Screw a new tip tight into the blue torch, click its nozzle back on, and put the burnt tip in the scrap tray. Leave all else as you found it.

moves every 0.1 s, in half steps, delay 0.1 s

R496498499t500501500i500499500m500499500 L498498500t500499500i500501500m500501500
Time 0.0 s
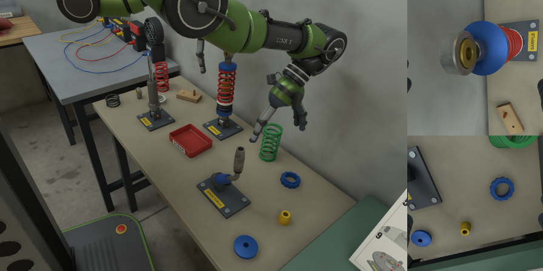C540 R552616394500600500591500541126t500425646i512574647m488574647e493529368 L517595464547588508421547461126t500575645i512426647m488426647e421550448

R499496504501508496500t500509500i500491500m500491500 L491492508500504492500t500491500i500509500m500509500
R505496513500520490500t500512500i500488500m500488500 L479484518502510481500t500488500i500512500m500512500
R509490525501538484500t500511500i500489500m500489500 L464468513504520469500t500489500i500511500m500511500
R509484535502558477500t500510499i500490499m500490499 L450450495506530458500t500489500i500511500m500511500
R502476542504576477500t500511500i500489500m500489500 L450440463506540458500t500489500i500511500m500511500
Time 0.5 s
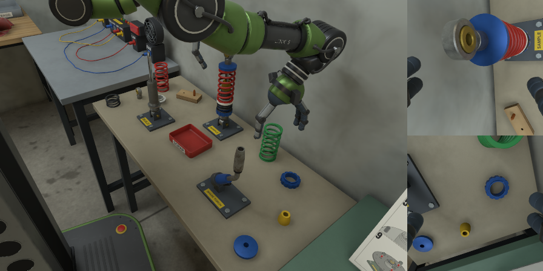C540 R553615396506600500596495529106t500438646i512561647m488561647e492531367 L515592466557582506424555467107t500563646i512439647m488439647e415552448

R491466547506590478500t500511500i500489500m500489500 L462442430506548466500t500489500i500511500m500511500
R474454546510596488500t500512500i500488500m500488500 L479452414508556478500t500489500i500511500m500511500
R454446546512598498500t500511500i500489500m500489500 L496466413512564488500t500489500i500511500m500511500
R433438543512596510500t500511500i500489500m500489500 L503482428519570494500t500489500i500511500m500511500
R416434541512590520500t500501500i500499500m500499500 L504496448524574497500t500494500i500505500m500505500
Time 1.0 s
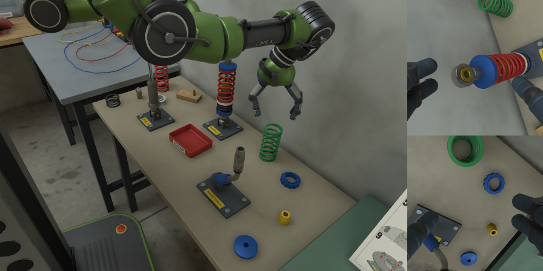C540 R551608405516599497595484473075t500453646i512545647m488545647e482539364 L509582453570570488429570494076t500547646i512454647m488454647e401555444

R415438533511574524500t500510499i500492499m500492499 L500514467527578501500t500491499i500507499m500507499
R425448523508554523500t500504500i500496500m500496500 L496530478527580505500t500497500i500504500m500504500
R445464513505534517500t500505500i500495500m500495500 L491544483525582512500t500491498i500507499m500507499
R469480506t500510498i500492499m500492499 L484554483519580517500t500480496i500516498m500516498
Rt500501500i500499500m500499500 L482554481514570520500t500494500i500504500m500504500
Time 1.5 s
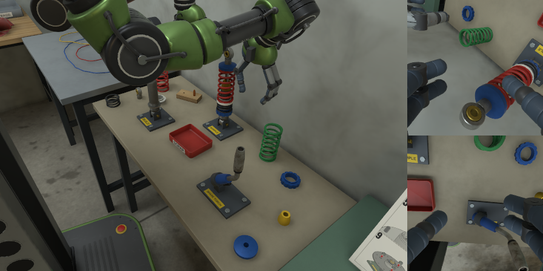C540 R535597411501600499572499430056t500463646i512537647m488537647e471546360 L509586445554576464440565547053t500534645i512465646m488465646e406555444

L482548481510556519500t500506502i500496501m500496501
L485534487505538513500t500512502i500492501m500492501
L490518492503520507500
Rt500499500
hold
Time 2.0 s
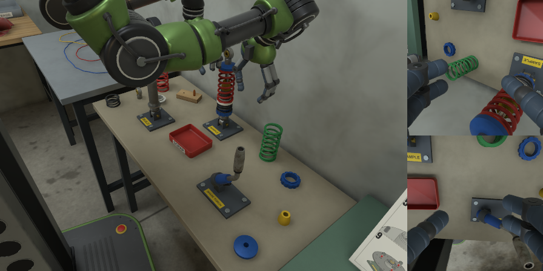C540 R535596411499600500570500429055t500464646i512536647m488536647e470547360 L506595442533583454452556567055t500537646i512464647m488464647e412553445

hold
hold
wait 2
L496498499
hold
hold
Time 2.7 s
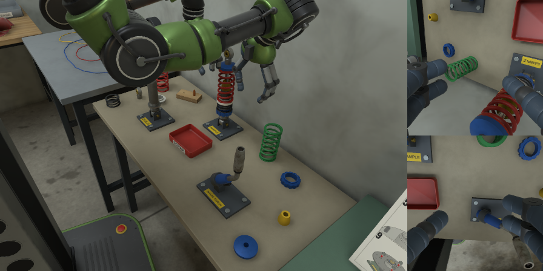C540 R535596411499600500571500429055t500463646i512536647m488536647e470547360 L506595442532583454452556568056t500537645i512464647m488464647e412553444

hold
hold
B499499499
B493492492
B482481482
B472470472
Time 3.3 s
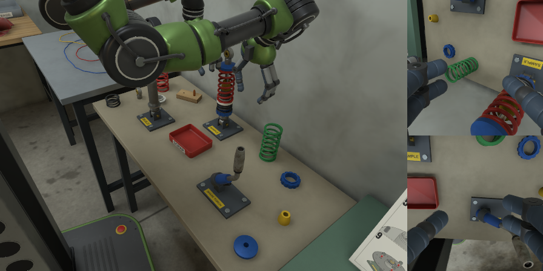C540 R535597410499600499570500428055t500463646i512536647m488536647e470547357 L506595440532583454453556568056t500537645i512464647m488464647e412553443

B467464466
B467463465
B471469471
B481480481
B493493492
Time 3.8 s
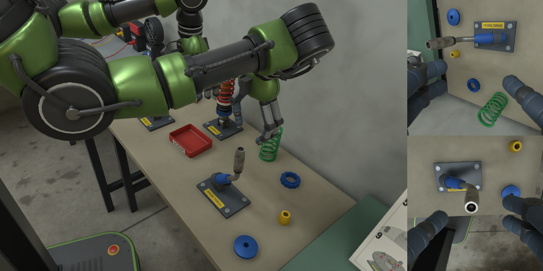C540 R527596367500600501561501421055t500463645i512536647m488536647e457547326 L503594401526583451461555574056t500537645i512464647m488464647e410553417

hold
hold
hold
hold
hold
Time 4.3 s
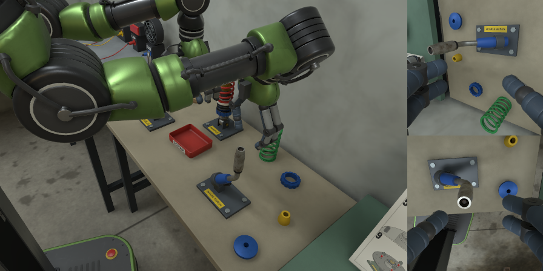C540 R528597368499600499560500420055t500463645i512536647m488536647e457546324 L504595402525583450462556573056t500537645i512464647m488464647e410553415

hold
hold
hold
hold
hold
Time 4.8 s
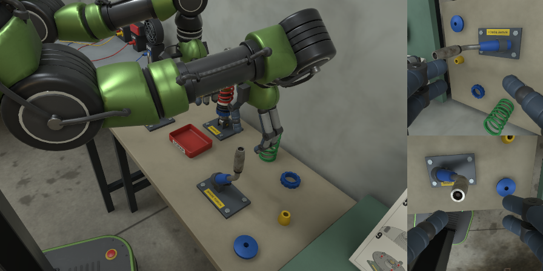C540 R527596365499600500560500420055t500463645i512536647m488536647e456547323 L503594398526583450462556574056t500537645i512464647m488464647e410553415

hold
hold
R496498499500502500500t500501500i500499500m500499500
R491508508500516500500t500509500i500491500m500491500
R485520519500534500500t500504500i500497500m500497500
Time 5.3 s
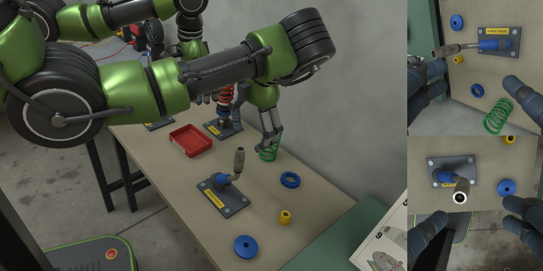C540 R527596365500600500560500420055t500463646i512536647m488536647e456547323 L503594399526583450462556574056t500537645i512464647m488464647e410553415

R481536526500546498500t500515497i500489498m500489498
R477548527502550498500t500505500i500495500m500495500
R481554518502538498500
R487554509t500509498i500493499m500493499
R494554503t500500501i500500501m500500501
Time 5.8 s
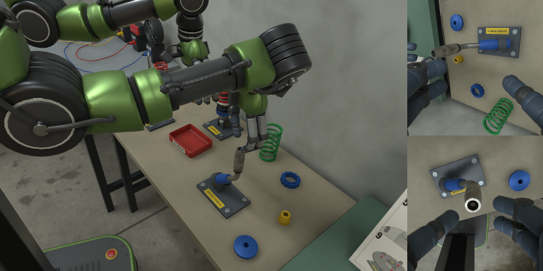C540 R524604370500600500537500407035t500474645i512526646m488526646e450550322 L503595399526583450462556574056t500537645i512464647m488464647e410553415

R498554500t500498500i500501500
R498550500i500502501m500502501
R498544500t500497500i500501500
R498528500
R496514499
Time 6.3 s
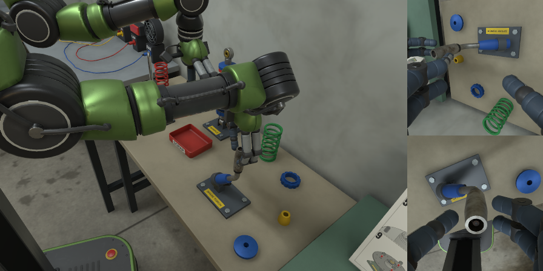C540 R524614370500600500533500406034t500474645i512525647m488525647e449550322 L503595399526583450462556574056t500537645i512464647m488464647e410553415

hold
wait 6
R496498501
hold
hold
R498498500
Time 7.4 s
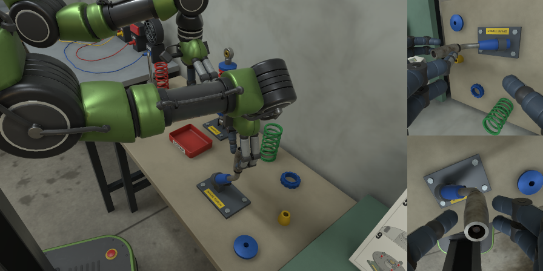C540 R523616370500600500533500406035t500474645i512526647m488525647e449550322 L503595399526583450462556574056t500537645i512464647m488464647e410553415

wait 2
Rt500504501i500495500m500494500 Lt500492500i500508500m500508500
Lt500488500i500512500m500512500
Rt500504500i500495500m500494500 Lt500488500i500512500m500512500
Rt500506500i500495500m500494500 Lt500488500i500512500m500512500
Rt500506500i500495500m500494500 Lt500496499i500503499m500503499
Rt500505500i500495500m500494500 Lt500487495i500510497m500510497
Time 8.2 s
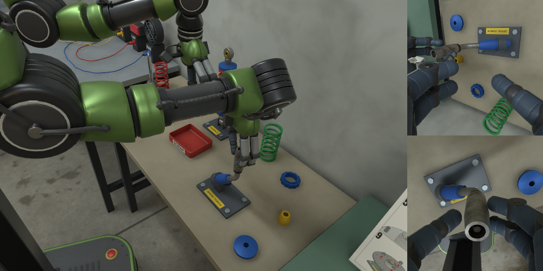C540 R523616370500600500533500406024t500478646i512520647m488519647e449550322 L503595399526583450462556574030t500524646i512476647m488476647e410553415

Rt500506500i500499500m500494500 Lt500498500i500502500m500502500
Rt500506498i500495499m500495498 Lt500489497i500509498m500509498
Rt500518492i500486495m500486494 Lt500502503i500499502m500499502
Rt500522488i500482492m500482491 Lt500496499i500504499m500504499
Rt500521489m500483492 Lt500487495i500511497m500511497
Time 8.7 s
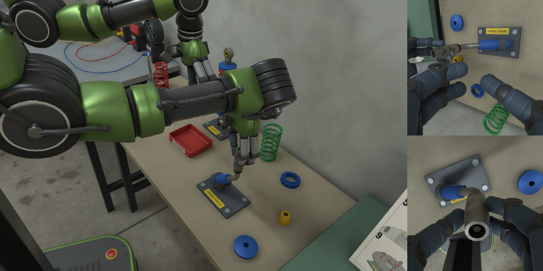C540 R523616370500600500533500406015t500483646i512517647m488514647e449550322 L503595399526583450462556574012t500514643i512485645m488485645e410553415

Rt500521490i500481493m500482493 Lt500503501i500499501m500499501
R498492498i500481493m500483493 L498498498
R498484498 L497498496
R498476498 L495498497
R498468498t500524488i500478490m500481491
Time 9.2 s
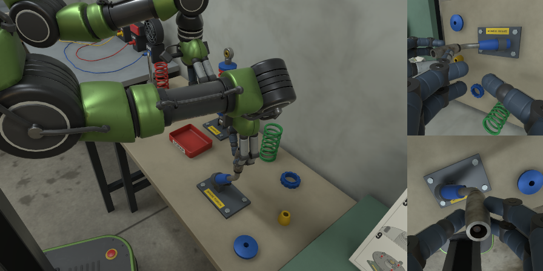C540 R523616370500600500533500406013t500484645i512517647m488513646e449550322 L503595399526583450462556574015t500517645i512484646m488484646e410553415

R498452500t500526486i500476489m500479490
R496436499t500529484i500474487m500477488
R496426499i500474488m500477489 L501498494504508497500
R498414500t500528485 L510500486507520495500
R516408499 L519504474514540487500
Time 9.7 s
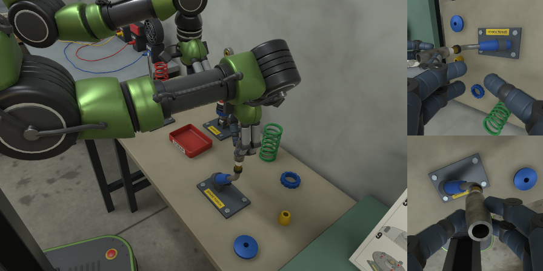C540 R523607370501600500533500406012t500485644i512517647m488513646e448550321 L502594399526583450463556574018t500518645i512483647m488483647e409553415

R546408495500502500500 L529506462518560478500
R584418490500504500500 L536508452521578470500
R615434486500506500500 L542508443519590462500
R637448484500506500500 L544510441516596456500
R650454484500506500500 L546512440509600453500
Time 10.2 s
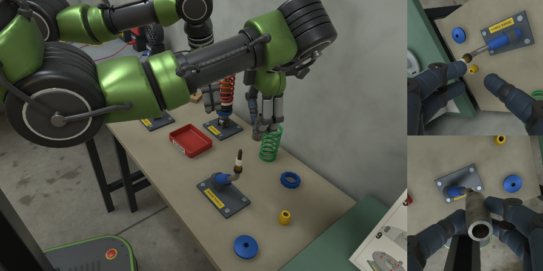C540 R534590369500600500531500405012t500485644i512517647m488513646e458545324 L508596391518585451505549587018t500518645i512483647m488483647e412553412

R648458484500506500500 L546512440503600453500
R639458483500506500500 L546512440495600452500
R617464486 L544512441487600454500
R590470489500504498500i500473487 L546512442479598455500
R557480491 L542516451476586462500
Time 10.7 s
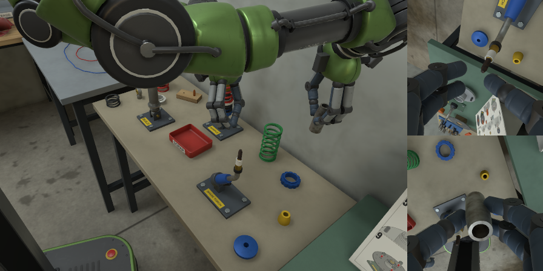C540 R563582366499600500528501404012t500485644i512517647m488513646e484525327 L518599378506582443573535558018t500518645i512483647m488483647e415552411

R528488497 L534522463478566472500
R510492498 L522520477482544481500
hold
L503504495
hold
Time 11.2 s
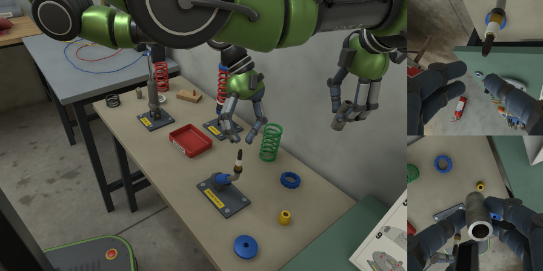C540 R571580365500600500527500404012t500485644i512517647m488513646e491516327 L524602371492574433596524516018t500518645i512483647m488483647e425548412

hold
hold
L498514502i500501500m500501500
L496530503t500499500
L496540503
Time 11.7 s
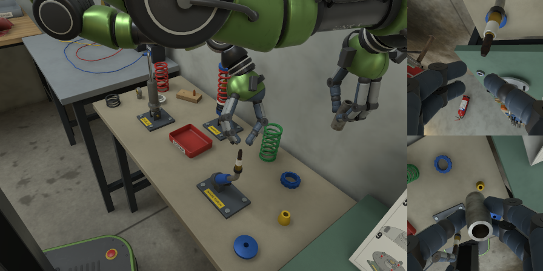C540 R571580365500600500527500404012t500485644i512517647m488513646e491516327 L524603370492573432596524514018t500518645i512483647m488483647e425548412

L496544503
L496540503
L496536503502500500500
Rt500527486i500472486 L496524501
L496512501
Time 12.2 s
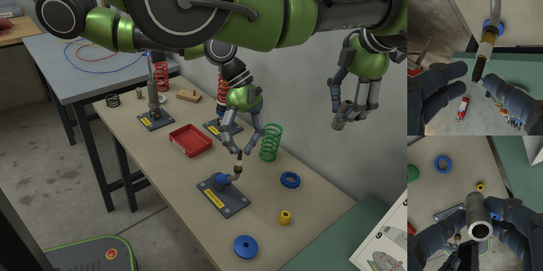C540 R571580365500600500527500404012t500485644i512517647m488513646e491517327 L524612371492573432596524514016t500517645i512484647m488484647e427547412

hold
hold
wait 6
Lt500496500i500505500m500505500
hold
L496498501500498500500t500496500i500505500m500505500
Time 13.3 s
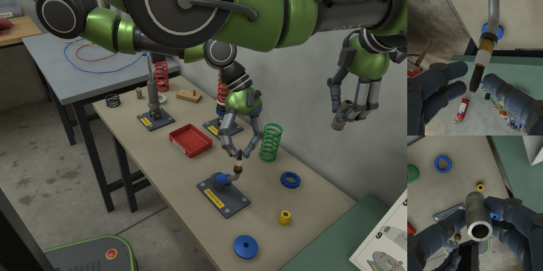C540 R571580365500600500527500404012t500485644i512517647m488512646e491516327 L524613371492574433596524514014t500516645i512485647m488485647e427547412

Lt500495500i500505500m500505500
L496498501500496500500t500501500i500505500m500505500
L496498501500494500500t500501500i500505500m500505500
L496498501500490500500t500498499i500501499m500501499
L496498501500486500500t500489496i500506497m500506497
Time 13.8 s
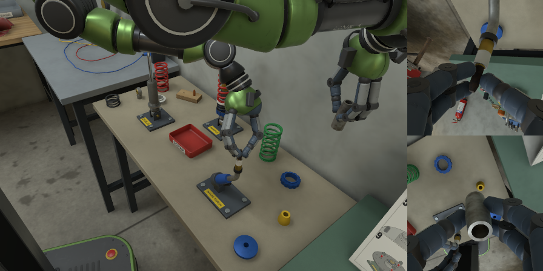C540 R571580365500600500527500404012t500485644i512517647m488512646e491517327 L524613371493574433596524516005t500514646i512492647m488492647e426547412

L496498501500478500500t500484493i500509495m500509495
L494498499500466500500t500486494
L490498500500446500500t500485493i500508496m500512494
L487498498500426500500t500482491i500510495m500514493
L487498498500414500500t500480489i500513493m500516492
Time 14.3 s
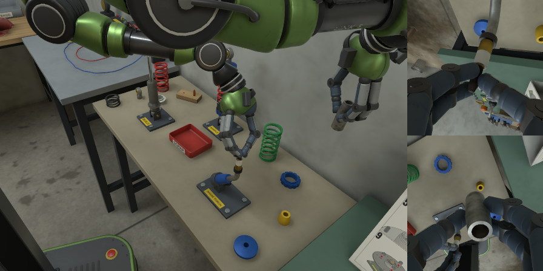C540 R572580365500600500527500404012t500485644i512517647m488512646e491517327 L524613371505574433591524534000t500511645i512495645m488493646e420550412

L487498496500408498500t500477487i500514492m500518491
L489498496500406498500t500475485i500516491m500519490
L489498494500406498500t500474485i500517491m500519490
L489498494500406498500i500518490
L491496494502406498500
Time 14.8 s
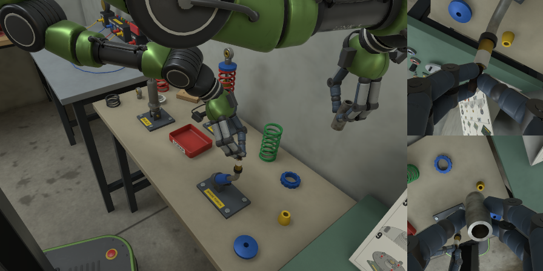C540 R571580365500600500527500404012t500485644i512517647m488512646e491517327 L523613371543574448555525580000t500510644i512495645m488494645e407554409

L493496493502414498500
Rt500526487i500471485 L493496495502424498500
L495496497502448498500
hold
Lt500476486i500520489
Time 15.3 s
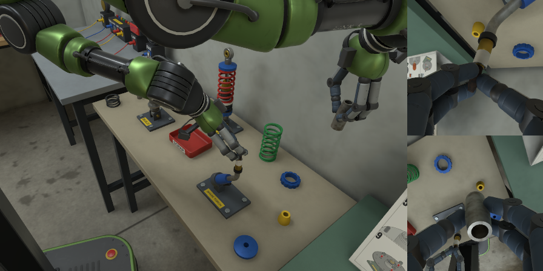C540 R571580365500600500527500404012t500485644i512516646m488512646e491516327 L523613370564574479504524597000t500509644i512495645m488494646e410553403

hold
hold
hold
Lt500487494i500511495m500510495
L496498501500502500500t500499500i500501500m500501500
L496498501500506500500t500501500i500498500m500499500
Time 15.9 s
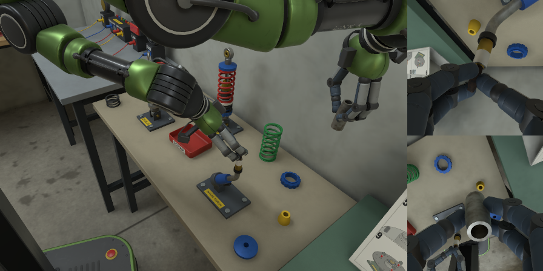C540 R571580365500600500527500404012t500485644i512516646m488512646e491516327 L523613370565574483499524597000t500509644i512495645m488494646e411552402

L498498502500512500500t500502500i500497500m500498500
L498498502500524500500t500503499i500496500m500497499
L499498504500538502500t500506500i500491501m500491500
L501498506502558512500t500508501i500489501m500491500
L505496505506574523500t500504501i500493501
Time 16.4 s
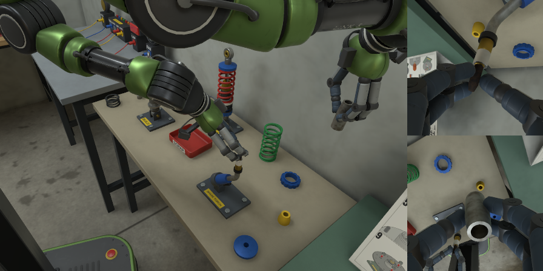C540 R571580365500600500527500404012t500485644i512516646m488512646e492516327 L523613370562574475510524597007t500514644i512490645m488489646e409553404

L507494505515580534500
L511492502522582541500
L512492498529582545500
L511494494538584548500
L509494492546590546500
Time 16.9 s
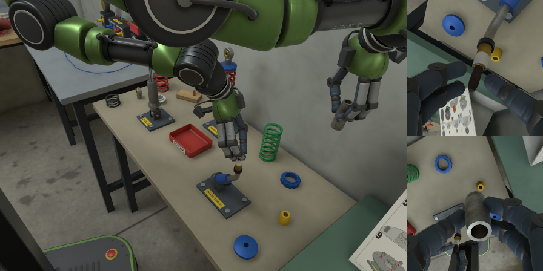C540 R571580365500600500527500404012t500485644i512516646m488512646e492516327 L524613370525588460553522582018t500518645i512483646m488482646e419550405

L506494489551596541500
L502494489544594530500
L499494494532584518500
L498496498518558509500
L496496501509532502500
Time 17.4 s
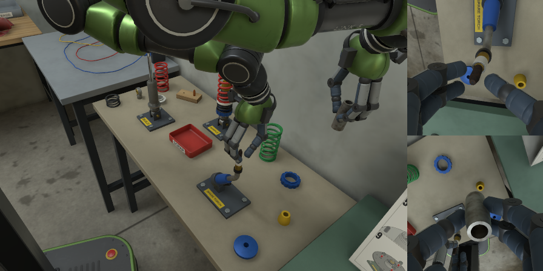C540 R572580364500600500527500404012t500485644i512516646m488512646e491517327 L525613369483598487588521543018t500518645i512483646m488482646e438538397

hold
hold
hold
hold
L498500500500498500500t500496500i500504500m500504500
L498498500500496500500
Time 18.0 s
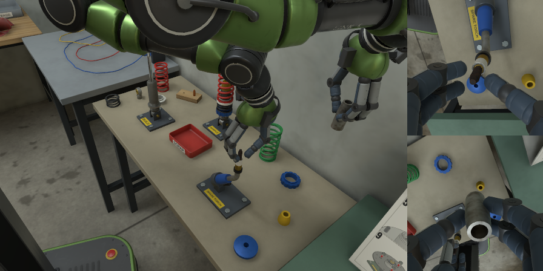C540 R571580365500600500527500404012t500485644i512516646m488512646e491517327 L525613369480598493593521531018t500518645i512483646m488482646e439538396

L498498502500492500500i500504500m500504500
L496498503500484500500t500496500i500504500m500504500
L496498503500466500500i500504500m500504500
L499498504500444500500t500496500i500504500m500504500
Ri500471484m500478490 L499498504500414500500t500496500i500505500m500504500
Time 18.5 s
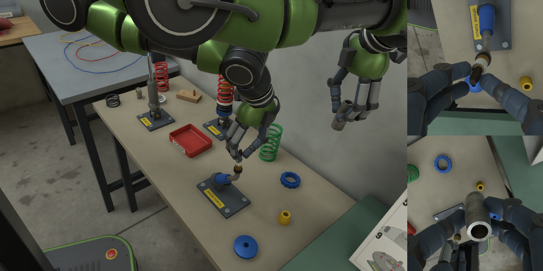C540 R571580365500600500527500404012t500485644i512516646m488512646e491517327 L525613369481598492590521539007t500513645i512489646m488488646e440537396

L499498506500388500500t500501500i500505500m500504500
L498498509500370500500i500499500m500504500
L496498509502360498500i500499500m500504500
L496498511502354500500t500495498i500504498m500502499
L494498511502352500500t500487495i500511496m500507497
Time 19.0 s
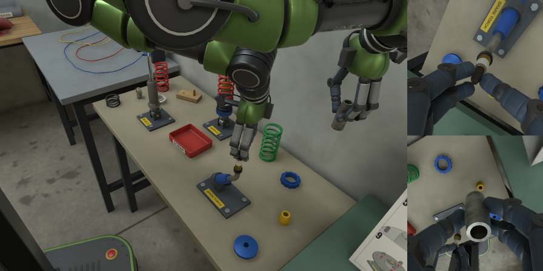C540 R571580365500600500527500404012t500484645i512516646m488512646e491517327 L525613369491598480539522589004t500513645i512490647m488494646e444533394

L494496509502352500500t500480491i500516493m500511494
L491496508502352500500t500480490i500517492m500512494
L489494504500354502500
L488494502500352502500i500518492m500506497
L490494500500352502500t500483491
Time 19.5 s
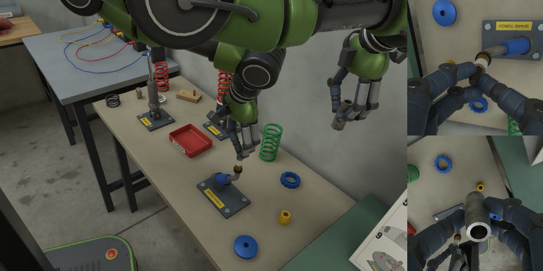C540 R571580365500600500527500404012t500484645i512516646m488512646e491517327 L525613371513598483444521580000t500509644i512492646m488502642e449529393

L490494500500352500500
L489494498500352500500
L491494496498352500500
L493494495498352500500
L493494493498352500500
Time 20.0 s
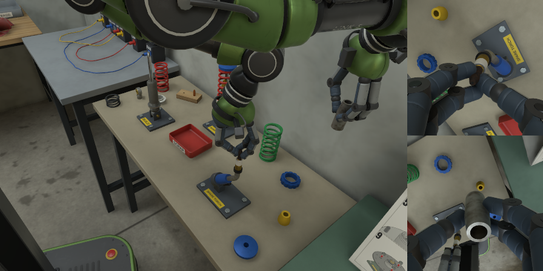C540 R571580365500600500527500404012t500484645i512516646m488512646e491517327 L523613371521598503403521493000t500509644i512492647m488502642e449529395

L495494493498352500500
R496498501 L497496493498352500500
L498496492498352498500
L499496494498352498500
L501496494498350498500
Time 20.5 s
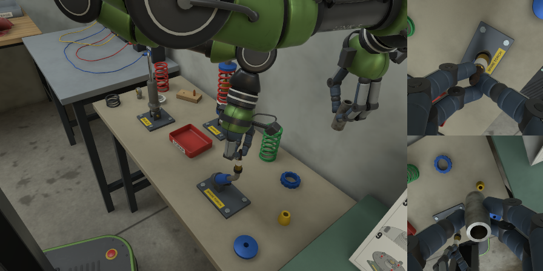C540 R571580365500600500527500404012t500484645i512516646m488512646e491517327 L523613370509598520456522413000t500509644i512492647m488502642e444534398

L503494495498350498500
L503496495500352498500
L504496497500356498500
L504496499500372498500
L504496499499394496500
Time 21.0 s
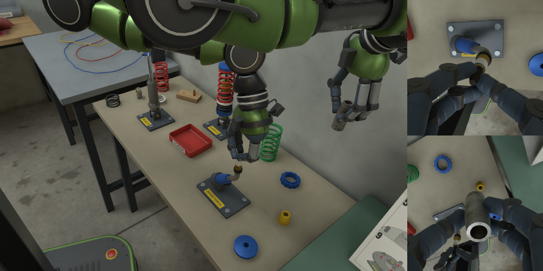C540 R572580364500600500527500404012t500484645i512516646m488512646e491516327 L523613369488598518552522417000t500509644i512493647m488502642e439538399

L502496502499430496500t500483492i500518491
L500494502500462498500
hold
hold
hold
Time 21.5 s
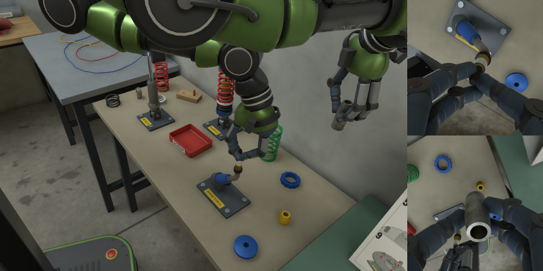C540 R571580365500600500527500404012t500484645i512516646m488512646e491517327 L524613368481598510585521451000t500509644i512492647m488502642e438539398

hold
L498498500t500492496i500510495m500503498
L498498500500502500500t500501500i500501500m500501500
L496498501500508500500t500502500i500499500m500498500
L496498501498516500500t500503500i500498500m500497500
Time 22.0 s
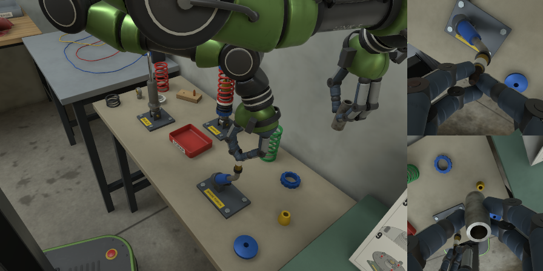C540 R571580365500600500527500404012t500484645i512516646m488512646e491517327 L524613368481598510585521451000t500510645i512491647m488501643e438539398

L494500501500534500500t500503500i500497499m500496500
L492500502500558500500t500505500i500494499m500491501
L492498502500588500500m500489503
L491498504500614500500t500502501i500497500m500490503
L491498504498634500500m500493503
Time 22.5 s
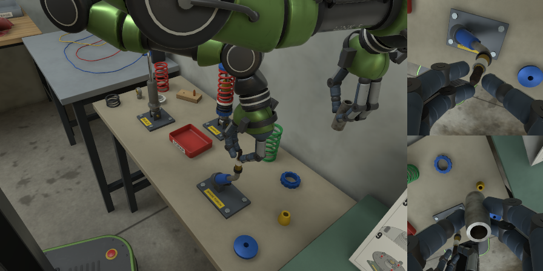C540 R571580365500600500527500404012t500484645i512516646m488512646e491516327 L523613369486598517562522425010t500516645i512485646m488492644e438539398

L491498506498644500500m500495501
L493498505498650498500m500497501
L495496507498652498500
L495496507498652500500
L497496507498652502500
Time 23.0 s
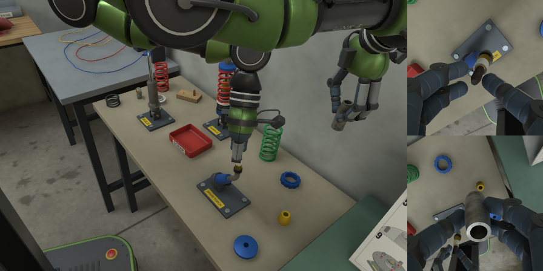C540 R571580365500600500527500404012t500484645i512516646m488512646e491517327 L522613370505597522479522405014t500516646i512485647m488486646e442536399

L499498506498650502500
L499498506498650502500
L501498506498650502500
L501496506498650502500
L501496504500652502500
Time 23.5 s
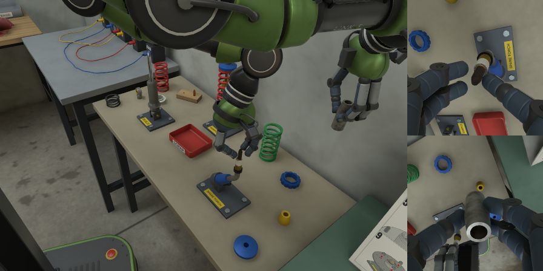C540 R571580365500600500527500404012t500484645i512516646m488512646e491517327 L524613371521598505404522481014t500516646i512485647m488485646e448530396

L502496502500652502500
L502496500500652502500
L502496500500650502500
Rt500526488i500471484 L502496500502650500500
L500498498502652500500
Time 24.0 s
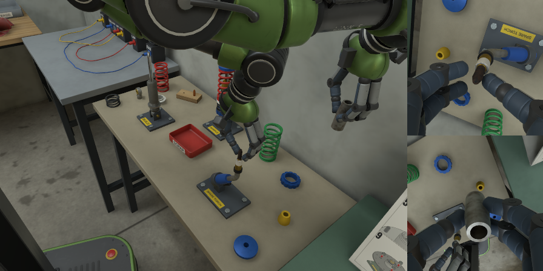C540 R571580365500600500527500404012t500484645i512516646m488512646e491517327 L525613371514598484435522573014t500516646i512485647m488485646e451527393

L499498496502652500500
L497498496502652500500
Rt500528486m500480490 L497498494502652500500
L495498495502652500500
L495498495502650498500
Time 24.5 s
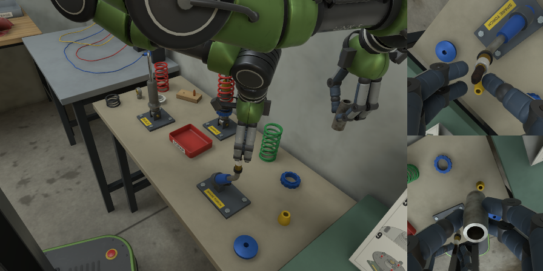C540 R571580365500600500527500404012t500483645i512515645m488511646e491517327 L525613369493598479532522592014t500516646i512485647m488485646e445532393

L495498497502648498500
L495498497502632498500
L496496499500608498500
L496498501500570498500
L498498502500538498500
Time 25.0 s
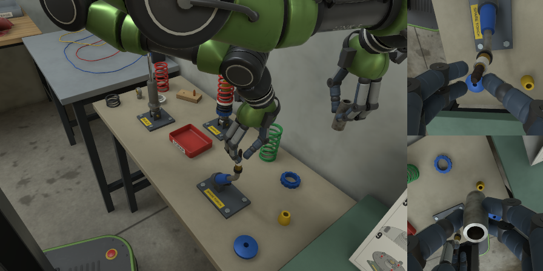C540 R571580365500600500527500404012t500483645i512515645m488511646e491516327 L525613368480598493593521530014t500516646i512485647m488485647e440537395

hold
L496498503
hold
hold
L496498501500498500500t500495500i500505500m500505500
L496498501500496500500
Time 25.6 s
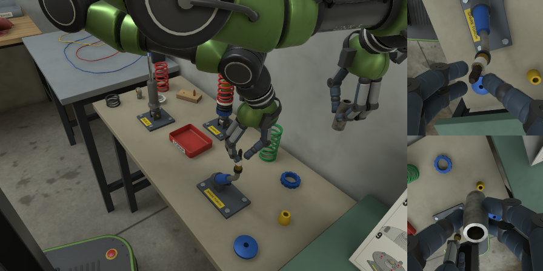C540 R571580365500600500527500404012t500483645i512515645m488511646e491516327 L525613368480598496596521520014t500516646i512485647m488485646e439538396

L496498501500490500500t500495500i500505500m500505500
L498498502500484500500t500495500i500505500m500505500
L499498504500466500500t500499500i500505500m500505500
L499498504500444500500i500500499m500505500
L499498506500412500500t500492496i500506497m500504498
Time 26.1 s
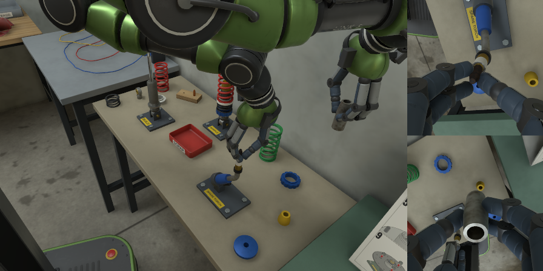C540 R571580365500600500527500404012t500483645i512515645m488511646e491516327 L525613368480598494594521526003t500510646i512489647m488491647e439537396

Ri500473486 L500498508500386500500t500484492i500512494m500509495
L500498510500366500500t500481490i500514494m500510494
L498496513502356500500t500481490i500515493m500509495
L494496511502350500500t500481490i500516493m500507496
L492496512502350500500i500517492
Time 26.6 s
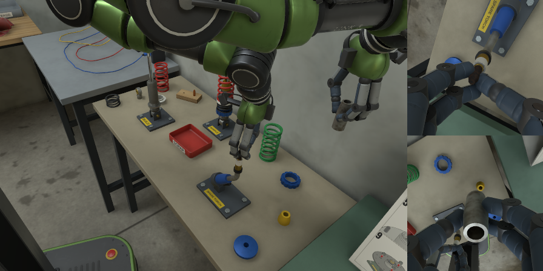C540 R572580365500600500527500404012t500483645i512515645m488511646e491517327 L526613369489598481548522585000t500508644i512491646m488500643e443534394

L490496510502348500500
L490496510502348502500
L487496509500348502500
L487494507500350502500
L487494505500350502500
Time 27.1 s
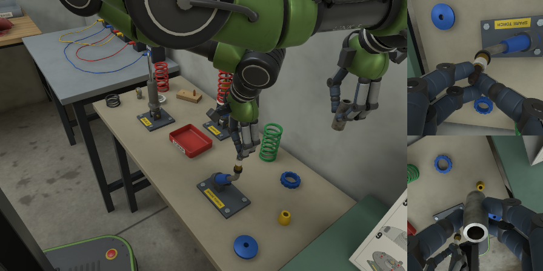C540 R571580365500600500527500404012t500483645i512515645m488511646e491517327 L525613371512598482450522584000t500507644i512490646m488501643e449529393

L486494503500348502500
L486496501498348502500
L487496498498348500500
L489496496498348500500
L489496494498348500500
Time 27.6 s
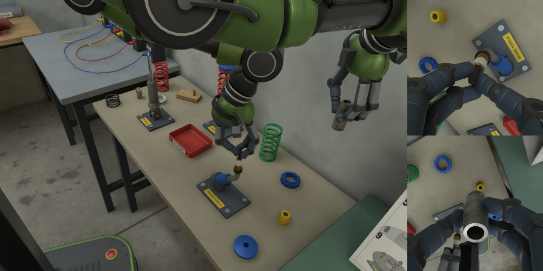C540 R571580364500600500527500404012t500483645i512515645m488511646e491517327 L523613371522598501402522499000t500507644i512490646m488501643e449530396

L491496494498348500500
L493496493498348500500
L495496493496348499500
L497496493496346499500
L498496492498346498500
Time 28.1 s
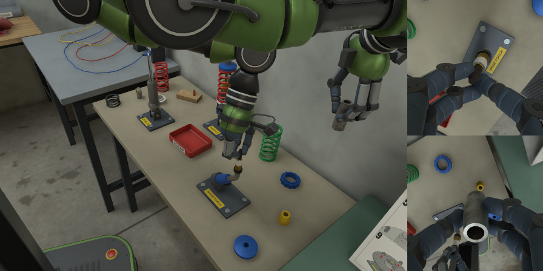C540 R572580364500600500527500404012t500483645i512515645m488511646e491516327 L522613370510597520452522415000t500507644i512490646m488501643e444535398

Rt500529485 L501496494498346498500
L503496495498348498500
L505496495497352496500
L506496497499368496500
L504496499499390496500
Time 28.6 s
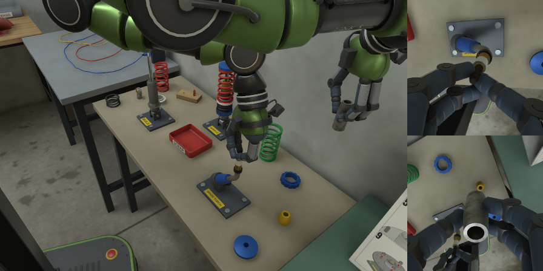C540 R572580364500600500527500404012t500483645i512515645m488511646e491517327 L523613369487597518551522417000t500508644i512491646m488501643e439538399

L502496500499428496500
L500496502499460496500
hold
hold
Lt500483491i500518491
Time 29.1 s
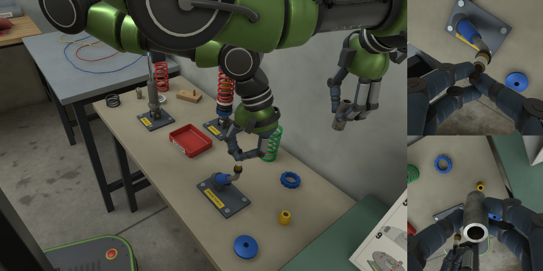C540 R571580365500600500527500404012t500483645i512515645m488511646e491517327 L523613368481598510585521452000t500508644i512491646m488501643e437539398

hold
Lt500491496i500509496m500503498
L496498501500502500500t500499500i500500501m500501500
L496498501500506500500t500501500i500499500m500498500
L496498501500510500500t500502500i500498500m500497500
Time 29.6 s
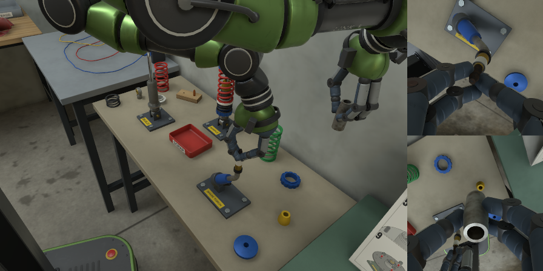C540 R571580365500600500527500404012t500483645i512515645m488511646e491517327 L523613368481598510585521452000t500509645i512489647m488500643e437539398

L494500503500524500500t500503499i500497499m500496500
L494498503500544500500t500505500i500496500m500492502
L493498503500574500500t500506501m500490503
L491498504500602500500t500504501i500498500m500491503
L491496506498626498500m500493502
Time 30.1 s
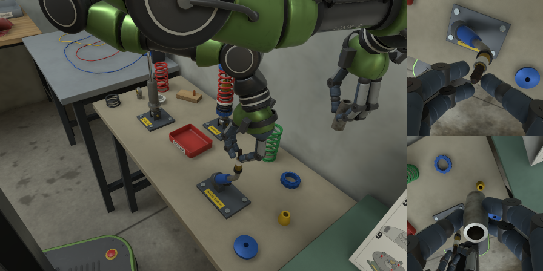C540 R571580365500600500527500404012t500483645i512515645m488511646e491516327 L523613368484598515568522430010t500515645i512485647m488491645e438539398

L493496505498640498500
L495494507498648498500m500497501
L495496507498650498500
Ri500474487m500481491 L498496509498650500500
L498496509498650500500
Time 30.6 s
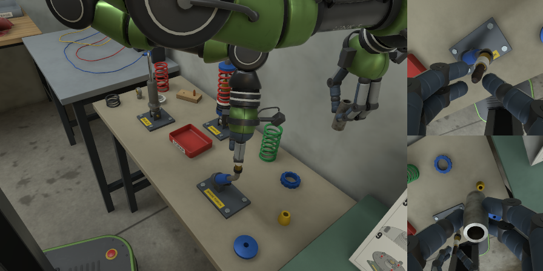C540 R571580365500600500527500404012t500483645i512515645m488511646e491516327 L522613370504598522480522405014t500516645i512485647m488486647e441537399

L500496508498652502500
L499498506498652502500
L501498506498652502500
L501496504498650502500
L501496504500650502500
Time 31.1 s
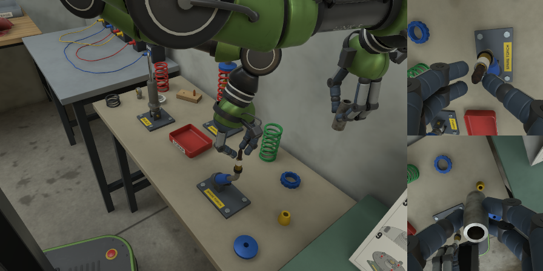C540 R571580365500600500527500404012t500483645i512515645m488511646e491517327 L523613371521598507407522470014t500516645i512485647m488485647e447531397

L501496504500650502500
L502496502500652502500
L502496500500652502500
L502498498502652502500
L502498498502650500500
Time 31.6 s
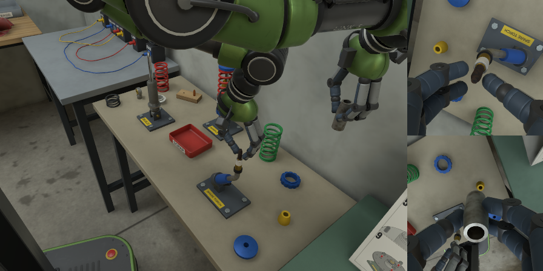C540 R571580365500600500527500404012t500483645i512515645m488511646e491517327 L525613371516598485428521566014t500516645i512485647m488485647e450528394

L502498498502650500500
L499498496502652500500
L499496494502652500500
L497498494502652500500
L495498495502650500500
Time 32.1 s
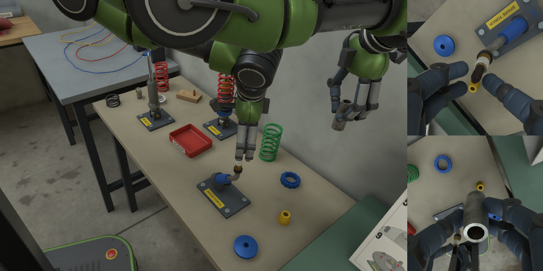C540 R571580365500600500527500404012t500483645i512515645m488511646e491517327 L526613369495598479521522595014t500516645i512485647m488485647e446531393

L493498497500650498500
L493496497500640498500
L494498499500622498500
Rt500530484 L496498501501590496500
L498498502500554498500
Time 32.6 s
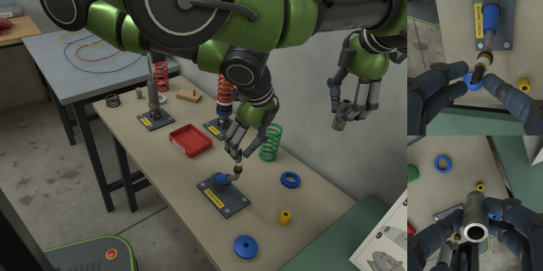C540 R571580365500600500527500404012t500484645i512515645m488511646e491517327 L524613368480598492590522537014t500516645i512485647m488485647e440537395

L498498502500526498500
hold
L496498501
hold
Lt500496500i500504500m500504500
L496498501500498500500t500495500i500505500m500505500
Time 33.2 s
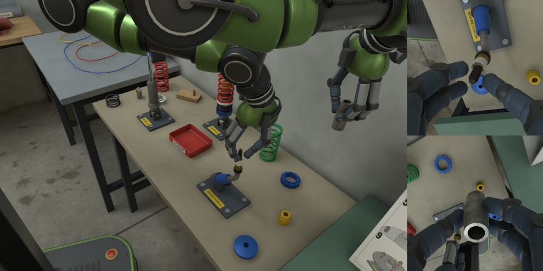C540 R571580365500600500527500404012t500484645i512515645m488511646e491516327 L525613368480598495596521521014t500516645i512485647m488485647e438538396

L496498501500494500500t500495500i500505500m500505500
L496498503500490500500t500495500i500505500m500505500
L496498503500484500500t500499500i500505500m500505500
L499498504500466500500i500501500m500505500
L499500504500444500500t500492496i500506497m500505497
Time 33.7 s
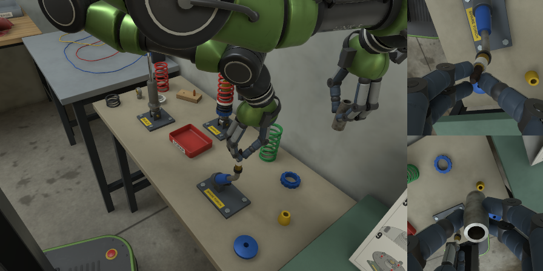C540 R571580365500600500527500404012t500484645i512515645m488511646e491516327 L525612369480598494595521525003t500511646i512490647m488492647e438538396

L499498506500412500500t500484493i500511495m500509495
L500498508500386500500t500487494i500509496m500506496
L498498509500366500500t500490496i500508497m500502499
L496496509502356500500t500489495i500510496m500502499
L494496509502352500500t500487494i500512495m500503499
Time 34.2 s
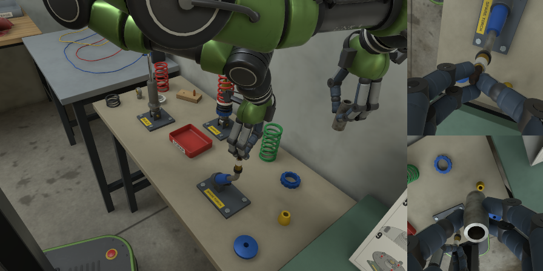C540 R572580365500600500527500404012t500484645i512515645m488511646e491517327 L525613369486598483563522574000t500509645i512491647m488499643e442535395

L492496510502350500500t500485493i500513494m500505498
L489496508502348502500t500483491i500515493m500506497
L489496506500348502500t500482490i500516492m500507496
L489496506500348502500
L487496505500348502500t500482491i500517492
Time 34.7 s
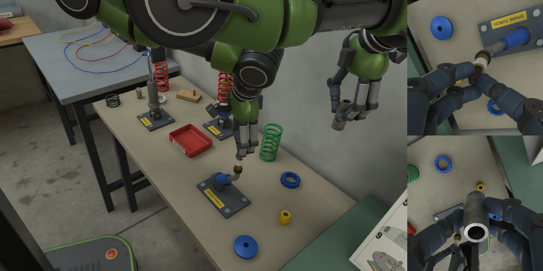C540 R571580365500600500527500404012t500484645i512515645m488511646e491517327 L525613371508598480468522592000t500508644i512491646m488501643e447530393

L486496503500348502500
L488496500500348502500
L487496498498350502500
L489496496498348502500
L491496496498348500500
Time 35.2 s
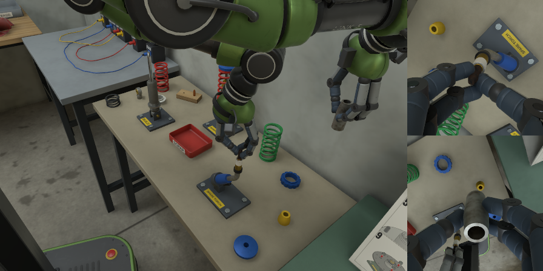C540 R571580364500600500527500404012t500484645i512515645m488511646e491516327 L524613371521598497404521518000t500508644i512491646m488501642e449529395

L491496494498348500500
L493496493498348500500
L495496493496348501500
L497496493496348499500
Ri500475488 L498496492498348498500
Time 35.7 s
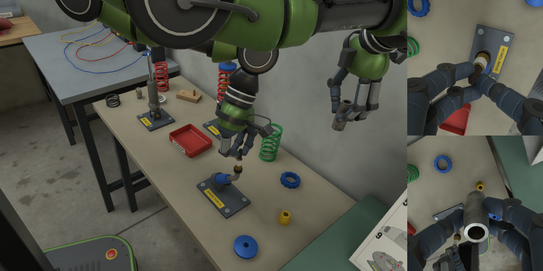C540 R571580364500600500527500404012t500484645i512515645m488511646e491516327 L522613370513598517436522426000t500508644i512491646m488501642e445533398

L499496494498346498500
L501496496498346498500
L503496495497348496500
L504496497497352496500
L504496499497368496500
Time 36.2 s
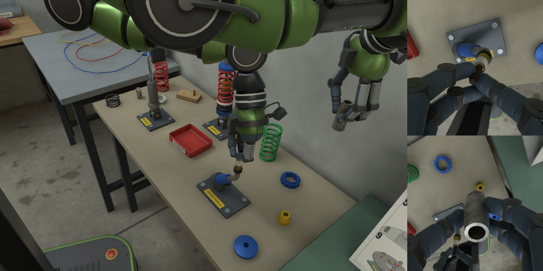C540 R572580364500600500527500404012t500484645i512516646m488511646e491517327 L523613369492597521533522408000t500508644i512491646m488501642e439538399

L502496500497390496500
L500496500499428496500
L498496500500460498500
hold
hold
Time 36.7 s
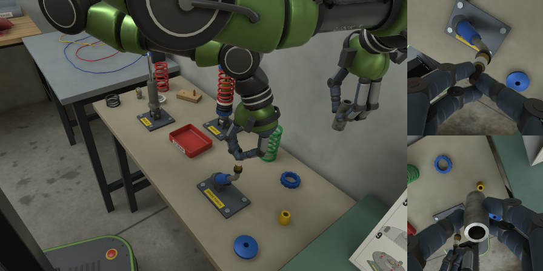C540 R572580365500600500527500404012t500484645i512516646m488511646e491517327 L524613368482598510584521450000t500508644i512491646m488501642e437539398

hold
Li500518491
L496498501
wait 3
Lt500489495i500511495m500503498
L496498501500502500500t500498499i500502499m500501499
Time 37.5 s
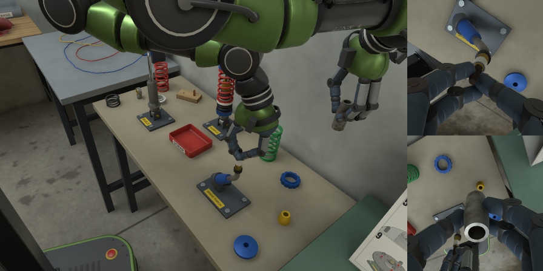C540 R571580365500600500527500404012t500484645i512516646m488511646e491517327 L524613368481598510585521453000t500508644i512491646m488501642e437539398

L494498501500508500500t500501500i500499500m500499500
L494498501500516500500t500502500i500498500m500497500
L494498501500534500500t500503500i500497500m500496500
L492498502500558500500t500504500i500496500m500492501
L493498503500588500500t500506500m500490503
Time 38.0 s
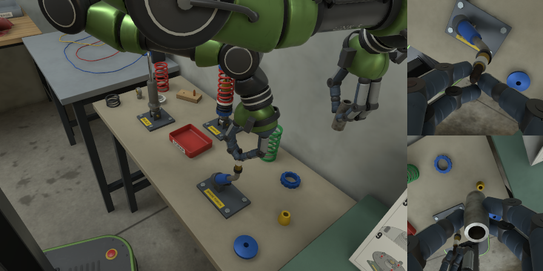C540 R571580365500600500527500404012t500484645i512516646m488511646e491517327 L523613368482598511581521446001t500511645i512488647m488499642e437539398

L491498506500616500500t500503501m500490504
L493496505498634500500m500493503
L493496505498644498500m500495502
L495496507496650499500
L495498507496652499500
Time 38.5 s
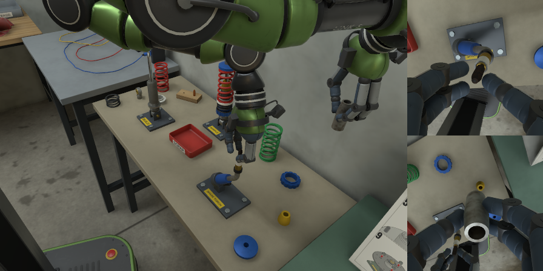C540 R571580365500600500527500404012t500484645i512516646m488511646e491516327 L522612369494597522521522405012t500516646i512485647m488487646e440538399

L498496509498652500500
L497496507498650500500m500499500
L499498506498650500500
L499496506498650502500
L501498506500652502500
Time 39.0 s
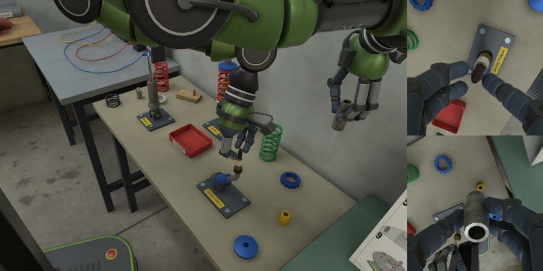C540 R571580365500600500527500404012t500484645i512516646m488511646e491517327 L523612371516598515428522434013t500516646i512485647m488485647e445533398

L501496506500652502500
L503496504500652502500
L500496502500650502500
L502496500500650502500
L502498500500650502500
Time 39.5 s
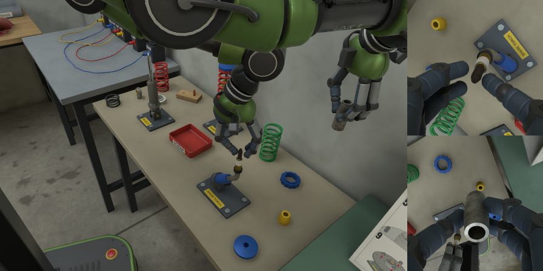C540 R571580365500600500527500404012t500484645i512516646m488511646e491517327 L524612372521598496405522521013t500516646i512485647m488485647e450528395

L502498498502652502500
L502498498502652500500
L499498496502652500500
L499498496502652500500
L497496494502652500500
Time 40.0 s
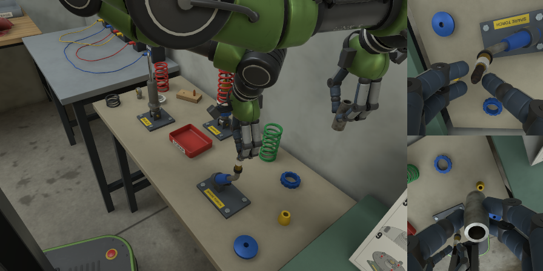C540 R571580365500600500527500404012t500484645i512516646m488511646e491517327 L525613370504598479480522596013t500516646i512485647m488485647e448530393

L495498497502652500500
L495498495502650498500
L495498497502648498500
L495498497500632498500
L496496499500608498500
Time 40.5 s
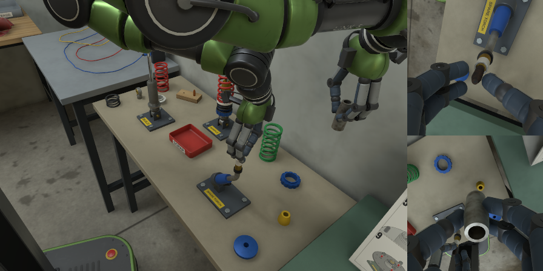C540 R571580365500600500527500404012t500484645i512516646m488511646e491517327 L525613368484598486573522564013t500516646i512485647m488485647e441536395

L496498501500572498500
hold
hold
hold
hold
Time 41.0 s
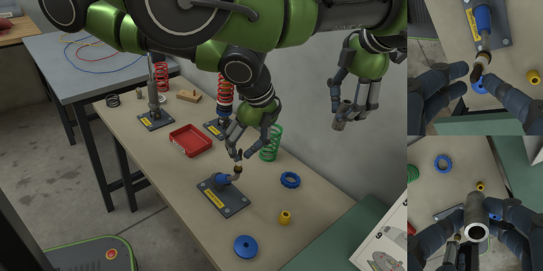C540 R571580365500600500527500404012t500484645i512516646m488511646e491516327 L525612368480598495595521521013t500516646i512485647m488485647e439538396

hold
L496498503500498500500t500494500i500506500m500505500
L496498503500496500500
L496498503500490500500t500494500i500506500m500505500
L496498501500484500500t500499500i500506500m500506500
L498498502500466500500i500501500m500505500
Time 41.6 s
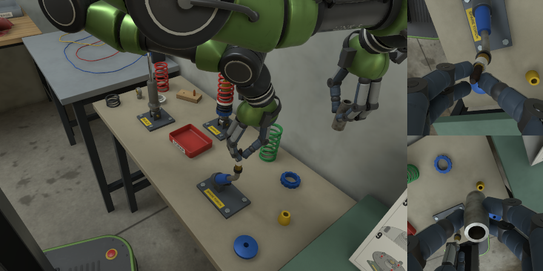C540 R571580365500600500527500404012t500484645i512516646m488511646e491516327 L525612369480598495595521524004t500511646i512490647m488490647e439538396

L499498504500444500500t500497499i500502499m500503500
L499498506500412500500t500489495i500508496m500505497
L500498508500386500500t500482492i500514494m500510495
L500498508500366500500t500477488i500518492m500513493
L498498511502356500500
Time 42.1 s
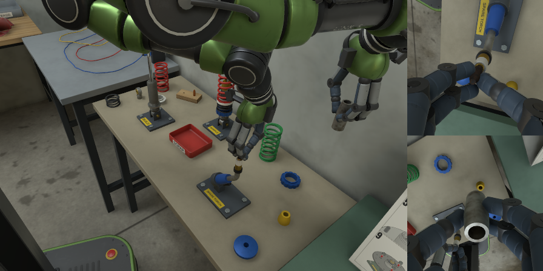C540 R572580365500600500527500404012t500484645i512516646m488511646e491517327 L525612369485598485570522568000t500509645i512491647m488499644e441536395

Rt500530483 L496496509502352500500i500518491
L494496509502350500500t500480490i500519491
L491496508502348500500t500481490
L491496508502348502500
L491496506500348502500
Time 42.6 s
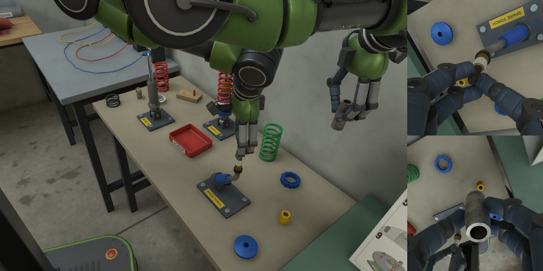C540 R571580365500600500527500404012t500485644i512516646m488512646e491517327 L525613371506598479478522595000t500508645i512491647m488501643e446531393

L489496506500348502500
L489496504500348502500
L488496502500348502500
L488496500498350502500
L489496498498348500500
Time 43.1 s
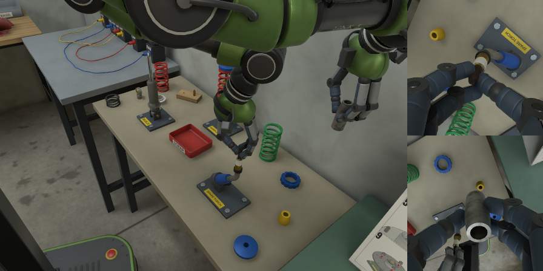C540 R571580364500600500527500404012t500485644i512516646m488512646e491516327 L524613371521598495406521528000t500508645i512491647m488501643e450528394

L489496498498348500500
L491496496498348500500
L493496495498348500500
L495496495498348500500
L495496495496348499500
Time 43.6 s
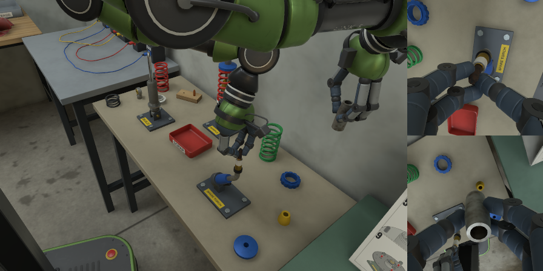C540 R571580364500600500527500404012t500485644i512516646m488512646e491516327 L522612371515598516429522434000t500508645i512491647m488501642e446533397

L497496494496346499500
L499496494498346498500
L501496496498346498500
L501496496498348498500
L504496497497352496500
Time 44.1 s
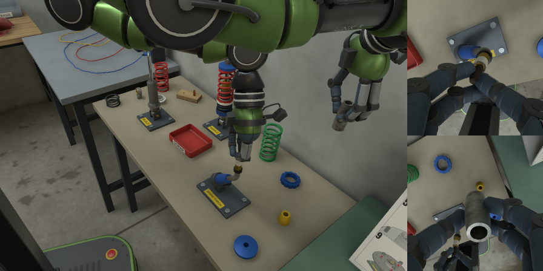C540 R572580364500600500527500404012t500485644i512516646m488512646e491517327 L522612369494597521523522405000t500509645i512491647m488502642e440538399

L504496499499368496500
L502496500499390496500
L500496500499428496500
hold
L496496503500484498500
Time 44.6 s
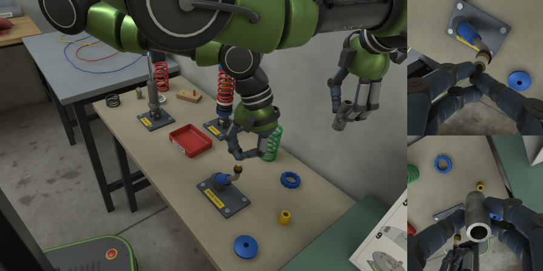C540 R572580365500600500527500404012t500485644i512516646m488512646e491517327 L523612368482598511583521448000t500509645i512492647m488502642e437539398

hold
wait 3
L496498501
hold
hold
Rt500528485m500479490
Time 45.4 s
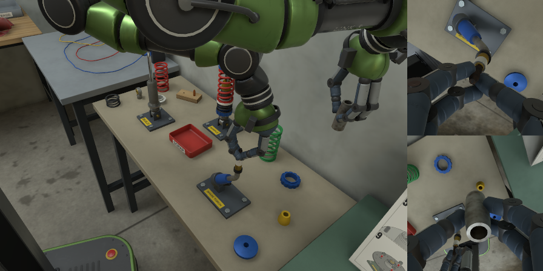C540 R571580365500600500527500404012t500485644i512516646m488512646e491517327 L524612368482598510585521452000t500509645i512492647m488502642e437539398

Lt500488495i500512495m500503499
Lt500498499i500502499m500501500
L494498503500504500500t500501500i500499500m500499500
L494498503500508500500t500502500i500498500m500498500
L494498501500520500500t500503500i500497500m500496500
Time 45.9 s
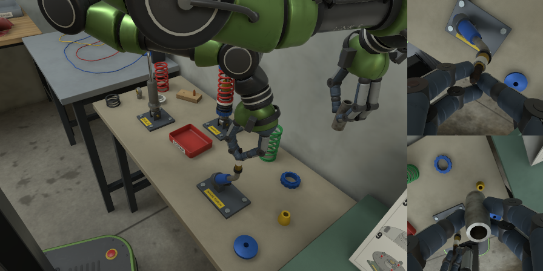C540 R571580365500600500527500404012t500485644i512516646m488512646e491517327 L523612368482598510585521451000t500511646i512490647m488501643e437539398

L494498501500540500500t500505500i500494500m500491501
L494498503500566500500t500506499i500496499m500489502
L493498505498596500500t500503500m500490503
L493498505498618500500m500492503
L493498505498634498500
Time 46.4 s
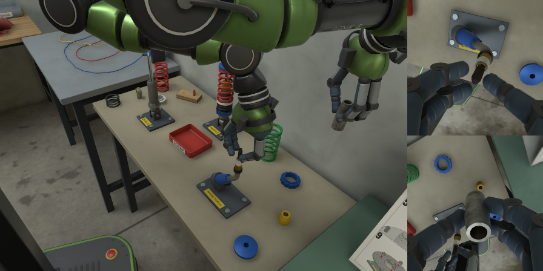C540 R571580365500600500527500404012t500485644i512516646m488512646e491516327 L522612369486598517559522422012t500517645i512485646m488489645e437539399

L493496505498644498500m500497501
L495496505498648498500
L495496507498648500500
L497498507498648500500m500499500
L499496506498648500500
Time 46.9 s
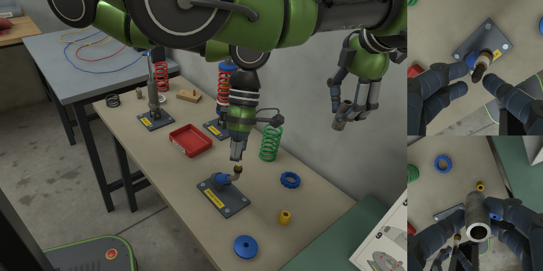C540 R571580365500600500527500404012t500485644i512516646m488512646e491517327 L522612370507598521467522408014t500516645i512485646m488486646e441537399

L499498506498648500500
L499496506498648502500
L499498506500648502500
L501496506500648502500
L503496504500648502500
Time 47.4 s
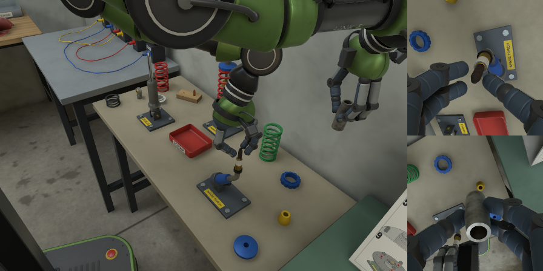C540 R571580365500600500527500404012t500485644i512516646m488512646e491517327 L523612372521598504404522481014t500516645i512485646m488485646e448531397

L502496502500648502500
L502496500500648502500
L502498500500648502500
L502498498502648502500
L500498498502648500500
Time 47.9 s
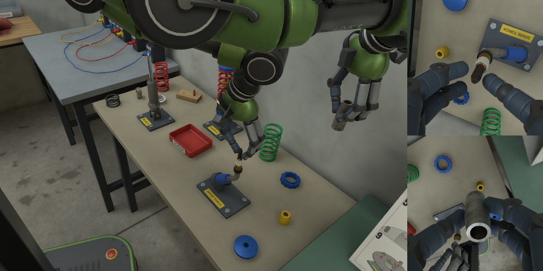C540 R571580365500600500527500404012t500485644i512516646m488512646e491517327 L525612371514598484435522572014t500516645i512485646m488485646e450528394

L499498496502648500500
L499498496502648500500
L499496496502648500500
L497498496502648500500
L495498495500648498500
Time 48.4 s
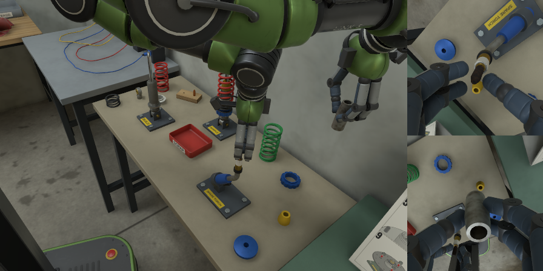C540 R571580365500600500527500404012t500485644i512516646m488512646e491517327 L525612369493598480529521593014t500516645i512485646m488485646e445532393

L493498495500640498500
L493498497502624498500
L496496499502596498500
L496498501502560498500
L498498502
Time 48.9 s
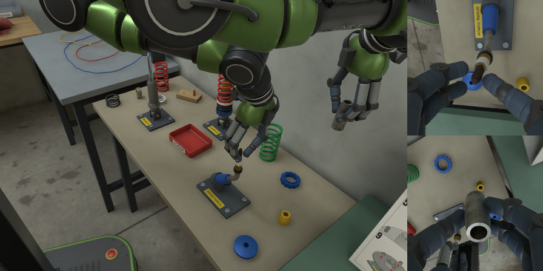C540 R571580365500600500527500404012t500485644i512516646m488512646e491517327 L524612368481598492590521539014t500516645i512485646m488485646e439537395

hold
hold
hold
L496498501498498500500t500497500i500502500m500502500
L496498501498496500500t500495500i500504500m500505500
L496498503500492500500t500495500i500504500
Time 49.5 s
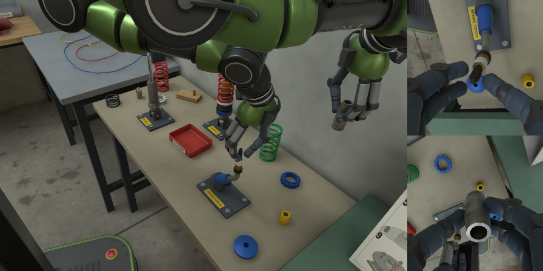C540 R571580365500600500527500404012t500485644i512516646m488512646e491516327 L525612369480598494593521532014t500516646i512485646m488485646e439538396

L496498503500484500500t500495500i500505500m500505500
L498498502500466500500t500499500i500505500m500505500
L499498504500444500500i500505500m500505500
L499498506500414500500t500501500i500499500m500505500
L498498509500388500500t500491496i500505497m500504497
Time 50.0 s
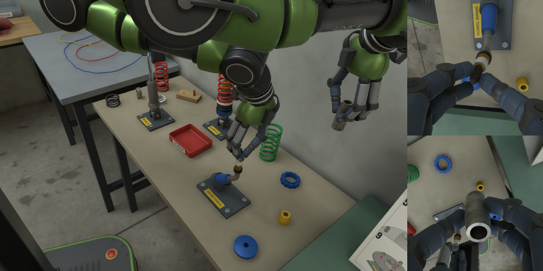C540 R571580365500600500527500404012t500485644i512516646m488512646e491516327 L525612369482598490586521547004t500512646i512490647m488493647e440537395

L498498511502370500500t500483492i500511495m500509495
L498498511502360500500t500478489i500516493m500512493
L496496511502354500500i500515493
L492494510502352500500i500516493
L491494508502352500500t500483491i500517492m500506497
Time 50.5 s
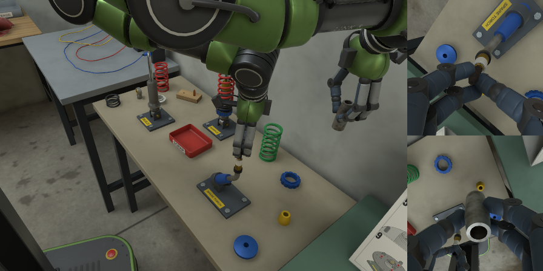C540 R572580365500600500527500404012t500485644i512516646m488512646e491517327 L525613370496598479520521596000t500508644i512491646m488501643e445533394

L491494506500352502500
L489494506500352502500
L489494504500352502500
L488494502500352502500
L488494500500352500500
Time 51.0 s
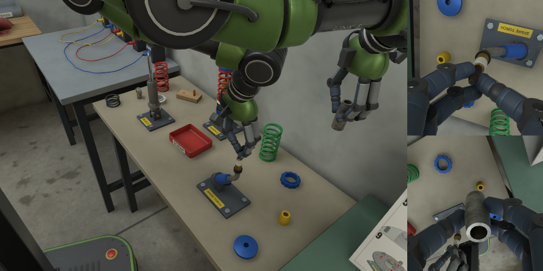C540 R571580365500600500527500404012t500485644i512516646m488512646e491517327 L524612371516598486428521566000t500508644i512491646m488501642e449528394

L490496500498352500500
L489496498498352500500
L491494496498352500500
L493494495498350500500
L493496495498350500500
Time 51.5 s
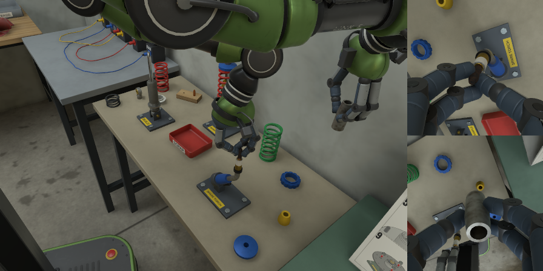C540 R571580364500600500527500404012t500485644i512516646m488512646e491516327 L523612371520598507406521473000t500508644i512491646m488501642e448531396

L495496495498350498500
L497496494498350498500
L499496494498350498500
L499496494498352498500
L501496494497352496500
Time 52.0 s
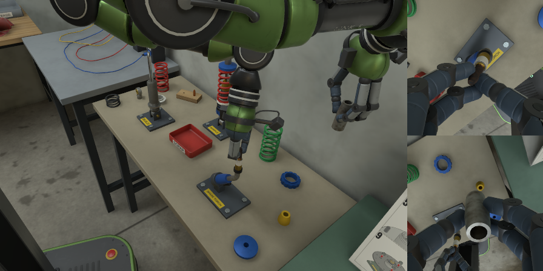C540 R571580364500600500527500404012t500485644i512516646m488512646e491516327 L522612370504598522475522406000t500508644i512491646m488501642e442536399

L503498495497352496500
L504498497497354496500
L505498495497370496500
L505498495499392496500
L504496497499430496500
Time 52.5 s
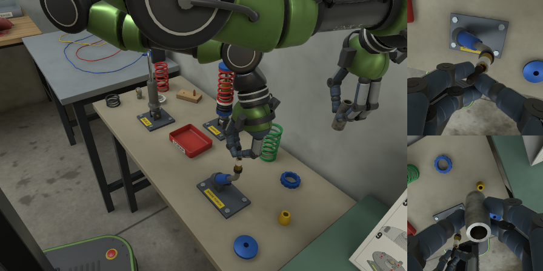C540 R571580365500600500527500404012t500485644i512516646m488512646e491517327 L523612369484598515566522428000t500508644i512491646m488501642e437539399

Rt500528486i500473487m500478489 L502492498500462498500t500484492i500518491
L498488500
L498486500
hold
hold
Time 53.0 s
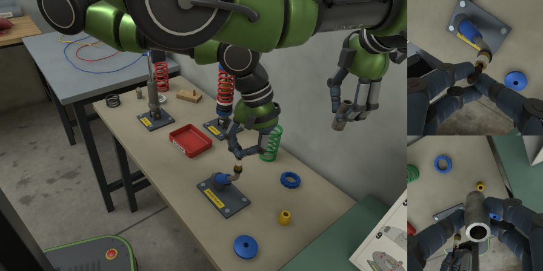C540 R571580365500600500527500404012t500484645i512516646m488512646e491516327 L523611368481598510585521452000t500508644i512491646m488501642e437540398

hold
hold
L496476503
L492462510498498500500
L477472541496492501500
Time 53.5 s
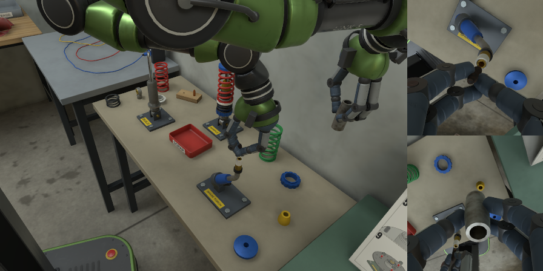C540 R571580365500600500527500404012t500484645i512516646m488512646e491516327 L523609368482598510585521452000t500508644i512491646m488501642e436540398

L462498577494488501500i500519490
L450526609492484502500
L443542629490480500500
L439552636490478500500
L437556638490478500500
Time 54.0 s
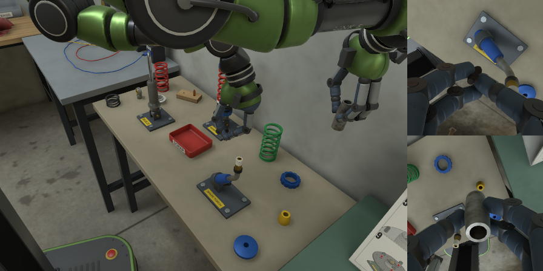C540 R571580365500600500527500404012t500484645i512516646m488512646e491517327 L516611386481598503590519460000t500508644i512491646m488501642e427547406

L437556636490478500500
L435558637490478500500
L435558637490478500500
L437558636489478498500
L439554628491480498500
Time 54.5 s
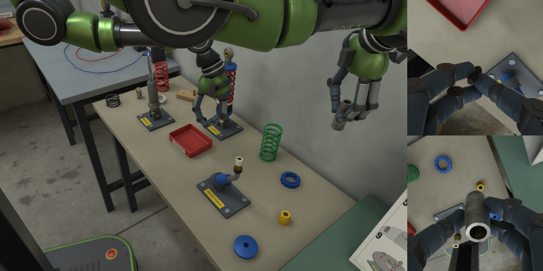C540 R571580365500600500527500404012t500484645i512516646m488512646e491516327 L503622413481598492595516473000t500508644i512491646m488501642e412553416

L445548616491482498500t500485493i500520490
L455538594494486499500
L467528570496488499500
L479518541
hold
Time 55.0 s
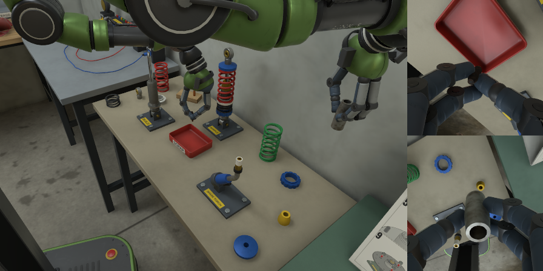C540 R571580365500600500527500404012t500484645i512516646m488512646e491516327 L494631434483597484598514483000t500508644i512491646m488501642e405554421

hold
hold
hold
R496500499 L498502500
R496512499e504508501 L498512500e507514503
R496530499e504524501 L498530500e507532503
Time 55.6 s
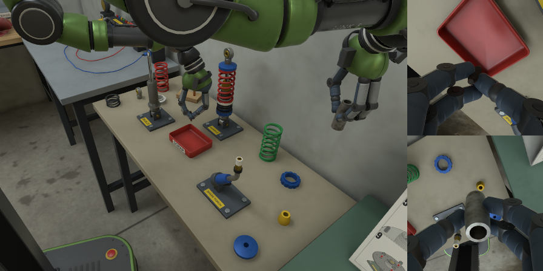C540 R571580365500600500527500404012t500484645i512516646m488512646e492516327 L493632435484597485598514484000t500508644i512491646m488501642e405554421

R496548499e507538503 L500548500e507546503
R498560500e507544503 L500560498e509552502
R498560500e507546503 L500562498e509554502
R498558500e507546503 L498560498e507554503
R496554499e504548501 L498556500e506554501
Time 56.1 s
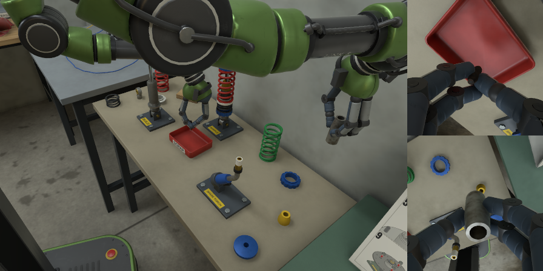C540 R571591365500600500527500404012t500484645i512516646m488512646e492524327 L494643435483597485598514484000t500508644i512491646m488501642e405562421

R496552499e504548501 L498552500e504554501
R496552499e504548501 L498552500e504554501
R496548499e504548501 L498548500e504554501
R498538498e504548501 L498538500e502554500
L498522500
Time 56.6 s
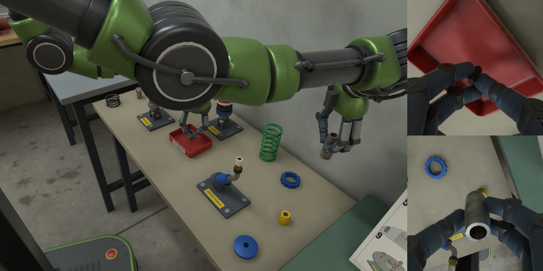C540 R571602365500600500527500404012t500484645i512516646m488512646e492535327 L494654435484597485598514484000t500508644i512491646m488501642e405573421

hold
hold
L498500498
hold
hold
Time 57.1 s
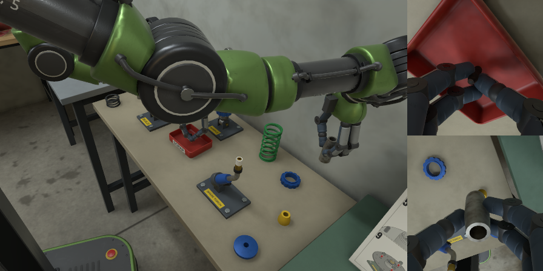C540 R571604365500600500527500404012t500484645i512516646m488512646e492540327 L493656435484597485598514484000t500508644i512491646m488501642e405578421

Lt500486494
Lt500493498i500510496m500503499
Lt500500499i500500501m500499500
Lt500501499i500498500m500498500
Lt500502499i500497500m500497500
Lt500503500i500497499m500496500
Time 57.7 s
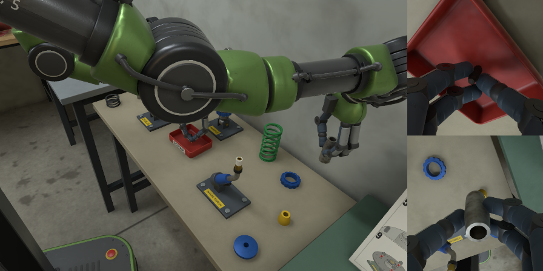C540 R571604365500600500527500404012t500484645i512516646m488512646e492540327 L494656435484597485598514484000t500510645i512489647m488500643e405578421

Lt500507501i500494500m500489502
Li500495500m500488503
Li500497500m500489503
Lt500502500m500492502
hold
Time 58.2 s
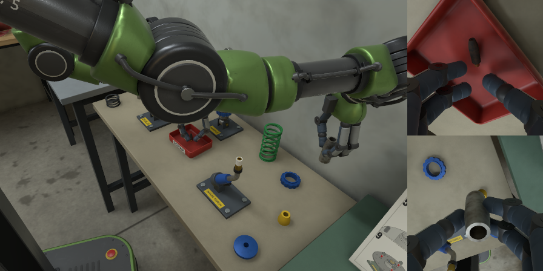C540 R571604365500600500527500404012t500484645i512516646m488512646e492540327 L494656435484597485598514484014t500517645i512483647m488488645e405578421

L498486500t500501500m500497501
L496466501
L495436505502502498500
L490412514503508493500
L481400538507522484500
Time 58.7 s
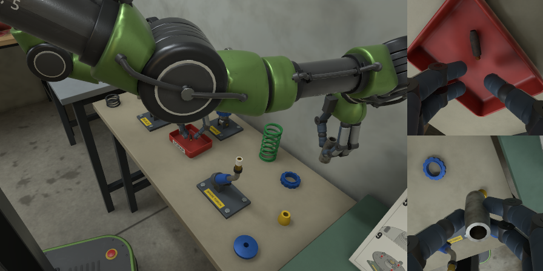C540 R571604365500600500527500404012t500484645i512516646m488512646e492540327 L494651435484598485598513483017t500518645i512483647m488483647e404578421

L471400571515538473500
L466414598524560467500
L469432616533580469500
L479454616537596481500
L492472609538604495500
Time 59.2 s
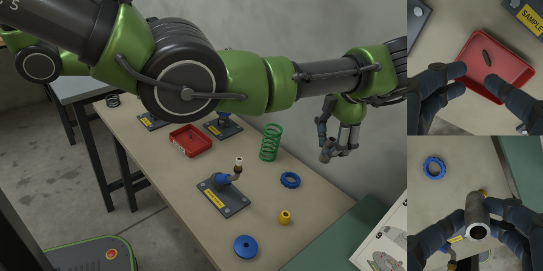C540 R571604365500600500527500404012t500484645i512516646m488512646e492540327 L489634450498600499590501456017t500518645i512483647m488483647e396580420

L503486599538608505500
L506498586534608510500
L509504578533610512500
L509508569531610514500
L510510563531608514500
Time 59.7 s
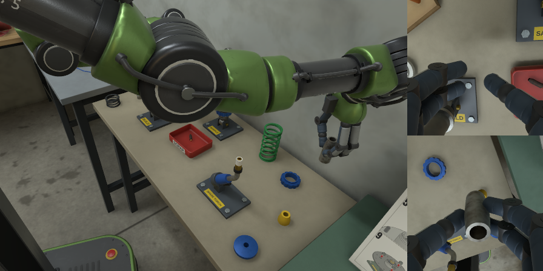C540 R571604365500600500527500404012t500484645i512516646m488512646e492540327 L489631470506597523537519409017t500518645i512483647m488483647e405577428

L509514559529608515500
L511516555530608517500
L510516553528608517500
L510516551526608517500
L507518549522606520500
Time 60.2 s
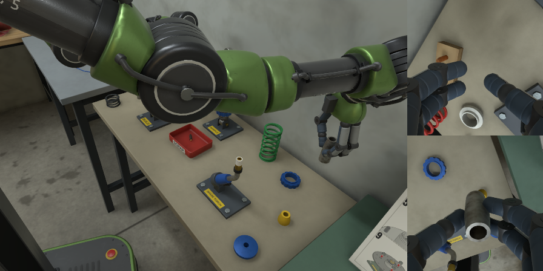C540 R571604365500600500527500404012t500484645i512516646m488512646e492540327 L492634483518592534464539415018t500518645i512483647m488483647e414574433

L507516548520606521500
L507516546519608523500
L507516546515608524500
L505516546513610524500
L505516548509610525500
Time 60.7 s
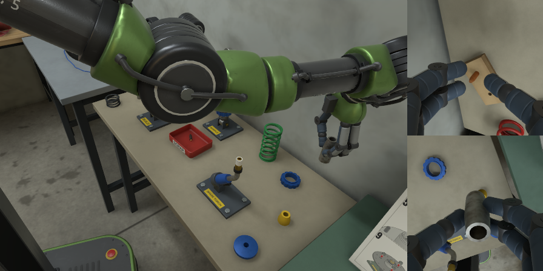C540 R571604365500600500527500404012t500484645i512516646m488512646e492540327 L494638493530591528413538469018t500518645i512483647m488483647e420571437

L505516546505612526500
L505514546503612526500
L503514546501612524500
L502512542498606521500
L501510538496598519500
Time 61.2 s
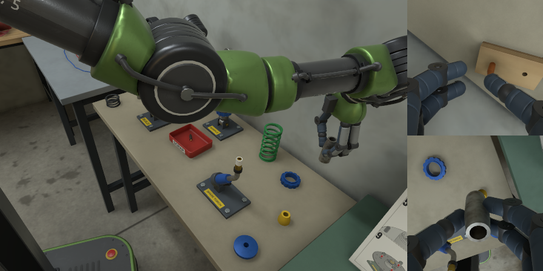C540 R571604365500600500527500404012t500484645i512516646m488512646e492540327 L496641503529596508412523542018t500518645i512483647m488483647e425567442

L500508533495584515500
L501506526494568511500
L499504518496548509500
L498500511499528504500
hold
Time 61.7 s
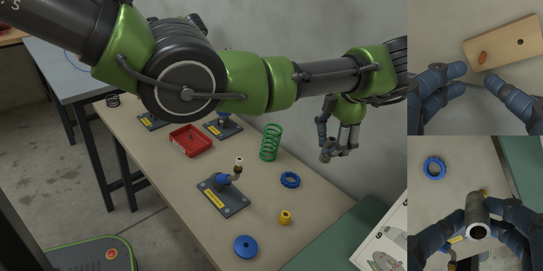C540 R571604365500600500527500404012t500484645i512516646m488512646e492540327 L496644509518598490446518582018t500518645i512483647m488483647e429563449

hold
hold
hold
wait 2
L499498496
hold
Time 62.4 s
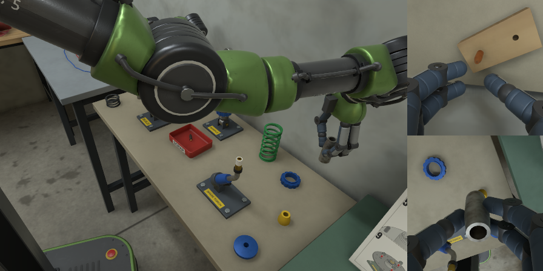C540 R571604365500600500527500404012t500484645i512516646m488512646e492540327 L496644510516598489451517585018t500518645i512483647m488483647e429563449

hold
L497496496
hold
hold
hold
L497514496i500501500m500501500
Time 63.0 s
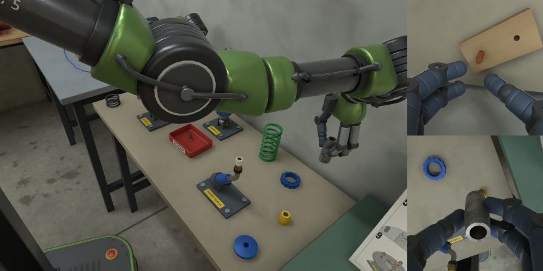C540 R571604365500600500527500404012t500484645i512516646m488512646e492540327 L496643509516598490451517585018t500518645i512483647m488483647e429563449

L497530496t500497499i500503499m500503499
L499540496t500501500i500501500m500501500
L499540496t500497499i500502499m500502499
L497538496t500500501i500499501m500499501
L498532498
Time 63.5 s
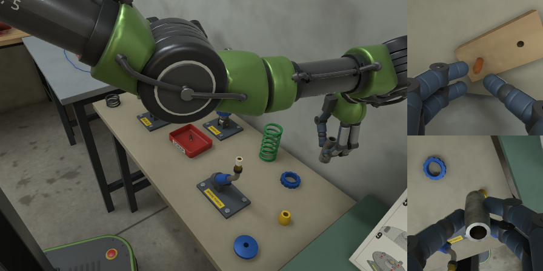C540 R571604365500600500527500404012t500484645i512516646m488512646e492540327 L496650509516598489451517585014t500516645i512485646m488485646e431561450

L498522498
hold
hold
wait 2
Lt500495500i500505500m500505500
Li500506500m500506500
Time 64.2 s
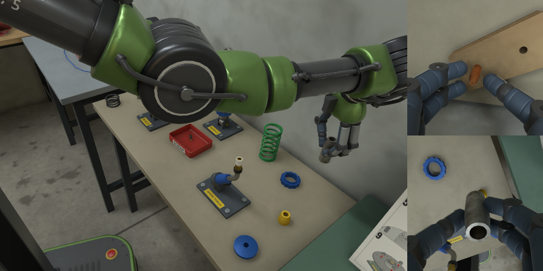C540 R571604365500600500527500404012t500484645i512516646m488512646e492540327 L496654509516598489451517585016t500517646i512484647m488484647e433559452

Lt500494500i500506500m500506500
Lt500494499i500506499m500507499
Lt500494500i500506500m500506500
Lt500497499i500503499m500502499
Lt500493496i500508496m500505497
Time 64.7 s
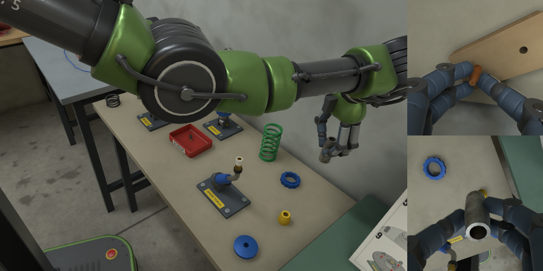C540 R571604365500600500527500404012t500484645i512516646m488512646e492540327 L496654509516598489451517585002t500510646i512489648m488492647e433559452

Lt500488493i500512494m500508495
Lt500487493i500513494m500508496
Li500514493m500506497
Lt500489495
Li500515493
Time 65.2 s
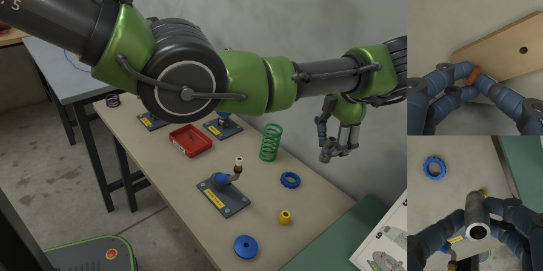C540 R571604365500600500527500404012t500484645i512516646m488512646e492540327 L496654509516598489451517585000t500507644i512489647m488499643e433559452

Li500515494
hold
hold
R496494499 L498492498
R496482499e505478503 L498482498e505480505
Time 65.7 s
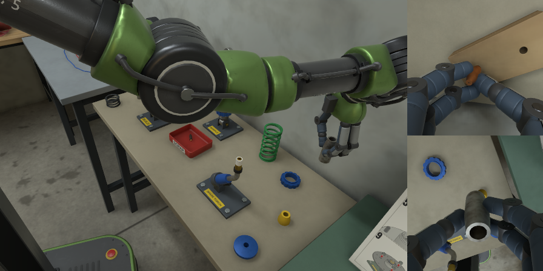C540 R571604365500600500527500404012t500484645i512516646m488512646e492540327 L496654509516598489451517585000t500507644i512489647m488499643e433559452

R496464499t500527486i500473486e505460503 L497464496e507462505
R496446499e505444503 L498446498e505446503
R495432497e504438501 L497430496e500444500
R495432497e504434501 L495430497e500442500
R497432496e506432501 L495430497e502440502
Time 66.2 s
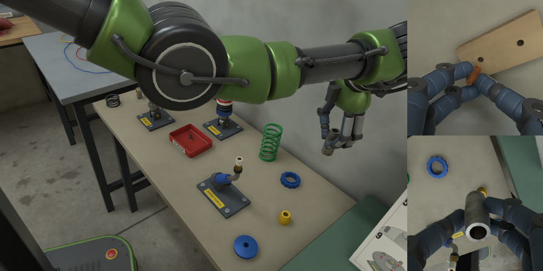C540 R571597365500600500527500404012t500484645i512516646m488512646e491534327 L496647509516598490451517585000t500507644i512489647m488499643e433553451

R498438498e507432503 L498436498t500490496i500516493e505436505
R498440498e507434503 L498440498e507436505
R498442498e507436503 L498442498e507436505
R496448499e507434503 L498450498e512434508
R496462499e507442503 L497462496e514438511
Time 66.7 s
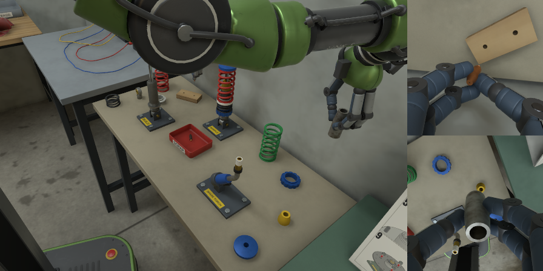C540 R571584365500600500527500404012t500484645i512516646m488512646e491523327 L496634509516598489451517585000t500507644i512490647m488499643e432542451

hold
L497490496
hold
hold
L498474498t500488494i500518491m500506497
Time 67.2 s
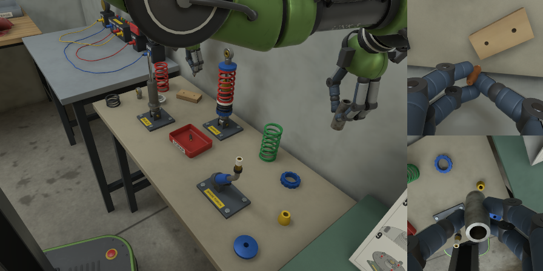C540 R571580365500600500527500404012t500484645i512516646m488512646e491516327 L496630509516598489451517585000t500507644i512490647m488499643e433535452

L498448498t500485492i500520490m500508496
R495498497 L497416493502496498500
L496398480503488495500t500485492i500520490
L497402443507462482500
L500420404510434469500
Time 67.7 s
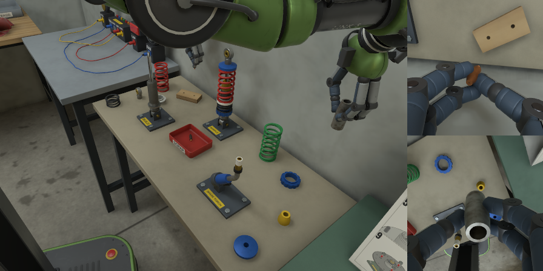C540 R571580365500600500527500404012t500484645i512516646m488512646e491517327 L496620508517598491449517584000t500507644i512490647m488500643e428540448

L500450372508412458500
R497496496 L501470355503400451500
L502484349494398446500
L504490349484400448500
L506494350473404452500
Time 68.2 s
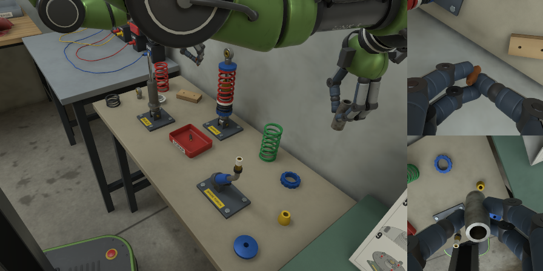C540 R571580365500600500527500404012t500484645i512516646m488512646e491516327 L498609486543589512418533547000t500507644i512490647m488500643e412552429

L508494352463406458500
L513494353455408466500
L516494352448410471500t500486493i500521489
L519494354445412478500
L521494353443412480500
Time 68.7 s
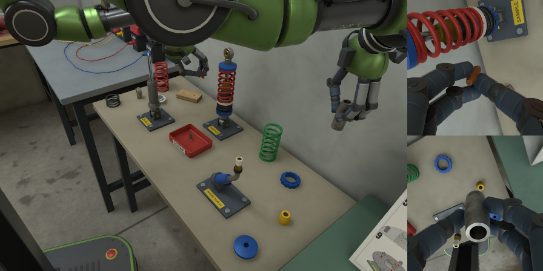C540 R571580365500600500527500404012t500484645i512516646m488512646e492516327 L501607457555580526422560481000t500507644i512490647m488500643e401555420

L523494353440410485500
L527492354440410487500
L529492354439408491500
L533492353440406493500
L535492353439404501500
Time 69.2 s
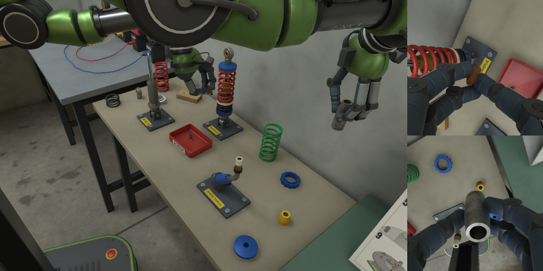C540 R571580365500600500527500404012t500484645i512516646m488512646e492516327 L506606428547584527461547421000t500507644i512490647m488500643e400555417

L539492354442400507500
L543492353447396518500
L547492352452394527500
L549490352462390536500
L551490354471388542500
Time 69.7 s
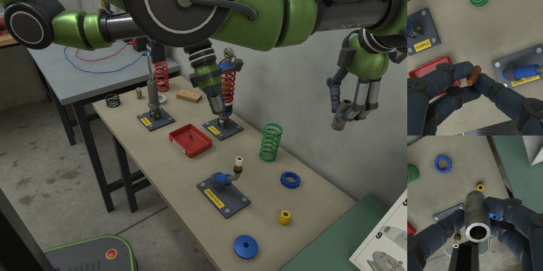C540 R571580365500600500527500404012t500484645i512516646m488512646e492516327 L514605399524595520525514404000t500507644i512490647m488500643e410553413

L550492356484390546500
L548498367495396546500
L533512398501422536500
L520524435502450522500
L506522468500474510500
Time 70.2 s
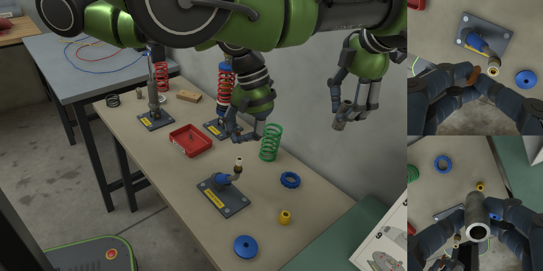C540 R572580365500600500527500404012t500484645i512516646m488512646e491516327 L523605372482598512578522442000t500507644i512490647m488500643e436540400

hold
L496504499
Lt500486494i500522489
hold
hold
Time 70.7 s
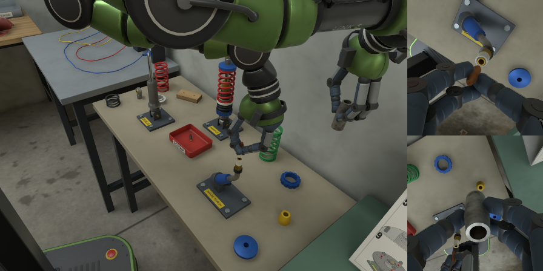C540 R571580365500600500527500404012t500484645i512516646m488512646e491517327 L524608368476597510583526451000t500507644i512490647m488500643e441537397

L498498500
hold
L497498505
hold
hold
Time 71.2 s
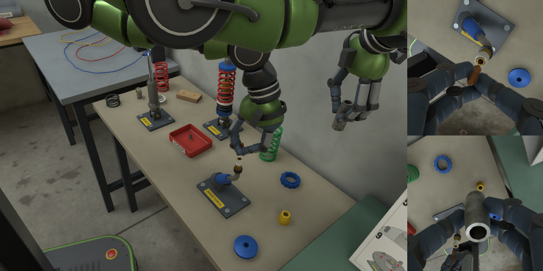C540 R571580364500600500527500404012t500484645i512516646m488512646e491516327 L524608368476597510583526451000t500507644i512490647m488500643e441537397

hold
Rt500527487m500477488
hold
hold
L496504501500500498500
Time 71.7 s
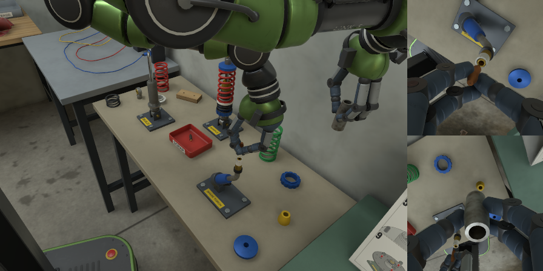C540 R571580365500600500527500404012t500484645i512516646m488511646e491516327 L524609368476597510583526451000t500507644i512490647m488500643e441537398

L496510501497500496500
L496514501
L496514501497500496500
L496512501
L496512501
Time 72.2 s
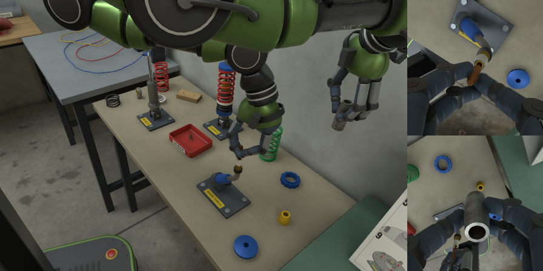C540 R571580365500600500527500404012t500484645i512516646m488511646e491516327 L524611368478597509584524451000t500507644i512490647m488500643e440537398

L498510500
L498510500
Li500523488m500507496
hold
hold
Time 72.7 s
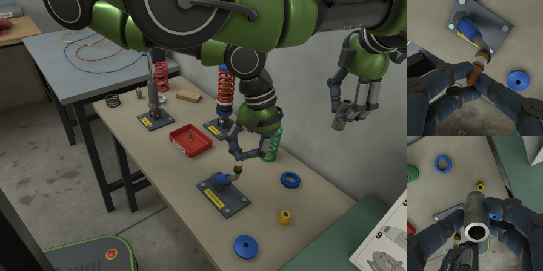C540 R571580365500600500527500404012t500484645i512516646m488511646e491516327 L524613368478597509584523451000t500507644i512490647m488500643e440537398

hold
L496500501500510500500
L496500501500524500500
L494500501500542500500
L494500501498558500500
L492500502500582500500
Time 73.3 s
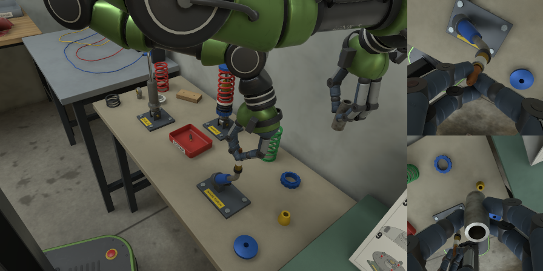C540 R571580365500600500527500404012t500484645i512516646m488511646e492516327 L524613368479597511578523442000t500507644i512490647m488500643e440537398

L491500504500606500500
L489500504500626498500
L489500506497640496500
L491500508495648497500
L492500510495650497500
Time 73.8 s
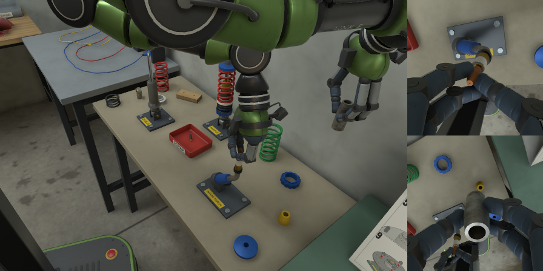C540 R571580364500600500527500404012t500484645i512516646m488511646e491516327 L523613369492597523521524405000t500507644i512490647m488500643e442536398

L494500511496652499500
L496500511494652499500
L498500513494652501500
L500500512496650501500
L504500509498650502500
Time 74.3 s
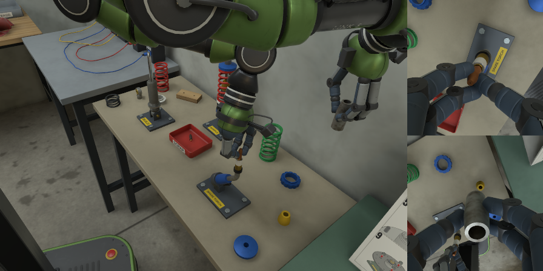C540 R571580365500600500527500404012t500484645i512516646m488511646e492516327 L522613370516597516429522434000t500507645i512491646m488501643e445533397

L504500509500650502500
L505500507500650502500
L505500505500650502500
L507500503502650502500
L506500501502652502500
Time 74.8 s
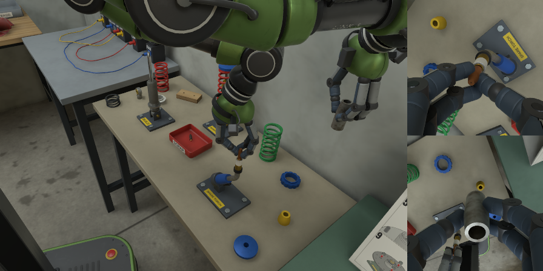C540 R571580365500600500527500404012t500484645i512516646m488511646e492516327 L524613371521598493406522527000t500508645i512491646m488501642e450528395

L506500499502652502500
L506500499502652500500
L506500497502652500500
L503500495502652500500
L503500493502650498500
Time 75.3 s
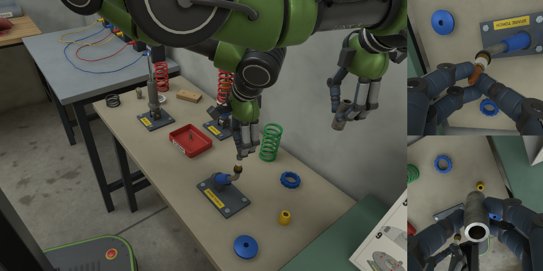C540 R571580365500600500527500404012t500484645i512516646m488511646e492516327 L525613371505598478476522595000t500508645i512491646m488501642e448529393

L500500492502650498500
L498500492502650498500
L497500493502652498500
L495500493502652498500
L495500493500648498500
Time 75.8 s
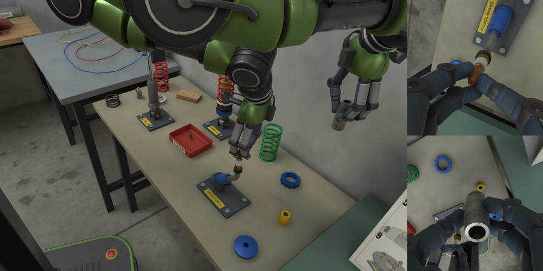C540 R571580365500600500527500404012t500484645i512516646m488511646e491516327 L525613369484598485570522568000t500508645i512491646m488501642e443534394

L493500495499630496500
L493500497499608496500
Rt500528486m500478489 L496500499499570496500
L498500500500538498500
hold
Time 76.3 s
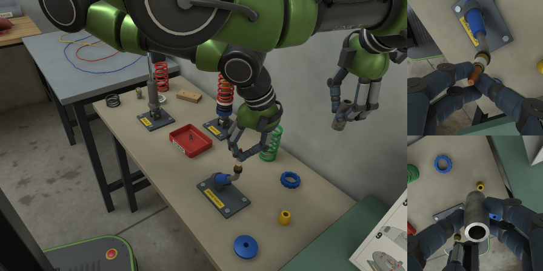C540 R571580365500600500527500404012t500484645i512516646m488511646e491516327 L524613368479598502597521493000t500507645i512491646m488501642e438538397

hold
hold
hold
Lt500493497i500512494m500503498
L498498500500498500500t500501500i500501500m500501500
L498498500500492500500t500502500i500499500m500499500
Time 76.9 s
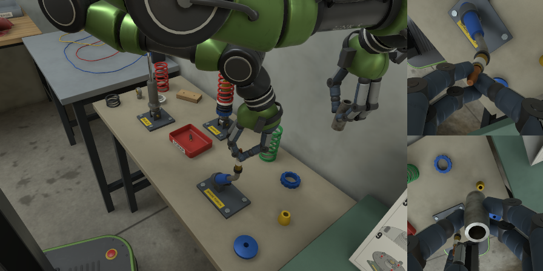C540 R571580365500600500527500404012t500484645i512516646m488511646e492516327 L524613368479598503597521486000t500507644i512490647m488501642e438538397

L498498502500484500500t500503500i500498500m500497500
L498498502500466500500t500504500i500497499m500496500
L499498504500444500500t500508500i500493499m500489501
L497496507500412500500t500508501i500492500m500487503
L496496511500386500500i500496500m500488503
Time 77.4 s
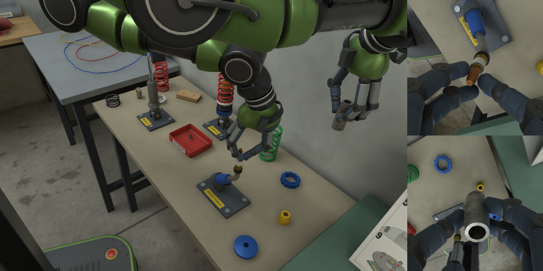C540 R571580365500600500527500404012t500484645i512516646m488511646e491516327 L525613368479598500598521502005t500512645i512485646m488496643e439538396

L495494515500366500500m500492502
L491494516502358498500t500502500i500501500m500495501
L488494512502352498500m500497501
L485494509502350498500
L486496503502350500500
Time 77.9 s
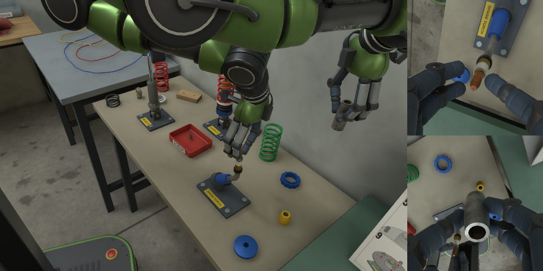C540 R571580365500600500527500404012t500484645i512516646m488511646e491516327 L524613370486598483561522576019t500519645i512481647m488483646e440536395

L490496500502350500500
L493496495502350500500
L495496495502350502500
L497498496500352502500
L497498496500352502500
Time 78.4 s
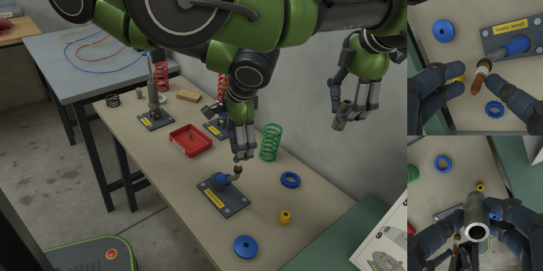C540 R571580365500600500527500404012t500484645i512516646m488511646e491516327 L523612369508598480464522591020t500519645i512482647m488482646e445532393

L500496498500352502500
L500496498500350502500
L502496498500350502500
L502498500500350502500
L502498502500350502500
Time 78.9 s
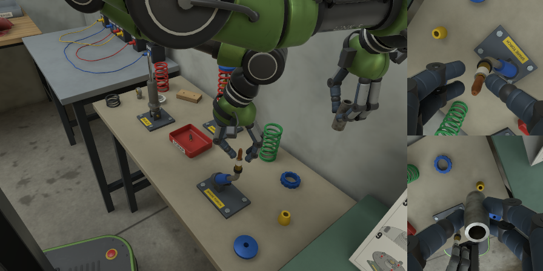C540 R571580365500600500527500404012t500484645i512516646m488511646e491516327 L524612368521598496404522515020t500519645i512482647m488482646e450528394

L502496502500350500500
L503496504498350500500
L501498504498350500500
L501498506498350500500
L499498506498350500500
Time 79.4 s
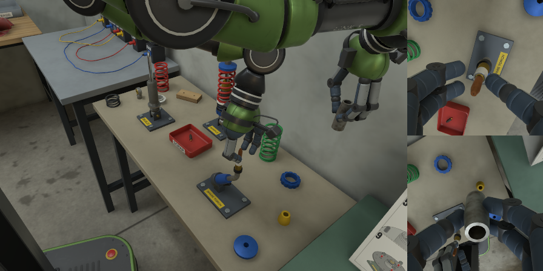C540 R571580365500600500527500404012t500484645i512516646m488511646e491517327 L525612369514598517438522424020t500519645i512482647m488482646e448530396

L500498508498350500500
L500498508498350498500
L498498509500352498500
L495498507500354498500
L495498505498370498500
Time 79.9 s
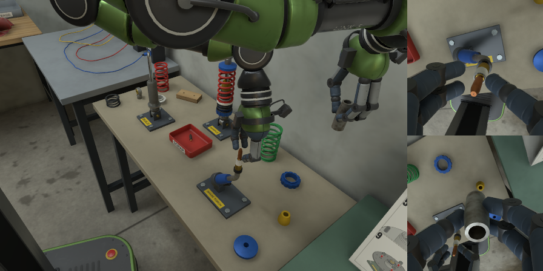C540 R571580365500600500527500404012t500484645i512516646m488511646e491516327 L526612371492598521534522409020t500519645i512482647m488482646e442536399

L496498503498392498500
L498498500498430498500
L498498500500462498500
hold
hold
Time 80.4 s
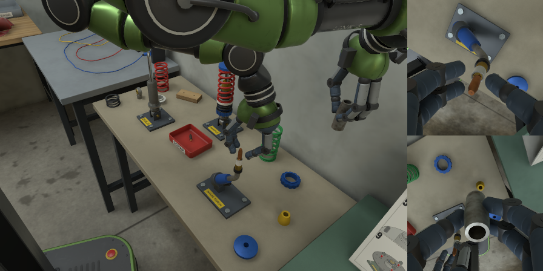C540 R571580365500600500527500404012t500484645i512516646m488511646e491516327 L525612371482598510584521451020t500519645i512482647m488482646e439538399

hold
hold
L496498501500502500500t500495500i500505500m500505500
L496498501500504500500
L496498501500508500500i500505500
L496498501500516500500t500495500i500505500m500505500
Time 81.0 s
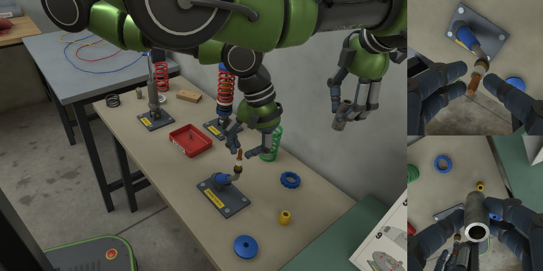C540 R571580365500600500527500404012t500484645i512516646m488511646e491516327 L525612371482598510585521452014t500516645i512485647m488485647e438539399

L498498498500534500500t500495500i500505500m500505500
L498498498500556500500t500495500i500505500m500505500
L499498496500586500500t500495500i500505500m500501500
L497498494500612500500t500501500i500505500
L497498493498632500500t500496498i500502499m500504498
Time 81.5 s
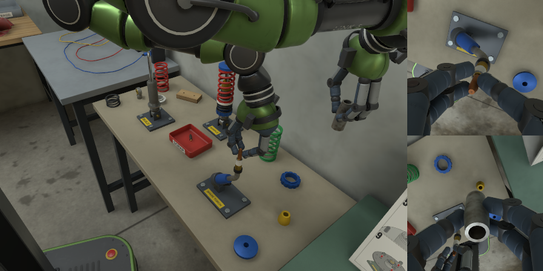C540 R571580365500600500527500404012t500484645i512516646m488511646e491516327 L525612370485598516568522430003t500511646i512491647m488490647e439538399

L494498491498642500500t500488494i500507496m500511496
L492498491498648500500t500480490i500512493m500515493
L490498492498648500500t500480489i500512494m500516493
L489496494498650500500
L487496496498650500500m500517493
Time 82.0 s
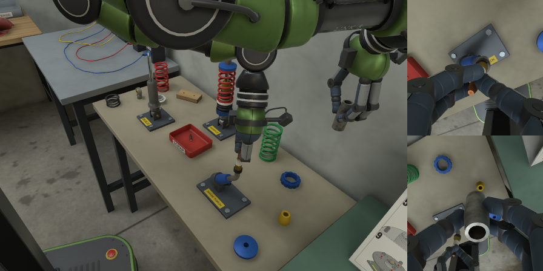C540 R572580364500600500527500404012t500484645i512516646m488511646e491517327 L525613369504598522482522404000t500508644i512500643m488491646e445534398

L485496499498650502500t500483491m500517492
L486496501498648502500
L486496503500648502500
L487496505500648502500
L487496507500650502500
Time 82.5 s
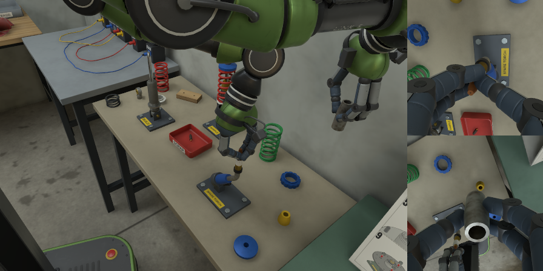C540 R571580364500600500527500404012t500484645i512516646m488511646e491516327 L524613368520598507408522467000t500508644i512501643m488491646e449529395

L489496508500650502500
L490496510500648502500
L492496512500648500500
L494496511500648500500
L496496511502650500500
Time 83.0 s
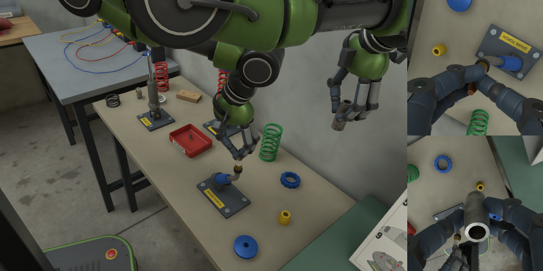C540 R571580365500600500527500404012t500484645i512516646m488511646e491516327 L522613369516598486425522562000t500508644i512501643m488491646e448530393

L498496511502650500500
L500496510502650500500
L502496510502650500500
L504496509502650500500
L505496507502650498500
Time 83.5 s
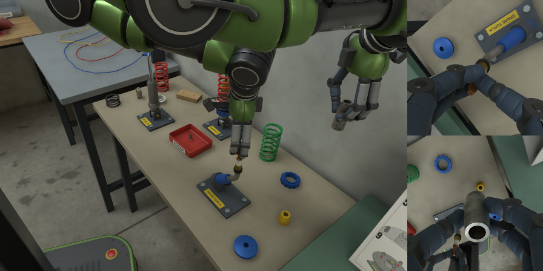C540 R571580365500600500527500404012t500484645i512516646m488511646e491516327 L522613371496598478515522596000t500508644i512501642m488491646e442535395

L505496505502650498500
L507496503500648498500
L506496501500646498500
L506496499500630498500
L504496497499608496500
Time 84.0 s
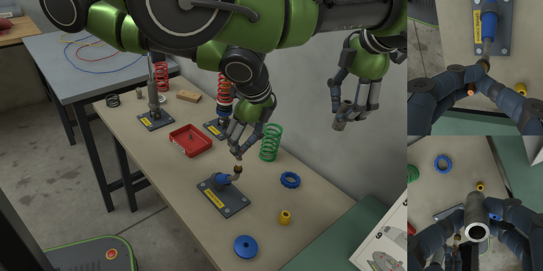C540 R572580365500600500527500404012t500484645i512516646m488511646e491517327 L524613371479597493591522536000t500508644i512501642m488491646e438538397

L502496500497570496500
Lm500518491
hold
Rt500528485i500474487m500479490 Lt500489495i500502499m500514494
L498496500500502500500t500491496i500501500m500513494
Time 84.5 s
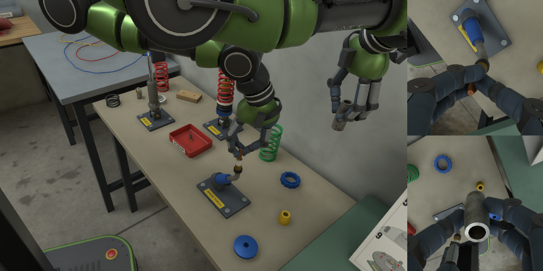C540 R571580364500600500527500404012t500484645i512516646m488511646e491517327 L525613371479598503597521489000t500507644i512501642m488491646e437539398

Lt500494498i500498501m500510496
Lt500492497i500499500m500511495
Lt500496499i500501500m500506498
L496498501500498500500t500500499m500501500
L496498501500494500500t500501500i500499500m500499500
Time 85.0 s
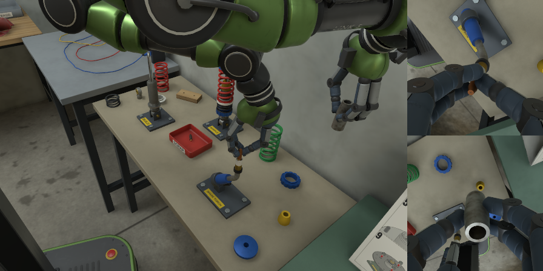C540 R571580365500600500527500404012t500484645i512516646m488512646e491516327 L525613371479598503597521488000t500508645i512499643m488490647e438539398

L496498503500490500500t500502499i500498499m500498499
L494498503500476500500t500503500i500496500m500497500
L493498503500456500500t500505500i500491501m500496499
L491498504500428500500t500505501i500490503m500496500
L490500502500400500500i500491503m500498500
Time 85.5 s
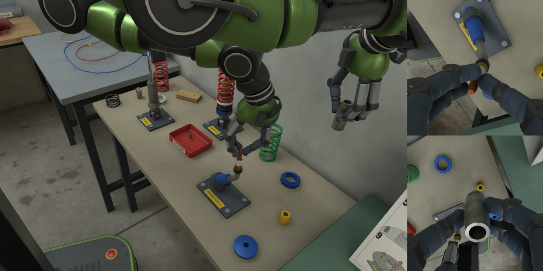C540 R571580365500600500527500404012t500484645i512516646m488512646e491516327 L524612371479598500598521500004t500512645i512496643m488487647e437539398

L490498502500376500500i500494502
L490498500500362500500i500496501
L492496500502354498500
L491498498502352498500
L491498498502350500500
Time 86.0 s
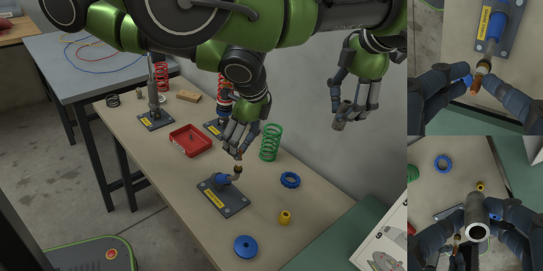C540 R571580365500600500527500404012t500484645i512516646m488512646e491516327 L523612371485597484567522571013t500516645i512486646m488484647e439538396

L493496495502350500500
L495496495502352500500
L495496495502352500500
L497498496502352502500
L499496496500352502500
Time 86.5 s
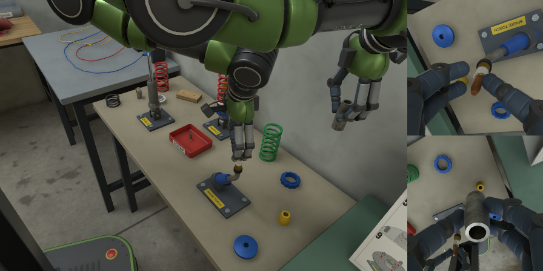C540 R571580365500600500527500404012t500484645i512516646m488512646e491516327 L522613369506598479473522594013t500516645i512486646m488484647e444533393

L499498496500350502500
L500496498500350502500
L500496498500350502500
L502496500500352502500
L502498500500352502500
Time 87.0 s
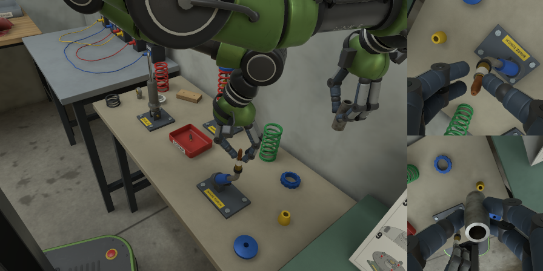C540 R571580365500600500527500404012t500484645i512516646m488512646e491516327 L524612368521598495405522524013t500516645i512486646m488484647e450528393

L502498502500352500500
L503498504498350500500
L501498504498350500500
L501496506498350500500
L501496506498350500500
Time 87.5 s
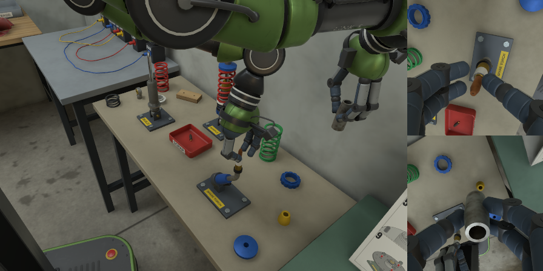C540 R571580365500600500527500404012t500484645i512516646m488512646e491517327 L525613369515598516431522431013t500516645i512486646m488484647e448530396

L502498508498352500500
L499498506498352498500
L498498509498352498500
L495498507498352498500
L497498507498362498500
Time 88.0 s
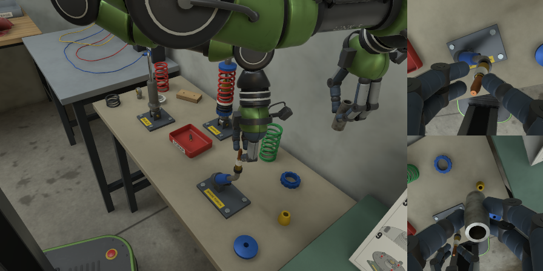C540 R571580365500600500527500404012t500484645i512516646m488512646e491516327 L525613370494598521525522406013t500516645i512486646m488484647e442536399

L497498505500378498500
L496498503500410498500
L496498501500446498500
hold
hold
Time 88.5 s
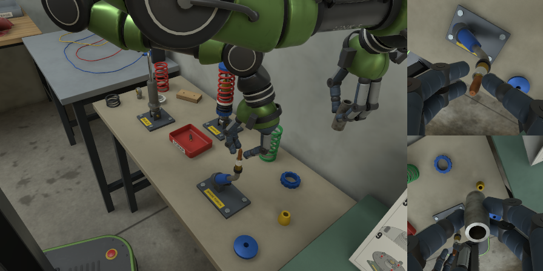C540 R571580365500600500527500404012t500484645i512516646m488512646e491516327 L525613371482598511584521449013t500516645i512486646m488484647e438539399

hold
hold
L496498501500502500500t500496500i500503500m500504500
L496498501500504500500t500495500i500504500m500505500
L496498501500508500500t500495500i500504500m500505500
L498498500500516500500t500495500i500504500m500505500
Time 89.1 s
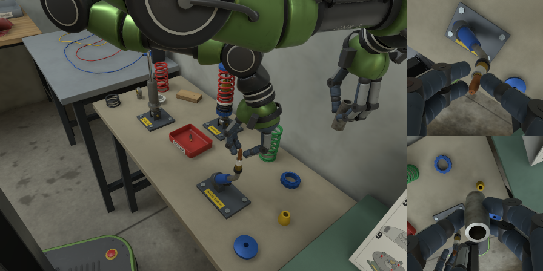C540 R571580365500600500527500404012t500484645i512516646m488512646e491516327 L525612371482598511585521452008t500513645i512488646m488487647e438539399

L498498500500534500500t500500499i500504500m500505500
L498498498500556500500t500501499i500504500m500501499
L497498496500586500500i500505500m500500499
L497498494500612500500t500495498i500502499m500504498
L498498492498632500500t500487495i500507496m500511496
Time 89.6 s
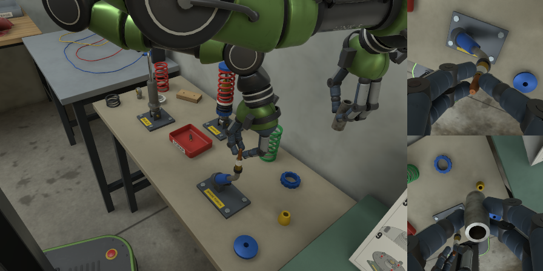C540 R571580365500600500527500404012t500484645i512516646m488512646e491516327 L525612371485598516568522430004t500512645i512493646m488490647e439538399

L497498493498642500500t500480491i500511494m500516494
L495498493498648500500t500480490i500511494m500516493
L491498494498650500500m500517492
L489496496498650500500m500518492
L489496498498650502500
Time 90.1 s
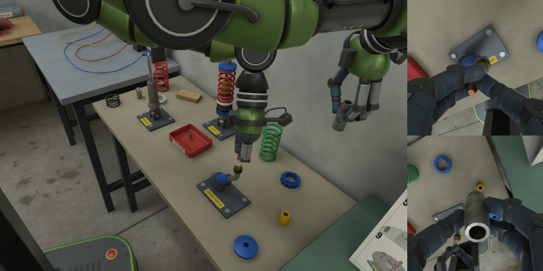C540 R571580364500600500527500404012t500484645i512516646m488512646e491517327 L525613369504598522482522404000t500508644i512501642m488491647e445534398

L490496500498648502500
L488496500500648502500t500483491m500518491
L488496502500648502500
L489496504500650502500
L489496506500650502500
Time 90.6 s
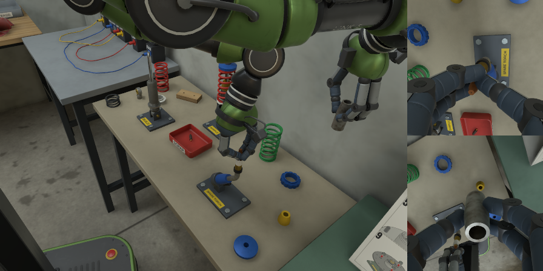C540 R571580365500600500527500404012t500484645i512516646m488512646e491516327 L524613368520598507408522467000t500508644i512501642m488492646e449529395

L489496508500650502500
L492496510502650500500
L494496509502650500500
L494496511502650500500
L496496511504650499500
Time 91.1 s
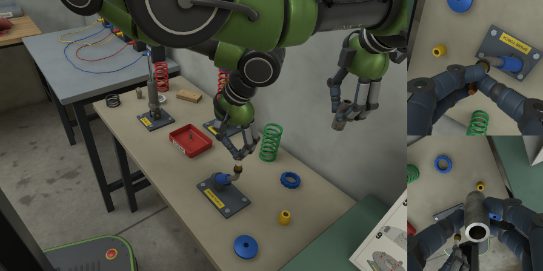C540 R571580365500600500527500404012t500484645i512516646m488512646e491516327 L523613369516598485425522562000t500508644i512501642m488492646e448529393

L498498511504650497500
L500496510502650498500
L502496510502650498500
L503496507502652498500
L505498505501652496500
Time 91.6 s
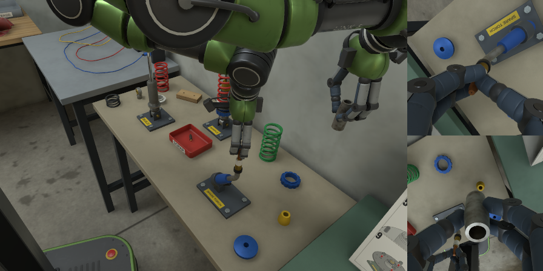C540 R572580365500600500527500404012t500484645i512516646m488512646e491517327 L522613370495597478515523596000t500508644i512501642m488492646e442535394

L505496505501650496500
L505496503501650496500
L506496501501646496500
L506498499499632496500
L504498499499608496500
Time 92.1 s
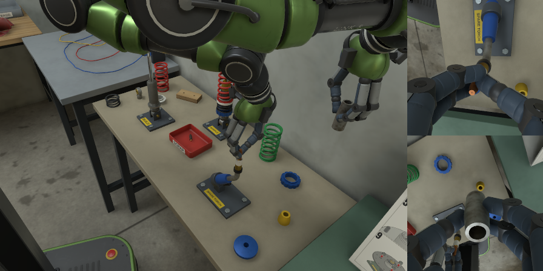C540 R572580365500600500527500404012t500484645i512516646m488512646e491517327 L524613371479597493591523536000t500509644i512502642m488492646e438538397

L502496500499572496500
hold
hold
hold
hold
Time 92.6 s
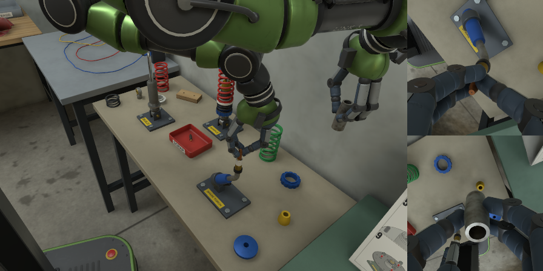C540 R571580364500600500527500404012t500484645i512516646m488512646e491517327 L524613371479598503597522488000t500509644i512502642m488492646e438539398

L496496501498500498500
hold
hold
hold
Lt500491496i500503499m500510496
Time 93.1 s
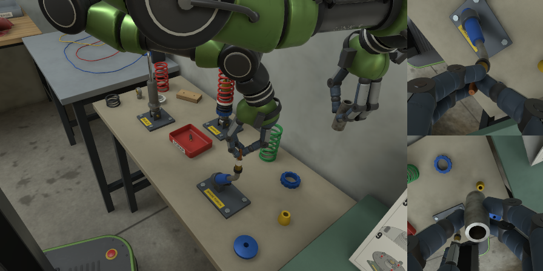C540 R571580365500600500527500404012t500484645i512516646m488512646e491517327 L524613371479598503597521488000t500509644i512502642m488492646e437539398

L496498501500498500500t500501500i500501500m500501500
L496498501500492500500t500502500i500498500m500499500
L496498501500484500500t500502500i500497500m500497500
L494498503500466500500t500503500i500496500m500496500
L494498503500444500500i500496500
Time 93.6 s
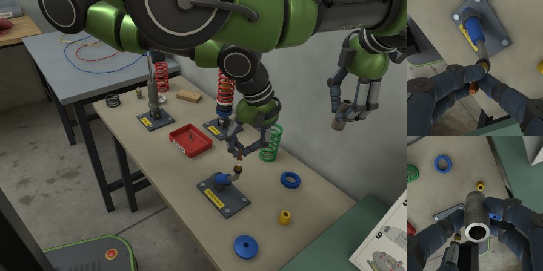C540 R571580365500600500527500404012t500484645i512516646m488512646e491517327 L524613371479598502597521491000t500511645i512500642m488490647e437539398

L493498503500414500500t500503499
L490498502500388500500t500501500i500494502m500498500
L490498502500368500500t500501501i500492503
L490498500502358500500t500501501i500491503
L492496500502352500500t500501501
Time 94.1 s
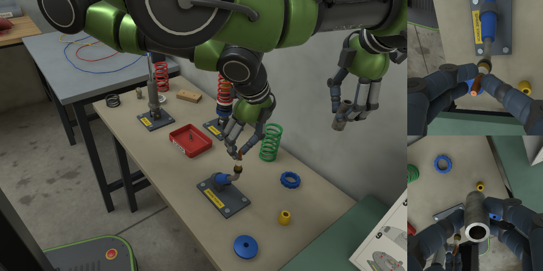C540 R571580365500600500527500404012t500484645i512516646m488512646e491516327 L523613371481598489585522547008t500515645i512493644m488486647e438539397

L493498497502350500500i500495502
L495498497502350500500
L495498497502352500500
L495496497502352500500
L495496495502352500500
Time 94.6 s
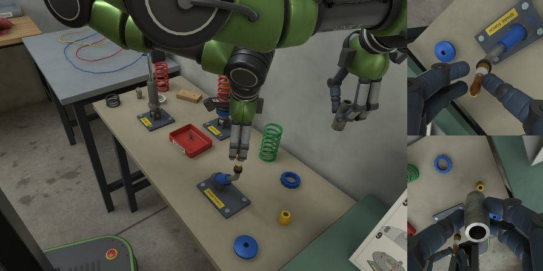C540 R571580365500600500527500404012t500484645i512516646m488512646e491516327 L522613370499598478503522597013t500516646i512486647m488486647e443534394

L497496496502350502500
L497498496502350502500
L499496496500350502500
L502498498500352502500
L502496498500352502500
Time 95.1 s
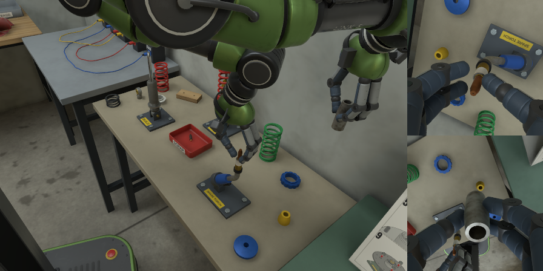C540 R571580365500600500527500404012t500484645i512516646m488512646e491516327 L523613368518598489417522552013t500516646i512486647m488486647e449529393

L502498500500352502500
L502496502500350502500
L502496502498350500500
L503496504498350500500
L501498504498350500500
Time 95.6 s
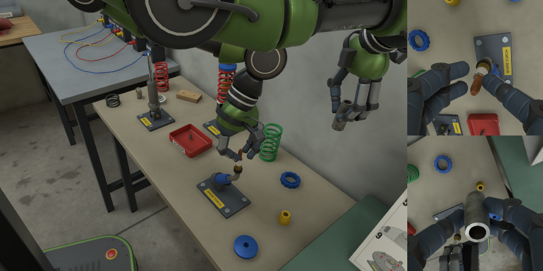C540 R571580365500600500527500404012t500484645i512516646m488512646e491517327 L525613368519598510413522455013t500516646i512486647m488486647e450528395

L501498506498350500500
L502498508498352500500
L500498508498352500500
L498498509498352498500
L497498507500350498500
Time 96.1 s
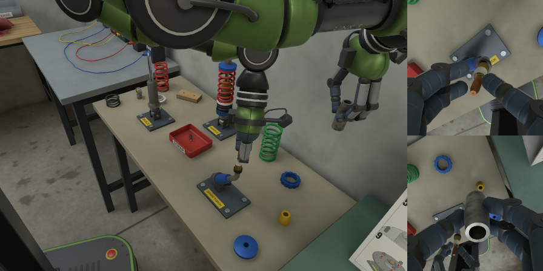C540 R571580365500600500527500404012t500484645i512516646m488512646e491516327 L526613370501598522494522403013t500516646i512486647m488486647e445534398

L495498507500354498500
L497498505498370498500
L496498503498392498500
L496498503498430498500
L496498501500462498500
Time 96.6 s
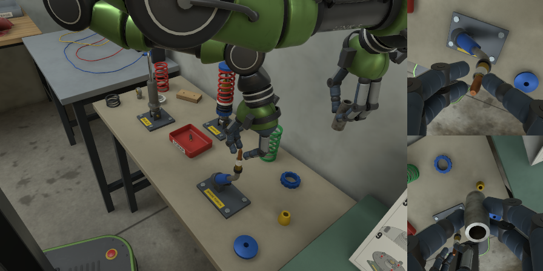C540 R571580365500600500527500404012t500484645i512516646m488512646e491516327 L525613371483598513576521439013t500516646i512486647m488486647e439538399

hold
hold
hold
hold
L496498501500502500500t500495500i500505500m500506500
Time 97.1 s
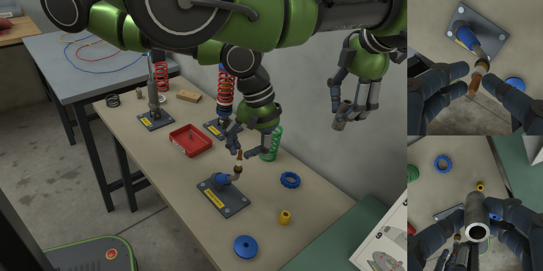C540 R571580365500600500527500404012t500484645i512516646m488512646e491516327 L525613371482598510586521453013t500516646i512486647m488486647e438539399

L496498501500504500500
L496498501500510500500t500495500i500505500m500506500
L498498500500516500500t500495500i500505500m500506500
L498498500500534500500t500500499i500505500m500501499
L498498498500556500500t500498499i500501500m500503499
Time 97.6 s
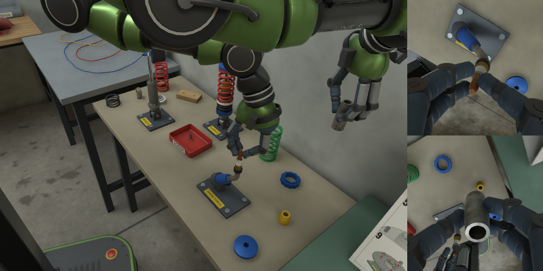C540 R571580365500600500527500404012t500484645i512516646m488512646e491516327 L525613371482598511582521447003t500511646i512492647m488490648e438539399

L497498496500586500500t500490496i500505497m500509496
L499498494500612500500t500483492i500510494m500514494
L497498494500632500500t500481491i500511494m500515493
L495498493498642500500t500481490i500509496m500517492
L493498493498648500500t500481490i500507497
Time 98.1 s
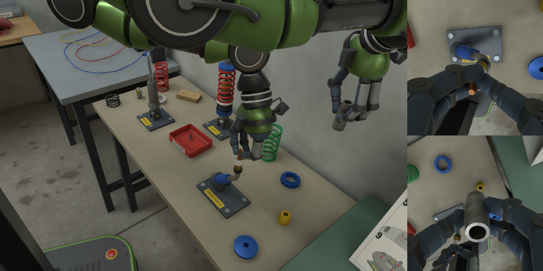C540 R572580364500600500527500404012t500484645i512516646m488512646e491516327 L525613370493598521531522408000t500509645i512500643m488492647e441537399

L491498496498648500500m500518491
L489496498498650500500
L489496498498650502500
L490496500498650502500
L488496502500650502500
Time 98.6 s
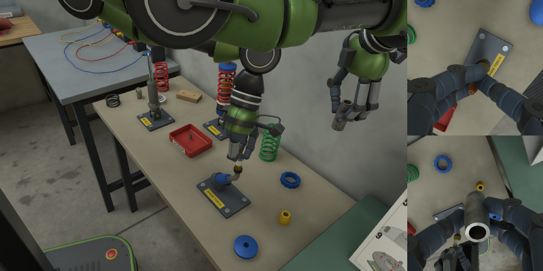C540 R571580364500600500527500404012t500484645i512516646m488512646e491517327 L525613368515598516436522426000t500508645i512501642m488492647e447532397

L488496502500648502500
L489496504500648502500
L489496506502650502500
L489496508502650502500
L492496510502650500500
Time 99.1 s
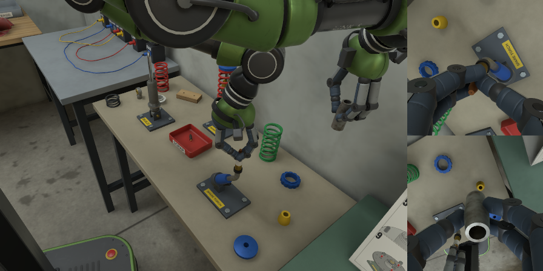C540 R571580365500600500527500404012t500484645i512516646m488512646e491516327 L523613368521598495404522517000t500508645i512501642m488492647e450528394

L494496509502650500500
L496496511502650500500
L498496511504650499500
L498496511504650497500
L500496510504650497500
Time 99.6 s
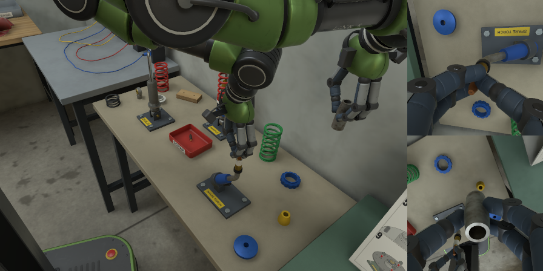C540 R571580365500600500527500404012t500484645i512516646m488512646e491516327 L522613370507598479465522591000t500508645i512502642m488492647e446531393

L502496508502650498500
L503496507502650498500
L505496505502650498500
L505496505501650496500
L505496503501650496500
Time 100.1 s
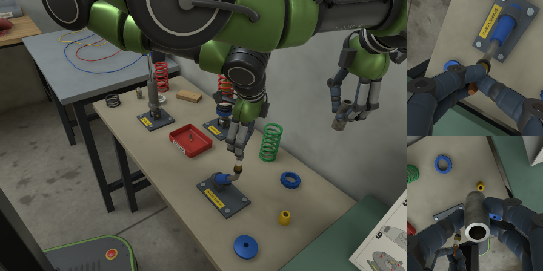C540 R572580365500600500527500404012t500484645i512516646m488512646e491517327 L523613371485597483561523576000t500508645i512502642m488492647e440537395

L506498501499648496500
L504498499499632496500
L504496499499608496500
L502496500499570496500
L500496500499538496500
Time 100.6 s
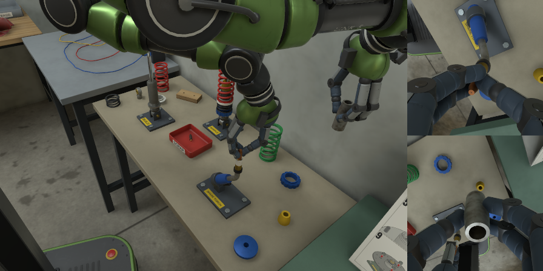C540 R572580364500600500527500404012t500484645i512516646m488512646e491517327 L524613371478598501598522499000t500508645i512502642m488492647e438539398

hold
hold
hold
hold
L496498501t500491496i500503499m500510496
L496498501500498500500t500501500i500501500m500501500
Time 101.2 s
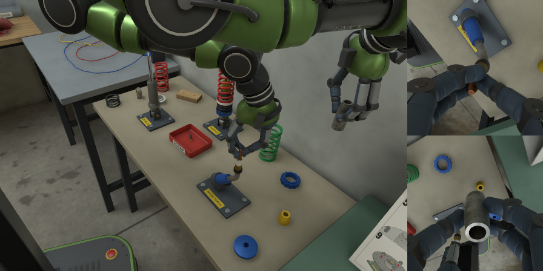C540 R571580365500600500527500404012t500484645i512516646m488512646e491517327 L525613371479598503597521488000t500508644i512502642m488492647e437539398

L496498501500492500500t500502500i500499500m500499500
L496498503500484500500t500502500i500497500m500498500
L494498503500466500500t500503500i500495500m500496500
L494498503500444500500t500505500i500491501m500494499
L492498502500412500500t500506500i500489502
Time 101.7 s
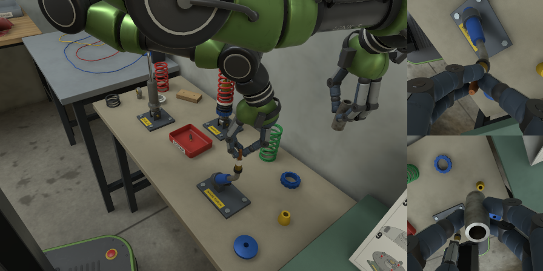C540 R571580365500600500527500404012t500484645i512516646m488512646e491516327 L524613371479598501598521496001t500512645i512499643m488489647e437539398

L490498502500386500500t500503500i500490503m500498499
L490498502500368500500i500493503
L490496500500358498500i500496502
L492496500502352498500i500497501
L491498498502350500500
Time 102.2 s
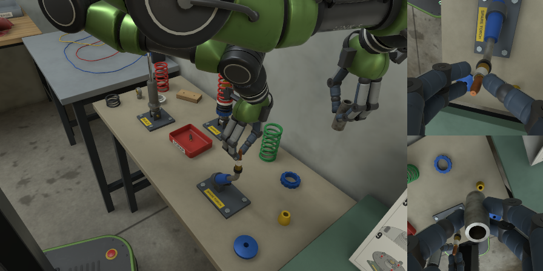C540 R571580365500600500527500404012t500484645i512516646m488512646e491516327 L523613371483598486574522564013t500516645i512487646m488485646e438538396

L493498497502350500500
L495498497502350500500
L495498497502350500500
L497496494502350500500
L497496496502350502500
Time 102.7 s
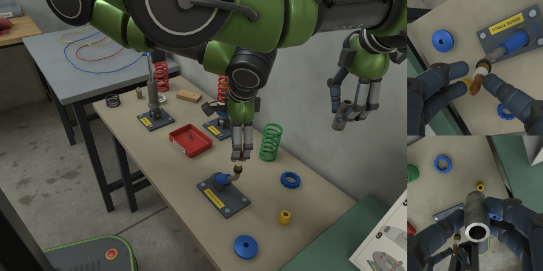C540 R571580365500600500527500404012t500484645i512516646m488512646e491516327 L522613369504598478482522596014t500516645i512485646m488485646e444533394

L497496496500350502500
L499496496500350502500
L500498498500350502500
L502496498500350502500
L502498500500350502500
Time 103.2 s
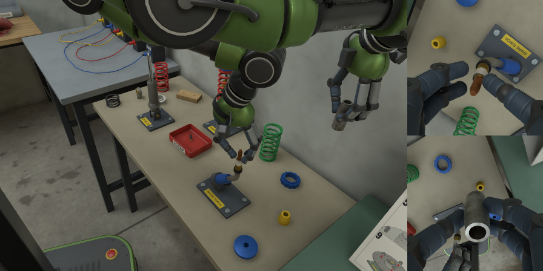C540 R571580365500600500527500404012t500484645i512516646m488512646e491516327 L523613368521598493408522532014t500516645i512485646m488485646e450528393

L502496502500350500500
L502496502498354500500
L500498502498370500500
L498498502498392500500
L498498502498428500500
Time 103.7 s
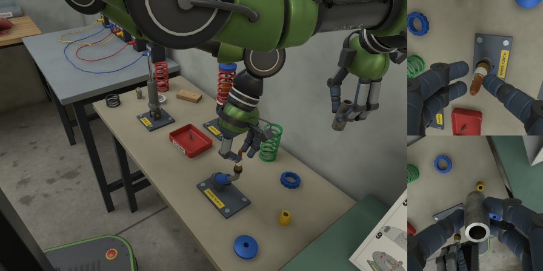C540 R571580365500600500527500404012t500484645i512516646m488512646e491517327 L525613368517598514424522439014t500516645i512485646m488485646e449529396

hold
L496498503
hold
hold
L496498503500500500500
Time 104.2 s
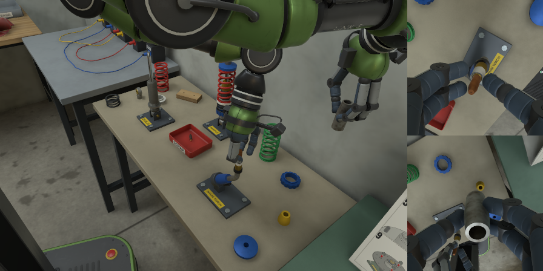C540 R571580365500600500527500404012t500484645i512516646m488512646e491516327 L525613369511598518447521418014t500516645i512485646m488485646e447531397

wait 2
L496496501500502500500t500496500i500505500m500504500
L496496501500504500500
L496496501500510500500i500505500m500504500
L496498501500516500500t500496500i500505500m500504500
L496498501500536500500i500505500m500504500
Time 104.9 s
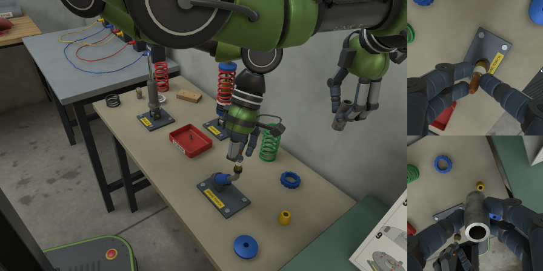C540 R571580365500600500527500404012t500484645i512516646m488512646e491516327 L525613369512598517444521420006t500513645i512490647m488489646e448531397

L494498501500560500500t500496500i500505500m500499500
L490498502500592500500t500497499i500502499m500503499
L490498502500620500500t500490495i500507496m500509496
L489498504500640500500t500483490i500512493m500515493
L489498506500652500500m500513494
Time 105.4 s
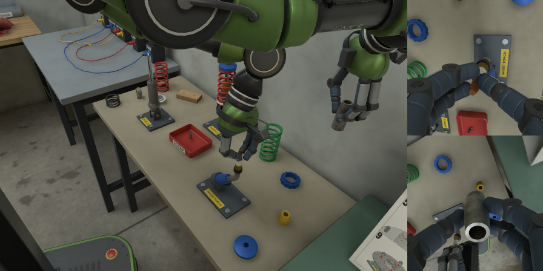C540 R571580364500600500527500404012t500484645i512516646m488512646e491516327 L524613368520598509410521461000t500510645i512497644m488491646e450529395

L489496508500656500500t500483491i500508496m500514494
L490496510500658500500
L492496512502658500500
L496496511502660500500t500484492m500514493
L498496511502660500500m500515493
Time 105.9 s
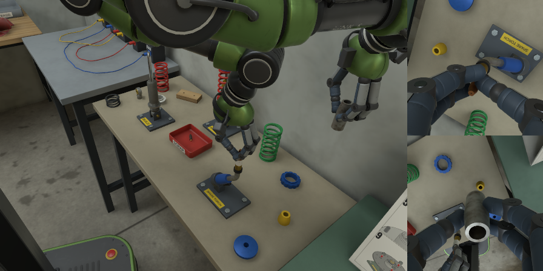C540 R571580365500600500527500404012t500484645i512516646m488512646e491516327 L523613369517597486424522561000t500508643i512501642m488491646e449529393

L500496512502660500500
L502496512504660497500
L504496509504656497500
L505496507504640497500
L505496507502616498500
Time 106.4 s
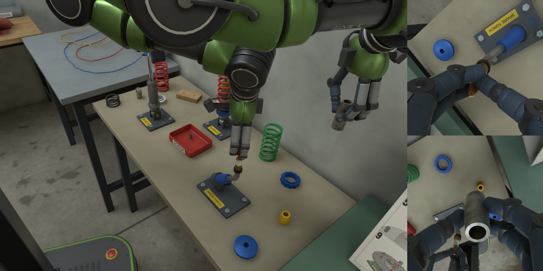C540 R571580365500600500527500404012t500484645i512516646m488512646e491516327 L522613370495598479519522596000t500508643i512501642m488491646e443534394

L503496504502576498500
hold
L500496502500516498500
hold
hold
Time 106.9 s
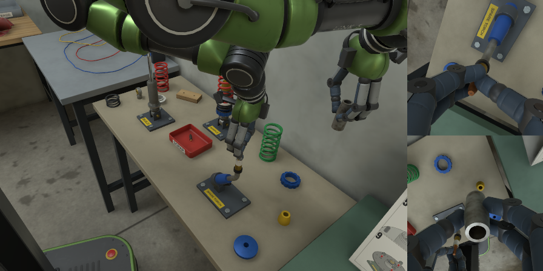C540 R571580365500600500527500404012t500484645i512516646m488512646e491516327 L523613371487598483557521579000t500508643i512501642m488491646e440537395

hold
hold
L498496500t500492497i500503499m500509497
L496498501500498500500t500501500i500501500m500501500
L496498501500494500500t500501500i500499500m500499500
L496498501500486500500t500502500i500497500m500497500
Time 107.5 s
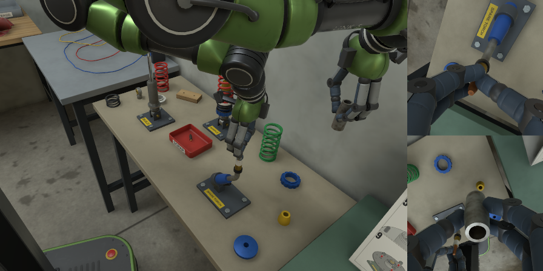C540 R571580365500600500527500404012t500484645i512516646m488512646e491516327 L523613371487598483557521579000t500510644i512501643m488490647e440537396

L496498501500470500500t500503500i500496500m500496500
L494498499497452496500t500504500i500496500
L492500500492428481500i500497500
L489500498487412466500i500493501
L487500498486406450500t500502501i500491503m500499500
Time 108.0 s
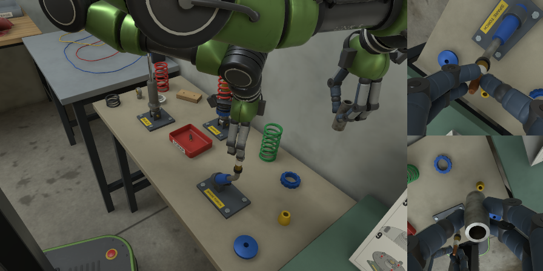C540 R572580364500600500527500404012t500484645i512516646m488512646e491516327 L523613370498598478533521592006t500514644i512496643m488486647e439537396

L489500498488410439500t500502501i500491503m500499500
L489500498496416436500t500502501i500493502m500499500
L493498495502420436500t500502501i500495501m500499500
L495498493507420442500i500497501
L497498493513418449500
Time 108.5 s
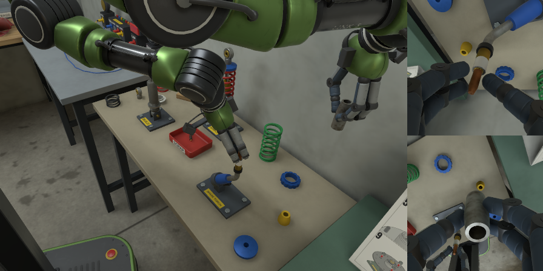C540 R571580365500600500527500404012t500484645i512516646m488512646e491516327 L522613370548587488483522596014t500516645i512485646m488485647e423547398

L497498494513424461500
L497496496509434474500
L498496498506456487500
L496496501503476493500
hold
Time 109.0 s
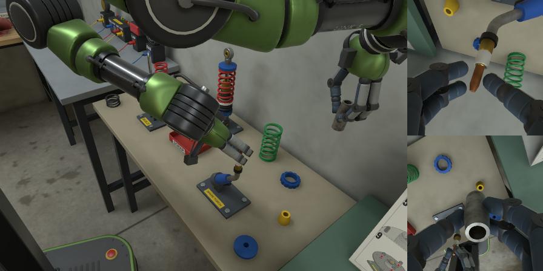C540 R571580364500600500527500404012t500484645i512516646m488512646e492516327 L523613369564574520447524582015t500517646i512484647m488484647e426544389

L496498503
hold
hold
hold
Lt500495500i500505500m500505500
L498498500500502500500
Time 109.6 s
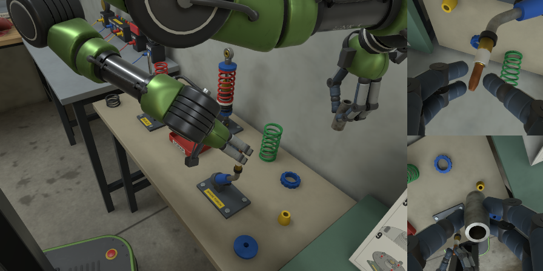C540 R571580365500600500527500404012t500484645i512516646m488512646e492516327 L523613369564573522445524580015t500517646i512484647m488484647e427543388

Lt500494500i500505500m500505500
Lt500499500i500505500m500505500
Rt500529484 L496498503500504500500i500505500m500505500
L498498500500506500500i500505500m500505500
L496498503500510500500t500496498i500502499m500502499
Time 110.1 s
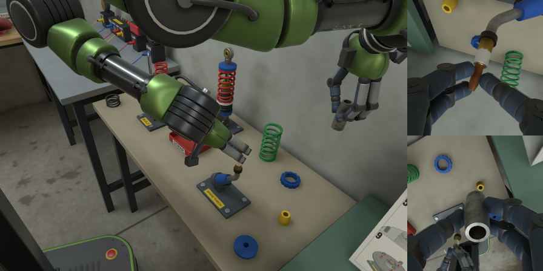C540 R571580365500600500527500404012t500484645i512516646m488512646e492516327 L523613369564573521446524581005t500513646i512491647m488491647e427543388

L496498503500514500500t500487494i500507496m500507496
L497500505500524500500t500480490i500512493m500512493
L497498505498536500500t500478489i500514493m500515492
L497498507498554498500t500477488i500515493m500516492
L497496507500570498500t500476486i500517491m500518490
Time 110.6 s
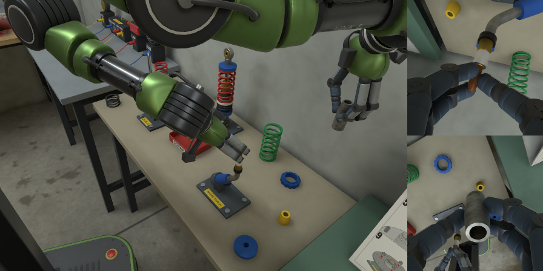C540 R571580365500600500527500404012t500484645i512516646m488512646e492516327 L523613370566574513457523587000t500510644i512494645m488494645e422546392

L500496508500582498500t500475485i500519490m500519490
L500496508502588498500
L501496506502590498500t500476486i500520489
L501496506502590498500
L501496506500590498500
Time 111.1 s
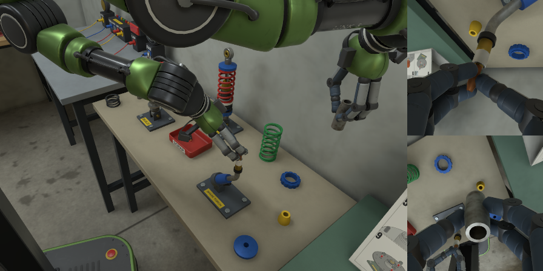C540 R571580365500600500527500404012t500484645i512516646m488512646e492516327 L523613371563574477507524597000t500508643i512494646m488495645e410553404

L501496504500590498500
L503498504499590496500
L503498504499590496500
L505496503499590496500
L504496501499590496500t500478488i500521488
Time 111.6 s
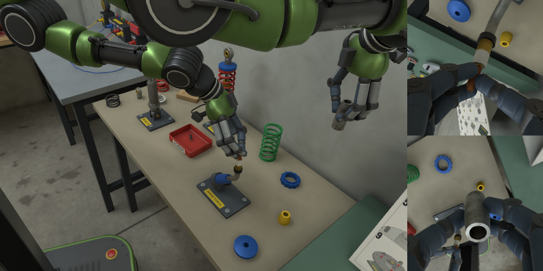C540 R572580365500600500527500404012t500484645i512516646m488512646e491516327 L524613371537574444562525574000t500508643i512494646m488496645e409553410

L504496501497586496500
L504496499497580496500
L502496500497568496500
L500496500498554498500t500479489i500523487
L498496500498534498500
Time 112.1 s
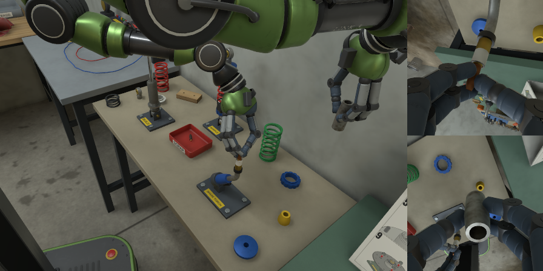C540 R571580364500600500527500404012t500484645i512516646m488512646e491517327 L525613371502574433593524529000t500507642i512492646m488497645e423549412

Li500525485
hold
hold
hold
hold
L496498501500500500500
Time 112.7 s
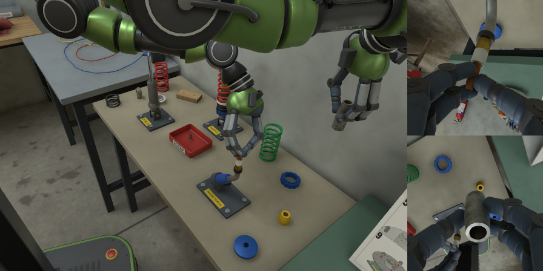C540 R571580364500600500527500404012t500484645i512516646m488512646e491517327 L525613371492574433596523515000t500507642i512492646m488497645e428547412

Lt500481490i500526484
hold
hold
L496498501500500500500
hold
hold
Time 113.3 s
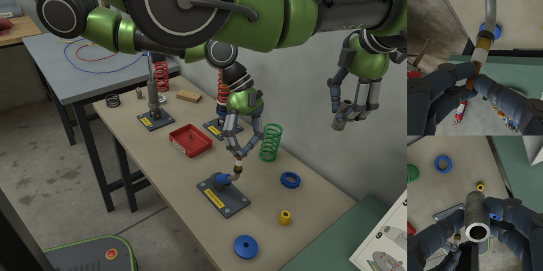C540 R571580365500600500527500404012t500484645i512516646m488512646e491516327 L525613371493575434596523516000t500506642i512491646m488497645e428547412

hold
Lt500487494i500520489m500512493
Lt500496498i500506497m500504498
Lt500501500i500499500m500499500
Lt500502500i500498500m500498500
L496498503t500503500i500498500m500497500
Lt500504501i500496500m500495500
Lt500513502i500490499m500484500
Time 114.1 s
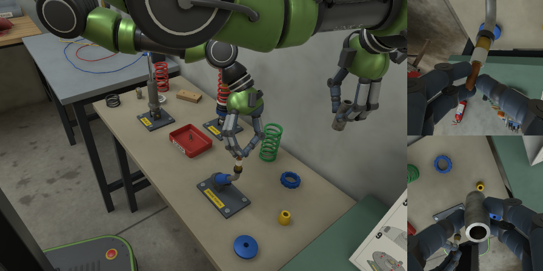C540 R571580365500600500527500404012t500484645i512516646m488512646e491516327 L525613371493575434596523516002t500510643i512488647m488494646e428547412

Lm500482500
Lt500507502i500494500m500484500
Lt500502501m500495501
L498494498m500501501
R498498498 L498476498498500500500t500501500
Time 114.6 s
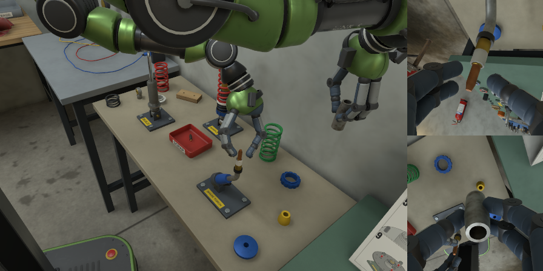C540 R571580365500600500527500404012t500484645i512516646m488512646e491516327 L525613371493574434596523516026t500521645i512479647m488476646e428547412

R500498498 L496456499m500503500
L490436500
R494498501 L475428497m500501500
R476502503 L437438490500502500500
R454510505500498500500 L397452483
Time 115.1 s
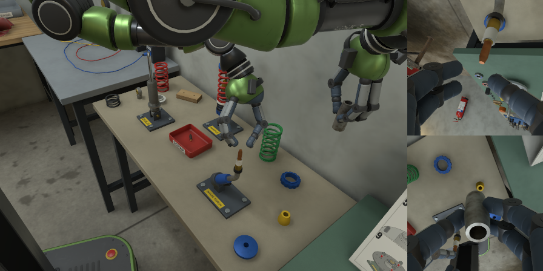C540 R572580365500600500527500404012t500484645i512516646m488512646e492516327 L523603370493574433596523516025t500522645i512479647m488479647e425548412

R424520508 L363466477
R399526513500496500500 L351474476500502500500
R377534516500496500500 L353478477
R363540516500494500500 L368482479
R357544517498494500500 L395486483
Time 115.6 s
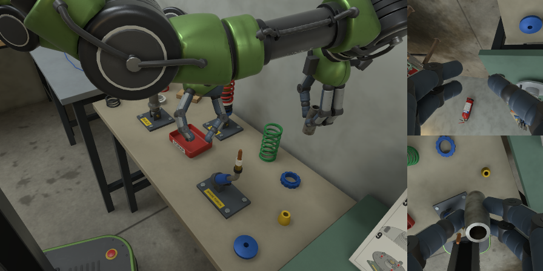C540 R555585367500600500529500404012t500484645i512516646m488512646e478531326 L497597366493575434596523515025t500522645i512479647m488480647e401555413

R359544517498494500500 L422490488
R368542515 L454494493498502502500
R384540512500496502500
R416538510
R446534506
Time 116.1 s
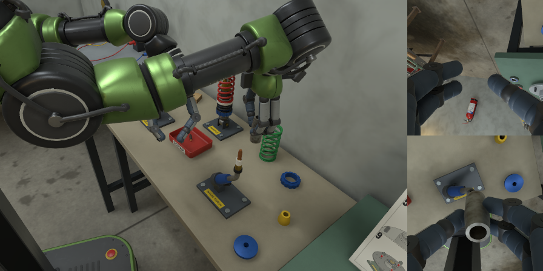C540 R529594370500600500532500405012t500484645i512516646m488512646e455547323 L485596364491574433596524514025t500522645i512479647m488480647e388556415

R472524503500498500500
hold
hold
L498498500
hold
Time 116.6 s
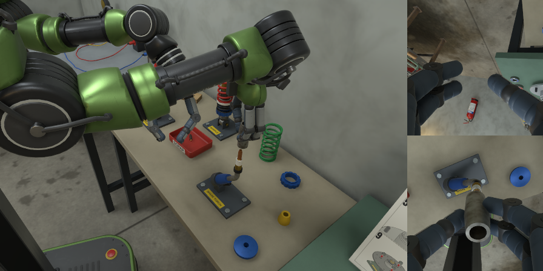C540 R524598371500600500533500406012t500484645i512516646m488512646e449550322 L485596364491574433596524514025t500522645i512479647m488480647e388556415

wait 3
L498500498
hold
hold
R498500498
R496512499496500503500
R493528497495500505500
R493542497495500505500
R496550499
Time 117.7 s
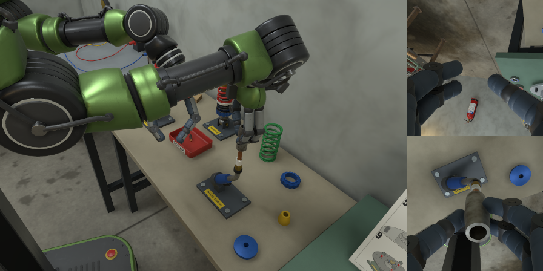C540 R523601370498600498533499406012t500484645i512516646m488512646e450549322 L484596364491574433596524514025t500522645i512479647m488480647e388556415

R498554498
R498554498
R498548498
R498542498
R498532500
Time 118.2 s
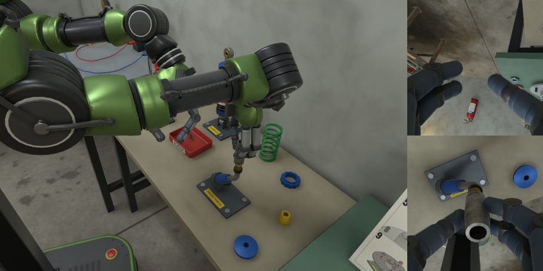C540 R523611370497600497533498406012t500484645i512516646m488512646e450549323 L485596364491574433596524514025t500522645i512479647m488480647e388556415

R498526500
R498522500
R496524499
R498524498
R496526499t500528486
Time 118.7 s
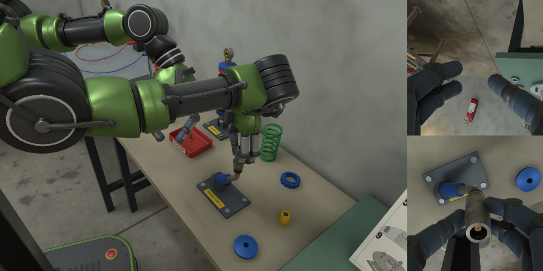C540 R523616370498600497533498406012t500485644i512516646m488512646e451549323 L484596364491574433596524514025t500522645i512479647m488480647e388556415

R496526499
R498518498
Rt500529484i500476490m500477489
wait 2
R498512498
R498506498
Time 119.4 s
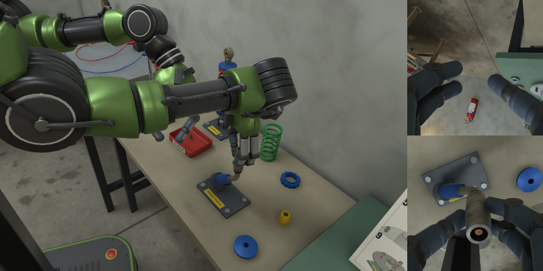C540 R523617370498600497533498406012t500485644i512517645m488512646e451549323 L484596364491574433596524514025t500522645i512479647m488480647e388556415

R498500498
R498496498
R498494498
R498492498
hold
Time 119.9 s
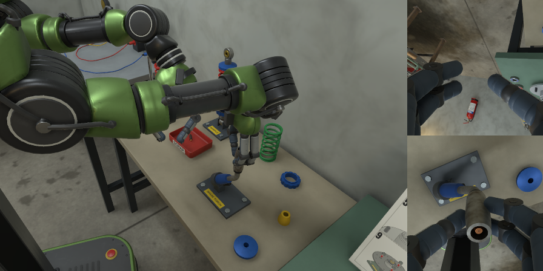C540 R523617370498600497533498406012t500485644i512517646m488512646e451549323 L485596364491574433596524514025t500522645i512479647m488480647e388556415

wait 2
R498496500t500522490i500480493m500482492
Rt500508497i500493498m500494498
R498498500t500499500i500501500m500501500
Rt500498500i500502500m500502500
Rt500497500i500503500m500503500
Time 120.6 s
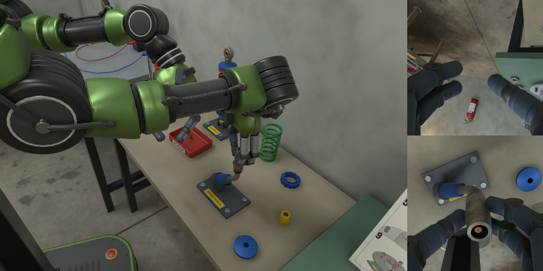C540 R523616370498600497533498406015t500484645i512518647m488514647e451549323 L485596364491574433596524514025t500522645i512479647m488480647e388556415

Rt500497499i500504499m500503499
Rt500487500i500512499m500517499
Rt500479501i500520500m500527499
R498492498t500483501i500514500m500523499
R498484498m500511500
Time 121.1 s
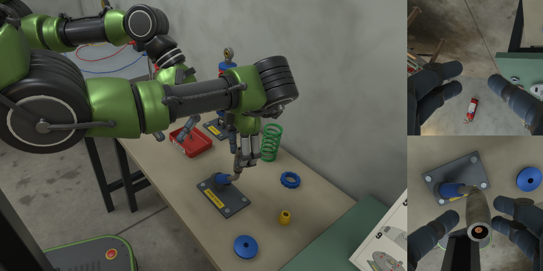C540 R523616370498600497533498406041t500471645i512530646m488528647e451549323 L485596364491574433596524514025t500522645i512479647m488480647e388556415

R498468498i500502500m500501500
R498452500
R498436500t500499500
R498426500
R498424500
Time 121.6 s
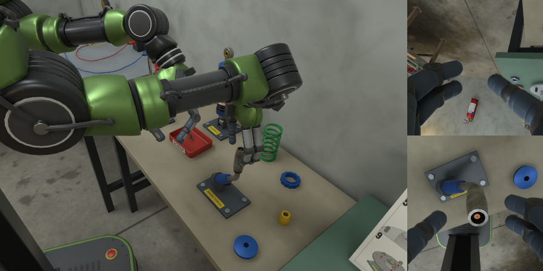C540 R523610370498600497533498406059t500462645i512538646m488538646e450549323 L485596364491574433596524514025t500522645i512479647m488480647e388556415

R498426498
R498438498
R498454498
R498472500
hold
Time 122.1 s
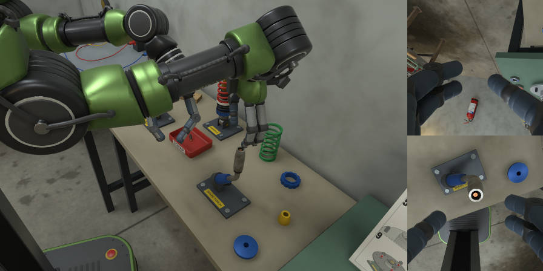C540 R523596370498600497533498406060t500461645i512538646m488538646e450549323 L484596364491574433596524514025t500522645i512479647m488480647e388556415

hold
hold
hold
hold
hold
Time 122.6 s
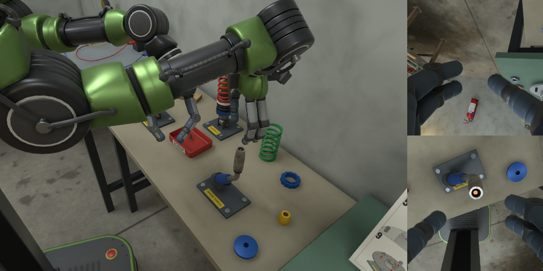C540 R523595370498600497533498406060t500461645i512538646m488538646e451549323 L485596364491574433596524514025t500522645i512479647m488480647e388556415

hold
hold
hold
hold
hold
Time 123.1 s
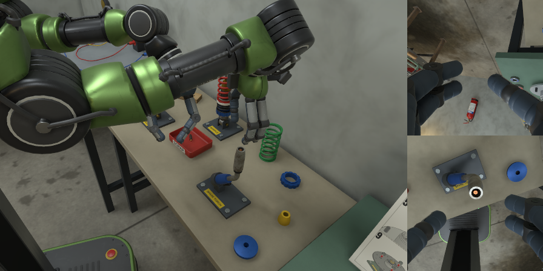C540 R523595370498600497533498406060t500461645i512538646m488538646e451549323 L485596364491574433596524514025t500522645i512479647m488480647e388556415

done
